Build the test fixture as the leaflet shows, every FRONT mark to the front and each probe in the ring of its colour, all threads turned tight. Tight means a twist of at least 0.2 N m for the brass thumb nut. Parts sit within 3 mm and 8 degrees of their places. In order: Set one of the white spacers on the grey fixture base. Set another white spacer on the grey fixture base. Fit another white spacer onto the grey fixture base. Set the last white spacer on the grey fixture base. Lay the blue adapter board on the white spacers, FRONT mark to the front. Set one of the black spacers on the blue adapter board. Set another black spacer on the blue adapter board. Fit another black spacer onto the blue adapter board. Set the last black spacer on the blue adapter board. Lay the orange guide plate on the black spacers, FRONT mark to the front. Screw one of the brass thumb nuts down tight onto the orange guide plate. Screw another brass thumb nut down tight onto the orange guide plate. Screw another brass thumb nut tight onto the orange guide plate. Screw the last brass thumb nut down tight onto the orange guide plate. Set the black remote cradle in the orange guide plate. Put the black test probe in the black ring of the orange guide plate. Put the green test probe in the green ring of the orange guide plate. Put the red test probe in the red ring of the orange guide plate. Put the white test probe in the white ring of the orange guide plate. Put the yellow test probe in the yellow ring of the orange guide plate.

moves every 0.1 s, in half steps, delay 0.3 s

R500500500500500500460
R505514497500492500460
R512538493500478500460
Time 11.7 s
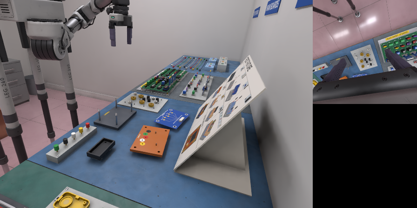C525 R460530478499600500546500589110e397502534

R519554489500468500500
R522560489500466500500e506498499
R522560489500466500460e508496498
R521560488499464498460e511498498
R523560488499464498460
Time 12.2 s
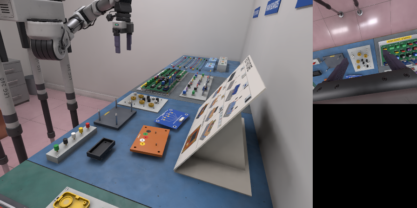C525 R463539476499600500530500596089e398502534

R522562489500464500471
R521562488500464500500
R521560488499464498500
R521560488499464498500
R522560489499464498500
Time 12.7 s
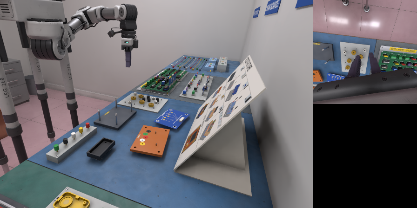C525 R469556473499600500496500600024e402502534

R522560489500464500500
R519562489500464500500
R515558491501468497500
R509554495501470497500
R503538498500478500500
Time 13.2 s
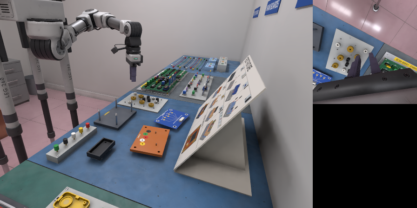C525 R474571470499600500466500594024e410504533

R502516499e505498497
hold
hold
hold
hold
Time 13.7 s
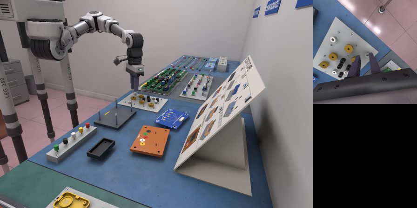C525 R476583469500600500446500584024e414507532

R501514509
R503528517
R503534512
R500532504
R500520500
hold
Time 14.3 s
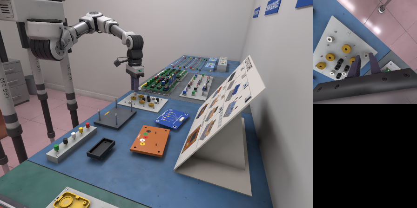C525 R476585470500600500446500584024e414508533

hold
hold
R500500500500500500476
hold
hold
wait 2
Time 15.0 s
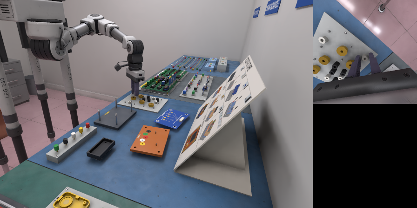C525 R476590471500600500446500584024e414510533

hold
R500484500500498500500
R500458500500496500500
R497434490500490500500
R490424476500484500500
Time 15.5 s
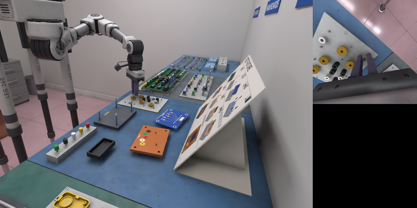C525 R476590471500600500446500584013e414510533

R482436450500480500500e515492493
R472466423500478500500e540506490
R468488407498478501500
R465496402498478501500e569496470
R463496401498478501500e578510467
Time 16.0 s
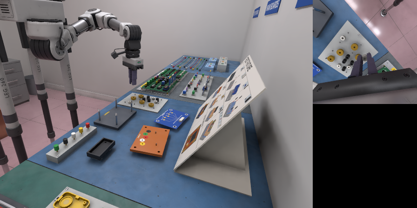C525 R474574466500600500437500578013e414504532

R465496402498478501500e579498457
R466496404498478501500e576484447
R465494402500478500500e586500441
R465494402500478500500e589504430
R466494404498478501500e585508423
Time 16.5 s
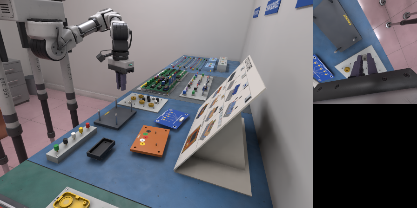C525 R464572437500600500421500561013e433503523

R466496404498478501500e582512415
R467496406498478501500e571498408
R470506420500480500500e553486414
R479520445500486500500e535492437
R490522468497490499500
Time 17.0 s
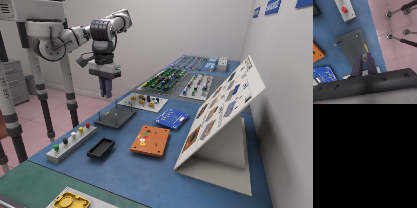C525 R455570411500600500410500544013e456503503

R497510488
R499502498
hold
hold
R504506500
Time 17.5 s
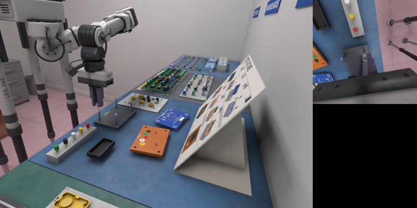C525 R451574400500600500406500534013e464502488

R506512499
R503516498
R500522500
R500530500
R500538500
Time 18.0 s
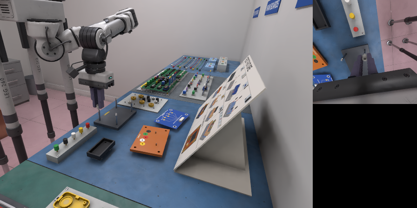C525 R452575400500600500406500534013e465502488

R500540500
R500538500
R500528500
R500518500
R500508500
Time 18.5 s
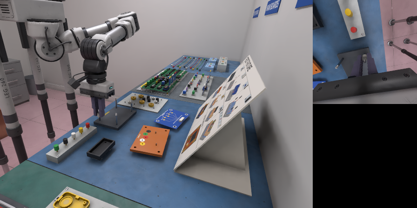C525 R452585400500600500406500534013e467506487

hold
hold
R500502500500500500511
hold
hold
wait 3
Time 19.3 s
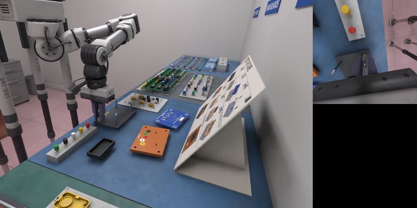C525 R452588400501600500406501535013e468508486

R500484500
R500456500
R501434506500506500500
R507424515500516500500
R517440532500524500500
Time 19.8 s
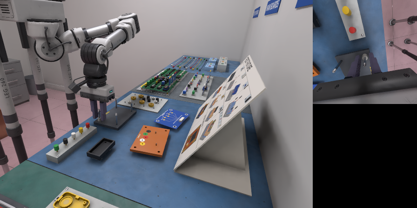C525 R452586400500600500406500535024e468507486

R529474555503532501500
R536498572503536501500
R536508576500536500500
R536510576500536500500
R535508574502536499500
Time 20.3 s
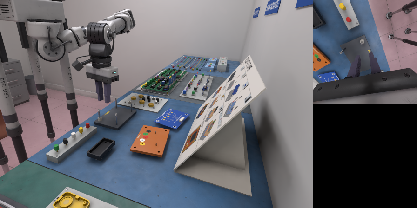C525 R456572409500600500415500553024e461503496

R537508573502536499500
R538508575500538500500
R536510576500538500500
R535514574502536499500
R529524560502534499500
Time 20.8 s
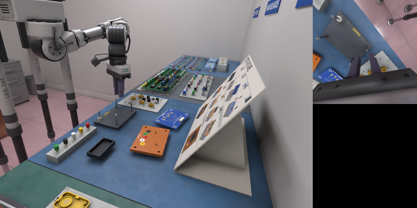C525 R465574427500600500435500576024e447513516

R517538536502530499500
R509536515502520499500
R503520505
R500504500500502500500
hold
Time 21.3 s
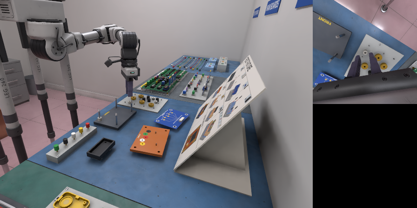C525 R473581444500600500465500594024e436521526

hold
R500516500
R499532498
R499534498
R500530500
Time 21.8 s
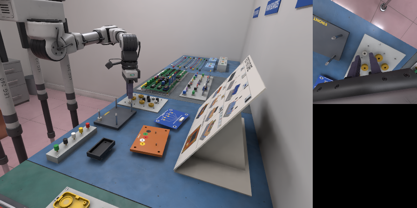C525 R473583445500600500466500594024e435522526

R500518500
hold
hold
R500500500500500500476
hold
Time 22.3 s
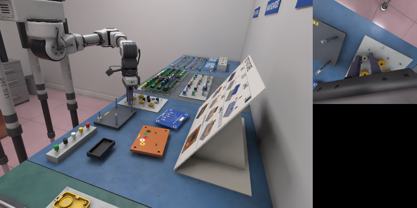C525 R473590444500600500466500594024e436526526

hold
hold
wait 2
R500496500500498500500
R498476501500494500500
R498454501500488500500
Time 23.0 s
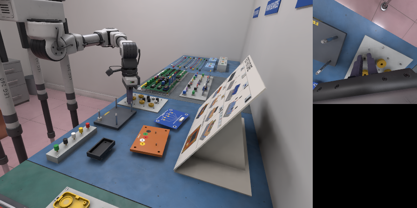C525 R473590444500600500466500594013e436526526

R499444498500476500500
R497444495500468500500
R491450485500466500500
R482458474500466500500
R475470462500464500500
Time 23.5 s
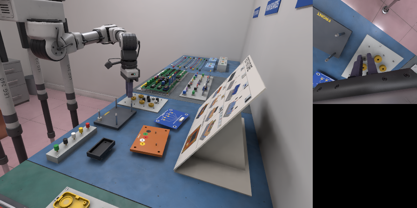C525 R473580444500600500454500589013e435521526

R470482455500464500500
R468490451498466501500
R469494453498466501500
R475506462498468501500
R480518470500472500500
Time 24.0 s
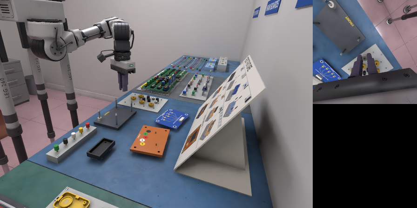C525 R467571435500600501428500569013e439512522

R488516484500482500500
hold
hold
hold
R500506500
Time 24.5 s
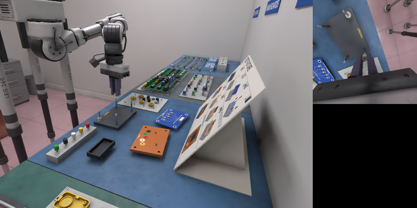C525 R462573427500600500414500550013e446508516

R500514500
R500520500
R500522500
R502530499
R500538500
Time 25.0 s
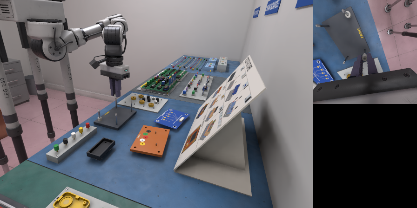C525 R462575427500600500414500550013e446509516

R500540500
R500538500
R500528500
R500518500
hold
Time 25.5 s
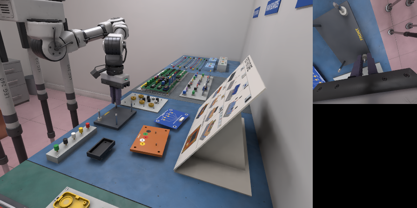C525 R462585427500600500414500550013e448513515

hold
R501502502500500500510
hold
hold
hold
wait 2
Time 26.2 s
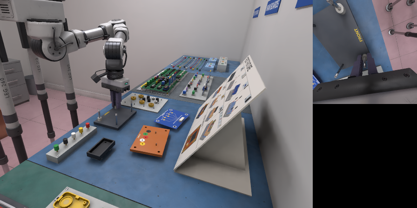C525 R462588427500600500414500550013e448515515

R500494500
R500472500
R503448501
R510430505500498500500
R523426512500496500500
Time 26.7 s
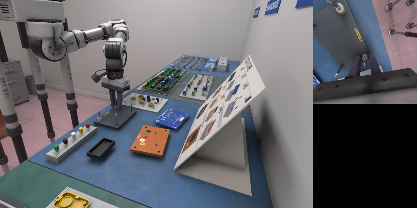C525 R462587427500600500414500550023e448515515

R550454526500494500500
R577488538500492500500
R588508545500490500500
R589512547500490500500
R588510545500490500500
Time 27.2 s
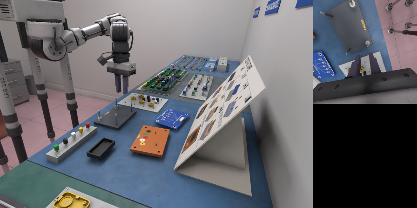C525 R468572430500600500412500548023e444508517

R588512545500492500500
R585516544502492499500
R578520540502492499500
R553532526499492498500
R526540512499494498500
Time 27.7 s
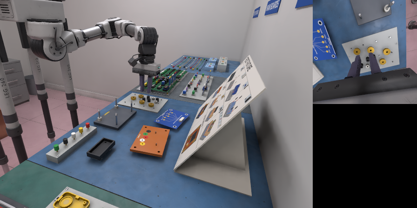C525 R494575444499600500408499539023e443513519

R509528504
hold
hold
hold
R500514500
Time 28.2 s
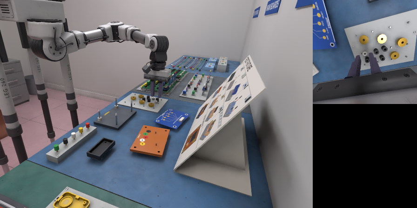C525 R503582449500600500406500535023e446517518

R498528501
R498530501
R500526500
R500516500
hold
hold
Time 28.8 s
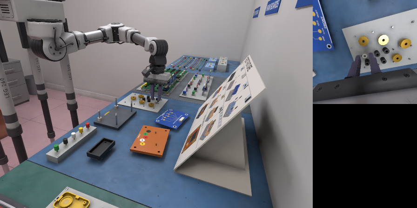C525 R503587449500600500406500535023e446519518

R500500500500500500476
hold
hold
hold
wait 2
R500494500
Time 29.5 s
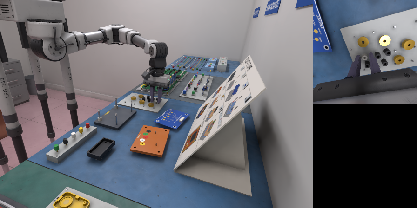C525 R503589449500600500406500535023e446520518

R500470500
R499444498
R491426485
R478424467
R462450441
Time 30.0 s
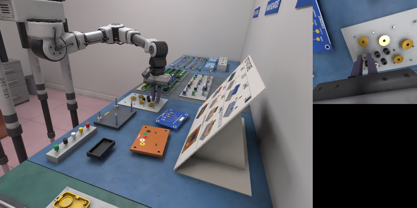C525 R503586449500600500406500535013e446519518

R451478422
R446492414
R445494412
R444494410
R445494412
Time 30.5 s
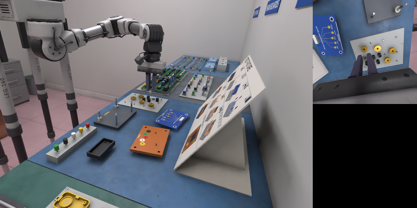C525 R497572440500600500406500535013e448510514

R445494412
R445494412
R445496412e542492430
R448498417
R460512438
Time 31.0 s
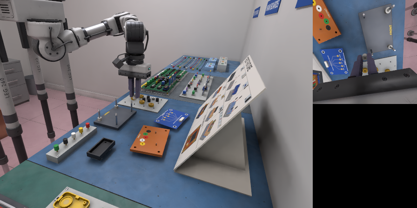C525 R481570413500600500406500535013e459506500

R475522462
R489518481
hold
hold
hold
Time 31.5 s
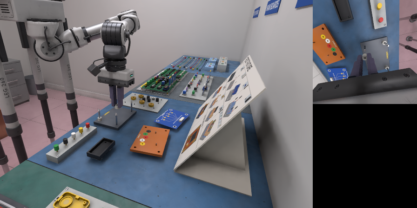C525 R469572394500600500406500535013e468504484

hold
R500506500
R498512501
R498518501
R500524500
R502532499
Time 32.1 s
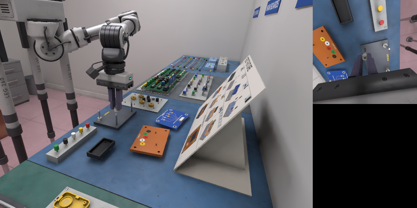C525 R469573394500600500406500535013e468505483

R500538500
R500540500
R500538500
R500530500
R500518500
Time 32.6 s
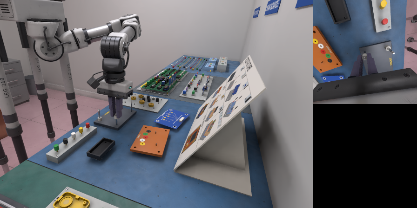C525 R469581394500600500406500535013e469508483

R500508500
hold
hold
R500500500500500500511
hold
hold
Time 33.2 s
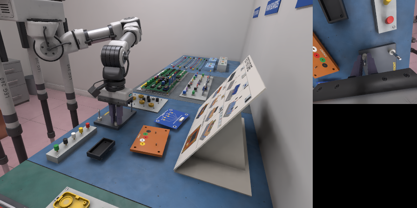C525 R469587394500600500406500535013e470511482

hold
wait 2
R500486500
R500458500
R502436508500494500500
R508428521501484502500
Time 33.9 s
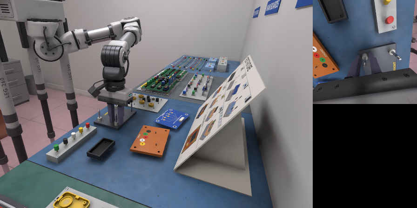C525 R469587394500600500406500535024e470511482

R519444540501474502500
R532476560500468500500
R538498575500464500500
R539506580500464500500
R539506580500464500500
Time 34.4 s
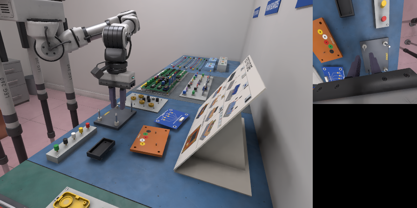C525 R471572398500600500403500524024e466504488

R539506580500464500500
R540506581500464500500
R539508580500464500500
R539508580502464499500
R540506578502464499500
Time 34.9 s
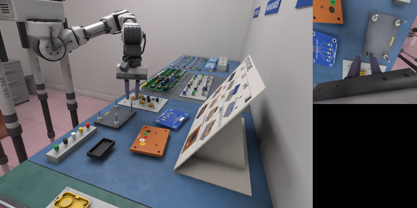C525 R481573419500600500400500491024e454504505

R540506578500464500500
R539506580500464500500
R539508580500464500500
R538512578500466500500
R530522561500468500500
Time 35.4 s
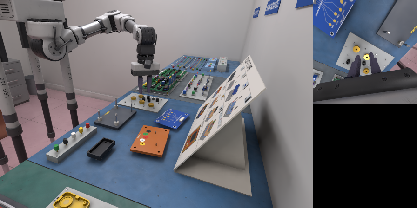C525 R492575441500600500409500458024e443505517

R517536536502472499500
R508536516502482499500
R503520505
R501504502500498500500
hold
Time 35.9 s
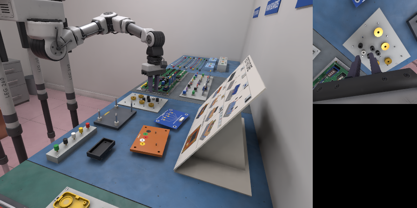C525 R500580459500600500427500432024e437507522

hold
R500516500
R500532500
R501536497
R502530499
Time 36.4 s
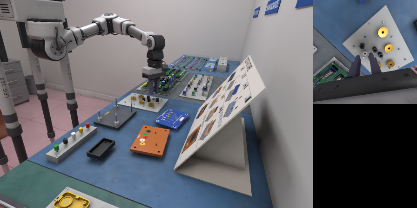C525 R500583459500600500429500429024e437508522

R500516500
hold
hold
R500500500
R500500500500500500476
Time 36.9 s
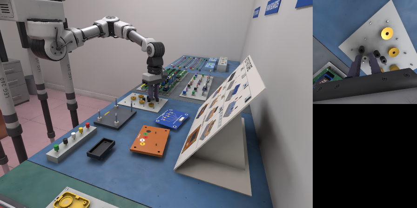C525 R500590459500600500429500430024e439512522

hold
hold
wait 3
R500496500500502500500
R500470500500506500500
R498442497500512500500
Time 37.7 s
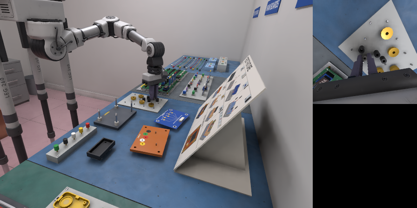C525 R500590459500600500429500430013e439512522

R490424483500524500500
R478424464501534502500
R464448440501536502500
R453474418500536500500
R449488407500538500500
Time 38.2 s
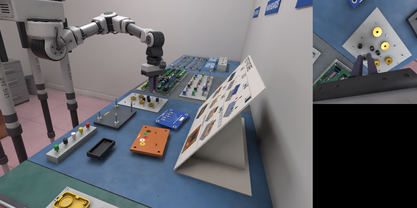C525 R499577457500600500420500440013e437507522

R447492408500538500500
R447492408498538501500
R450496413498536501500
R461510432500530500500
R474522457500522500500
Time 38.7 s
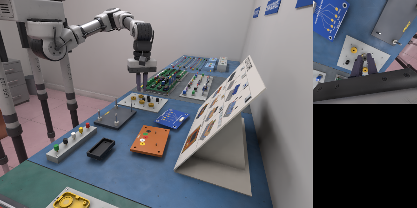C525 R486570434500600501404501471013e444502515

R488518479498512501500
R496506493
R500500500
hold
hold
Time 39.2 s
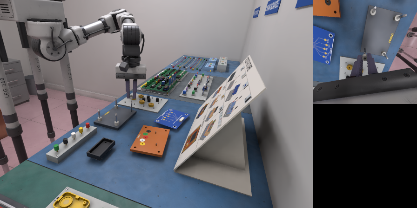C525 R479573421500600500400500492013e453503507

R500506500
R500512500
R500518500
R500522500
R500530500
R500538500
R500542500
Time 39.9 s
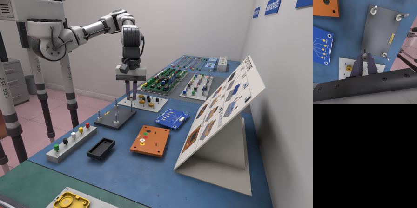C525 R479575421500600500400500492013e453504507

R500540500
R500528500
R500516500
R500508500
hold
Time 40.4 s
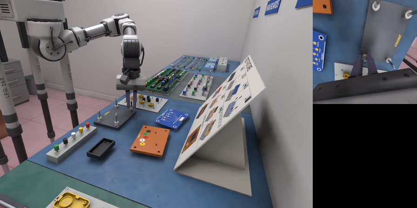C525 R479585421500600500400500492013e455508506

hold
R500500500500500500510
hold
hold
hold
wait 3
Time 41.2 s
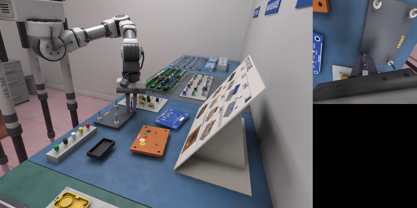C525 R478588421500600500400500492013e456509506

hold
R500468500500500500540
R504436500500502500540
R521424497502512499540
R546434491500524500540
R576464482500532500540
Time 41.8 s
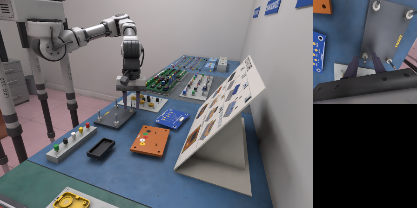C525 R479585421500600500400500492037e455508506

R599496478500536500529
R608512477500536500500
R610516478500536500500
R609518479501538497500
R600524480501536497500
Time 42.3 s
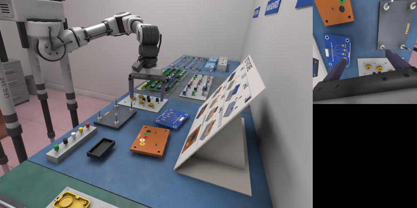C525 R497573417500600500402500518110e459506501

R568538485501530497500
R534548494501522497500
R511534498499512498500
hold
hold
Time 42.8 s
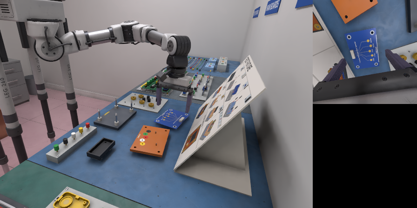C525 R520580412500600500412500547110e469515487

R500500500
R501504502
R499516503
R498530504501498502500
R498534501
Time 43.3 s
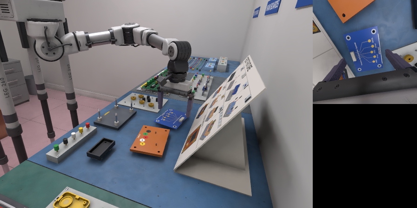C525 R521583412500600500413500550110e470517487

R500530500
R500518500
hold
hold
hold
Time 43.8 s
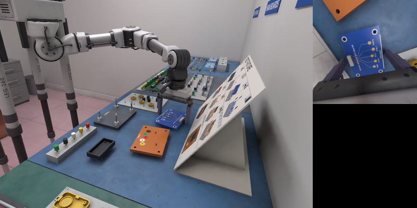C525 R521590413499600500413499549110e470521487

R500500500500500500460
R500500500500500500460
R500500500500500500460
hold
R500500500500500500460
R500500500500500500490
R500484500500500500490
R500456500500498500490
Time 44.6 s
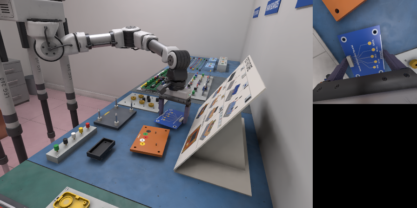C525 R521590413500600500413499549095e470521487

R493432500500496500500
R478418499500494500500
R451430497500492500500
R421458494500492500500
R403482493501494502500
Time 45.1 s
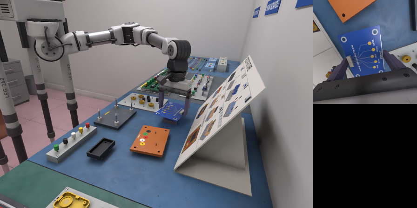C525 R520582413500600500412500548095e470517487

R397492492501494502500
R397494492500492500500e480488526
R395494493500492500500
R395494493499492503500
R397498492499492503500
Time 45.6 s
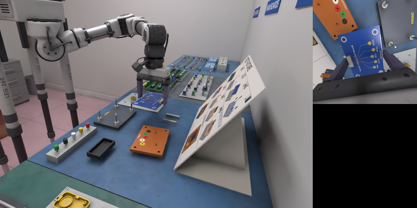C525 R497571411500600501409500541095e464508494

R417512494498494501500
R448530494500496500500
R475532497501496502500
hold
R497502499498500501500
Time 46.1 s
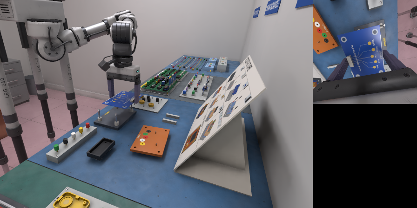C525 R473571409501600500407501536095e460504498

hold
hold
R490504503
R479506508
R477504509
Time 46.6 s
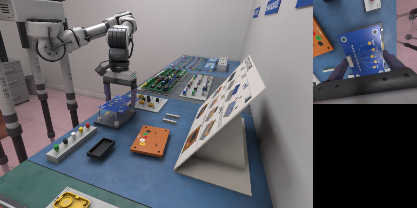C525 R470575409500600500406500534095e460506498

R484504508
R490508503
R497510502
R500514500
R500516500
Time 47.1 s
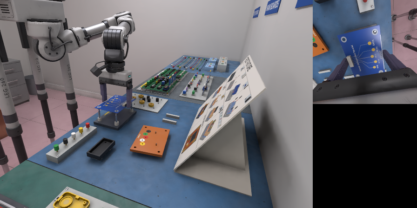C525 R466576410500600500406500534095e459506500

R500512500
hold
hold
hold
hold
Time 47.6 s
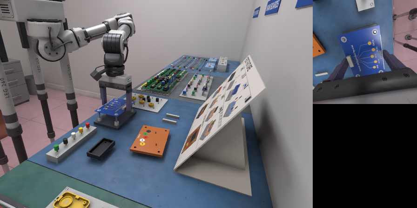C525 R465580411500600500406500534095e460507500

R500500500
R500504500
R500508500
R500510500
R500510500
R500510500
R500510500
R500510500
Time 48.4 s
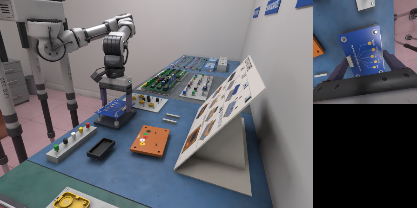C525 R465581411500600500406500534095e460508500

R500510500
R500510500
R500510500
R500512500
R500512500
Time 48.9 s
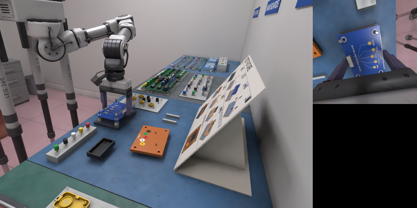C525 R465584411500600500406500534095e461509499

R500508500
hold
hold
R500502500499500498515
hold
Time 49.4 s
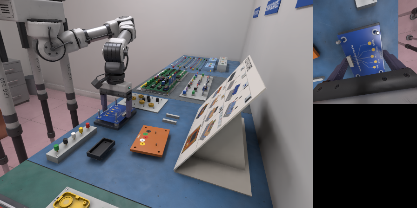C525 R465587411500600500406500534095e461510499

hold
hold
hold
hold
R500496500
R500478500
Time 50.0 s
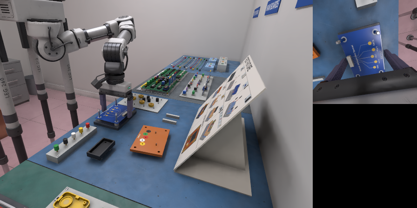C525 R465587411500600500406500534103e461510499

R500462500
R500470500
hold
hold
hold
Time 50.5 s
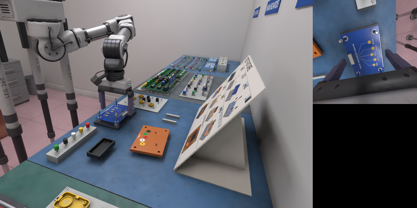C525 R465584411501600499406501534110e460508500

R501472502501500502460
R505448509501500502460
R521452534500500500460
R536474564
R548492583500500500460
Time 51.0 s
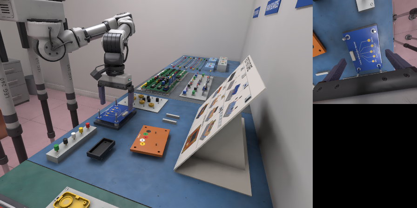C525 R466577411500600500406500534110e459507500

R553504587500500500460
R554510589502500499460
R552510590502500499460
R551508588500500500471
R553508587
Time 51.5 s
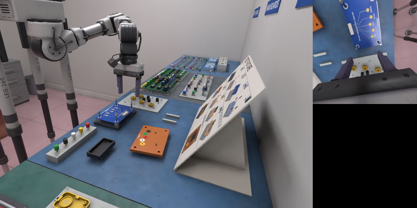C525 R477573430500600499406500534060e448507514

R553510587
R547516582502498499500
R532528558
R519536531502500499500
R509524511
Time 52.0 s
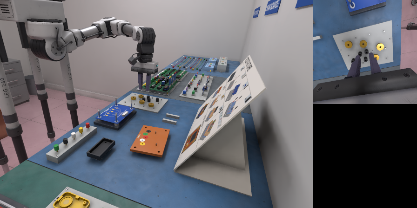C525 R491576454500600499406500534024e436513524

R502508503
R500500500
hold
R500504500
R500516500
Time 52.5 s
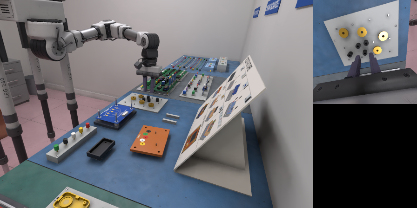C525 R494581460500600500406500534024e433516527

R500530500
R500534500
R500532500
R500518500
R500506500
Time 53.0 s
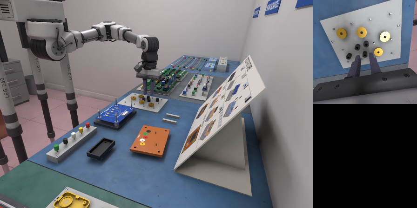C525 R494586460500600500406500534024e434518527

hold
hold
R500500500500500500476
hold
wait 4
R500482500
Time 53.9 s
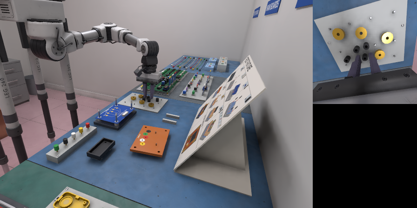C525 R494589460500600500406500534016e434520527

R500454500
R490430492
R477420477
R457434456
R436464436
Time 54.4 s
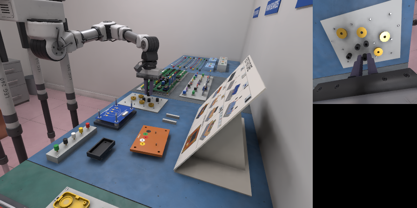C525 R494584460500600500406500534013e433517527

R424486424
R422492421
R422492421499502503500
R425492422
R435502432
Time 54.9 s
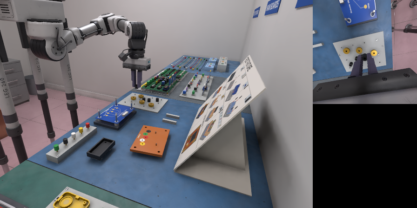C525 R479570445501600500406501534013e434508524

R452518452
R472522473
R488512488
hold
hold
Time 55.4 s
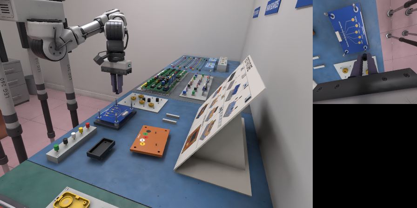C525 R463571429500600501406500534013e443503516

R503506501
R503514501
R500518500
R500522500
R500524500
R498526501
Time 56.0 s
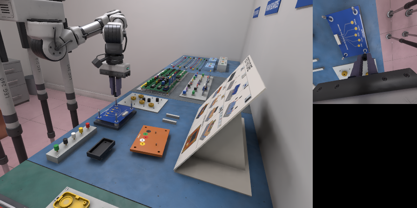C525 R462574427500600500406500534013e445504515

R500524500
R500524500
R500520500
R500516500
hold
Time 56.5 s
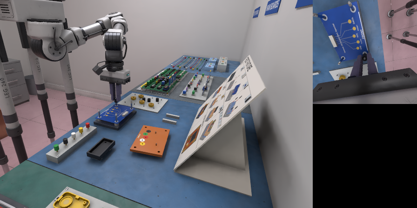C525 R462580427500600500406500534013e446507515

hold
hold
R500500500500500500511
hold
hold
hold
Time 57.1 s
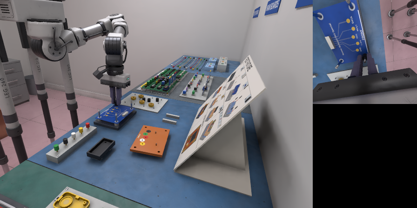C525 R462584427500600500406500534013e447508515

R500486500
R500460500
R512446509
R535448523
R558466538
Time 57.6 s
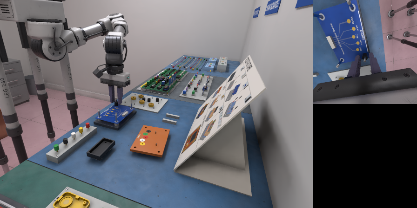C525 R462582427500600500406500534024e447508515

R575490546
R582506551
R583510553
R584510554501500497500
R583510553
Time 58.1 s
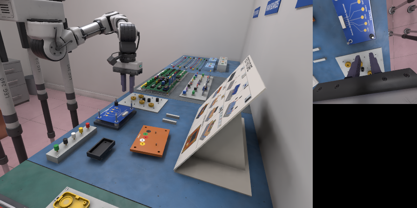C525 R475572436499600500406499534024e441506518

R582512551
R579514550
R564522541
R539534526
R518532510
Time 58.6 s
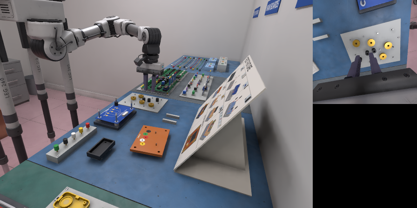C525 R498576450500600500406500534024e441511521

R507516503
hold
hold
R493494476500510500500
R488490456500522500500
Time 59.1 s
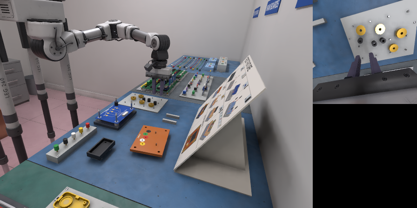C525 R505582455500600500406500535024e443516520

R487498452500524500500
R491508461500520500500
R496508477500512500500
R498502492
hold
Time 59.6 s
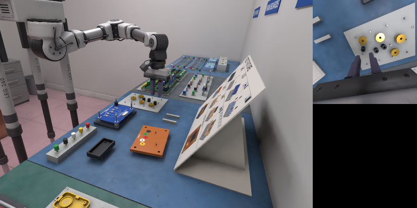C525 R503581448500600500411500546024e446515518

hold
R500516500
R500532500
R500536500
R500530500
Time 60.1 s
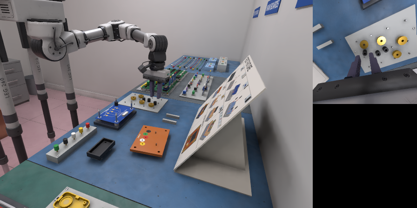C525 R503582445500600500414500550024e447516516

R500516500
R500506500
hold
hold
R500500500500500500476
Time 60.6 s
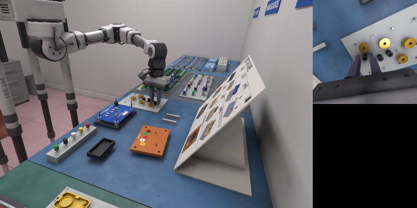C525 R503589445500600500414500550024e448519516

hold
hold
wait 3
R500494500
R500470500
R496442498500498500500
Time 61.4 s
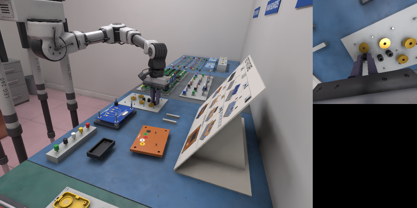C525 R503589445500600500414500550013e448519516

R485424486500496500500
R466424471500494500500
R445450451501494502500
R429478436499494503500
R420492429498494501500
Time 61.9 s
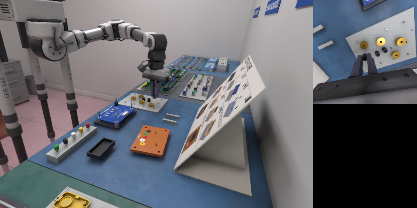C525 R502581445500600500413500549013e447514516

R420494429500492500500
R420496429500492500500
R419496427498494501500
R420494429498494501500
R420494429499494503500e538486447
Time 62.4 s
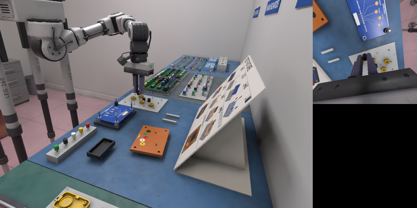C525 R483571427501600500410500543013e450506511

R420494429499494503500e548510441
R425498433500494500500e549514438
R441512449500494500500
R462522467
R484518484498498501500
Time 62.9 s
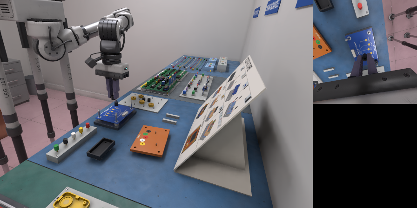C525 R461569408500600500407500538013e460503498

hold
R500500500
hold
R500502500
R500506500
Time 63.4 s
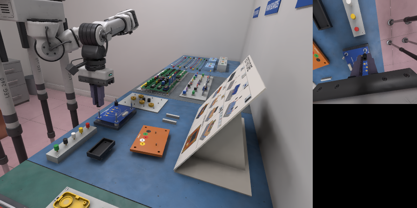C525 R452572400500600500406500535013e465504489

R500512500
R500518500
R500522500
R500524500
R500524500
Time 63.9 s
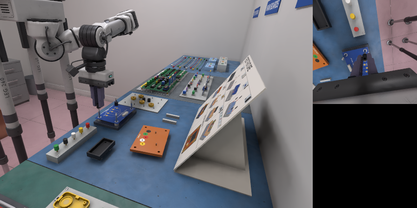C525 R452574400500600500406500535013e465504488

R500524500
R500524500
R500522500
R500516500
hold
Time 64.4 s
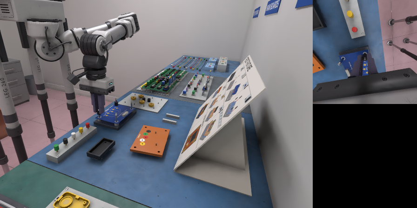C525 R452580400500600500406500535013e467507488

hold
hold
R500500500500500500511
hold
hold
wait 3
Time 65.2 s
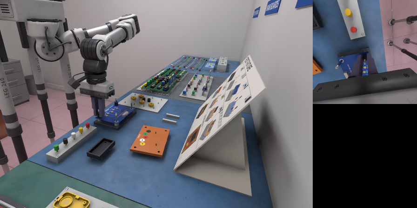C525 R452584400500600500406500535013e467508487

R500484500
R500456500
R512444516500508500500
R533450539500522500500
R551468561500532500500
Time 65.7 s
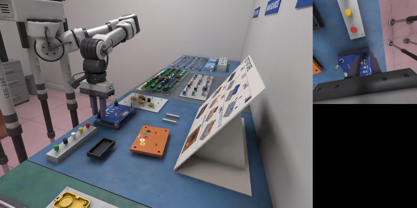C525 R452582400500600500406500535024e467508487

R562490575500536500500
R566504579502536499500
R567508581502536499500
R567510581502536499500
R568508583500536500500
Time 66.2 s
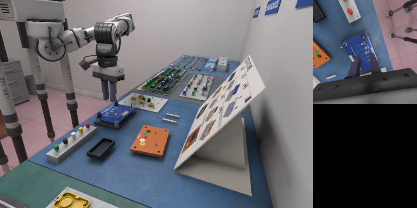C525 R462572412500600499416500554024e458508502

R567508581502536499500
R567508581502536499500
R567508581502534499500
R566510579502534499500
R554520563502532499500
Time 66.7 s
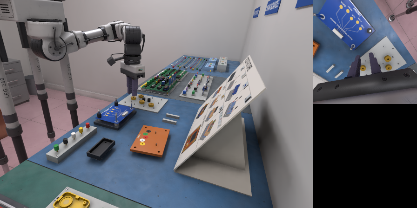C525 R480574434500600500438500578024e446517518

R534536540500526500500
R516534518499516498500
R506518506
R500502500502502499500
hold
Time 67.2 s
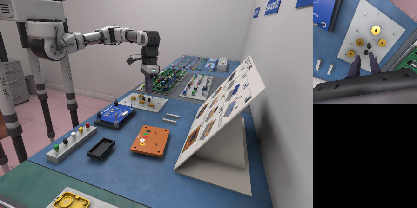C525 R495579452499600500463500593024e440523524

hold
hold
R502516499
R502532499
R500536500
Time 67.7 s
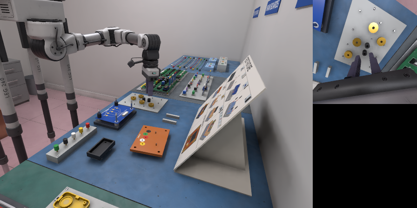C525 R495582453500600500466500594024e440524524

R499530498
R500518500
R500506500
hold
hold
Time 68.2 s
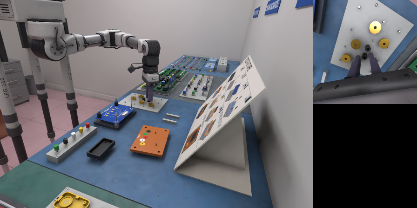C525 R495588453500600500466500594024e440527524

R500500500500500500476
hold
hold
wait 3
R500484500500496500500
R500456500500490500500
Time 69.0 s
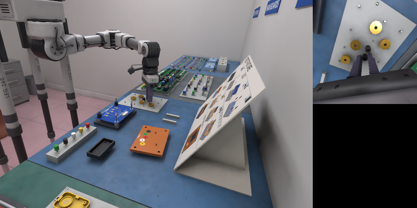C525 R495589452500600500466500594014e440528524

R497434495500482500500
R492426486500472500500
R482436466500466500500
R470460443498464501500
R461480428498464501500
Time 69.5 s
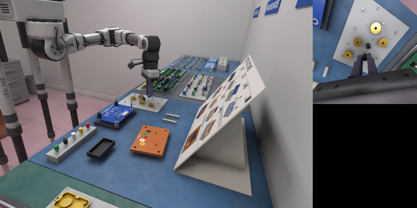C525 R495581452500600500459500591014e440523524

R458488423500464500500
R458490423500462500500
R458492423498462501500
R463502431498466501500
R475516450498472501500
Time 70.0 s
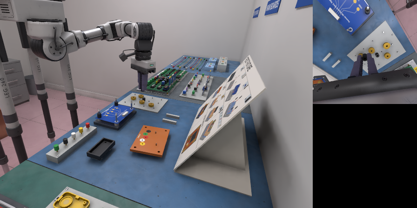C525 R487570437500600500432500573014e446514517

R484520470498482501500
R493512488500492500500
hold
hold
hold
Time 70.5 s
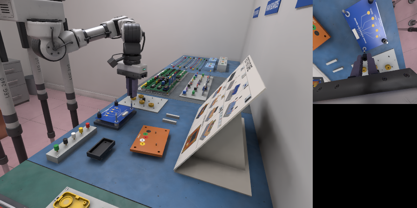C525 R479572422500600500415500552014e454511508

R502506499
R502512499
R500518500
R500522500
R500524500
R499526498
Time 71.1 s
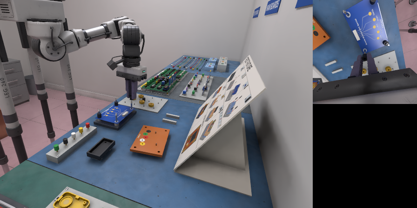C525 R479574421500600500414500551014e455511508

R499526498
R500524500
R500520500
R500516500
hold
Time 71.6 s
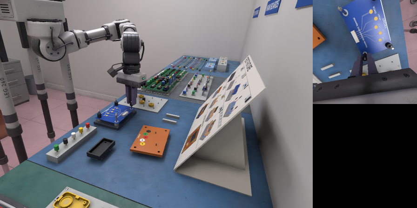C525 R479580421500600500414500551014e456514508

hold
hold
R500500500500500500510
hold
hold
hold
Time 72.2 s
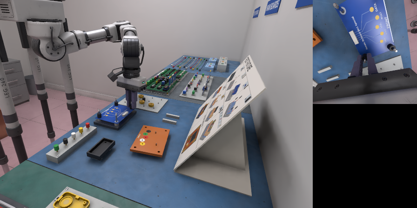C525 R479584421500600500414500551014e456516508

R500484500
R500454500500498500500
R504442514500488500500
R510450536500474500500
R517472555498466501500e460494538
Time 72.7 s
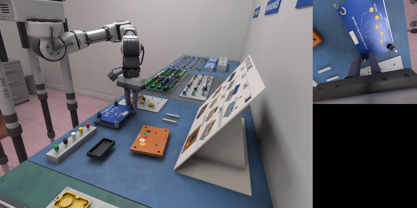C525 R479582421500600500414500551024e456515508

R521494567498462501500
R524508572500460500500
R525512576500462500500
R525514576500462500500
R524514574500462500500
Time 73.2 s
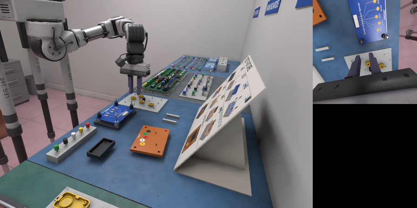C525 R481572430500600500405500532024e447511515

R518524561500464500500
R513538541502468499500
R508536521502478499500
R503518510500490500500
hold
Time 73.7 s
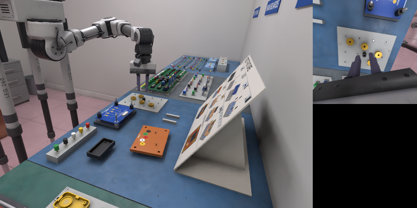C525 R488577451500600499400500493024e435513525

hold
hold
hold
R500516500500490500500
R502530499500482500500
R502534499500488500500
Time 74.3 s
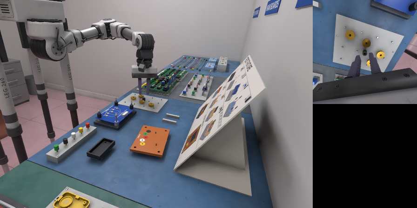C525 R489582454500600500401500483024e434515526

R500530500
R498518501
R500506500
hold
R500500500
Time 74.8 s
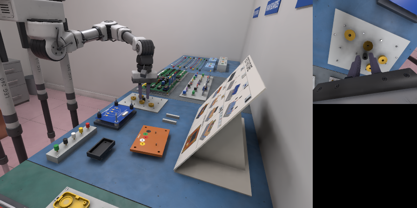C525 R489588454500600500403500475024e435517526

R500500500500500500476
hold
hold
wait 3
R500496500
R500472500500502500500
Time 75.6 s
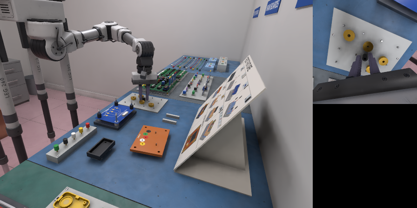C525 R489589454500600500403500475014e435518526

R499444498500506500500
R493426485501514502500
R488424468501522502500
R479448438500524500500
R472476414500524500500
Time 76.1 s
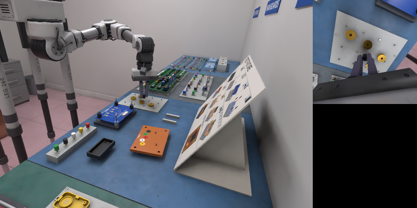C525 R489583454501600500403500477013e435515526

R467490403500524500500
R467494403500524500500
R466494404500524500500
R467494403498522501500
R466494401498522501500
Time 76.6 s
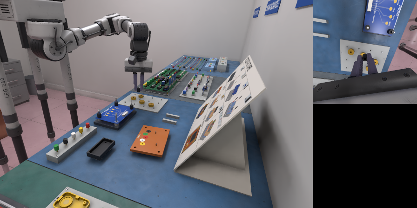C525 R484571439500600500400500496013e444508517

R467494403500524500500
R468494405500524500500
R469498409498522501500
R475512431498518501500
R486524457499514498500
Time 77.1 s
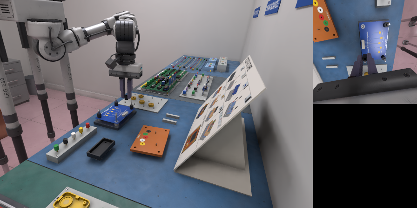C525 R474569410500600501402500520013e460505498

R493518481
R499506494500502500500
hold
R500500500
hold
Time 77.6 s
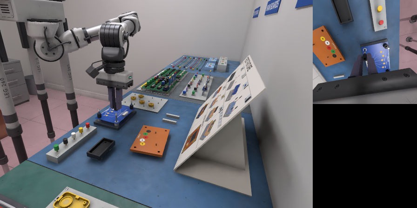C525 R469572394500600500406500534013e468506484

R500506500
R500514500
R500520500
R500522500
R500524500
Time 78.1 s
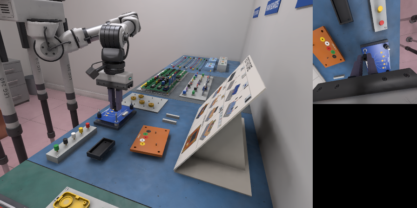C525 R469573393500600500406500535013e469506483

R500524500
R500524500
R500524500
R500520500
R500516500
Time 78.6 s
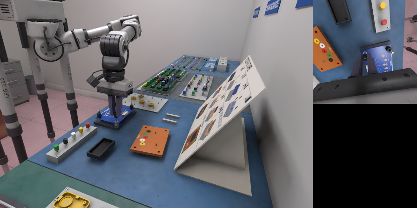C525 R469579393500600500406500535013e470509483

hold
R500502500
hold
hold
R500500500500500500511
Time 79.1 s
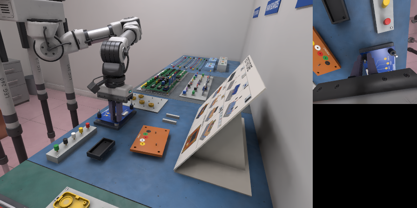C525 R469584393500600500406500535013e470511482

hold
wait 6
R500476500500500500540
R503450498500500500540
R521444488500498500540
R543452474500494500540
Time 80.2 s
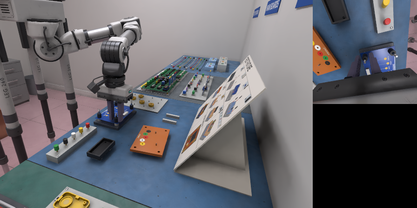C525 R469584393500600500406500535024e470511482

R561478461500492500540
R572500452498492501540
R579512450500492500540
R579514450500492500540
R578516451499492498532
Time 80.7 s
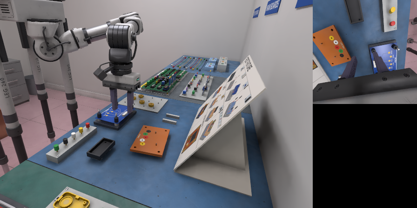C525 R475572390500600500405500532045e471507478

R571520455499492498500
R549530468499494498500
R526536485499496498500
R510526494
hold
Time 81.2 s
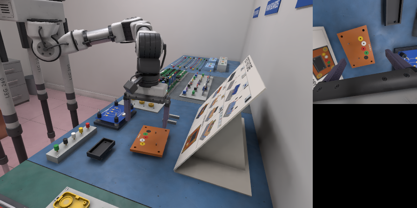C525 R496575377499600500403499525110e476512463

hold
hold
R501516502501498502500
R501534502
R501538502
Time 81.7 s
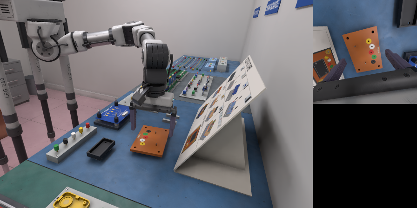C525 R501581373500600500402500522110e477515460

R500532500
R500518500
hold
hold
hold
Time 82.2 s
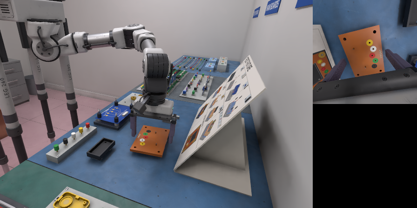C525 R501588373499600500402499521110e478518460

R500500500500500500460
R500500500500500500460
R500500500500500500460
hold
R500500500500500500460
R500500500500500500490
R500484500500500500490
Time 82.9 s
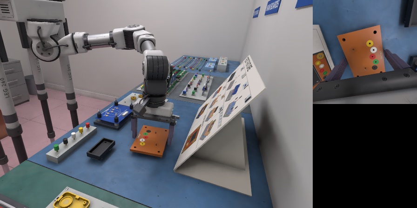C525 R501589373499600500402499521097e478518460

R500454500500502500490
R490428511500504500500
R475418529500506500500
R457434549500506500500e483468557
R442464570500506500500
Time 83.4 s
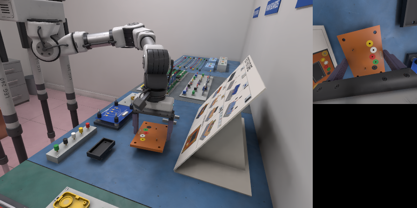C525 R501583374499600500403499522096e477516460

R432486581500508500500
R428492586501508502500
R428492586501506502500
R428492583500506500500
R439504569500506500500
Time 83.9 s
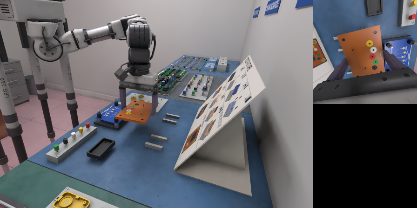C525 R489571388500600499404500528096e472508477

R457524549501506502500
R476528526
R492516510
hold
hold
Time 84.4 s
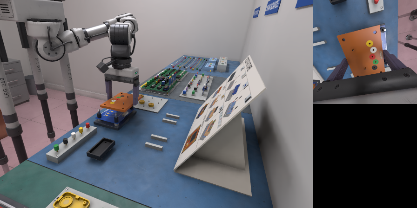C525 R471573408500600500406500534096e462507497

R487502506
R476502510
R473502509
R479502508
R487506506
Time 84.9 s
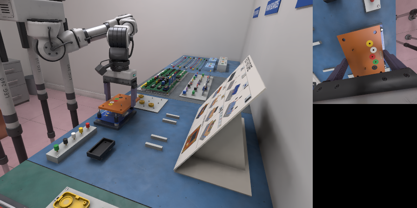C525 R470574409499600500406499534096e461508498

R497510502
R500514500
R499516498
hold
R500502500
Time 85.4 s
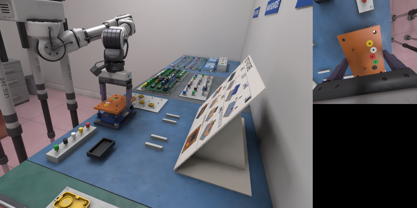C525 R465576411499600500406500534096e460508500

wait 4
R500500500
R500504500
R500506500
R500508500
R500508500
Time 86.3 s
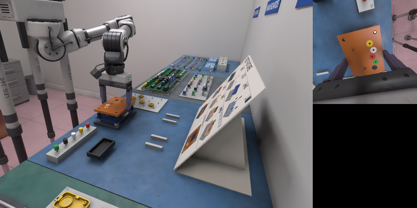C525 R465578410499600500406500534096e460509500

R498508501
R498508501
R500504500
hold
hold
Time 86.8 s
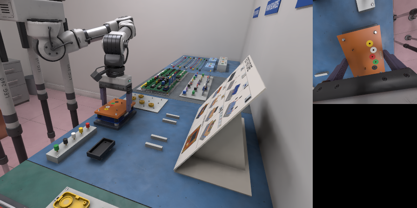C525 R465580410499600500406500534096e461511500

R500500500499500498514
hold
hold
hold
R500498500
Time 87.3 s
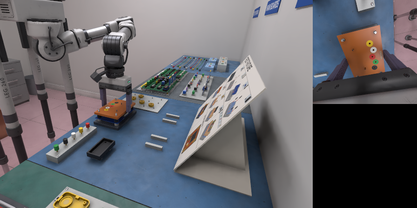C525 R465581410500600500406500534096e461511500

R500480500
R500466500
R500474500
hold
hold
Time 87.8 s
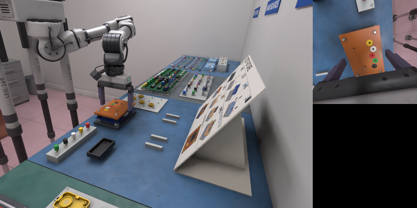C525 R465578410500600499406500534110e460510500

hold
R508482514500490500460
R518470529500478500460
R530480550500470500460
R541500564501468502500
R547508570500466500460
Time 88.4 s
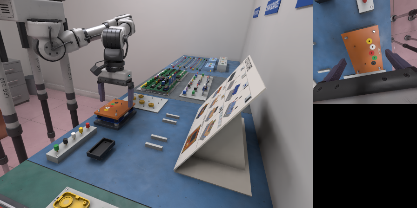C525 R466575411500600499405500531110e459508501

R545510571500464500460
R543510572500464500460
R545510571502466499465
R545514571502466499500
R542520566500468500500
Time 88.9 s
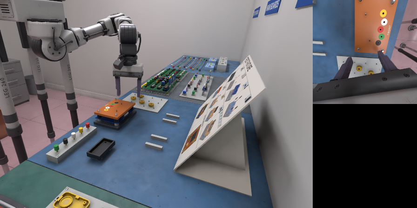C525 R476574428500600499400500501070e448508514

R527532545500472500500
R512540521502478499500
R504528507502488499500
hold
R500500500
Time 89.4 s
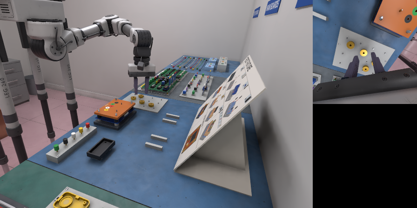C525 R487579445500600499404500471035e439510521

hold
R500502500500498500500
R500514500500494500500
R500528500500490500500
R502534499
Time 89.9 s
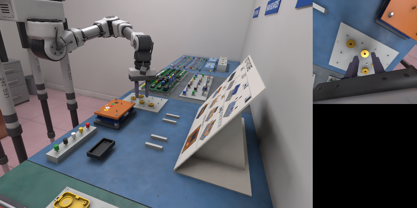C525 R487582446500600500406500466035e439511522

R502530499
R500516500
hold
R500500500
hold
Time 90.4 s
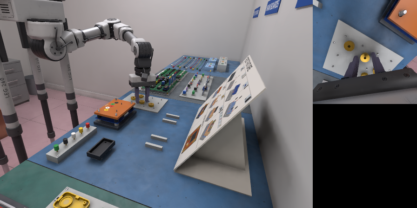C525 R487589446500600500408500461035e441514521

R500500500500500500465
hold
hold
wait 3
R500496500500498500500
R500472500500492500500
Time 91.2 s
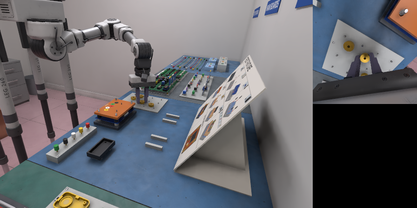C525 R487589446500600500408500461025e441514522

R499444498500486500500
R495428491500476500500
R489426478500468500500
R479446454498464501500
R470468431498464501500
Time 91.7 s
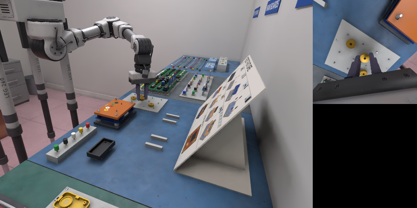C525 R487583446500600500410500456024e440511521

R467482422500464500500e545494462
R465490423500464500500e552514462
R472504438498468501500
R480516456498474501500
R490514476
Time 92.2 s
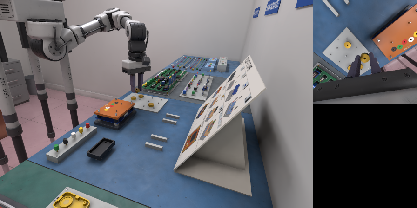C525 R481570432501600500429501430024e445503514

R498506492500496500500
hold
hold
R507506496
R512512493
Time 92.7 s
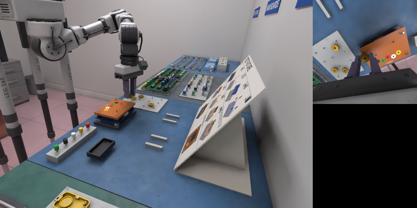C525 R477573422500600500443500418024e452503508

R509514495
R502512499
R500510500
R500510500
R500508500
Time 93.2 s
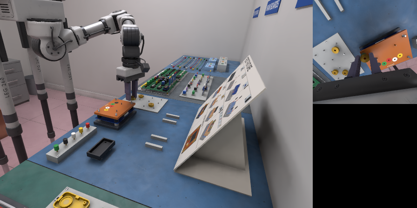C525 R479574421500600500443500418024e453504507

R500506500
R500504500
hold
hold
R500502500500526500500
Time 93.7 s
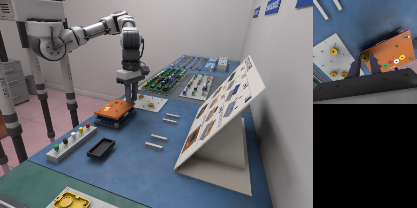C525 R479577421500600500443500418024e454505507

R500502500500556500500
R500502500500580500500
R500502500500594500500
R500502500502602499500
R501502502502604499500
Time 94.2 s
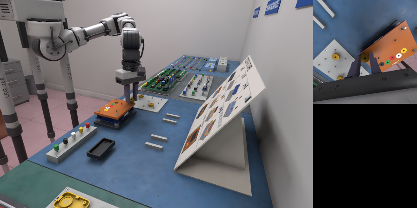C525 R479577421500600500428500430024e454507507

R501502502500604500500
R500502500500602500500
R500502500501602497500
R500502500501604497500
R501502502502604499500
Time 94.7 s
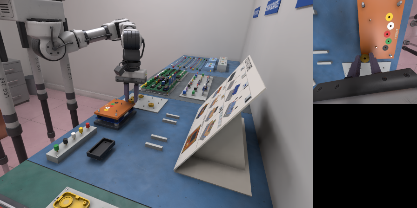C525 R479577421500600500403500524024e455513508

R501502502500604500500
R501500502500602500500
R501500502502602499500
R501500502501604497500
R501500502501602497500e503526501
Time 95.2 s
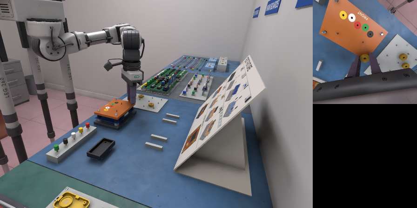C525 R479577421500600500464500593024e456519508

R501500502502602499500
R501500502502602499500
R501500502502602499500
R501500502502594499500
R501500502502560499500
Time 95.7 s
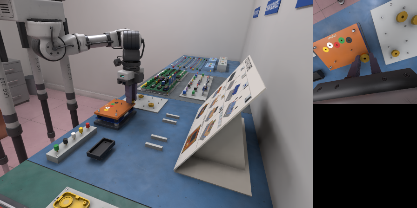C525 R479577421500600499555501583024e457525509

hold
hold
hold
R501500502502498499510
R501500502502492499506
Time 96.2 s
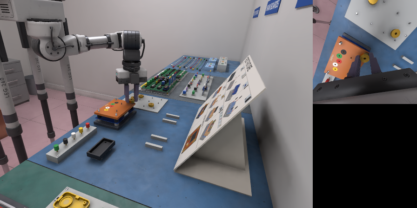C525 R479577421499600500591501542024e457527508

R501500502500462500500
R501500502499430498500
R500500500500406500500
R499500498500394500500
R499500498500390500500
R500500500498388501500
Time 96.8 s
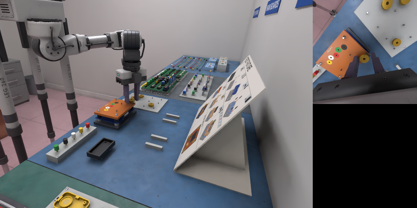C525 R479577421500600500576500565034e457526509

R500500500498388501500
R500500500498388501500
R500500500498390501500
R500500500500390500500
R500500500501388502500e499484498
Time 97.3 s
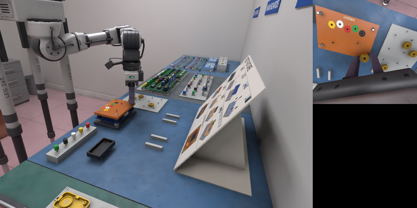C525 R479577421500600500474500597030e456521509

R499500498498388501500
R500500500498388501500
R500500500498388501500
R500500500500388500500
R500500500500390500500
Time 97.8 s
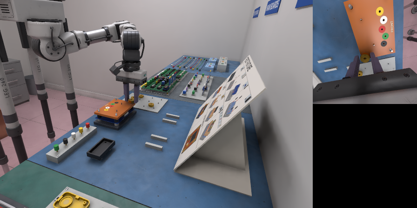C525 R479577421500600500404500526030e456516508

R500500500498390501500
R500500500498388501500
R500500500500388500500
R500500500500388500500
R500500500498388501500e499496498
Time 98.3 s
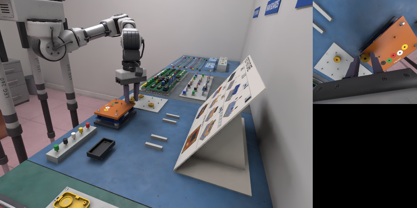C525 R479577421500600500422500438030e454508507

R500500500498390501500e502514503
R500500500500390500500
R500500500500388500500e501498497
R500498500500388500500e504510502
R500500500498388501500
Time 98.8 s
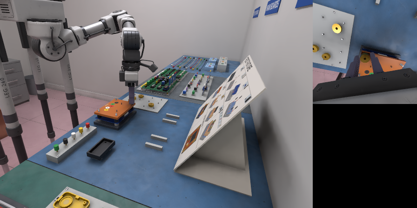C525 R479578421500600500524500403030e453504507

R500500500498388501500
R498500501501396502500
R500500500501436502500
R502500499500478500500
hold
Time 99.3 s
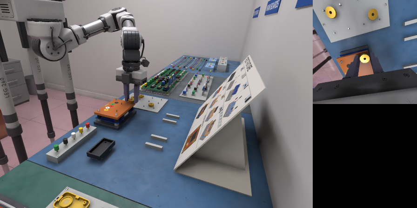C525 R479577421500600500596500472030e453501506

R500500500500500500500
hold
R500500500500500500484
hold
R500500500500508500500
R500500500500538500500e504518507
R500500500500570500500
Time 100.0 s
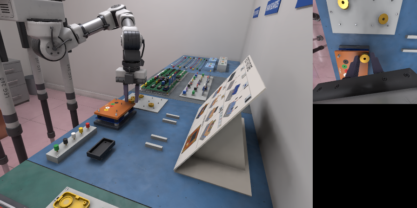C525 R479577421500600500600500491030e452499505

R500500500499594498500
R500500500499606498500
R500500500500610500500
R500500500500612500500
R500500500499612498500e506534506
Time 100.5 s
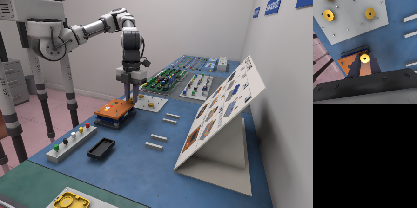C525 R479577421500600500585500447024e453503506

R500500500499612498500
R500500500502612499500
R500500500502606499500
R500500500500580500500
R501500502500552500500
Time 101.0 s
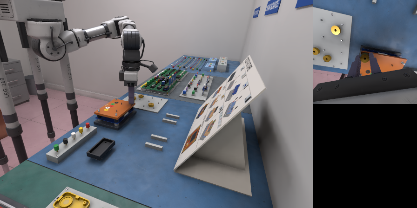C525 R479577421500600500498500400024e455511508

R501500502500540500500
R501500502500538500500
R501500502500536500500
R501500502499540498500
R501500502501568497500e503520501
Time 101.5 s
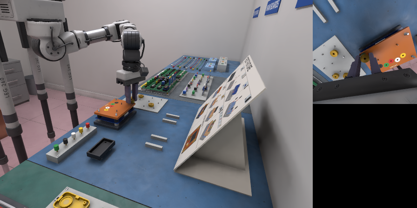C525 R479577421500600500435500424024e456515508

R501500502502596499500
R501500502502608499500
R501498502502610499500
R501498502502612499500
R501498502501612497500
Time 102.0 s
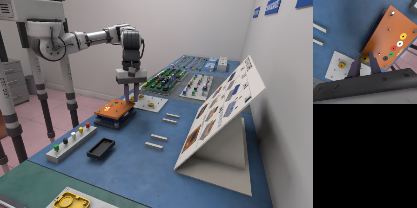C525 R479577421500600500404500471024e456520508

R501498502501612497500
R501498502502610499500
R501498502502610499500
R501498502499612498500
R501498502502612499500
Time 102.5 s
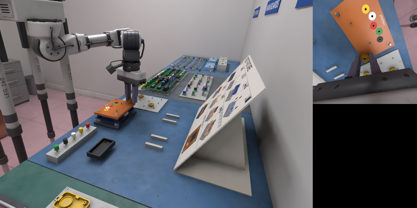C525 R479578421500600500427500568024e457524508

R501498502502612499500
R501498502501612497500e502522499
R501498502501612497500
R501498502502612499500
R501498502502604499500
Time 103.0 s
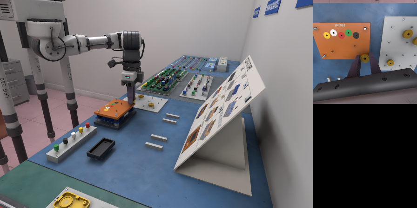C525 R478578421500600500522500598024e458528508

R501498502502564499500
R501498502502524499500
hold
hold
R501498502500498500510
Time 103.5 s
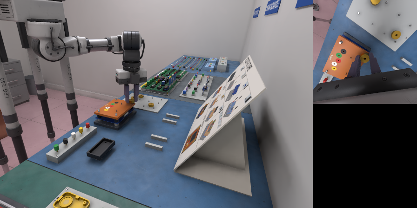C525 R478578421499600500590501544024e458532508

R501498502500490500507
R501498502502460499500
R501498502502428499500
R499500498500406500500
R499500498498394501500
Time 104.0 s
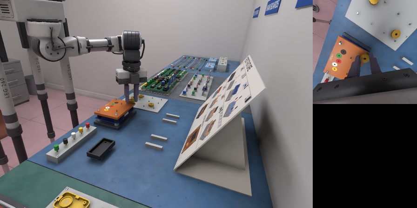C525 R479577421500600500588500547030e458532508

R500500500498390501500
R500500500500388500500e500494500
R500500500500388500500
R500500500498390501500
R498500501498390501500
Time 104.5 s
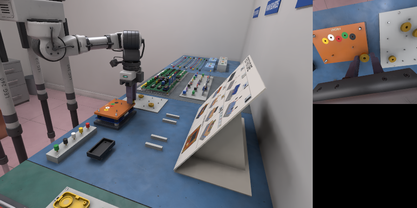C525 R479577421500600500526500597031e458528508

R500500500498388501500
R500500500500388500500
R500500500500388500500
R500500500498388501500
R500500500498388501500
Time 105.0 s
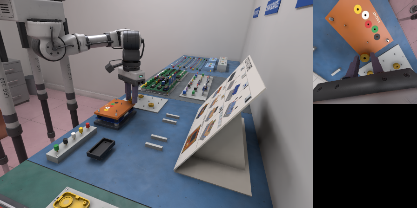C525 R479577421500600500430500571031e457525509

R500500500500390500500
R499500498500390500500
R500500500498388501500e496482500
R500500500498388501500
R500500500498388501500
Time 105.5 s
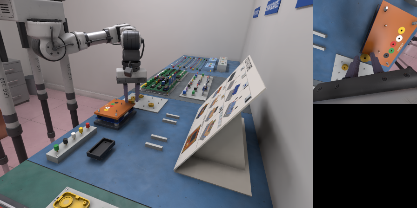C525 R479577421500600500403500475031e456519508

R500500500500388500500
R500500500500388500500e496478498
R500500500500390500500
R500500500498390501500
R500500500498388501500
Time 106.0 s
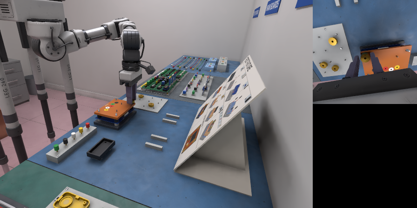C525 R479577421500600500484500401031e455513508

R500500500500388500500
R500500500500388500500e496474493
R500500500498388501500
R500500500498396501500
R500498500500436500500
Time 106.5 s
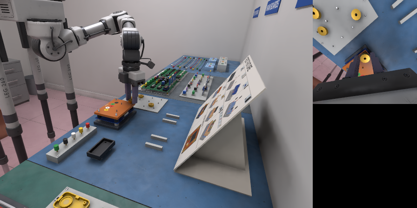C525 R479577421500600500577500436031e453505507

R499500498501478502500
hold
R500500500500500500500
hold
R500500500500500500483
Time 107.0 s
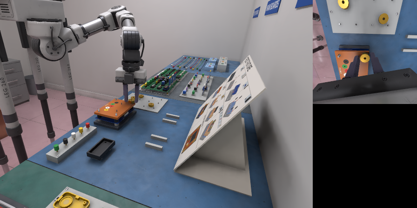C525 R479577421500600500600500491031e452500505

R500500500500502500500
R500500500500508500500
R500500500500538500500
R500500500500570500500
R500500500500594500500
R500500500500606500500
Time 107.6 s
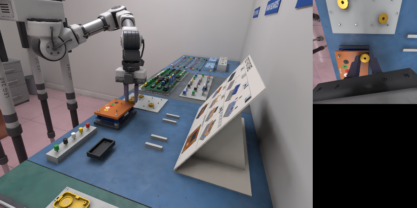C525 R479577421500600500599500489024e452500505

R500500500499610498500e505534509
R500500500499610498500
R500500500499612498500
R500500500499612498500
R500500500499612498500
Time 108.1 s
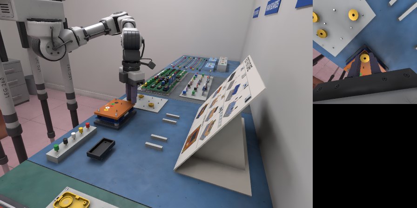C525 R479577421500600500557500418024e454507507

R501500502499612498500e503530505
R501500502500612500500
R501500502502610499500
R500500500501610497500
R501498502501612497500
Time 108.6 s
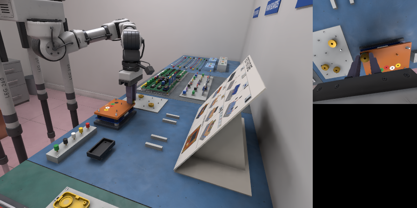C525 R479577421500600500457500410024e455514508

R501498502502612499500
R501498502502612499500e504524500
R501498502502612499500
R501498502502612499500
R501498502501612497500
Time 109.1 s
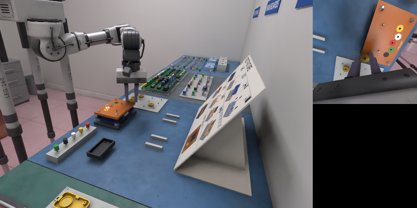C525 R479577421500600500402500481024e456520509

R501498502501610497500
R501498502501610497500
R501498502500612500500
R501498502500612500500
R501498502501612497500
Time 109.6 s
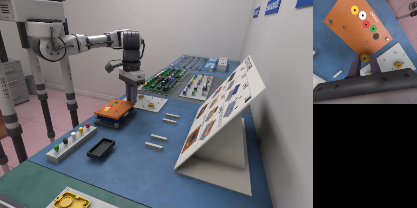C525 R479578421500600500442500582024e457526508

R501498502501612497500
R501498502502612499500
R501498502502610499500
R501498502502604499500
R501498502502566499500
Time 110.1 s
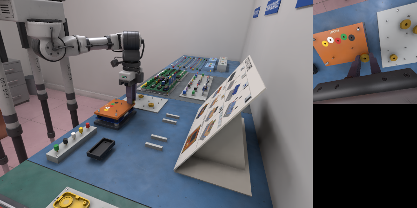C525 R479578421500600500542500591024e458529508

hold
hold
R501498502500500500500
hold
hold
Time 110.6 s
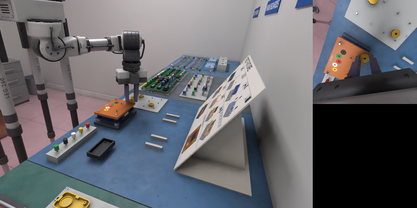C525 R479578421499600500591500542024e458531508

R501498502499498498510
R501498502500492500507e502504499
R501498502500462500500
R501498502500428500500
R500498500500404500500
R500500500500392500500
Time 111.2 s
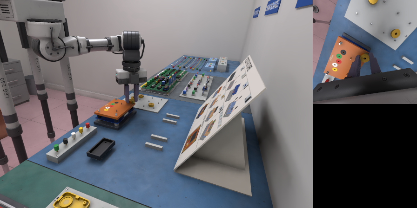C525 R479578421500600500590501543024e458532508

R500500500500390500500
R500500500498390501500
R499500498498388501500e498492504
R498500501499388503500
R500500500499388503500
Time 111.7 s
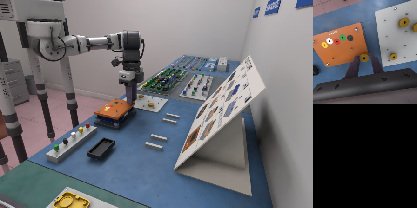C525 R479577421501600500526500597031e458528508

R500500500500388500500
R500500500500388500500
R500500500500388500500e498486501
R500500500498390501500
R499500498498390501500
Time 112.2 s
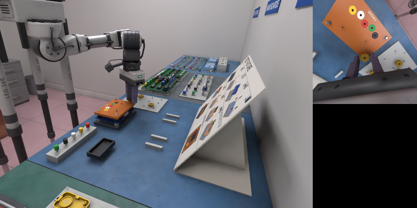C525 R479577421500600500429500571031e457524508

R500500500500388500500
R500500500500388500500
R500500500500388500500
R500500500498388501500e496482500
R500500500498390501500
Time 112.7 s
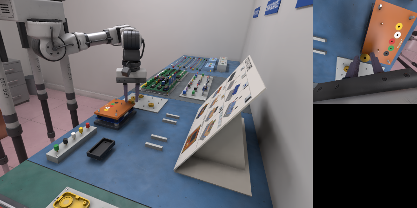C525 R479577421500600500403500475031e456519508

R500500500500390500500
R500500500500388500500e497478495
R499500498500388500500
R500500500498388501500
R500500500498388501500
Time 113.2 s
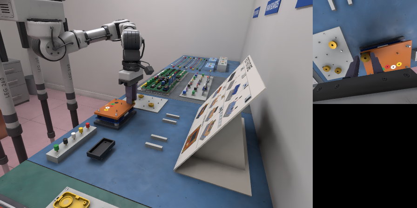C525 R479577421500600500473500404031e455513508

R500500500500388500500
R500500500500390500500e496474493
R500500500500390500500
R500500500498396501500
R500500500498434501500
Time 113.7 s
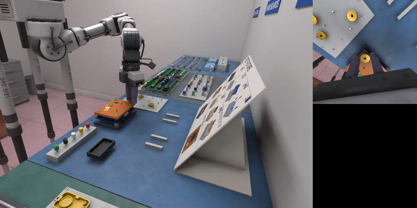C525 R479577421500600500562500422031e454506507

hold
R500500500
hold
R500500500500500500483
hold
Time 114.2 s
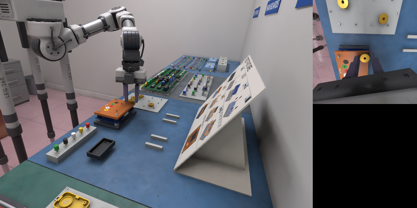C525 R479577421500600500600500491031e452501506

R500500500500508500500
R500500500500538500500
R500500500502570499500
R500500500502594499500
R500500500500606500500e507534508
R500498500500610500500
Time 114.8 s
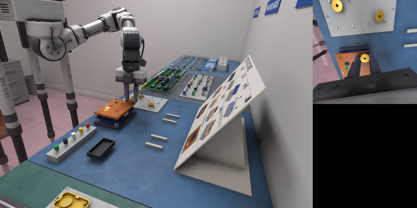C525 R479577421500600500596500472024e453502506

R500498500502612499500
R500498500501612497500
R500498500499612498500
R500498500500612500500
R500498500500606500500
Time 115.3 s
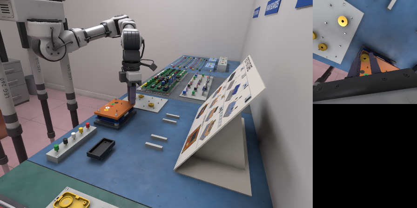C525 R479578421500600500529500404024e454509507

R500498500500580500500e504522502
R501498502500552500500
R501498502500540500500
R501498502500538500500
R500498500500536500500
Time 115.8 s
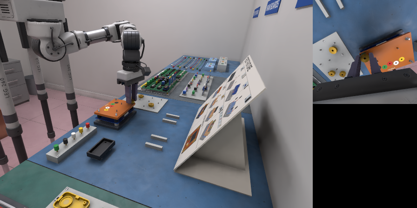C525 R479578421500600500444500417024e456516508

R500498500500540500500
R501498502501568497500
R501498502501596497500
R501498502502608499500
R501498502502610499500
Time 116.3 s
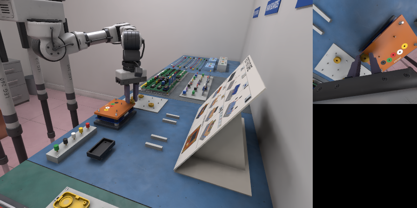C525 R479578421500600500416500445024e456518508

R501498502501612497500
R501498502501612497500
R501498502501612497500e503522498
R501498502502612499500
R501498502502612499500
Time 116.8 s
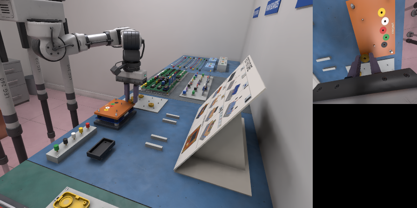C525 R479578421500600500409500542024e457523509

R501498502501610497500
R501498502501610497500
R501498502502612499500
R501498502500612500500
R501498502502612499500
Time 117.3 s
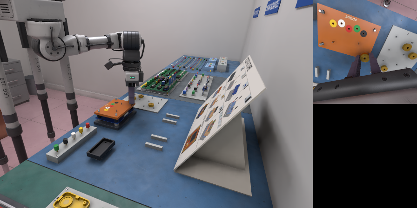C525 R478578421500600500480500598024e457528508

R501498502501612497500
R501498502501604497500e502516499
R501498502502564499500
R501498502502524499500
hold
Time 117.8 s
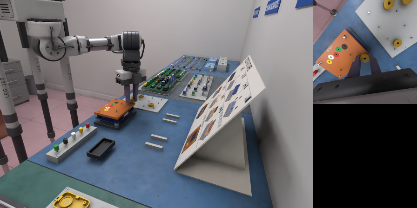C525 R479578421500600500581500559024e458531508

hold
R501498502500498500510
R501498502500490500507
R501498502500462500500
R500498500500428500500
R500500500500406500500
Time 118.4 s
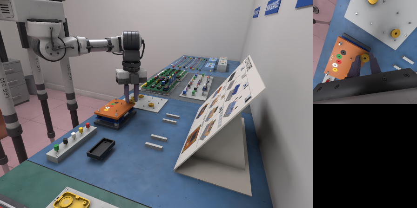C525 R479578421499600500591501541024e458533508

R500500500500394500500
R500500500500390500500
R499500498498388501500
R499500498498388501500e498494504
R498500501499388503500
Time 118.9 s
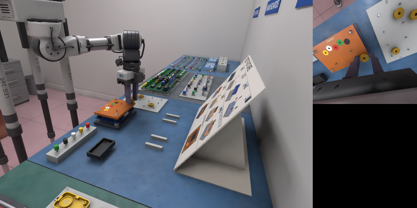C525 R479577421500600500545500589031e458530508

R500500500499388503500
R500500500500388500500
R500500500500390500500
R500500500498390501500e499488498
R500500500498388501500
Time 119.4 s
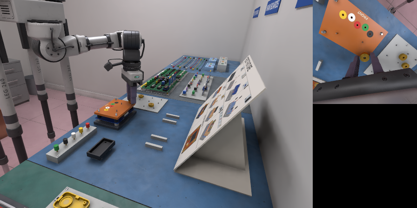C525 R479577421500600500446500584031e457526508

R500500500498388501500
R500500500500388500500
R500500500500388500500
R500500500500390500500
R500500500498390501500
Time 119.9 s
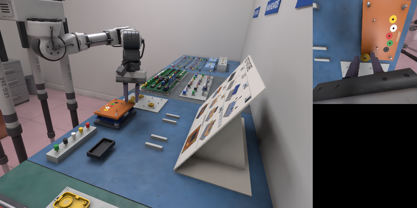C525 R479577421500600500400500495031e456521509

R500500500498388501500e496484500
R500500500500388500500
R500500500500388500500
R499500498498388501500
R500500500498390501500
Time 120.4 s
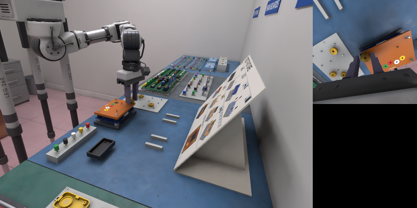C525 R479577421500600500454500411031e455516508

R500500500501390502500
R500498500500388500500e495476496
R500498500500388500500
R500500500498388501500
R500500500498396501500
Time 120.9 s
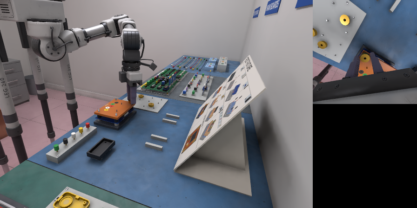C525 R479578421500600500553500415031e454508507

R500500500500436500500
R500500500500476500500
hold
hold
R500500500500502500483
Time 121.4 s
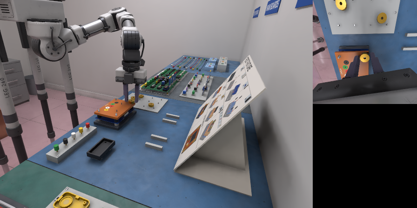C525 R479577421500600500599500489031e453501506

R500500500500508500500
R500500500500538500500
R500500500500570500500
R500500500500590500500
R500500500502600499500e509532507
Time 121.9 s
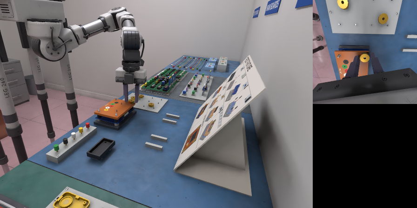C525 R479577421500600500599500489031e453501506

R500500500502604499500
R500500500500604500500
R500500500500604500500
R500500500500604500500
R500500500500604500500
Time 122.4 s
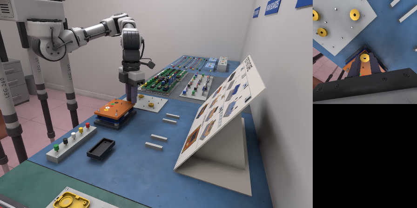C525 R479577421500600500560500420024e454508507

R500500500500602500500
R500500500499602498500
R501500502499604498500
R501500502502604499500e505528501
R501500502502604499500
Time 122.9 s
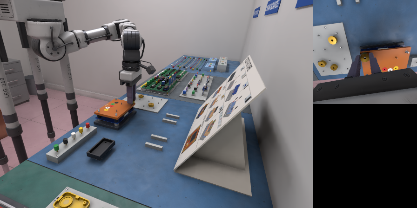C525 R479577421500600500477500403024e456514508

R501498502502604499500
R501498502501604497500
R501498502499604498500
R501498502501604497500
R501498502502602499500
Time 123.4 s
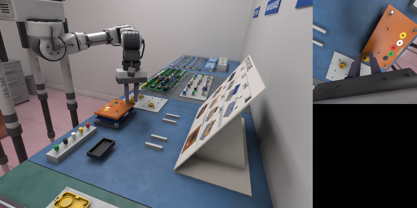C525 R479577421500600500404500473024e457521508

R501498502502598499500
R501498502502578499500
R501498502501556497500
R501498502499546498500
R501498502500544500500
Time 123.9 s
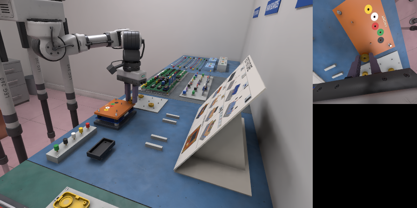C525 R479578421500600500417500556024e457525508

R501498502500542500500
R501498502502540499500
R501498502501530497500
R501498502500520500500
R501498502500516500500
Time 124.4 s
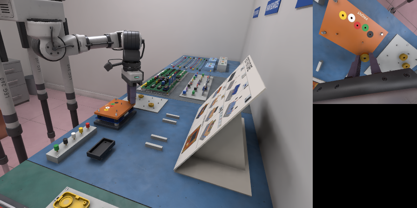C525 R478578421499600500459500591024e457527508

R501498502500514500500
R501498502502514499500
R501498502501514497500
R500500500500496500500
hold
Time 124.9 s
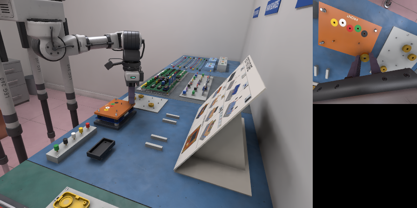C525 R478578421499600500479500598024e457528508

hold
hold
hold
R500500500500518500500
R500500500500536500500
R500500500500528500500
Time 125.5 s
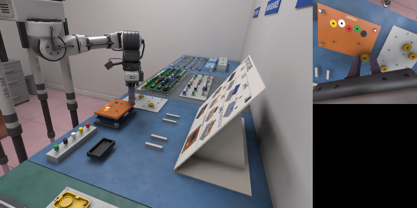C525 R478578421500600500480500598024e458527508

hold
hold
R500500500500508500500
R500500500500514500500
R500500500500512500500
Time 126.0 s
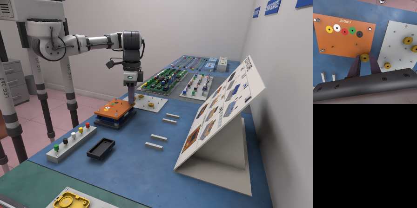C525 R478578421499600500496500600024e458528508

hold
hold
R500500500500502500511
hold
hold
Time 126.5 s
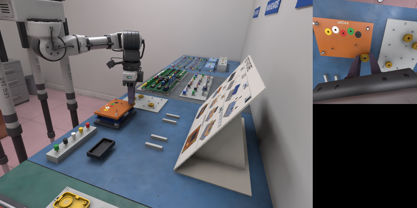C525 R479578421499600500503500600024e458528508

hold
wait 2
R499496503500498500500
R501478509500488500500
R503462521500476500500
R507472543500468500500
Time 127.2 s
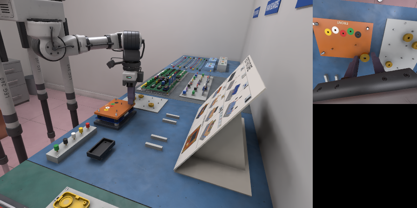C525 R479577421499600500503500600035e458528508

R509492562500466500500
R510504571500466500500
R510506571500464500500
R510508571500464500500
R512508570500466500500
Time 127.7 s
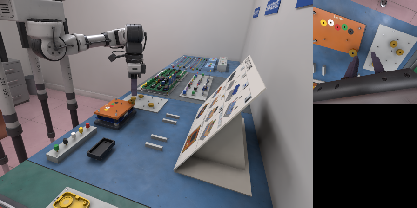C525 R480572430500600500481500598035e451525515

R512508570500466500500
R510510571500464500500
R510512571500464500500
R510518564502466499500
R508530544502470499500
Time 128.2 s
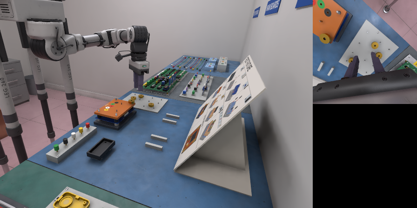C525 R483574451500600499447501585035e437527526

R504538526500476500500
R502526511501486502500
R499510503
hold
hold
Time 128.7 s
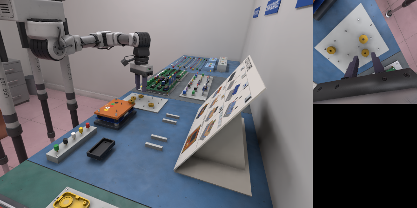C525 R485582463500600499426500567035e426530532

R502514499499484498500
R503528501499470498500
R501536502500476500500
R498534501500488500500e501524497
R499520498
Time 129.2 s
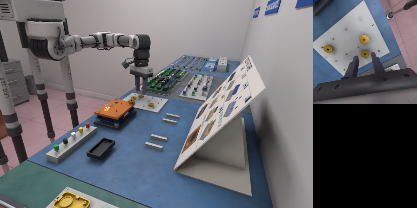C525 R485584463500600500421500561035e426531532

hold
hold
R501500502
R501500502500500500465
R500500500
hold
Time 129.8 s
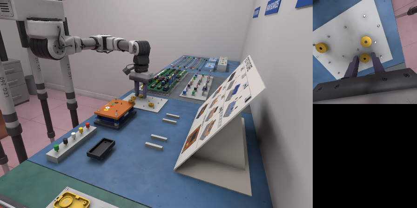C525 R485590463500600500416500554035e426535532

hold
hold
hold
R500496500
R500472500500494500500
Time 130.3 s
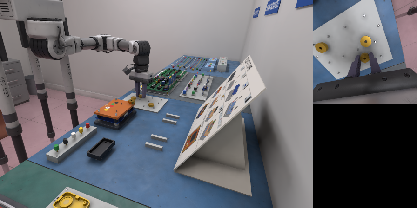C525 R485590463500600500416500554024e426535532

R499446498500488500500
R498430492500478500500
R495428480500468500500
R488448456499464503500
R483472433499464503500
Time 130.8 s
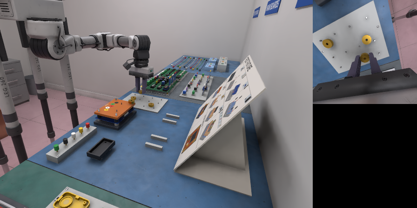C525 R484582463501600500412501548024e426532532

R480488421500464500500
R479494419500466500500
R479496419498466501500
R478496417498464501500
R478496417500464500500
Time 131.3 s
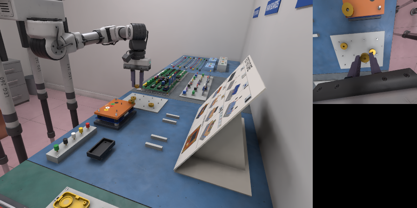C525 R481572448500600500401500517024e435523527

R479494419500464500500
R479494419497464499500
R479494419497464499500
R478496417498464501500
R478496417500464500500
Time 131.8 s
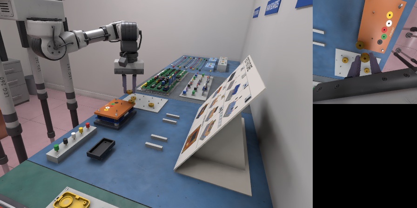C525 R475570426500600500401500484024e450516514

R479496419500464500500
R481498423498466501500
R483510438498470501500
R489520455500476500500
R494516478500486500500
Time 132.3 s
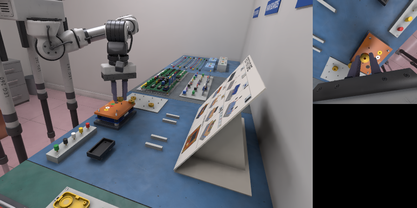C525 R470569403500600500412500452024e464509495

R499504494
hold
hold
R506508494
R509514488
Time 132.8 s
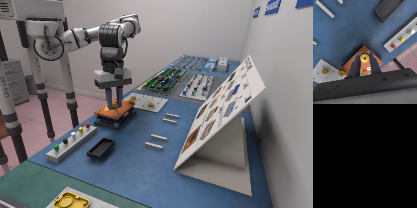C525 R468572395500600500420500440024e469508485

R507514491
R502510496
R500510500
R500510500
R500508500
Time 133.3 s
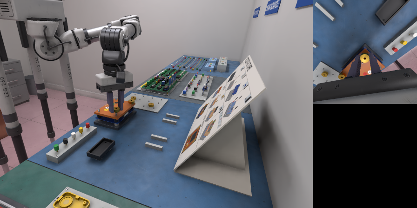C525 R469575394500600500420500440024e470509484

R500506500
R500504500
hold
hold
hold
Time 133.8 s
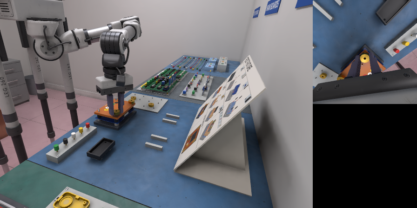C525 R469577394500600500420500440024e470510483

R500498500500526500500e501512502
R500498500500556500500
R500498500500580500500
R500498500499594498500
R500498500499600498500
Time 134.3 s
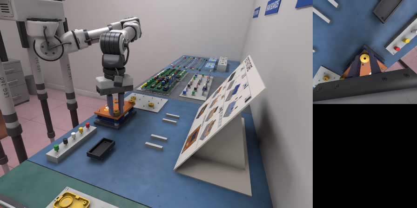C525 R469577394500600500413500451024e470511483

R500498500500600500500
R500498500500600500500
R500498500500602500500
R500498500502602499500
R500498500501602497500
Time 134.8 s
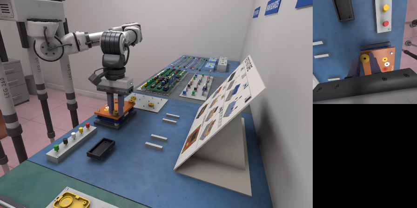C525 R469577394500600500407500536024e471517484

R500498500499600498500
R501498502500600500500
R501498502500602500500
R501498502499602498500
R501498502499600498500
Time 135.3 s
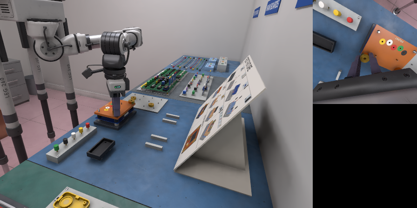C525 R469577394500600500466500594024e472521484

R501498502500600500500e502520496
R501498502502602499500
R501498502501602497500
R501498502499600498500
R501498502502594499500
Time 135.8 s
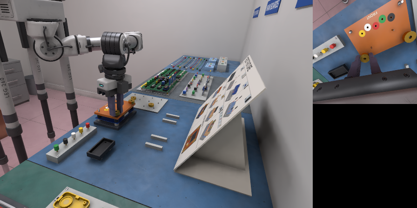C525 R469577394499600500564500577024e472526483

R501498502502560499500
hold
hold
hold
R500500500500500500500
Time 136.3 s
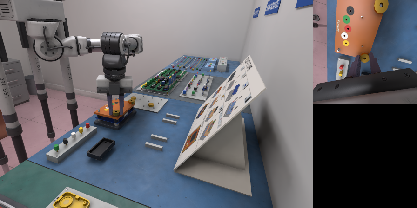C525 R469577393500600500599500514024e473529483

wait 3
R501498502500498500510
R501498502500492500507
R501498502500462500500
R501498502500428500500
R501498502500406500500
R500500500500394500500
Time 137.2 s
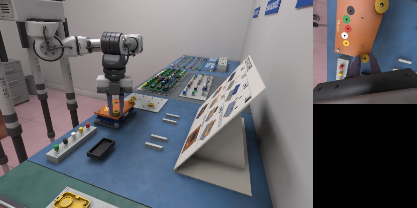C525 R469577393500600500599500515024e473529483

R500500500500390500500
R500500500498388501500
R500500500499388503500
R500500500499388503500e498490501
R500500500500388500500
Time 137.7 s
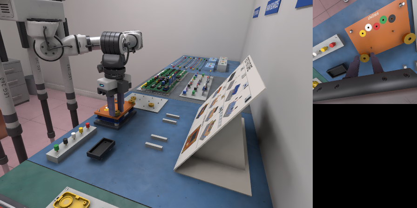C525 R469577394500600500544500590031e472525484

R498500501500390500500
R498500501500390500500
R500500500498388501500
R502500499498388501500
R500500500498388501500
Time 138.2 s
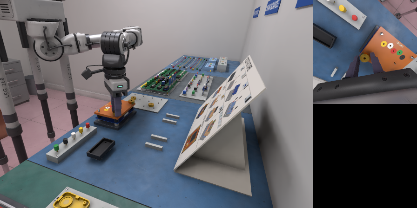C525 R469577394500600500445500583031e472520484

R500500500501388502500e498486501
R500500500501388502500
R499500498500390500500
R499500498500390500500
R500498500498388501500
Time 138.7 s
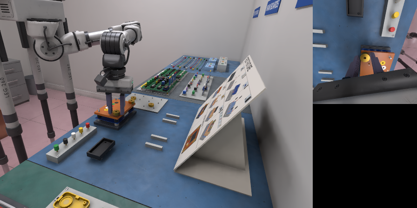C525 R469577394500600500400500494031e471515484

R500500500498388501500
R500500500500388500500
R500500500500388500500
R500500500500390500500
R500500500500390500500e499496498
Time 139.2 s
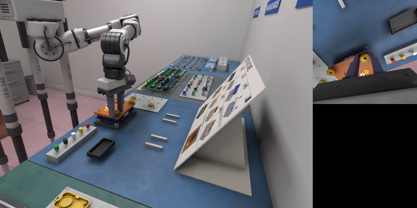C525 R469577394500600500455500411031e469508484

R500500500501388502500e505514504
R500500500499388503500
R500500500500388500500
R500500500500396500500
R500500500500436500500e496486498
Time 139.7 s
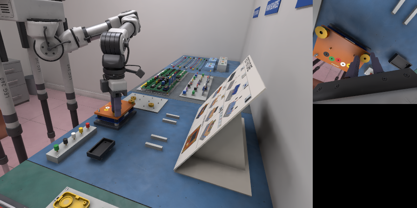C525 R469577394500600500555500416031e468504483

R500500500500476500500
hold
hold
R500498500500502500483
R500498500500508500500
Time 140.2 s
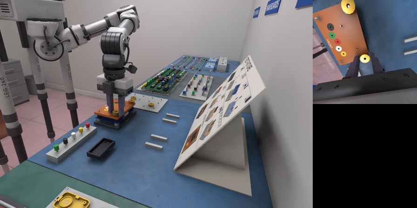C525 R469577394500600500593500462031e467500482

R500500500500538500500
R500500500500570500500
R503500501500594500500
R501500502500606500500
R501500502499610498500
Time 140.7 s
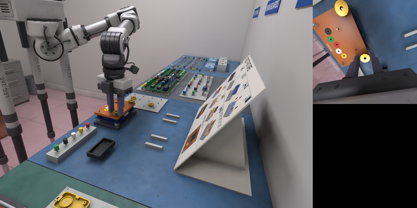C525 R469577394500600500587500451031e467501482

R501500502499612498500
R500500500502612499500e508530502
R500500500502612499500
R501500502499612498500
R501500502499610498500
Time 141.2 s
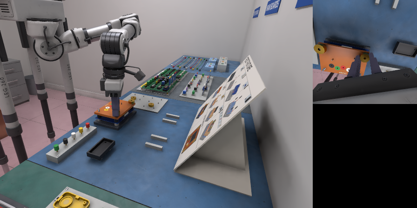C525 R469577394500600500499500400024e469508483

R501500502502610499500
R501500502502612499500
R501500502502612499500
R501500502501612497500e504526500
R501500502499612498500
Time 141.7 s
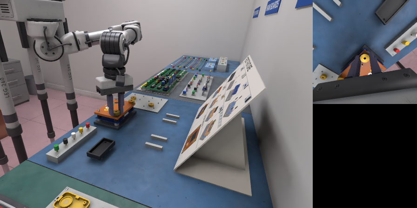C525 R469577394500600500413500450024e471515484

R501500502500612500500
R501500502501612497500
R501498502501612497500
R501498502502610499500
R501498502500610500500
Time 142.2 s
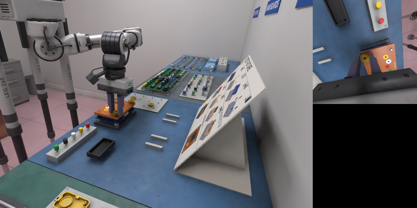C525 R469577394499600500413500550024e472521484

R501498502499612498500
R501498502501612497500
R501498502501612497500
R501498502502612499500e502516496
R501498502502612499500
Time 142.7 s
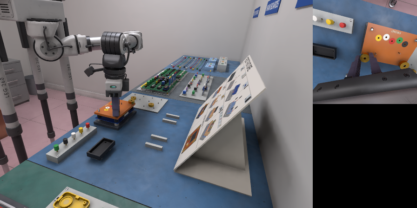C525 R469577394500600500499500600024e472525484

R501498502502612499500
R501498502501610497500
R501498502501604497500
R501498502502566499500
R501498502502524499500
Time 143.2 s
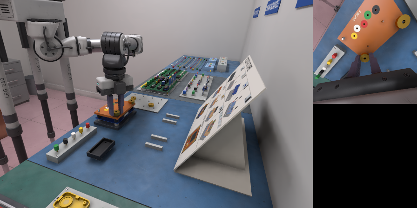C525 R469577394499600500586501551024e473529483

hold
hold
R500500500500500500500
hold
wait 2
R501500502500498500510
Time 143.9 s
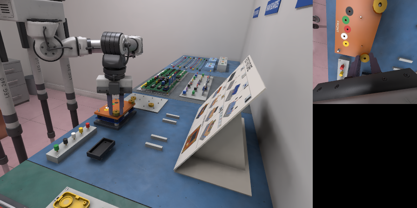C525 R469577394499600500599501513024e473531483

R501498502500490500506
R501498502500462500500
R501498502500430500500
R500500500500406500500
R500500500500394500500
R500500500500388500500
R500500500501388502500
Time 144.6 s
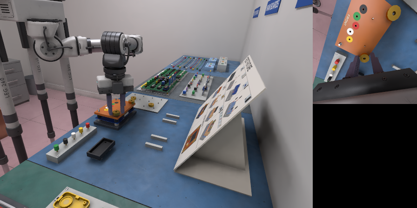C525 R469577394500600500588500548030e473529483

R500500500499388503500e499492498
R500500500498388501500
R500500500500390500500
R500500500500390500500
R500500500500388500500
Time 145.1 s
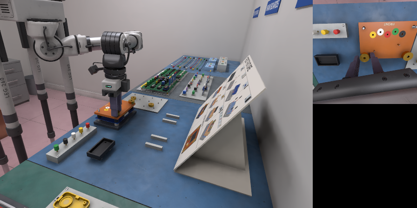C525 R469577394500600500514500599030e472525483

R500500500498388501500
R500500500498388501500
R500500500500388500500e498486504
R500500500500388500500
R499500498500390500500
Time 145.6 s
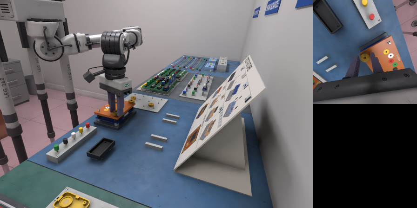C525 R469577394500600500416500554030e472520484

R500500500498390501500
R500500500498388501500
R500500500498388501500
R500500500501388502500
R500500500501388502500
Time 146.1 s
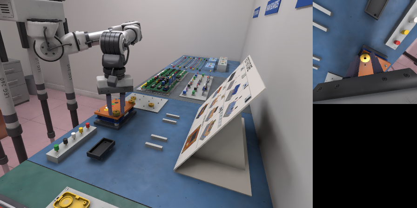C525 R469577394500600500407500464030e471515484

R500500500500388500500e495478499
R500500500500390500500
R498500501500390500500
R499498498500388500500
R500498500500388500500e495480499
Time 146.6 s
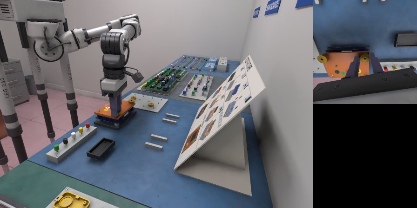C525 R469577394500600500495500400030e469508483

R500500500498388501500e502508503
R500502500498396501500
R500500500500436500500e499498498
R500500500500476500500
R500500500
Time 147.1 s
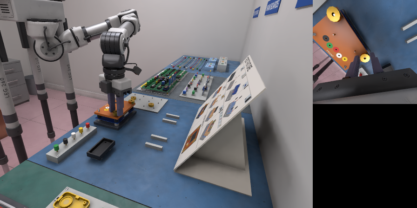C525 R469577394500600500578500437030e468504483

hold
R500500500500502500484
R500500500
R500500500500508500500
R500500500502538499500
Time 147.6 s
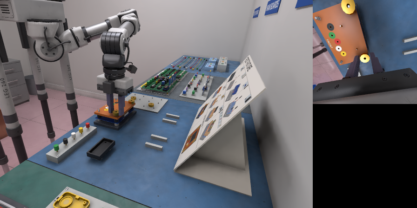C525 R469577394500600500593500463030e468503483

R500500500502570499500
R500500500500594500500
R500500500500606500500
R500500500500610500500
R500500500500612500500
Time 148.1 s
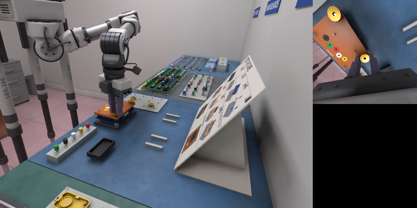C525 R469577394500600500573500432024e468505483

R500500500500612500500
R500500500500612500500e507528503
R500500500499612498500
R501500502499610498500
R501500502502610499500
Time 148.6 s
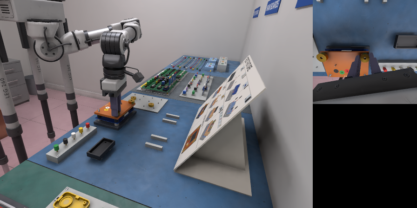C525 R469577394500600500479500402024e470512484

R501498502502612499500e504524500
R501498502502612499500
R501498502500612500500
R501498502499612498500
R501498502499612498500
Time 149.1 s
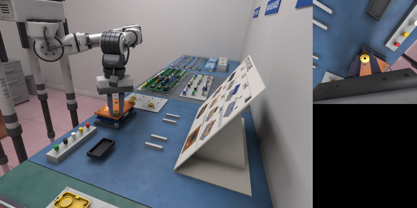C525 R469577393500600500405500469024e471519484

R501498502502610499500
R501498502501610497500
R501498502501612497500
R501498502502612499500
R501498502502612499500
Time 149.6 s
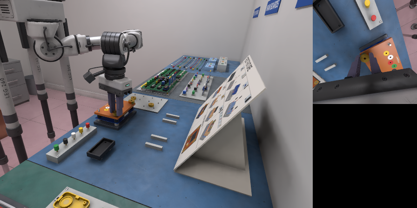C525 R469577394500600500419500559024e472524484

R501498502500612500500e502518499
R501498502500612500500
R501498502501610497500
R503498501501610497500
R503498501502612499500
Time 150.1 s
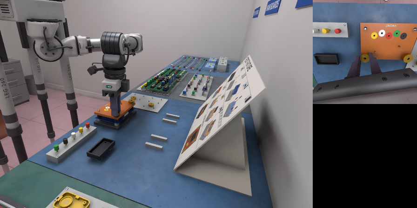C525 R469577394499600500520500598024e473528483

R503498501502612499500
R501498502499604498500e502514499
R501498502499566498500
hold
hold
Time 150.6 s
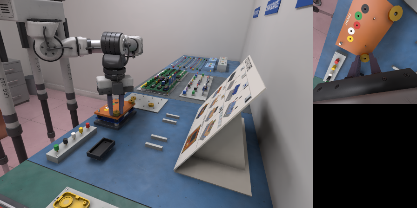C525 R469577394499600500591500542024e473531483

hold
R501498502502498499510
R501498502502492499507
R501498502500462500500
R500498500500430500500
R499500498500406500500
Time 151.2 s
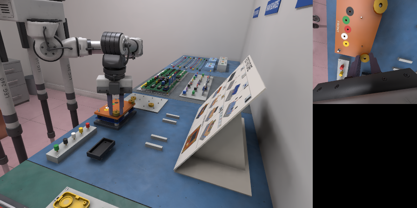C525 R469577394499600500599501514024e473533483

R499500498500394500500
R500500500500390500500e500496500
R500500500500388500500
R500500500498388501500
R500500500498388501500
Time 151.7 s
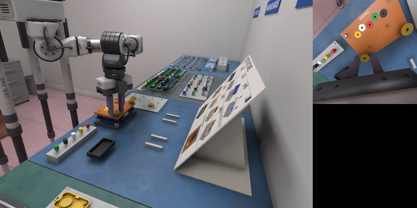C525 R469577394500600500562500579031e473530483

R500500500499388503500
R500500500501388502500
R500500500500388500500
R500500500500390500500
R500500500498390501500e498492501
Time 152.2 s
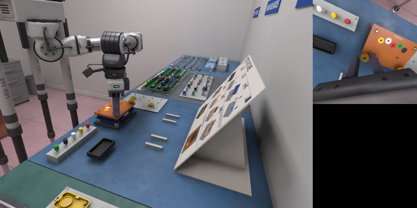C525 R469577394500600500463500593031e472527484

R500500500498388501500
R500500500498388501500
R500500500500388500500
R500500500500388500500
R500500500500388500500
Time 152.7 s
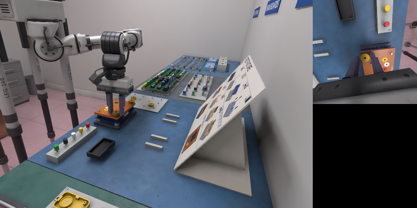C525 R469577394500600500401500515031e472523484

R500500500498390501500
R500500500498390501500e496482498
R500500500501388502500
R500500500501388502500
R500500500500388500500
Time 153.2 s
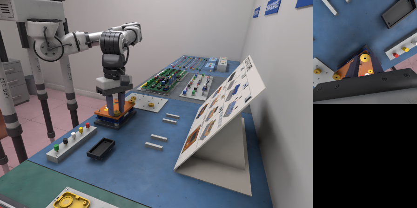C525 R469577394500600500437500422031e471516484

R500500500500388500500e496480500
R500500500498388501500
R500500500498390501500
R500500500500390500500
R500500500500396500500
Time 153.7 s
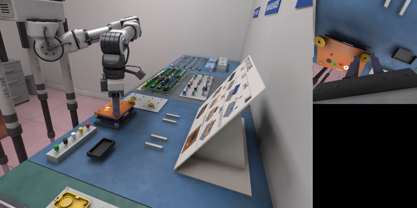C525 R469577394500600500536500407031e470510483

R500500500500434500500
hold
hold
R500500500500500500500
hold
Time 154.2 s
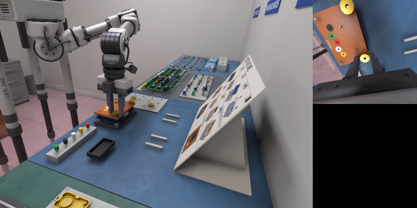C525 R469577394500600500593500462031e468503483

hold
R500500500500502500483
R500500500500508500500
R500498500500538500500e505518501
R500498500500570500500
R500498500500594500500
R500498500502606499500
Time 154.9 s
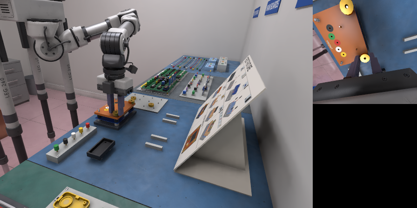C525 R469577394500600500592500460027e468503483

R500498500500610500500
R500498500500610500500
R500498500500612500500
R500498500499612498500e505530501
R498498501499612498500
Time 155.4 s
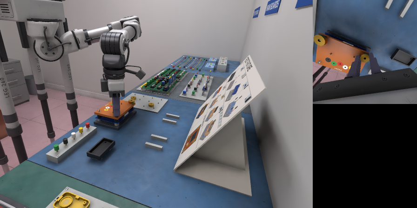C525 R469577394500600500520500402024e470510483

R498498501500612500500
R499498503502612499500
R499498503502610499500
R501498502502610499500
R501498502502612499500
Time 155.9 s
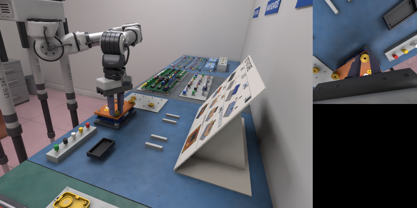C525 R469577393500600500425500433024e471517484

R501498502501612497500e503524501
R501498502501612497500
R501498502501612497500
R501498502501612497500
R501498502501610497500
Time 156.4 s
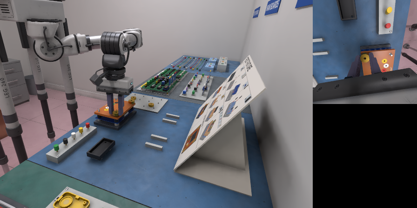C525 R469577393500600500405500531024e472523484

R501498502501610497500
R501498502500612500500
R503498501500612500500
R503498501501612497500
R503498501501612497500
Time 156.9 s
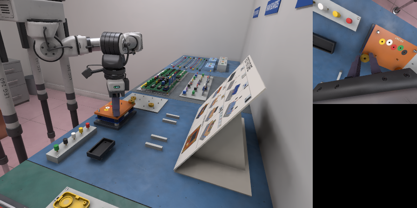C525 R469577394500600500479500598024e472527483

R503498501499612498500e501514497
R503498501499610498500
R503498501499610498500
R503498501501604497500
R503498501501566497500
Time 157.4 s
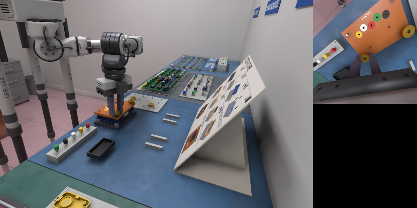C525 R469578394499600500574500567024e473530483

R502498499499524498500
hold
hold
R501498502500498500510
R501498502500492500507
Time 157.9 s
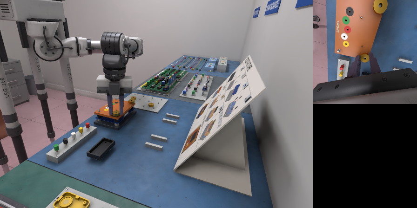C525 R469578394500600500599500513024e473532483

R500498500500462500500e500500500
R502498499500428500500
R502498499500404500500
R500498500500394500500
R498500501500390500500
R500500500500388500500e500492500
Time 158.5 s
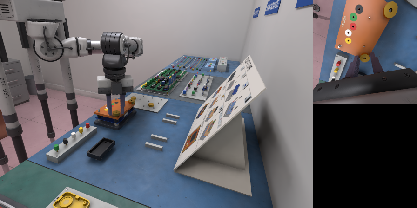C525 R469577394500600500592500539031e473532483

R500500500498388501500
R500500500498388501500
R500500500499388503500
R500500500501388502500
R500500500500388500500
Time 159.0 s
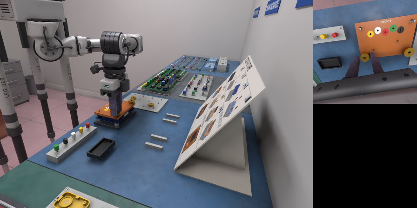C525 R469577394500600500524500597031e473529483

R500500500500390500500e499490498
R500500500498390501500
R500500500498388501500
R500500500500388500500
R500500500500388500500
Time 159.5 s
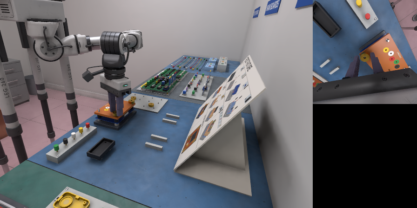C525 R469577394500600500422500562031e472524484

R500500500498388501500
R500500500498388501500
R500500500500390500500e498486501
R500500500500390500500
R500500500499388503500
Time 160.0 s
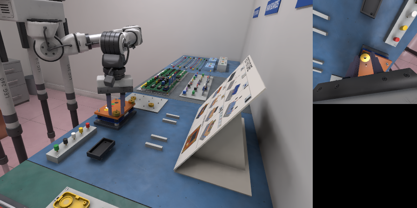C525 R469577394500600500407500463031e471519484

R500500500499388503500
R500500500500388500500
R500500500500388500500
R499500498500388500500
R500500500500390500500e495478496
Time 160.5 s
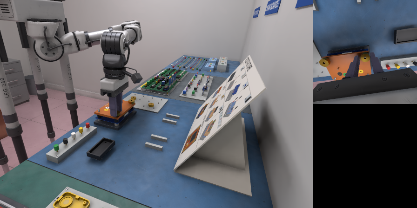C525 R469577394500600500485500401031e470514484

R500500500500390500500
R500500500498396501500
R500498500498434501500
R500498500500476500500
hold
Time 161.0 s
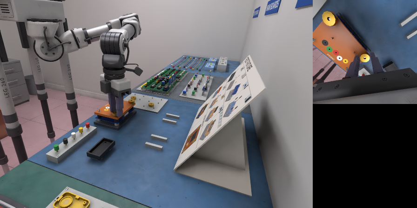C525 R469577394500600500578500437031e469507483

hold
R500500500500502500483
R500500500500508500500
R500500500500538500500
R500500500500570500500
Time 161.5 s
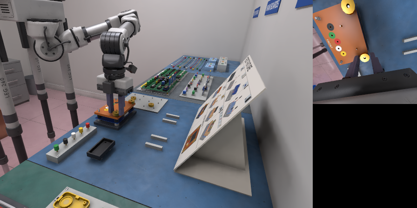C525 R469577394500600500593500462031e468504483

R500500500500592500500
R500500500502604499500e509532504
R500502500502608499500
R500500500500608500500
R500500500500608500500
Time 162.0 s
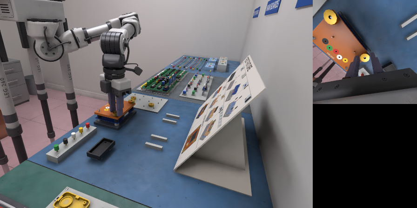C525 R469577394500600500566500425031e469507483

R500500500500608500500
R501500502499608498500
R501500502499608498500
R501500502502608499500
R501500502502608499500e504524500
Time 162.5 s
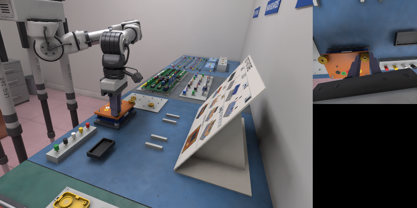C525 R469577394500600500472500404024e471514484

R501500502502608499500
R501500502501608497500
R501500502501608497500
R501500502502608499500
R501500502502610499500
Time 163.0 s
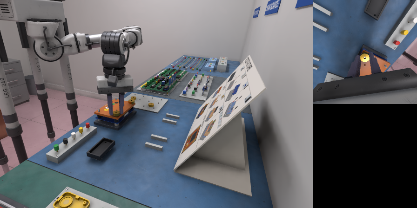C525 R469577394500600500404500473024e472521484

R501500502499604498500
R501500502499582498500
R501500502502558499500e502514496
R501500502502548499500
R501500502500544500500
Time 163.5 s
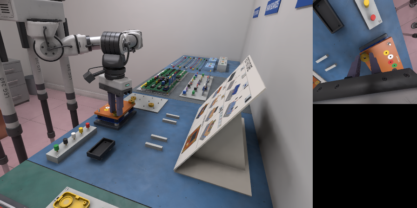C525 R469577394500600500426500567024e472525484

R501500502500544500500
R501500502500544500500
R501500502499544498500
R501500502499544498500
R501500502500544500500
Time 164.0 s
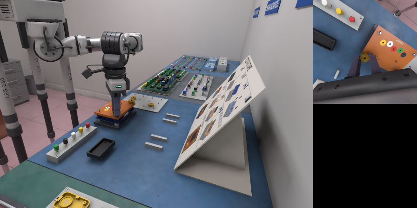C525 R469577394500600500461500592024e472527483

R501500502500544500500
R501500502502544499500
R501500502502544499500
R501500502500544500500
R501500502502544499500
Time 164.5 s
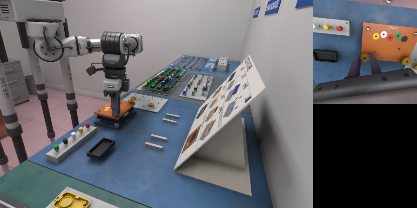C525 R469577394500600500506500600024e473529483

R501500502502544499500
R501500502500544500500
R501500502500544500500
R501498502501544497500
R501498502501544497500
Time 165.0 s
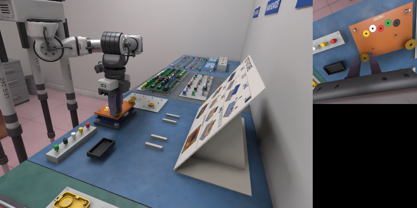C525 R469577394500600500542500591024e473530483

R501498502502544499500
R501498502502544499500
R501498502500544500500
R501498502500534500500
R501498502502522499500
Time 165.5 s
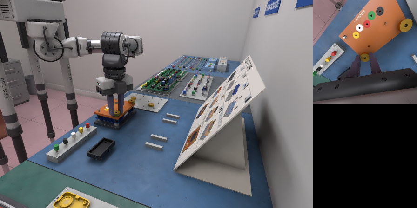C525 R469577394500600500578500562024e473531483

R500500500500498500500
hold
hold
hold
hold
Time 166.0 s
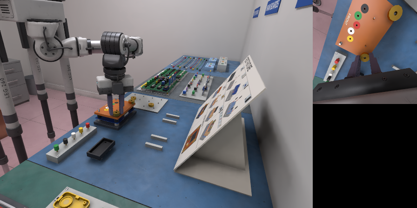C525 R469577394499600500590501543024e473531483

R500500500500518500500
R500500500500534500500
R500500500500528500500
hold
hold
R500500500500502500511
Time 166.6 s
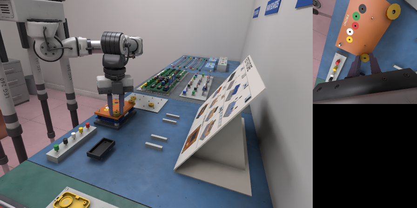C525 R469577394499600500594501534024e473532483

hold
hold
hold
R501496502500498500500
R507476512500488500500
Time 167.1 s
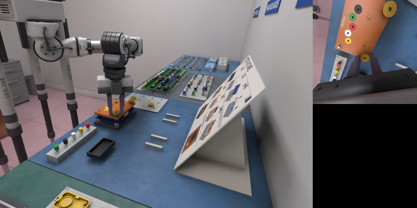C525 R469577394499600500596501530026e473532483

R515460526500474500500
R531472547500466500500
R543494568500462500500e466482565
R548506576500462500500e457468575
R548508576500462500500
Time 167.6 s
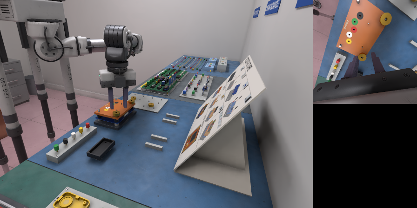C525 R471572397500600500591501541035e472529485

R548508576502460499500
R550508575500460500500
R550508575500462500500
R548508576500462500500
R548512576502460499500
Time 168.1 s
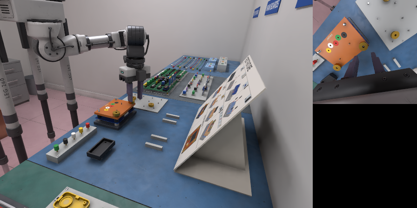C525 R484573418500600500570500571035e461525503

R545518571502462499500
R532532549500466500500
R515544526500472500500
R506532510
R502510503502496499500
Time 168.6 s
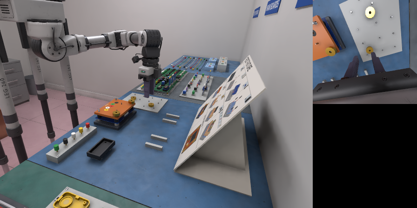C525 R497577438500600500540500592035e452527514

R500500500
R499500498500500500500
hold
hold
R502514499500514500500
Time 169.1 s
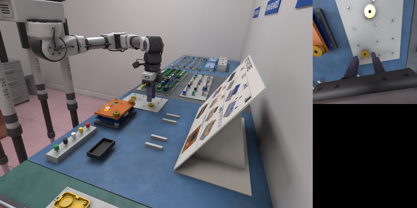C525 R498582440500600500531500595035e450530516

R503528498500528500500
R502534499500522500500
R502532499500510500500
R500520500500504500500
hold
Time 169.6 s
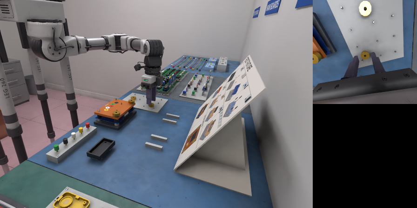C525 R498586439500600500541500591035e450531516

hold
R500500500500500500465
hold
hold
hold
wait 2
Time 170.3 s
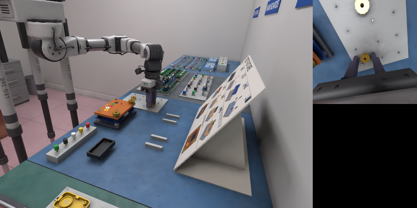C525 R498590439500600500545500589035e450533516

R500496500500498500500
R500474500500492500500
R500448500500484500500
R497436499500474500500
R492436498500466500500
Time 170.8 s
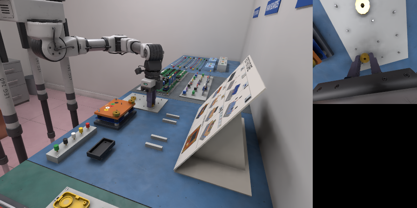C525 R498590439500600500545500590024e450533516

R475448494500462500500
R458460488500462500500
R444476485500462500500e489486509
R439488483498462501500e489494509
R436494483499462503500
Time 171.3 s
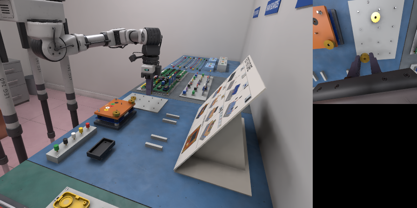C525 R495574438500600500517500599024e450525516

R436494483499462503500
R436494483500460500500
R436494483500460500500
R438494482499462503500
R439496483499462503500
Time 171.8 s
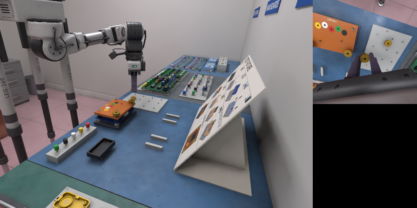C525 R480571434500600500485500599024e447521518

R447508485500464500500
R458518488500464500500
R477514493498450501500
R493504497498432501500
R498500501500416500500
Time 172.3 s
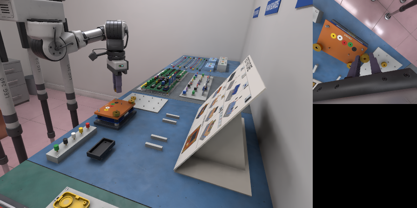C525 R462571429501600501448500585024e446516518

R500500500500406500500
R500500500498400501500
R502500499498398501500
R500500500498400501500
R500500500500400500500e495484499
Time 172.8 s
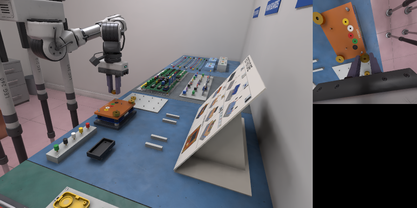C525 R460572429500600501404500529024e444509517

R500500500500398500500e500500500
R500500500500406500500
R500500500500442500500
R500498500500478500500
hold
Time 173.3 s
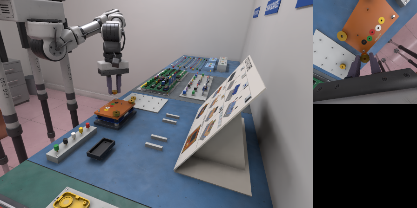C525 R460572429500600500420500439024e442504517

R500500500
hold
R502506496
R508510493
R509512492
R506510494
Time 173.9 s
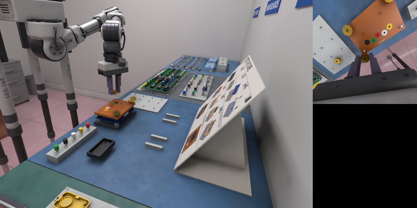C525 R460572429500600500432500426024e442501516

R502508496
R502508499
R500510500
R500510500
R500510500
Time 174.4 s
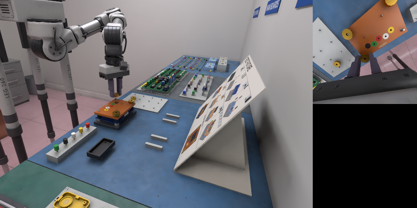C525 R462575427500600500432500426024e444502514

R500508500
hold
hold
R500502500500526500500
R500502500500556500500
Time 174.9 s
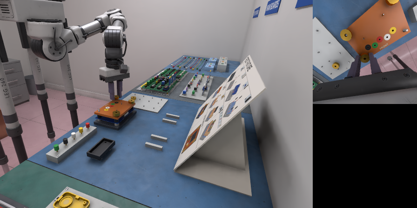C525 R462577427500600500432500426024e445503514

R500502500500580500500
R500500500500594500500
R500500500500600500500
R500500500500600500500
R500500500500600500500
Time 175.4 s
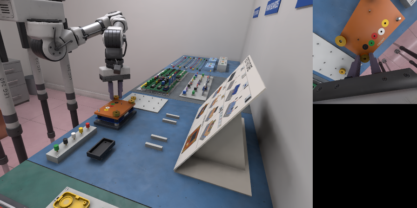C525 R462577427500600500411500455024e446506515

R500500500499600498500
R500500500499600498500
R500500500502600499500
R500500500502600499500
R501500502500600500500
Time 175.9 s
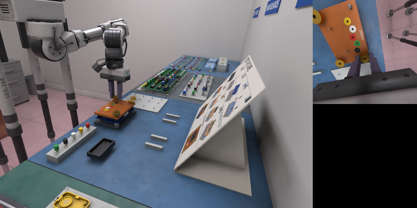C525 R462577427500600500411500545024e447514516

R501500502500600500500
R501500502500600500500
R501500502500602500500
R501500502501602497500
R501500502501600497500
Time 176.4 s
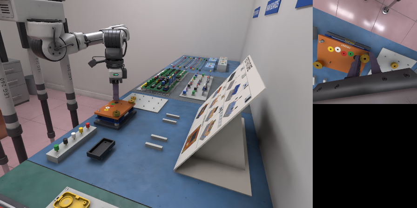C525 R462577427500600500483500599024e449521516

R501500502500600500500
R501500502502600499500
R501500502502592499500
R501500502502558499500
hold
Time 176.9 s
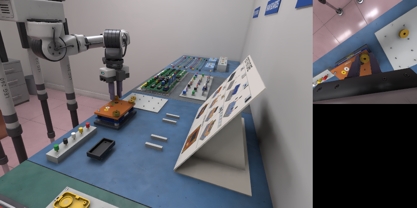C525 R462578427500600500570500571024e450528516

hold
R501500502500500500500
hold
hold
R500500500500500500500
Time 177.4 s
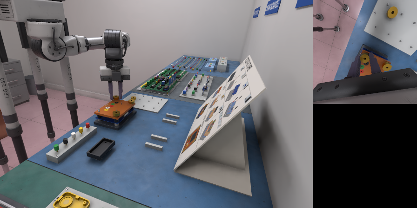C525 R462578427500600500594500534024e450530516

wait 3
R501500502500498500510
R501500502502492499506
R501500502502462499500
R501500502500428500500
R500500500498406501500
R500500500500394500500
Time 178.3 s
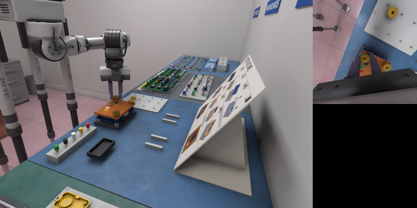C525 R462578427500600500594500534024e450530516

R500500500500390500500
R498500501500388500500
R498500501498388501500
R500500500498388501500
R500500500498390501500
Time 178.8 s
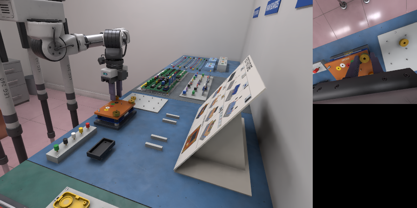C525 R462578427500600500535500594030e449524516

R500500500500390500500
R500500500500388500500
R500500500498388501500
R500500500498388501500
R500500500500388500500
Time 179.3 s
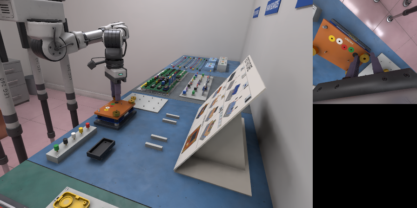C525 R462578427500600500445500583030e448517516

R500500500500390500500
R499500498498390501500e493474497
R500500500498388501500
R500500500500388500500
R500500500500388500500e500500500
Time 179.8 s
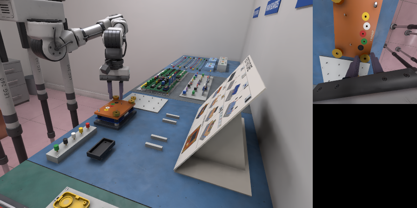C525 R462578427500600501401500484030e446508515

R500500500498388501500e499510503
R500500500498388501500
R500498500500390500500e500500500
R500500500500390500500e503508501
R500502500500388500500e502498499
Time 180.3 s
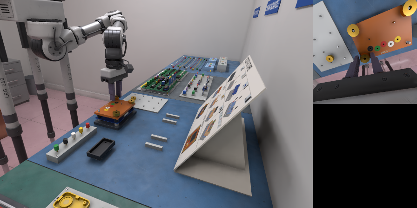C525 R462578427500600500455500411030e445505515

R500500500501388502500e504506500
R500498500498388501500
R500500500500388500500e493478497
R500500500500396500500
R499500498500436500500
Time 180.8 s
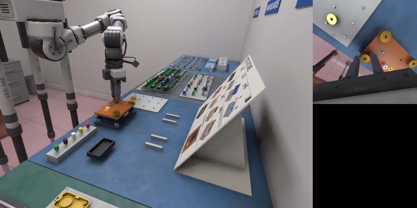C525 R462578427500600500563500422030e445504515

R500500500500476500500
hold
hold
R500500500500502500484
R500500500500508500500
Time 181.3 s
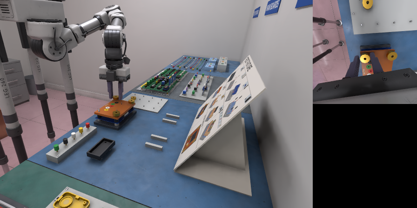C525 R462578427500600500598500482030e444499513

R500500500500538500500
R500500500500572500500
R500500500500594500500
R500500500500606500500
R500500500500610500500e510540508
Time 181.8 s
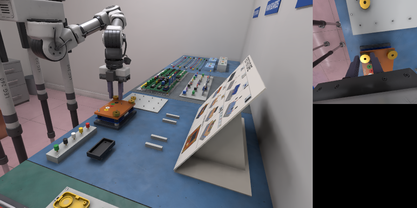C525 R462578427500600500596500471030e444500514

R500500500500610500500
R500500500502612499500
R500500500501612497500
R500500500500612500500
R501500502500612500500
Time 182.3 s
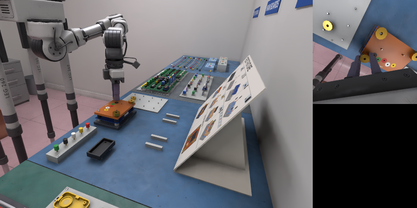C525 R462578427499600500530500405025e446509516

R501500502500612500500e507536503
R501498502502610499500
R501498502502610499500
R501498502500612500500
R501498502499612498500
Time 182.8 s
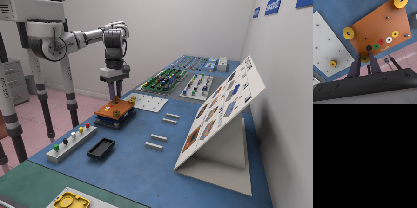C525 R462578427500600500433500426025e448518516

R501498502501612497500
R501498502501612497500
R501498502501612497500
R501498502502610499500
R501498502502610499500e504524500
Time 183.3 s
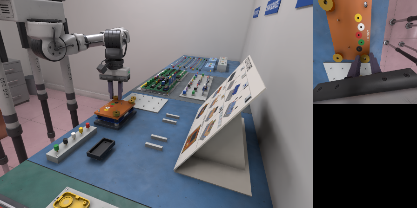C525 R462578427499600500401500511025e449525516

R501498502501612497500
R501498502501612497500e502514499
R501498502500612500500e497482502
R501498502500612500500
R501498502502612499500
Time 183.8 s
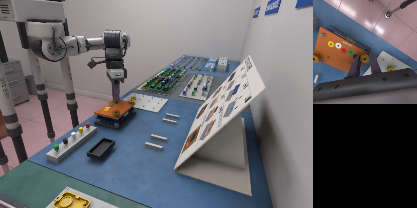C525 R462578427500600500469500595025e450531516

R501498502501612497500
R501498502499610498500
R501498502502604499500
R501498502502566499500
hold
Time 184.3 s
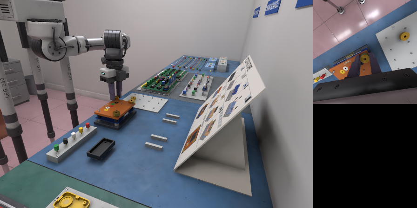C525 R462578427500600500567500575025e450532516

hold
hold
R501498502502500499510
R501498502502492499506
R501498502500462500500
R501498502500428500500
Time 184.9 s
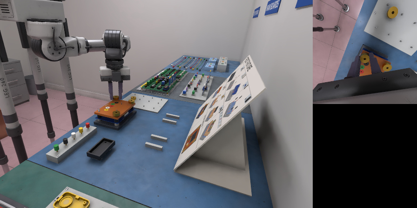C525 R462578427499600500594501534025e451534515

R501498502500406500500
R500500500500394500500
R499500498500390500500
R500500500500392500500
R500500500500392500500
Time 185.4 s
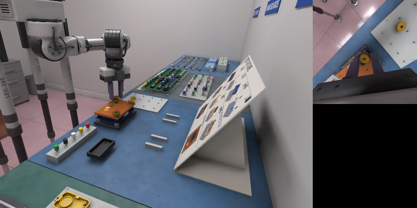C525 R462578427500600500570500572031e450532516

R500500500498390501500
R500500500498390501500
R500500500498392501500
R500500500500392500500
R500500500500390500500
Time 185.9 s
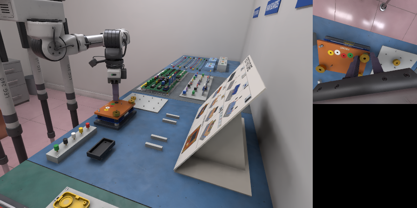C525 R462578427500600500485500599031e450525516

R499500498498390501500
R500500500498392501500e494480501
R500500500500392500500
R500500500500390500500
R500498500498390501500
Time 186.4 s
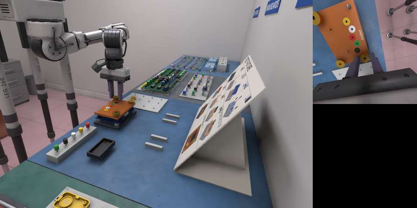C525 R462578427500600500408500539031e448518516

R500500500498392501500
R500500500500392500500
R500500500500390500500e494472494
R500500500500390500500
R500500500498392501500
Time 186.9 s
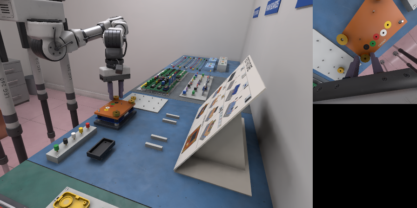C525 R462578427500600500425500434031e446510516

R500500500498392501500e495488499
R498500501500390500500e501506502
R500500500500390500500
R500500500500398500500e503510501
R500500500500436500500e506524506
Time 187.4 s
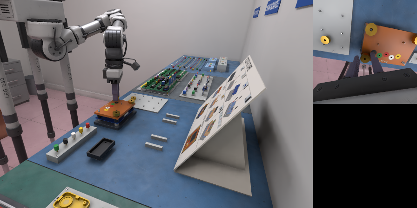C525 R462578427500600500517500401031e445503515

hold
hold
R500500500500500500500
R500500500500500500483
hold
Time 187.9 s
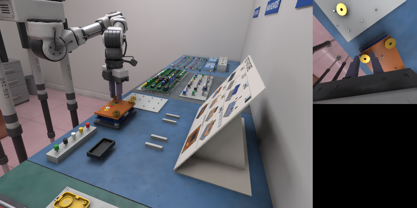C525 R462578427500600500576500435031e445506515

R500500500500508500500
R500500500500538500500
R500500500500570500500
R500500500500592500500
R500498500500604500500
R500498500502608499500e509534504
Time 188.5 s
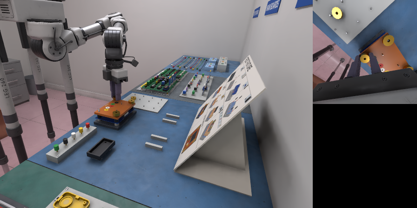C525 R462578427500600500563500422024e446507515

R500498500502610499500
R500498500502610499500
R499498503500610500500
R499498503500608500500
R499498503502608499500
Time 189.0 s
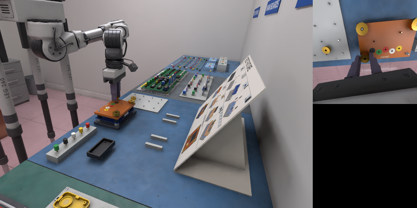C525 R462578427500600500480500402024e448515516

R501498502502610499500
R501498502502610499500
R501498502502608499500
R501498502501608497500e504530500
R501498502499610498500
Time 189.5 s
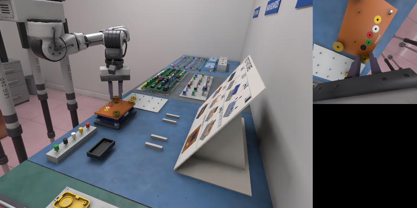C525 R462578427500600500406500466024e449522516

R501498502500610500500
R501498502502610499500
R502498503501608497500
R501498502501608497500
R501498502502610499500e498480504
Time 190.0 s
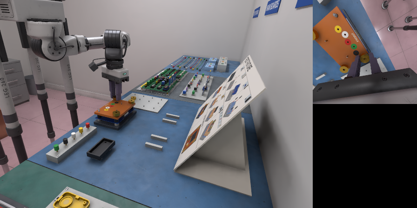C525 R462578427499600500429500570024e450529516

R501498502502610499500
R501498502502608499500
R501498502502608499500
R501498502502610499500
R503498501501610497500
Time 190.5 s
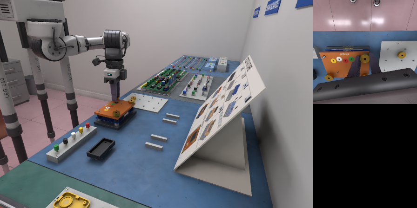C525 R462578427500600500522500597024e450530516

R503498501501602497500
R501498502501564497500
hold
R501498502500504500500
hold
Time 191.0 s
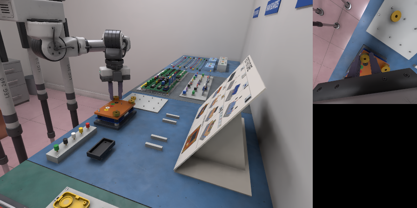C525 R462578427500600500593500538024e451535515

hold
R500500500500500500500
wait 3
R501498502500498500510
R501498502500490500506
R501498502500460500500
R500498500500428500500
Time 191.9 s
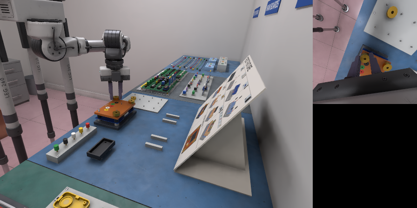C525 R462578427500600500594500533024e451535515

R500500500500406500500
R500500500500396500500
R500500500498390501500
R500500500498388501500
R500500500498388501500
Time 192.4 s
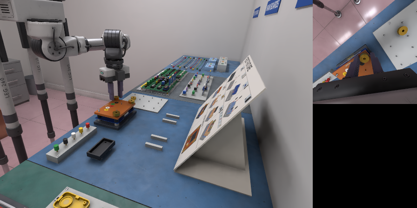C525 R462578427500600500562500579030e450532516

R500500500501388502500
R500500500499388503500e499486498
R500500500498390501500
R500500500500390500500
R500500500500388500500
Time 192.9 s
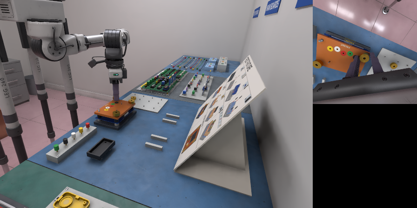C525 R462578427500600501463499593030e450526516

R499500498500388500500
R500500500498388501500
R500500500498388501500
R500500500500388500500
R500498500500390500500
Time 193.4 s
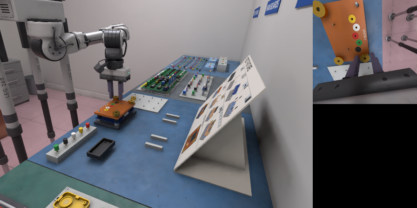C525 R462578427500600501401500515030e449520516

R500498500500390500500
R500500500500388500500e495476499
R500500500500388500500
R500500500498388501500
R500500500498388501500
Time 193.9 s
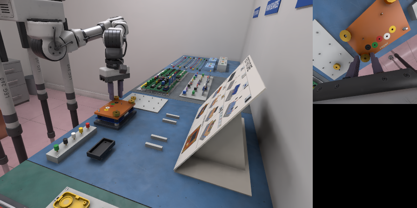C525 R462577427500600500437500422030e447511516

R500500500500390500500
R500500500500390500500e499498498
R499500498500388500500e503506501
R500500500500388500500
R500500500500388500500
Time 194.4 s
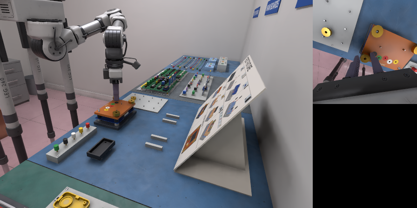C525 R462577427500600500536500407030e445503514

R500500500498396501500e490470492
R500500500498436501500
R500500500500476500500
hold
hold
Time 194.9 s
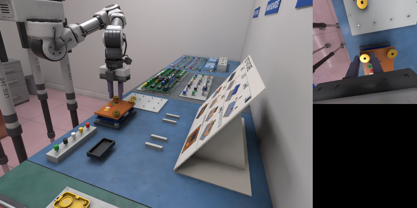C525 R462577427500600500598500478030e443498513

R500500500500502500484
R500500500500508500500
R500500500500538500500
R500500500500572500500
R500500500500594500500
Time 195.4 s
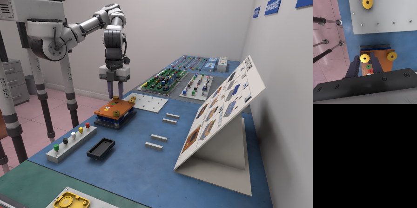C525 R462578427500600500598500481030e443498513

R500500500500606500500e511540510
R500500500500610500500
R501500502502610499500
R501500502502612499500
R501500502500612500500
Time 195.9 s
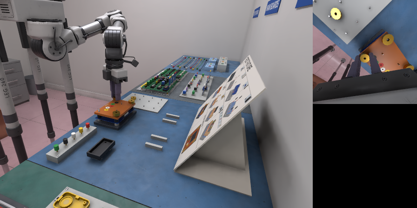C525 R462578427500600500566500425024e445504515

R501500502500612500500
R501500502502612499500e508534505
R501500502501610497500
R501500502501610497500
R501500502502612499500
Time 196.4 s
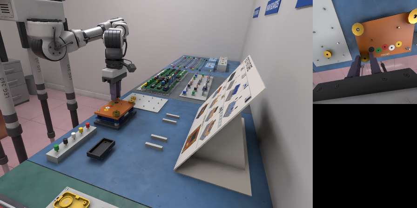C525 R462578427499600500459500409024e447513516

R501500502502612499500
R501500502502612499500
R501500502502612499500
R501500502501612497500
R501498502501612497500e504532500
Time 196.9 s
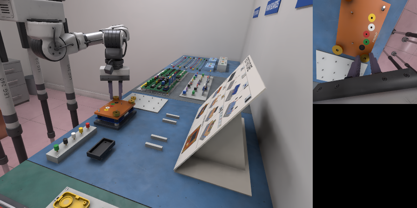C525 R462578427500600500401500490024e449521516

R501498502502612499500
R501498502500610500500
R501498502500610500500
R501498502502612499500
R501498502501612497500e500508500
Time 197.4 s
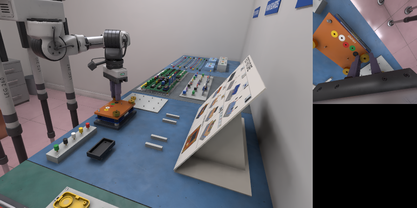C525 R462578427500600500441500581024e450528516

R501498502501612497500e497482502
R501498502502612499500
R501498502502612499500
R501498502502612499500
R501498502502604499500
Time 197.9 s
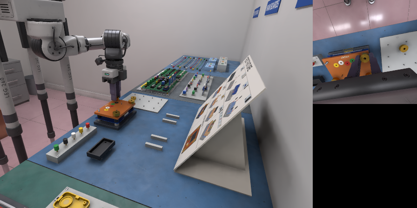C525 R462578427500600500540500592024e450531516

R501498502502564499500
R501498502500524500500
hold
hold
R501498502502498499510
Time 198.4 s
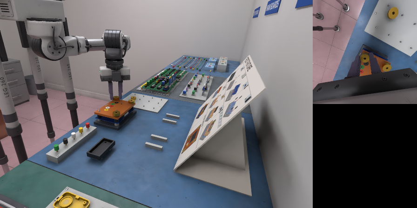C525 R462578427500600500594500534024e451533515

R501498502502490499506
R501498502500460500500
R500500500500428500500
R500500500500406500500
R500500500498396501500
R500500500498390501500
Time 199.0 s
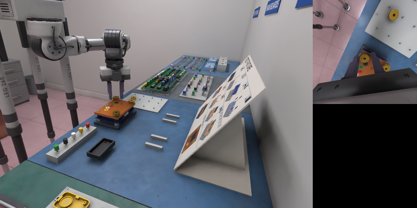C525 R462577427500600500589500545031e450533516

R499500498500388500500
R500500500500388500500
R500500500498388501500
R500500500498388501500
R500500500498390501500
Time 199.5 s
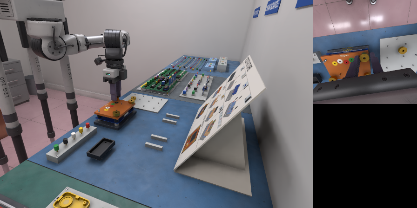C525 R462578427500600500514500599030e450527516

R500500500500390500500
R498500501500388500500
R500500500498388501500
R500500500498388501500
R500500500498388501500
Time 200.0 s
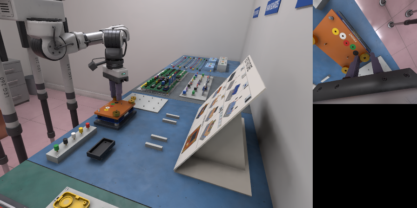C525 R462578427500600500429500570030e449520516

R499500498500390500500
R500500500500390500500
R500500500498388501500
R500500500498388501500
R500498500500388500500
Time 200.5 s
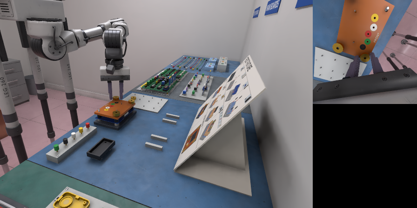C525 R462578427500600500407500464030e447512516

R500500500500388500500
R500500500498388501500e496500500
R500500500498390501500e498510504
R500500500500390500500
R500498500500388500500e502500499
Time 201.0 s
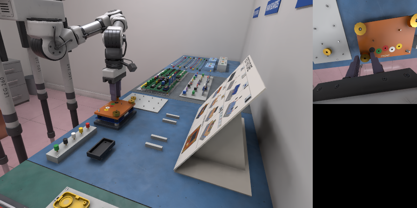C525 R462578427500600500485500401030e445503514

R500500500498388501500e503512501
R500502500498388501500
R500500500501396502500
R499498498501436502500
R500500500500476500500
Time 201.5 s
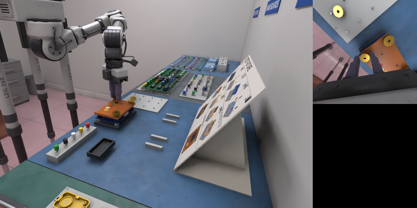C525 R462577427500600499578500437030e445504515

hold
hold
R500500500500502500484
R500500500500508500500
R500500500500538500500
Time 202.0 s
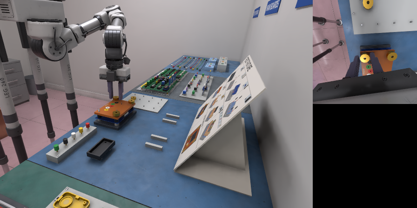C525 R462578427500600500598500483030e444499513

R500500500500570500500e507530508
R500500500500592500500
R500500500500602500500
R500500500500606500500
R500500500502606499500
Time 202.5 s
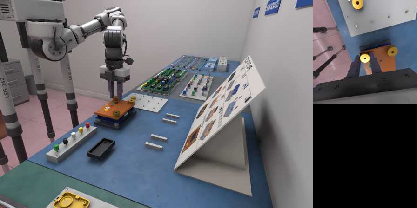C525 R462578427500600500590500456025e444502514

R500500500501606497500
R500500500500606500500
R500500500500606500500e508536505
R501500502500606500500
R501500502500606500500
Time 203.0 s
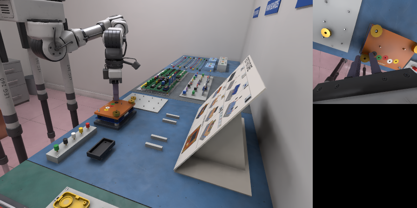C525 R462578427500600500514500401024e447511516

R501500502502606499500
R501498502502606499500
R501498502502606499500
R501498502501606497500
R501498502501606497500
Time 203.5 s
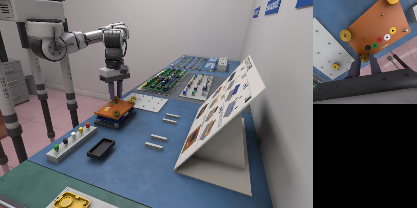C525 R462578427500600500425500434024e448519516

R501498502502606499500e506528499
R501498502502606499500
R501498502500606500500
R501498502500606500500
R502498503501606497500
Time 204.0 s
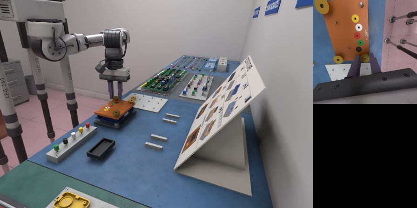C525 R462578427500600500404500527024e450526516

R501498502501606497500
R501498502502606499500e501506502
R501498502500606500500e497480499
R503498501502606499500
R503498501501602497500
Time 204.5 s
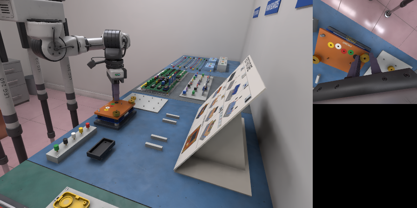C525 R461578427500600500461500592024e450531516

R501498502500580500500
R501498502500558500500
R501498502502546499500
R501498502502542499500
R500500500500496500500
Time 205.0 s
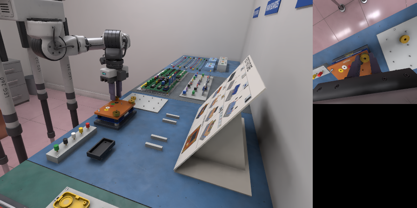C525 R462578427500600500557500582024e450531516

hold
hold
hold
hold
R500500500500520500500
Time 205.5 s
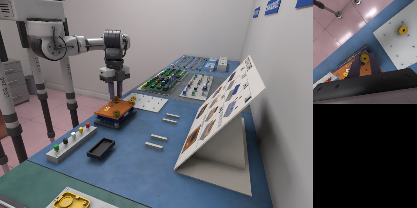C525 R462578427500600500570500571024e450532516

R500500500500536500500
R500500500500528500500
hold
hold
R500500500500502500511
hold
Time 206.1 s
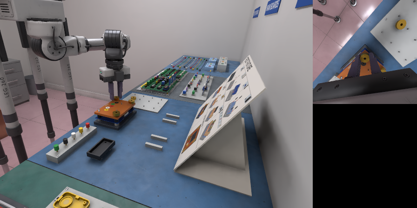C525 R462578427499600500580501560024e450533516

hold
hold
hold
hold
R501496502
R504478507500490500500
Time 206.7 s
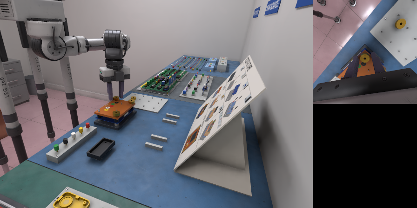C525 R462578427499600500581500559035e450533516

R507462515500476500500e486456511
R516472535500470500500e464446526
R528492553500468500500e448470541
R532504560500466500500
R532508560500466500500
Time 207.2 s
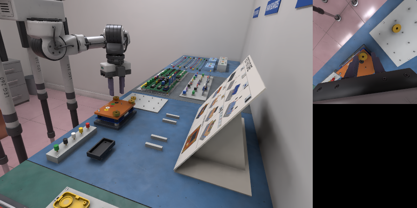C525 R463573429500600500574500568035e449528517

R531510563500466500500
R531512563500468500500
R532516560502468499500
R528524553502468499500
R519534535500470500500
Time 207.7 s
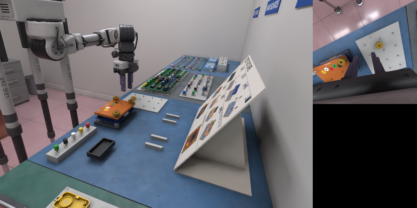C525 R471574446500600499549501587035e435526527

R509538518500476500500
R503526505500486500500
hold
R500500500
hold
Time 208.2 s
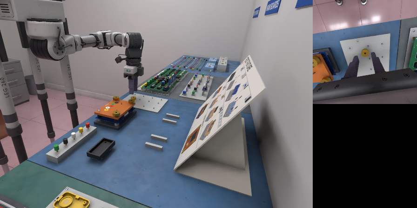C525 R476582456500600500525500597035e427530531

R500502500502498499500
R500514500502484499500
R500526500500472500500
R500532500500478500500
R500532500500490500500
R500520500500496500500
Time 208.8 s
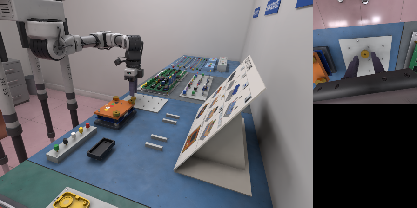C525 R476584456500600500516500599035e427530531

hold
hold
R500500500500500500465
hold
hold
hold
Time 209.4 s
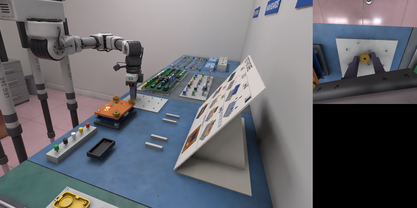C525 R476590456500600500508500600035e427533532

hold
hold
R500496500
R500470500500494500500
R499444498500484500500
R495430491500474500500
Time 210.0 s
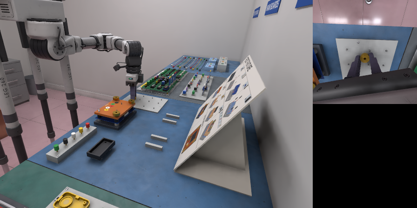C525 R476590456500600500508500600024e427533532

R491430482500466500500
R481450460498462501500
R470472439498460501500
R466488427500460500500
R466492425500460500500
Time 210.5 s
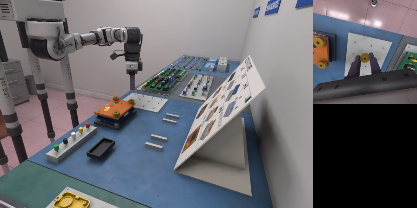C525 R475576454500600501490499599024e428525531

R466494427498460501500
R466496427498462501500
R466496427498462501500
R465494426498460501500
R465494426498460501500
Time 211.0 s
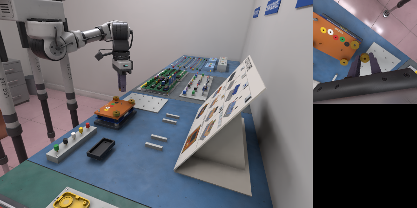C525 R467571436500600501454500589024e441517522

R467494426500460500500e555474432
R466496427500460500500e550472428
R467498429498462501500
R471508440498466501500
R479518454498466501500
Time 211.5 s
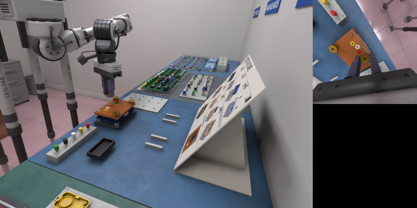C525 R457570414500600501423499564024e456508505

R490516476500452500500
R498506492500434500500e506500494
R500500500497422499500e502512503
R501500502499416498500
R500500500500414500500e503506501
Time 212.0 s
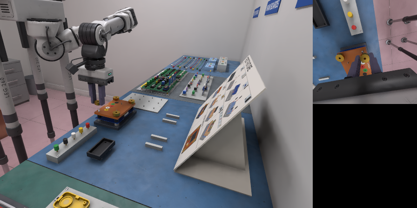C525 R451572402500600501404500528024e464502490

R500498500500420500500e505516501
R500500500498450501500
R500500500500482500500
hold
hold
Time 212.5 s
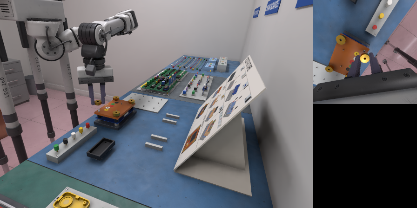C525 R451572402500600500408500461024e465504490

R503508493
R506514487
R505514490
R502510496
R500510500
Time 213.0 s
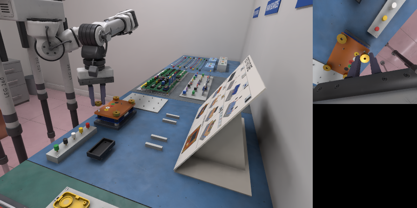C525 R451573401500600500412500453024e465504490

R500510500
R500510500
R500508500
hold
hold
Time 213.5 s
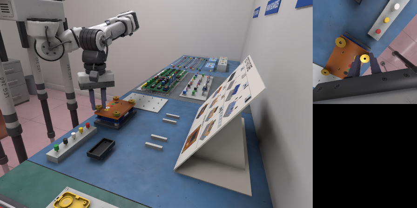C525 R452577400500600500411500453024e466505488

R500500500500526500500
R500500500500556500500
R500500500500578500500
R500500500500592500500
R500500500500600500500
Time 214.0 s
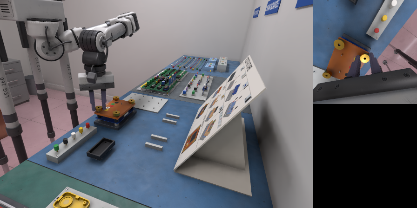C525 R452577400500600500406500466024e467506488

R500500500500600500500
R500500500502600499500
R500500500501600497500
R500500500499600498500
R500500500500602500500
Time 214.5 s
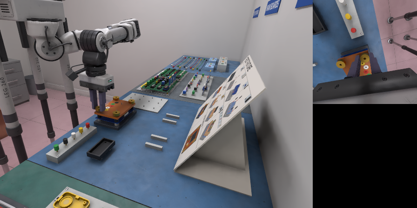C525 R452577400500600500414500550024e468513488

R500500500499602498500
R500500500499600498500
R500500500500600500500
R500500500500600500500
R500500500501600497500
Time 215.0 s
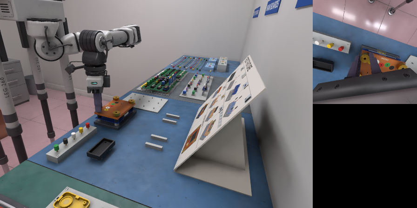C525 R452577400500600500481500598024e470519488

R500500500501602497500
R500500500502602499500e504524500
R500500500502600499500
R500500500502600499500
R500500500502594499500
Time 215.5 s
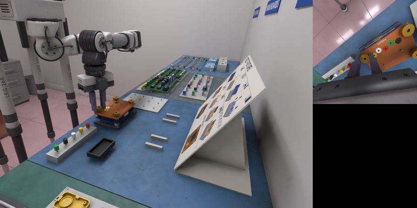C525 R452577400501600500575500566024e470525488

R500500500502560499500
hold
R500500500499504498500
hold
hold
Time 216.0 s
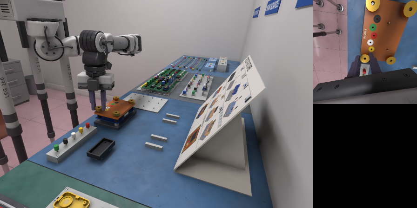C525 R452577400500600500600500501024e471529487

R500500500500498500510
R500500500500492500506
R500500500500462500500
R500500500500430500500
R500500500500406500500
R500500500500394500500
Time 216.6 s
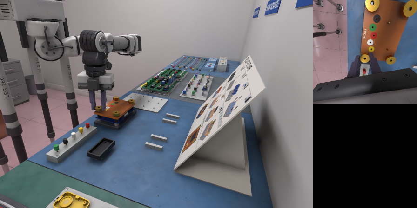C525 R452577400500600500600500501024e471529488

R500498500498390501500
R500498500498390501500e498486504
R500500500499388503500
R500502500499388503500
R501500502500388500500
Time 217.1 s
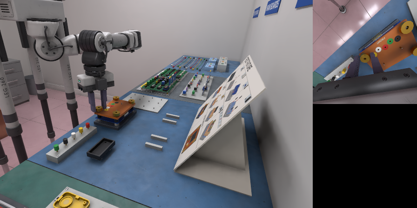C525 R452577400501600500565500576030e470524488

R500500500500388500500
R500500500500388500500
R500500500499390503500
R500500500498390501500
R500500500500388500500
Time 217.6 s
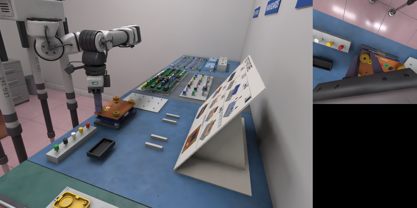C525 R452577400501600500467500594030e470518488

R500500500500388500500
R500500500498388501500
R500500500498388501500
R500500500498390501500
R500500500500390500500e492474498
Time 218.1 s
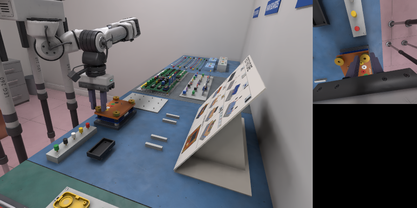C525 R452577400500600500402500519030e468511488

R500498500501388502500
R499498498498388501500e500502500
R500500500498388501500e502508503
R500502500500388500500
R500500500500388500500e501502497
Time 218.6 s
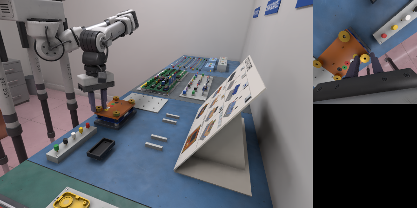C525 R452577400500600500434500425030e466503488

R500500500500390500500e504512502
R500500500499390503500
R500500500499388503500
R500500500500396500500
R500500500500434500500
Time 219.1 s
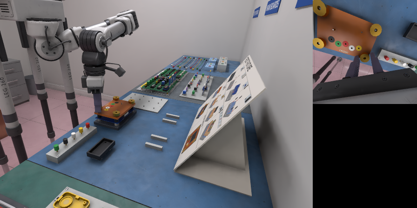C525 R452577400500600500522500403030e466504488

hold
hold
hold
R500500500500502500484
R500500500500508500500
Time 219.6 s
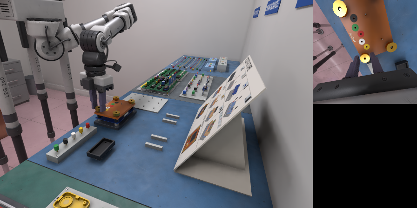C525 R452577400500600500586500449030e464497487

R500500500500536500500
R500500500502570499500e511528503
R500500500502594499500
R500500500500606500500
R500500500499610498500
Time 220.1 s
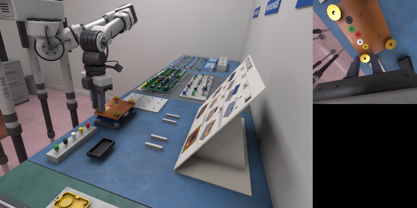C525 R452577400500600500575500434024e464498487

R500500500499612498500
R500500500500612500500
R500500500500612500500e509536499
R500500500500612500500
R500500500499610498500
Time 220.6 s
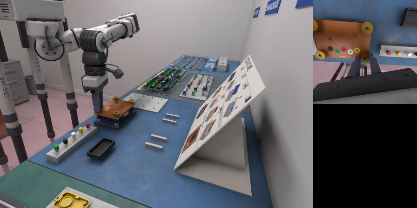C525 R452577400500600500485500401024e467507488

R500498500499610498500
R500498500502612499500
R500498500502612499500
R500498500499612498500
R500498500499612498500
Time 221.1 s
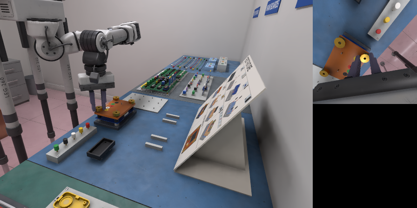C525 R452577400500600500407500463024e469516489

R500498500499612498500e504530495
R500498500501612497500
R500498500501612497500
R500498500499612498500
R500498500500610500500
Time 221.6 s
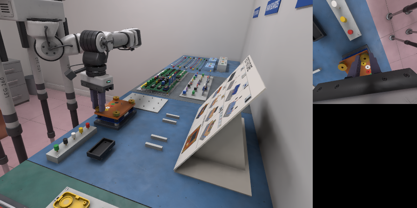C525 R452577400500600500416500554024e470523488

R500498500499610498500
R500498500499612498500
R500498500501612497500
R500498500501612497500
R500498500500612500500
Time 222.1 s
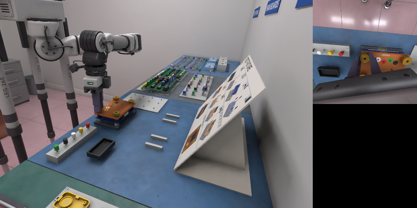C525 R452578400500600500514500599024e471528488

R500498500502612499500e500488504
R501498502501612497500
R501498502499604498500
R501498502500564500500
R500498500502524499500
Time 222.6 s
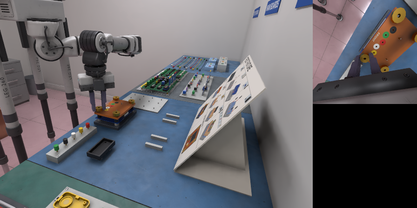C525 R452578400500600500588500547024e471530487

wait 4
R501496502
hold
hold
R500500500500500500500
hold
hold
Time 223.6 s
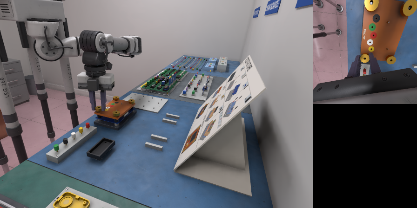C525 R452578400500600500600500499024e471531487

hold
R500498500500498500510
R501496502500492500507
R501496502500462500500
R501496502500430500500
R500500500500406500500
R499500498500394500500
R499500498498390501500
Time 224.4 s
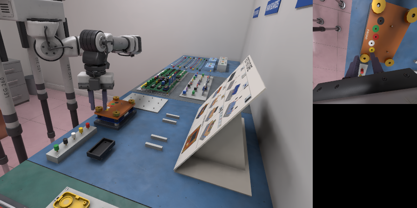C525 R452577400500600500598500518031e471530487

R500500500498390501500
R500500500499388503500
R500500500499388503500
R500500500500388500500e498484501
R498500501500388500500
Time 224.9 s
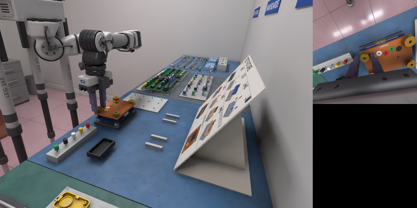C525 R452577400501600500548500588031e470525488

R500500500498388501500
R500500500498390501500
R500500500501390502500
R500500500501388502500
R500500500498388501500
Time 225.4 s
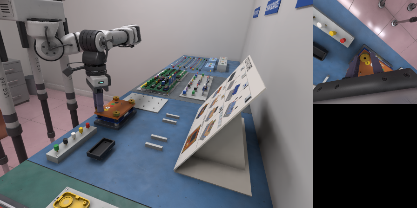C525 R452577400500600500448500585031e469519488

R500500500498388501500
R500500500500388500500
R500500500500388500500
R500498500498390501500
R500498500498390501500
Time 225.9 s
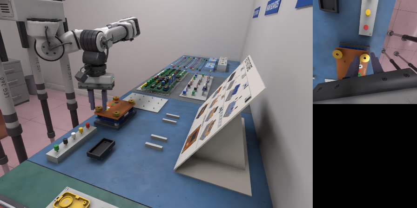C525 R452577400500600500401500487031e468511489

R500500500500388500500e495480496
R500500500501388502500e503508498
R499500498499388503500e501504497
R500500500500388500500e497492499
R500500500500390500500e501506502
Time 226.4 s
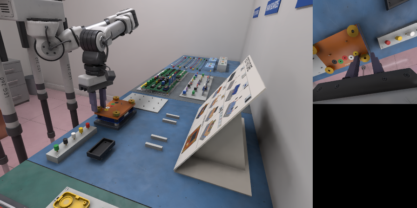C525 R452577400500600500461500408031e465503488

R500500500500390500500
R500500500500388500500e495480496
R500500500500396500500
R500500500498434501500
hold
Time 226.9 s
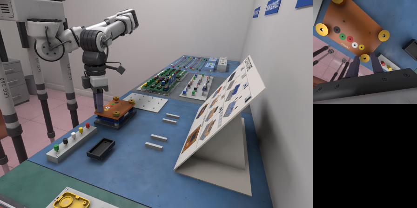C525 R452577400500600500551500414031e465503488

R500500500
hold
hold
hold
R500502500
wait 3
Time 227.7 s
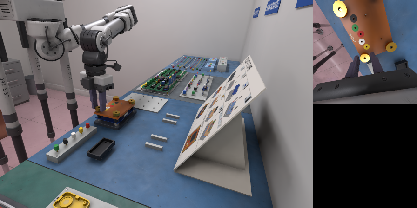C525 R452577400500600499586499449031e464499488

R500500500500500500483
R500500500500508500500
R500500500500538500500
R500500500502570499500
R500500500502592499500
R500500500500604500500
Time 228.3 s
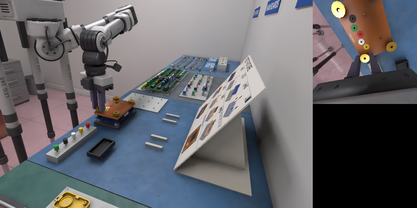C525 R452577400500600499585499447025e464500488

R500500500500610500500
R500500500500612500500e511538503
R500500500499612498500
R500500500499612498500
R500500500499612498500
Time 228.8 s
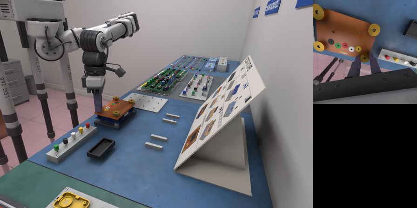C525 R452577400500600500506500400024e467506488

R500500500500612500500
R500500500502612499500e508532498
R500500500501612497500
R500500500499610498500
R500498500499610498500
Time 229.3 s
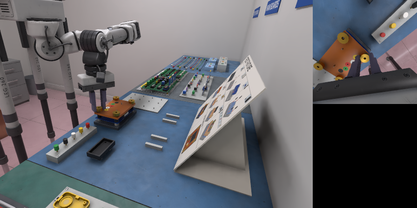C525 R452577400500600500416500445024e469515489

R500498500502612499500
R500498500501612497500
R500498500501612497500
R500498500499612498500
R500498500499612498500
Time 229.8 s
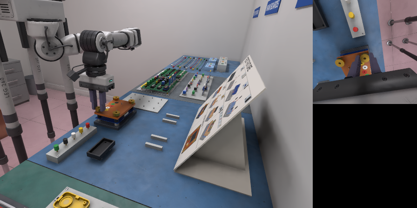C525 R452577400500600500410500544024e470522488

R500498500501612497500e504526495
R500498500501612497500
R500498500500612500500
R500498500500612500500
R500498500500610500500
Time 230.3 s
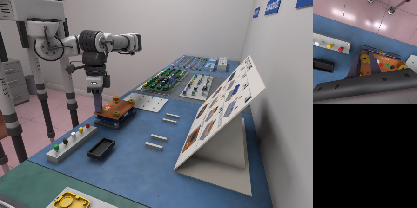C525 R452577400500600500493500600024e471528488

R500498500501610497500e499484503
R500498500501612497500e499474505
R500498500501612497500
R500498500502604499500
R500498500502566499500
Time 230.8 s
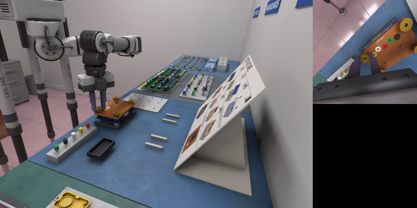C525 R452578400500600500583500556024e471531487

hold
R500498500499504498500
hold
hold
hold
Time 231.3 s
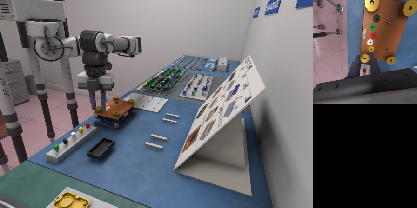C525 R452578400500600500600500499024e471531487

hold
hold
R500496500
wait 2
R500496500500498500510
R500496500500492500507
R500496500500464500500
R500496500500430500500
R500498500500406500500
R500500500500394500500
R500500500501390502500
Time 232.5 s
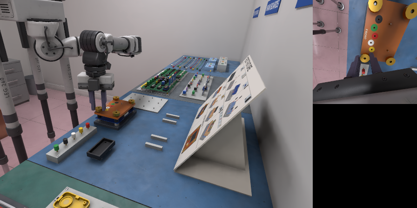C525 R452577400500600500599500511033e471530487

R500500500499388503500
R500500500498388501500e497486507
R500500500500388500500
R500500500500388500500
R500500500498390501500
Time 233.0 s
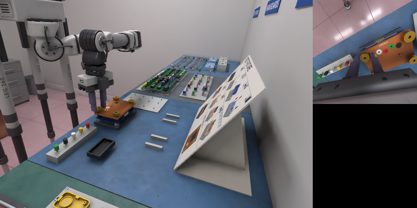C525 R452577400500600500548500588031e470524488

R498500501498390501500
R500500500499388503500
R500500500498388501500
R500500500500388500500
R500500500501388502500e496478498
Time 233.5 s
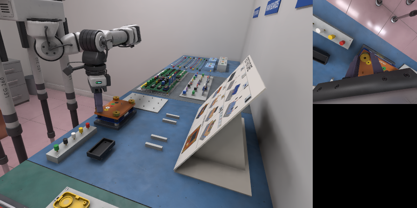C525 R452577400500600500448500586031e469518488

R500500500499388503500
R500500500498390501500
R500500500500390500500
R500500500500388500500
R500500500500388500500
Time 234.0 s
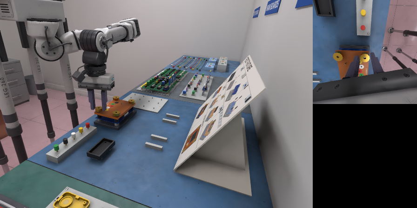C525 R452577400500600500400500498031e468511488

R500500500500388500500e495480499
R499500498498388501500e503508501
R500500500498390501500
R500500500500390500500e497490499
R500500500500388500500e503510501
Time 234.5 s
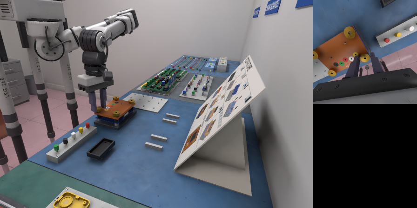C525 R452577400500600500452500412031e466503488

R500500500498388501500
R500500500499388503500
R500498500501396502500e491470493
R500500500500436500500
R500500500500476500500
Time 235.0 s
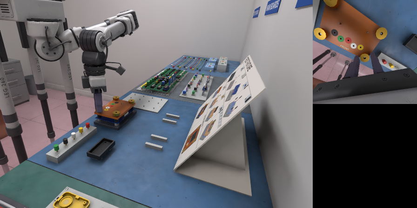C525 R452577400500600499551499414031e465503488

R500500500
hold
hold
hold
hold
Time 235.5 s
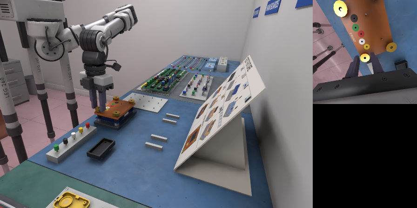C525 R452577400500600500586500450031e464499487

R500502500
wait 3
R500500500500502500483
R500500500500508500500
R500500500500538500500
R500500500500570500500
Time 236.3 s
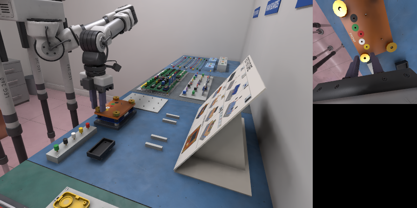C525 R452577400500600500586500449031e464499487

R500500500500594500500
R500500500499606498500
R500500500499610498500
R500500500501610497500e511536503
R500500500501612497500
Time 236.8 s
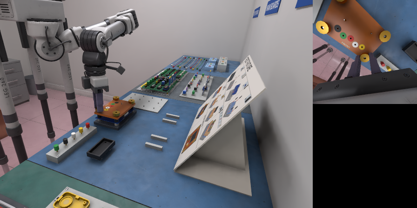C525 R452577400500600500545500411024e466503488

R500500500500612500500
R500500500500612500500
R500500500502612499500
R500500500502610499500
R500500500499610498500
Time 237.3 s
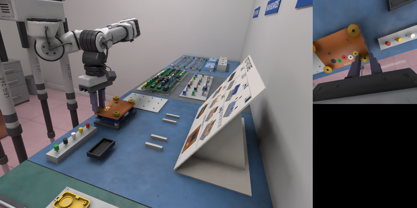C525 R452577400500600500455500411024e468512489

R500500500499612498500e504530500
R500498500501612497500
R500498500501612497500
R500498500501612497500
R500498500500612500500
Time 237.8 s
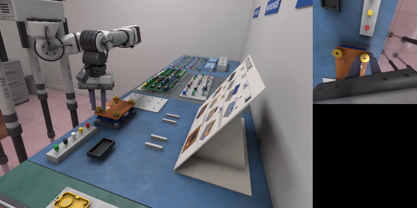C525 R452577400500600500400500504024e469520489

R500498500500612500500
R500498500499612498500e502528496
R500498500501612497500
R500498500501612497500
R500498500499610498500
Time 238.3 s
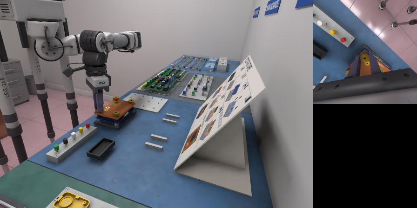C525 R452577400500600500453500589024e470525488

R500498500500610500500
R500498500502612499500
R500498500501612497500e499484503
R500498500499612498500
R501498502501612497500
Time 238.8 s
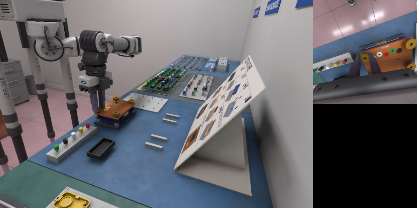C525 R452578400500600500553500585024e471531487

R501498502502604499500
R501498502502566499500
hold
hold
hold
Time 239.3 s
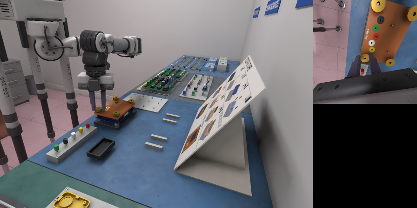C525 R452578400500600500600500503024e471532487

R501498502500498500510
R501498502500492500507
R501498502502462499500
R500498500500428500500
R499500498500406500500
R500500500500394500500
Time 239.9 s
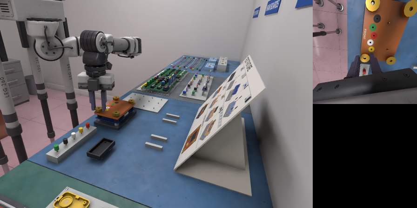C525 R452577400500600500600500504033e471532487

R500500500498390501500
R500500500499388503500
R500500500499388503500
R500500500500388500500
R498500501500388500500
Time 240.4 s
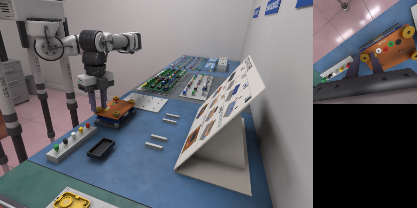C525 R452577400500600500557500582031e471527488

R500500500498388501500
R500500500498390501500
R500500500499390503500
R500500500499388503500
R500500500500388500500
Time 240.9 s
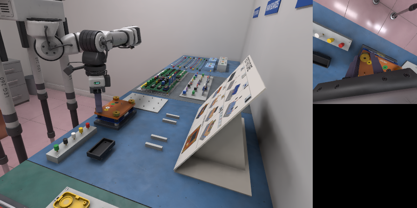C525 R452577400501600500457501590031e470520488

R500500500500388500500
R500500500498388501500
R500500500498388501500
R500500500501390502500
R500500500501390502500
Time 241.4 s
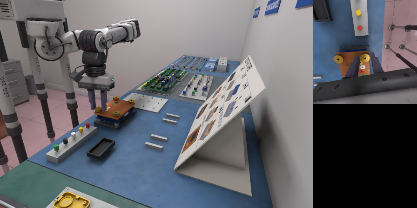C525 R452577400500600500400500508031e468513488

R500500500498388501500e490474499
R500500500498388501500
R500500500500388500500e497492499
R500498500500388500500e502506499
R499500498500390500500
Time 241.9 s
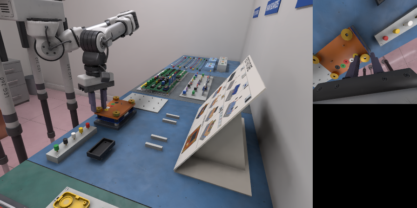C525 R452577400500600500434500424031e466505488

R500500500500390500500e504508502
R500500500498388501500e502512503
R500500500498388501500
R500500500501396502500
R500500500501434502500
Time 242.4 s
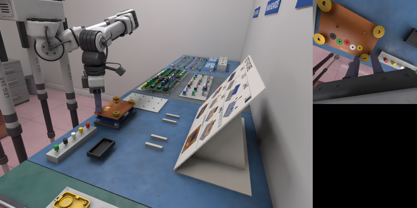C525 R452577400500600500542500409031e466504488

R500500500
hold
hold
R500500500500502500483
R500500500500508500500
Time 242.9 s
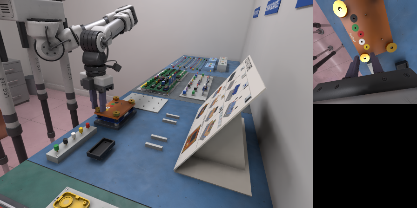C525 R452577400500600500586500449031e464499487

R500500500499536498500e505518501
R500500500499570498500
R500500500500592500500
R500500500500602500500
R500500500500604500500
R500500500499604498500
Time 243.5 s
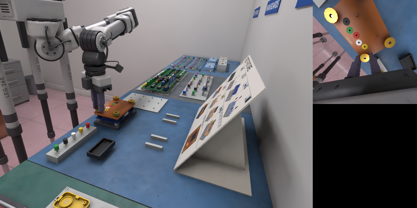C525 R452577400500600500569500428024e465503488

R500500500499606498500e508534502
R500500500499606498500
R500500500500606500500
R500500500502606499500
R500500500501606497500
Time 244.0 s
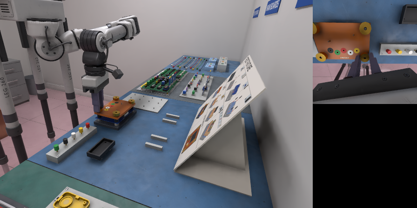C525 R452577400500600500480500402024e468511489

R500500500499606498500e504530500
R500500500500606500500
R500500500502606499500
R500500500502604499500
R500500500499604498500
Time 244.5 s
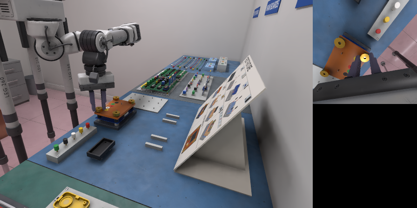C525 R452577400500600500411500454024e469518489

R500500500499606498500
R500498500501606497500e504524495
R500498500501606497500
R500498500500602500500
R500498500500580500500
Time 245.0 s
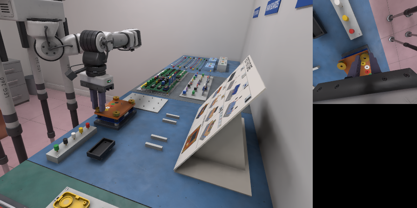C525 R452577400500600500413500549024e470524488

R500498500500558500500
R500498500500548500500
R500498500499546498500
R500498500499544498500
R500498500500544500500
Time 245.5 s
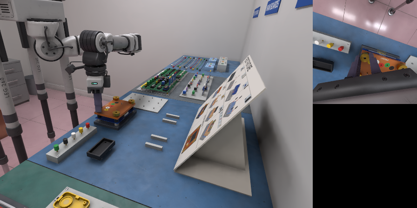C525 R452577400500600500480500598024e471529487

R500498500500544500500
R500498500500546500500
R500498500500546500500
R500498500499544498500
R501498502499544498500
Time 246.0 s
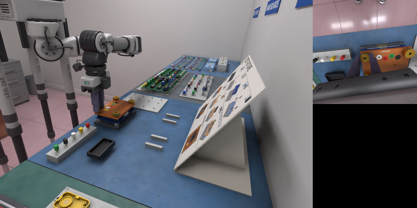C525 R452578400500600500523500597024e471531487

R500498500500544500500e499488498
R500498500502544499500e499470503
R500498500502544499500
R500500500500486500500e502512499
hold
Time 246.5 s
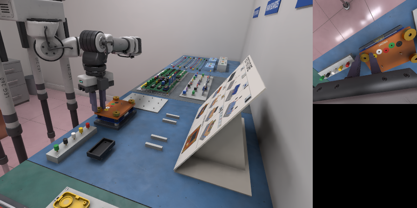C525 R452578400500600500564500577024e471531487

hold
hold
hold
R500500500500520500500
R500500500500536500500
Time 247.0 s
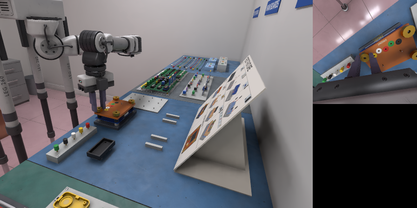C525 R452578400500600500566500575024e471530487

R500500500500528500500
hold
hold
R500500500500502500532
hold
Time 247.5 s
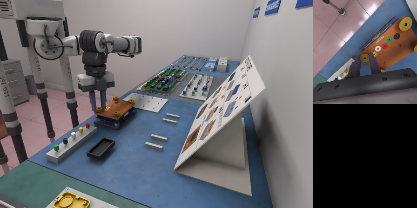C525 R452578400500600500577500563024e471531487

hold
hold
hold
hold
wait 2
R500498500500498500500
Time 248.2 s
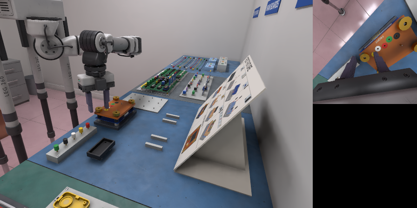C525 R452578400500600500578500563055e471531487

R500486500500484500500
R501476497500470500500
R503474489500464500500
R506478482498462501500
R507486477498462501500
R507494473500464500500
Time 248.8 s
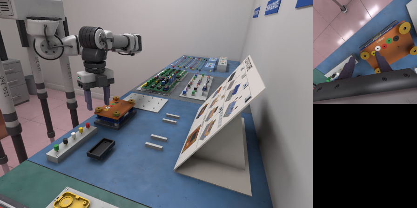C525 R452575400500600500570500571056e471529487

R509500472501464502500
R510502470500464500500
R510504470500462500500
R507504470500462500500
R509504472498464501500
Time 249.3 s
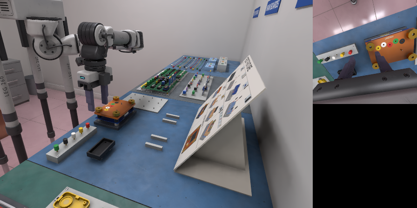C525 R454572392500600500538500592056e474525481

R510504470498464501500
R510502470500464500500
R509502472500464500500
R509502472500462500500
R510504470500462500500
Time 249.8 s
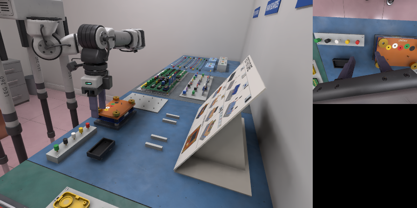C525 R457573385500600500508500600056e476522473

R509504469500464500500
R509504472499464498500
R509502472499464498500
R510502470498464501500
R509504472498464501500
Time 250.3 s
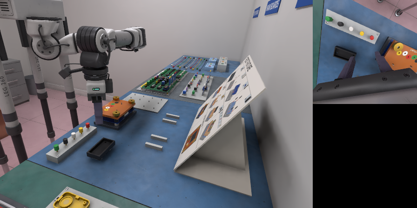C525 R459574376500600500469500595056e477520465

R509504472500462500500
R509502469500462500500
R509504469500464500500
R509504472500464500500
R509504472498464501500
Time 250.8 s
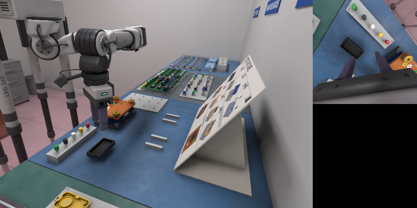C525 R462575369500600500438500579056e478518458

R510508473498464501500
R509514476500464500500
R505520481500462500500
R503522486500466500500
R501516495500480500500
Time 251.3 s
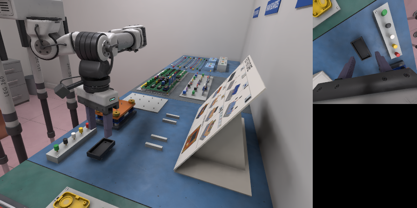C525 R464576361500600500415500553056e478518451

R502506499
hold
hold
R501518502500498500500
R501536502500496500500
R500540500
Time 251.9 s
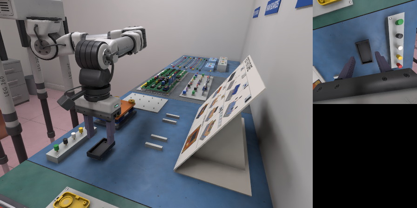C525 R465580358500600500406500535056e478519448

R500532500
R500518500
hold
hold
hold
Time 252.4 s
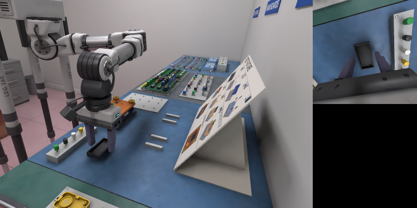C525 R465587359500600500406500534056e479522448

R500500500500500500460
R500500500500500500460
R500500500500500500460
hold
R500500500500500500460
R500500500500500500490
R500486500500500500490
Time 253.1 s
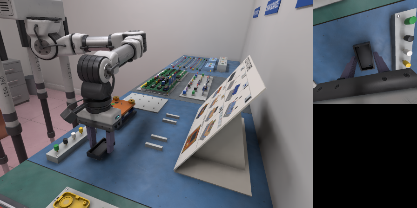C525 R465588359500600500406500534042e479523448

R500460500500500500490
R500438512
R502424527
R503436552
R505464579
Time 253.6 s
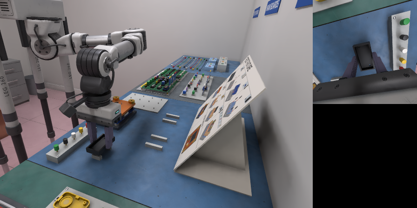C525 R465583359500600500406500534041e479521448

R507486596
R507492601
R506494599
R508494598
R508494598
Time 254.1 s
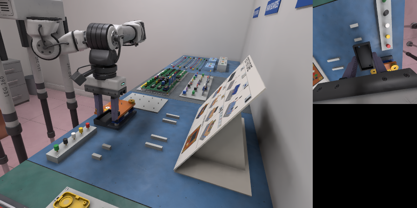C525 R466571378500600499406500534041e476514465

R507494596
R506504580
R504520554
R501524529
hold
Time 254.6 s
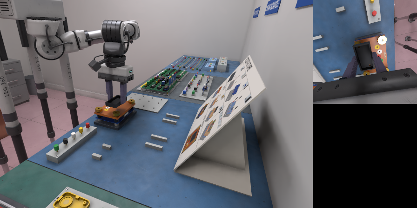C525 R468570402500600499406500534041e467515492

R501502502
hold
hold
R500506500
R500512500
R500512500
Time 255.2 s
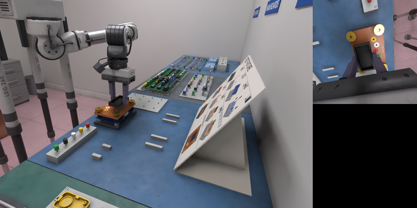C525 R469573409500600500406500534041e463517500

R500512500
R500512500
R500512500
R500510500
R500508500
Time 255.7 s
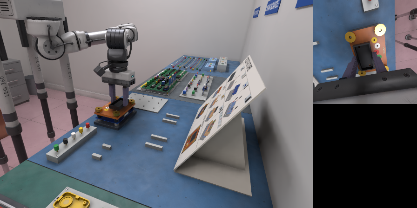C525 R469576410500600500406500534041e463518500

hold
hold
hold
R500500500498500501515
hold
R500500500500500500500
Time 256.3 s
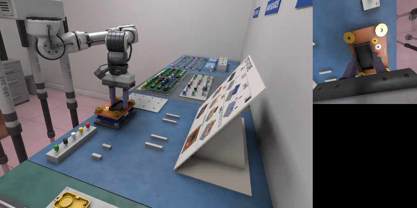C525 R469578410500600500406500534041e463519500

hold
hold
hold
R500492500
R500478500
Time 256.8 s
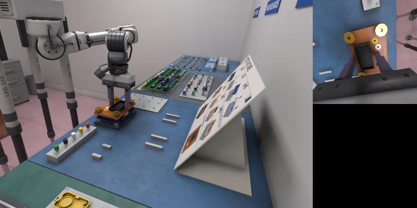C525 R469578409499600499406500534056e463520500

R500474500
hold
hold
R500500500
hold
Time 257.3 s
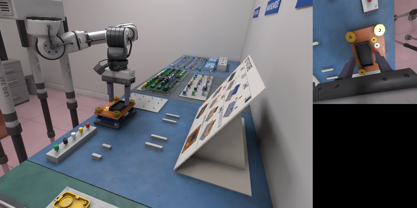C525 R468574409500600499406500534056e463518500

R491498485500500500465
R475494459
R460490433
R449488416
R443488406
R442486404e533486389
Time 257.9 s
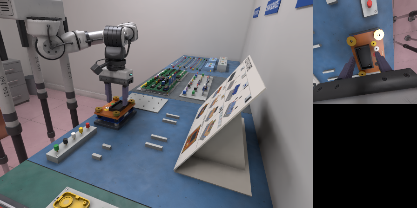C525 R466573405499600499406500534056e465517496

R442486404500502500500
R442486404
R442492407
R443508409
R457526428
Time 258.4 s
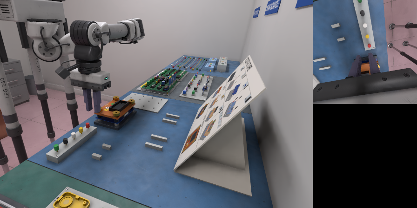C525 R451570381500600500406500534021e475512468

R475544459
R491542485
R498522497
hold
hold
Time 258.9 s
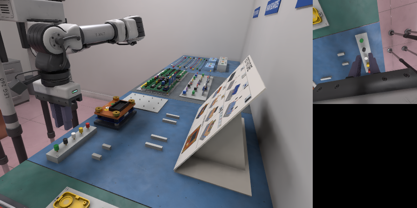C525 R439573361500600500406500535021e476511442

R502510499505500504500
R502522496510500505500
R502528496
R502524499503500501500
R500512500
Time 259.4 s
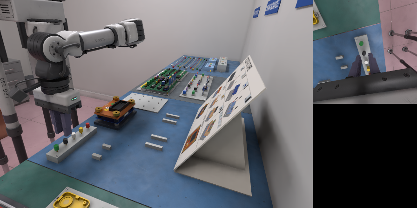C525 R439577360500600500406500535021e477513441

R500504500
hold
hold
R500500500500500500479
hold
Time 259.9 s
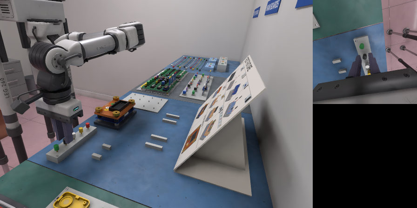C525 R439583359498600505406496534021e477515439

hold
hold
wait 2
R500494500
R500468500
R502440503
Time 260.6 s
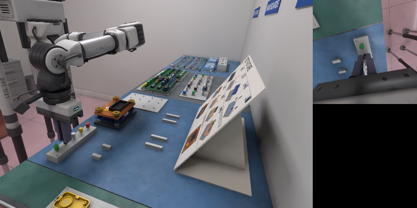C525 R439583359498600505406496534010e477515439

R507424519
R515422537497500499500
R527446568
R536478590e500506605
R540494602499500498500e493514616
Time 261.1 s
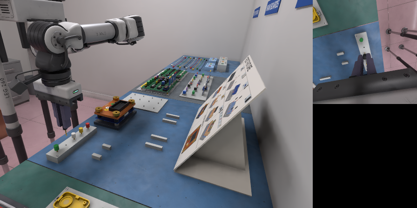C525 R440569362498600504406496534010e476510441

R542494601
R540494602
R540494602500500500500
R541494599499500498500
R541494599499500498500
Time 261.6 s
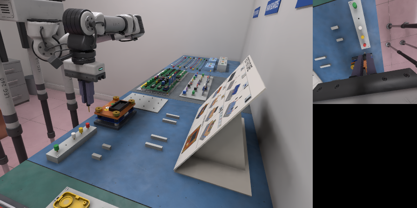C525 R450563387499600502406498535010e474509470

R539500600499500498500
R538508594
R528524565
R512538532499500498500
R504530511
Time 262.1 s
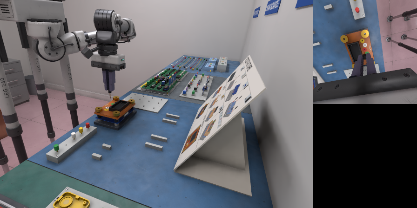C525 R460562411499600500406499535010e461515501

hold
R500502500
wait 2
R500504500499500503500
R502508499498500504500
R502512499
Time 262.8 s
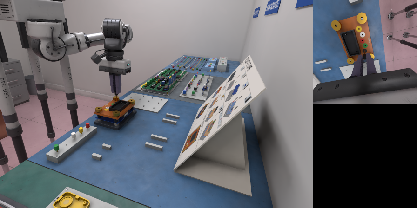C525 R463569421500600499406500535010e455521510

R500512500
R500510500
R500510500
R500510500
R500510500
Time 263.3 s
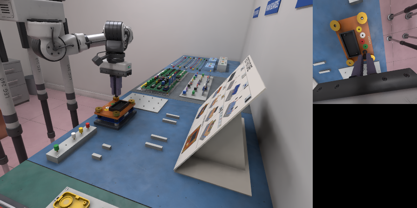C525 R464571421499600498406499535010e455523511

R500510500
R500510500
R500510500
R500510500
hold
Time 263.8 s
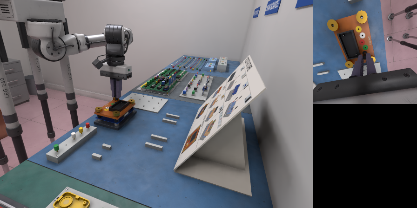C525 R464573421499600498406499535010e455524511

R500502500
hold
hold
R500500500500500500511
hold
hold
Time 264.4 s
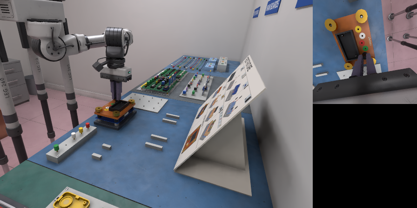C525 R464575421499600498406499535010e455525511

hold
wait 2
R499498498
R494486487
R487472471
R478478443
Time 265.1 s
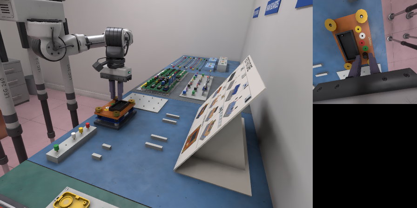C525 R464575421499600498406499535021e455525511

R469494421
R463502408
R462504406
R462504406500500500500e550492393
R462504406
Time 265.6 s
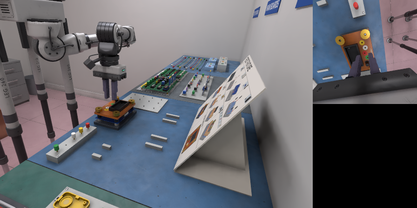C525 R459571409499600499406499535021e463521500

R462504406
R463504408
R462504406500498500500
R462504406
R463502408499500498500
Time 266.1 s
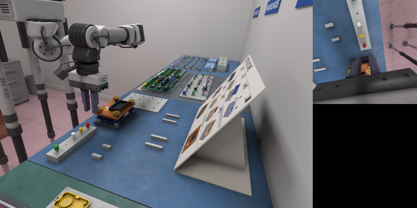C525 R449573384499600499406499535021e475517470

R464504412
R471512429
R481522453500500500500
R491518477
R498506492
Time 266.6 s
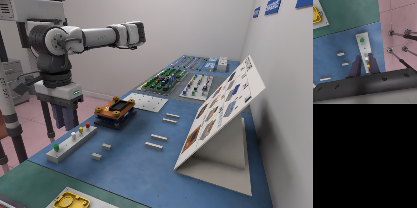C525 R439574359500600500406500534021e477514441

hold
R500500500
hold
R500510500504500502500
R501522497510500505500
R501526497509500507500
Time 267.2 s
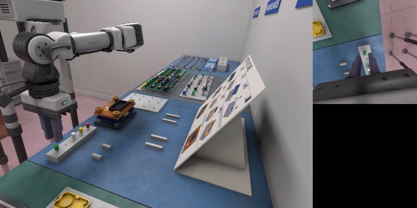C525 R436577352500600500406500534021e476516433

R500524500504500502500
R501514502
R500506500
hold
R500500500
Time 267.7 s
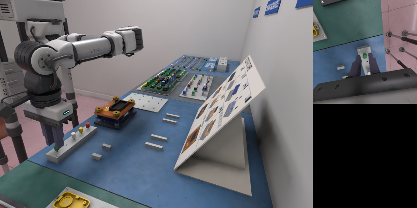C525 R436581352497600505406495534021e476518431

R500498500500500500479
hold
hold
hold
hold
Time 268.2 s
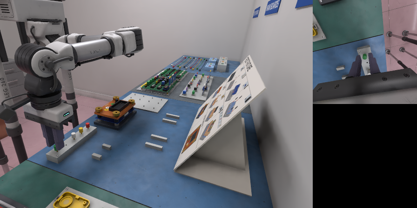C525 R436582352497600505406495534021e476519430

hold
hold
R500478500
R501452502
R504430511e498470515
R509420523497500499500e499468529
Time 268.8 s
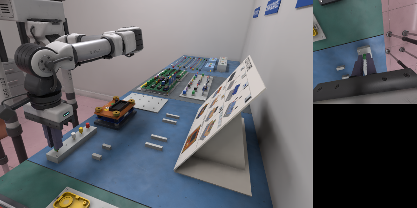C525 R436582352497600505406495534010e476519430

R518438550e505478558
R528468577499500498500
R534490592
R536494595500500500500
R536496595499500498500
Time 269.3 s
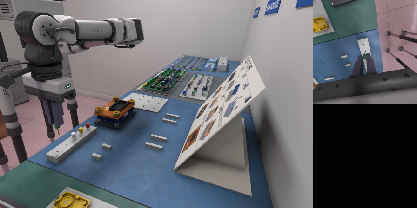C525 R439566357497600504406496534010e476512438

R535496593
R535496593
R535494593500500500500
R535494593499500498500
R535496593499500498500
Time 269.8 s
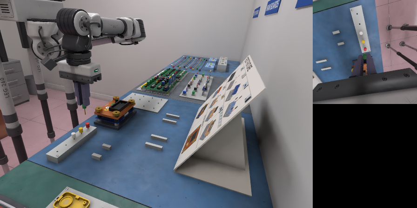C525 R448564383499600502406498534010e475513467

R533500590
R531508586500500500500e441504596
R524522563499500498500e449496570
R513536534e472506538
R506530510
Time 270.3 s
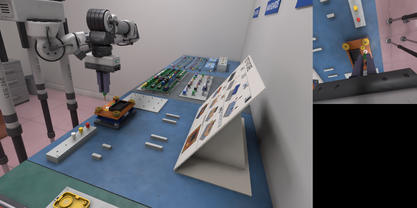C525 R457563408499600500406499534010e465518496

R501514502
hold
hold
hold
R500502500498500504500
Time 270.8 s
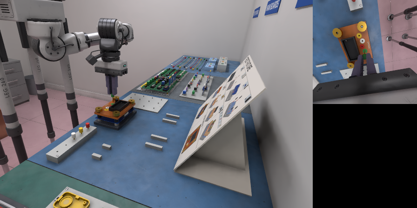C525 R461569417500600500406500534010e458519507

R501506502497500507500
R501510502496500505500
R500512500
R500512500
R500510500
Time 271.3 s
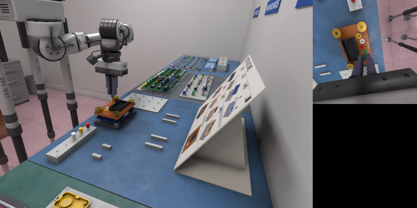C525 R461569417498600499406498534010e457521507

R500510500
R500510500
R500510500
R500510500
R500510500
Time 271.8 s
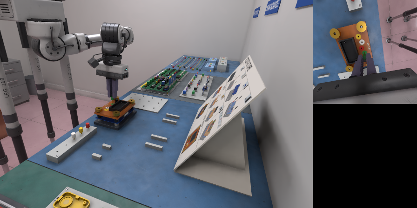C525 R461572417497600497406498534010e457523508

R500508500
R502506499
hold
R500500500
hold
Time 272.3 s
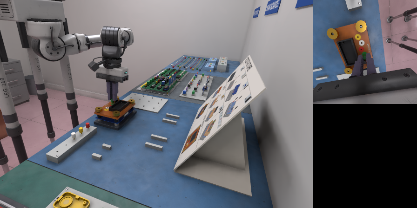C525 R460575417497600498406498534010e457524508

R500500500500500500511
hold
hold
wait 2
R496488489
R489474474502500499500
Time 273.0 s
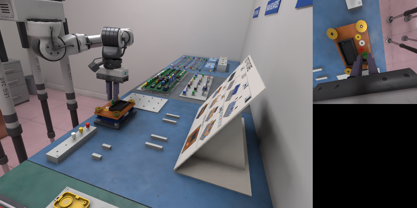C525 R461575417497600497406498534021e457524508

R481478449
R472496426502500499500
R467506415
R468508412501500497500
R466506413
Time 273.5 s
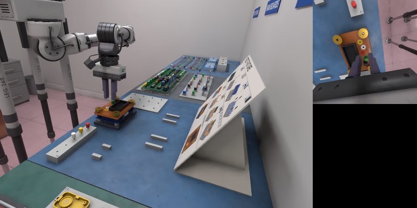C525 R458572411497600498406498534021e462521502

R467508417501500497500
R475516436
R485522455
R492518479
R497508495
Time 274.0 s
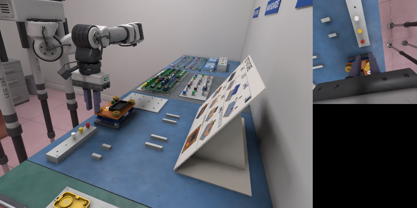C525 R450573388500600500406500534021e474516475

R500500500
hold
R500500500
R500510500505500504500
R499522498510500505500
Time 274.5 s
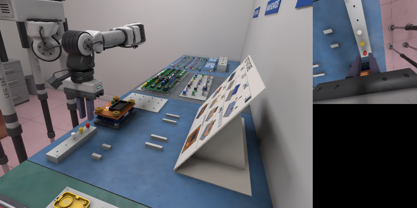C525 R447577382500600500406500534021e476516468

R501526497508500505500
R500524500504500502500
R499514503
R500506500
hold
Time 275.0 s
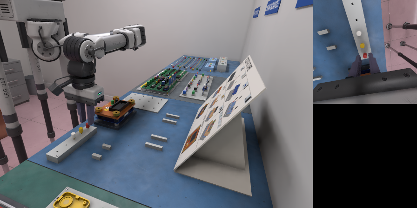C525 R447581382497600504406496534021e477518465

R500500500
R500500500500500500479
hold
hold
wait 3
R500498500
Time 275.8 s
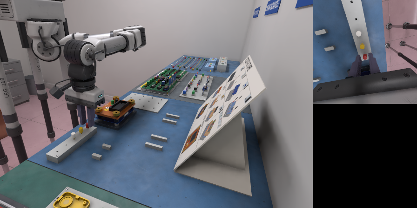C525 R447583382497600505406495534021e477519465

R500478500
R501454502
R502434508499500498500e494476513
R507422515497500499500
R517436539497500499500
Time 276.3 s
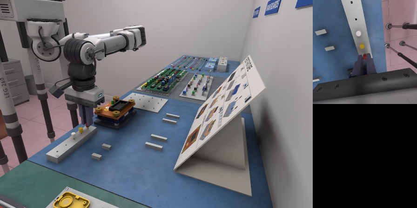C525 R447581382497600505406495534010e477518465

R529460567499500498500
R536480583498500497500
R536488588
R536496583497500499500
R533504578497500499500
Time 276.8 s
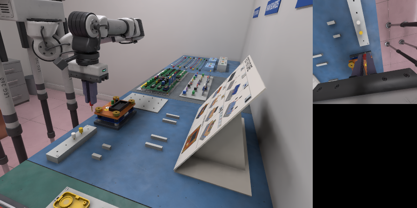C525 R451564390498600503406497534010e473512476

R525520557499500498500
R513536529
R505530509
R501512502499500498500
hold
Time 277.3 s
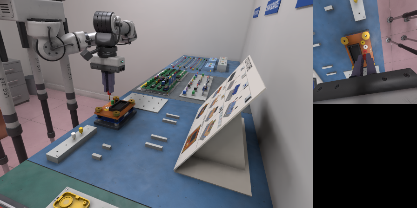C525 R460565411499600500406499534010e462518500

hold
hold
R502504499498500501500
R502508499495500503500
R503510501
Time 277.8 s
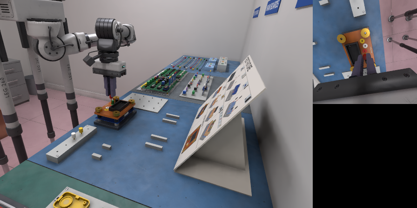C525 R460569412500600500406500534010e461520502

R500510500
R500510500
R500512500
R500510500
R500510500
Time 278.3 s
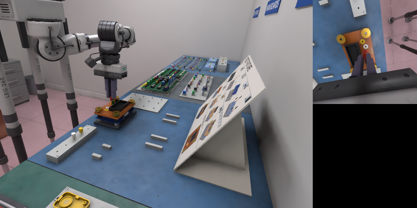C525 R461571412499600497406500534010e461523503

R500510500
R498510501
R498510501
R500510500
hold
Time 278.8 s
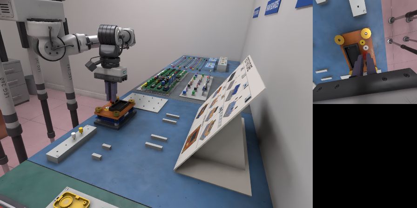C525 R461574412499600497406500534010e461524503

hold
R500500500
hold
R500500500500500500511
hold
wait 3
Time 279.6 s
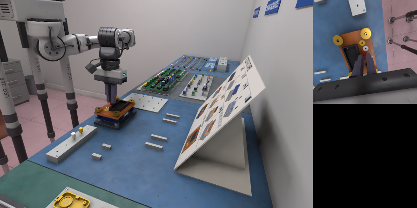C525 R461575412499600497406500534010e461525504

R496488489
R488474472
R477478446
R469494425502500499500
R465504414e550488400
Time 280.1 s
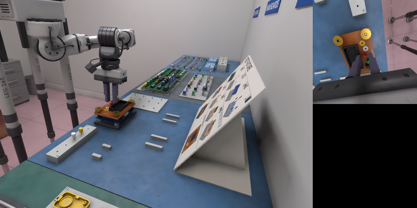C525 R460574411499600497406500534021e462524503

R462506411
R462506411500500500500
R464506412
R465506414502500499500
R466506416
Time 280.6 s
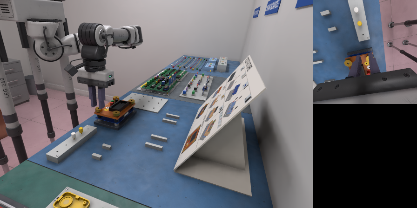C525 R452572392499600499406500534021e473519480

R471514433
R483522456
R492518479
hold
hold
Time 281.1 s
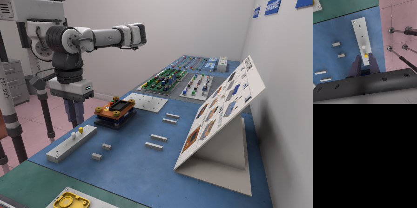C525 R443575370500600500406500534021e478516453

R500500500
hold
R500510500504500502500
R500522500509500504500
R499526498
R500524500503500501500
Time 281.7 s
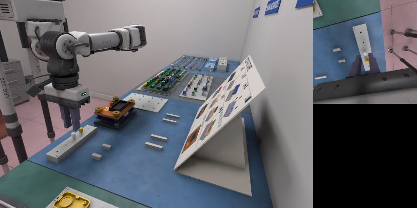C525 R442577367500600500406500534021e478517450

R499514503
R500506500
hold
R500500500
R500498500500500500479
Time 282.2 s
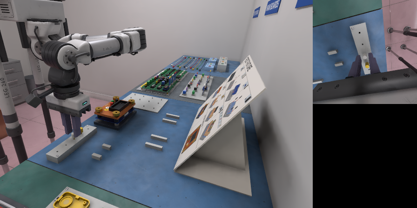C525 R442582367498600504406497534021e478520447

hold
R500500500
hold
hold
hold
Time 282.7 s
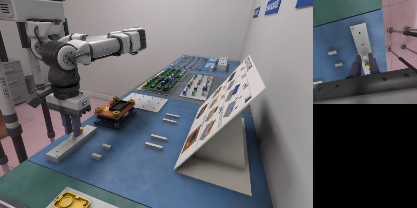C525 R442582367498600504406497534013e478520447

R500498500
R500474500
R501444502
R506424517e496470524
R514418538497500499500e494472548
R526440566
R533470590499500498500
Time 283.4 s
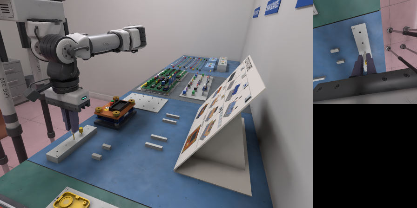C525 R442577367498600504406497534010e478517448

R539488603499500498500
R540492605
R540496605500500500500
R538500601499500498500
R529518576
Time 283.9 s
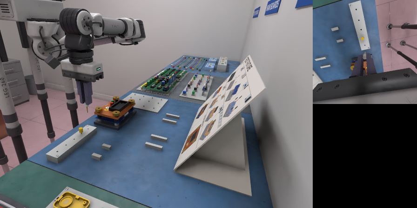C525 R448564383500600502406499534010e475514471

R517538544500500500500
R508534516
hold
R500502500
hold
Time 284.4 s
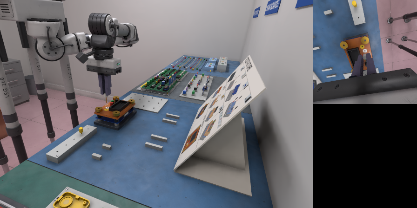C525 R457567408500600500406500534010e465521497

hold
R500504500496500500500
R502508499494500501500
R503510501495500503500
R501510502
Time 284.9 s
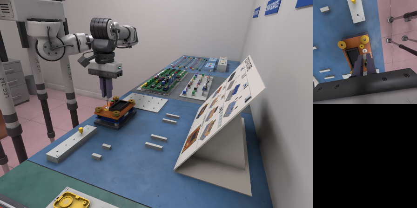C525 R457569409500600500406500534010e465522498

R500510500
R500510500
R500510500
R500510500
R498510501
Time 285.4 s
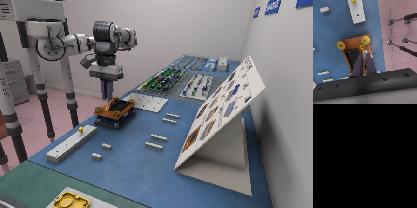C525 R458571409498600497406500534010e464525500

R498510501
R500510500
R500510500
hold
R500502500
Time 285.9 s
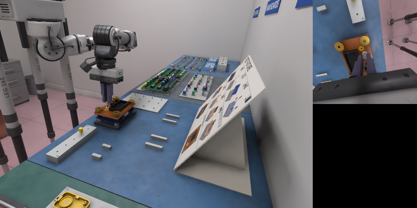C525 R458574409498600497406500534010e464526500

hold
hold
R500500500500500500511
hold
hold
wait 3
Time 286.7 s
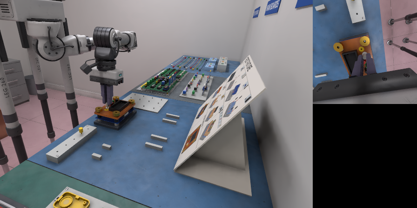C525 R458575409498600497406500534010e464527500

R498492492
R492478479
R484478458502500499500e529482447
R474490434e541484421
R469502418502500499500e544484403
R467508415502500499500e539484395
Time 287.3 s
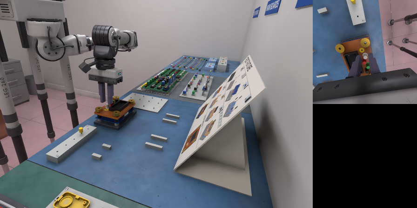C525 R457573407498600497406500534021e465526498

R467508415502500499500e533488396
R468508416
R472512430502500499500
R481520453
R492520475
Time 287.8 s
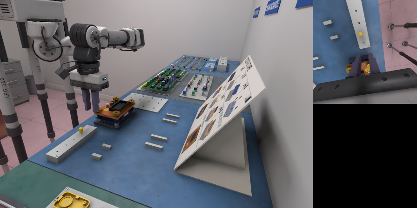C525 R449573386500600499406500534021e476521472

R497512490
hold
hold
hold
R500512500505500504500
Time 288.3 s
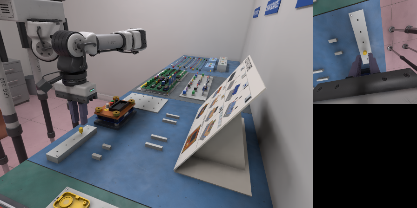C525 R445577375500600500406500534021e478521458

R499524498511500507500
R499526498
R500522500
hold
R500504500
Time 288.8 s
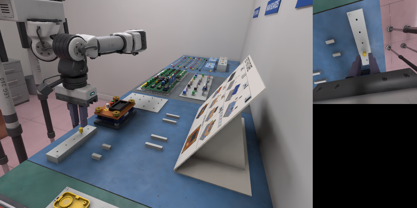C525 R445579374497600504406496534021e478522456

hold
hold
R500500500500500500479
hold
hold
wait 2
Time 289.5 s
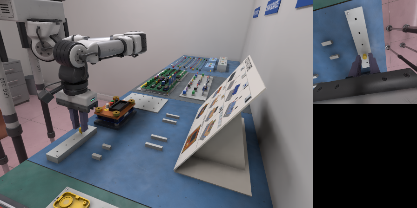C525 R444582374497600505406495534021e479524456

hold
R500494500
R500468500
R502438503
R510420520497500499500
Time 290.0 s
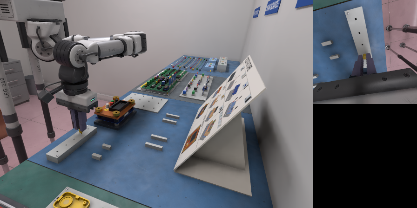C525 R444582374497600505406495534010e479524456

R518420541496500498500
R530444569
R539472591499500498500e480512606
R545490601496500498500e467520620
R543498595e453490624
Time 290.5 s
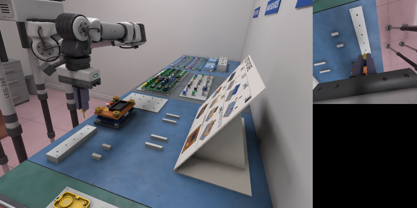C525 R447565380498600503406497534010e477516462

R529520567499500498500e459486588
R515538537499500498500
R508532514
hold
hold
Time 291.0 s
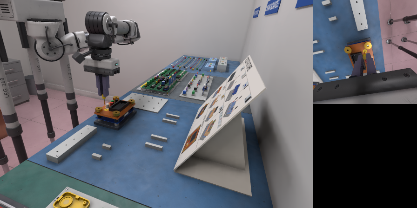C525 R456564402500600500406500534010e468516491

hold
hold
R500504500498500504500
R500508500496500509500
R500512500
R501512502
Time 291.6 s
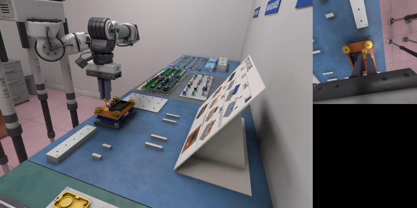C525 R457568404500600500406500534010e467518493

R500510500
R500510500
R500510500
R500510500
R500510500
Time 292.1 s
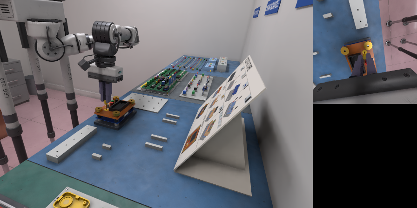C525 R457571404496600498406497534010e467522494

R500510500
R500510500
R500510500
hold
hold
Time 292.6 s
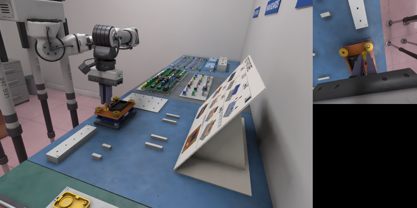C525 R457574404496600498406497534010e467523495

hold
R500500500500500500535
hold
hold
hold
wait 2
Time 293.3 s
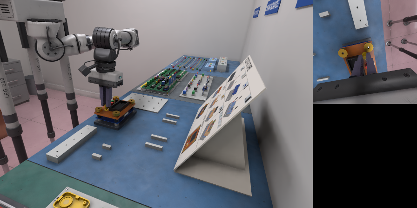C525 R457575404496600498406497534010e467524495

hold
hold
R498488501
R498462501
R494436501
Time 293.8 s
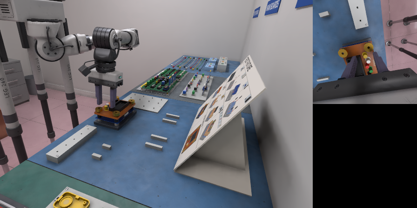C525 R457575404496600498406497534045e467524495

R484418505
R479420508
R479434508
R484456505
hold
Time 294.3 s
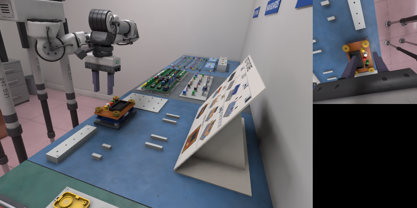C525 R456563404496600498406497534045e466517495

R498496501
hold
hold
hold
hold
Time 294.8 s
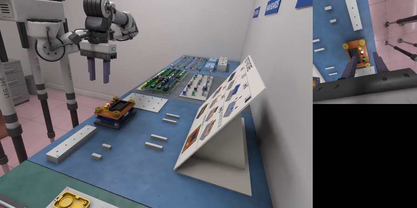C525 R453552406496600498406497534045e464512495

hold
hold
hold
hold
hold
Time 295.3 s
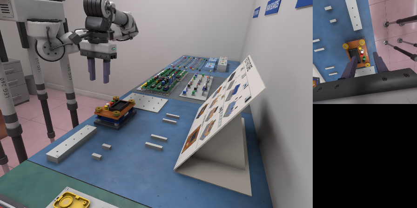C525 R453553406496600498406497534045e464512495

done
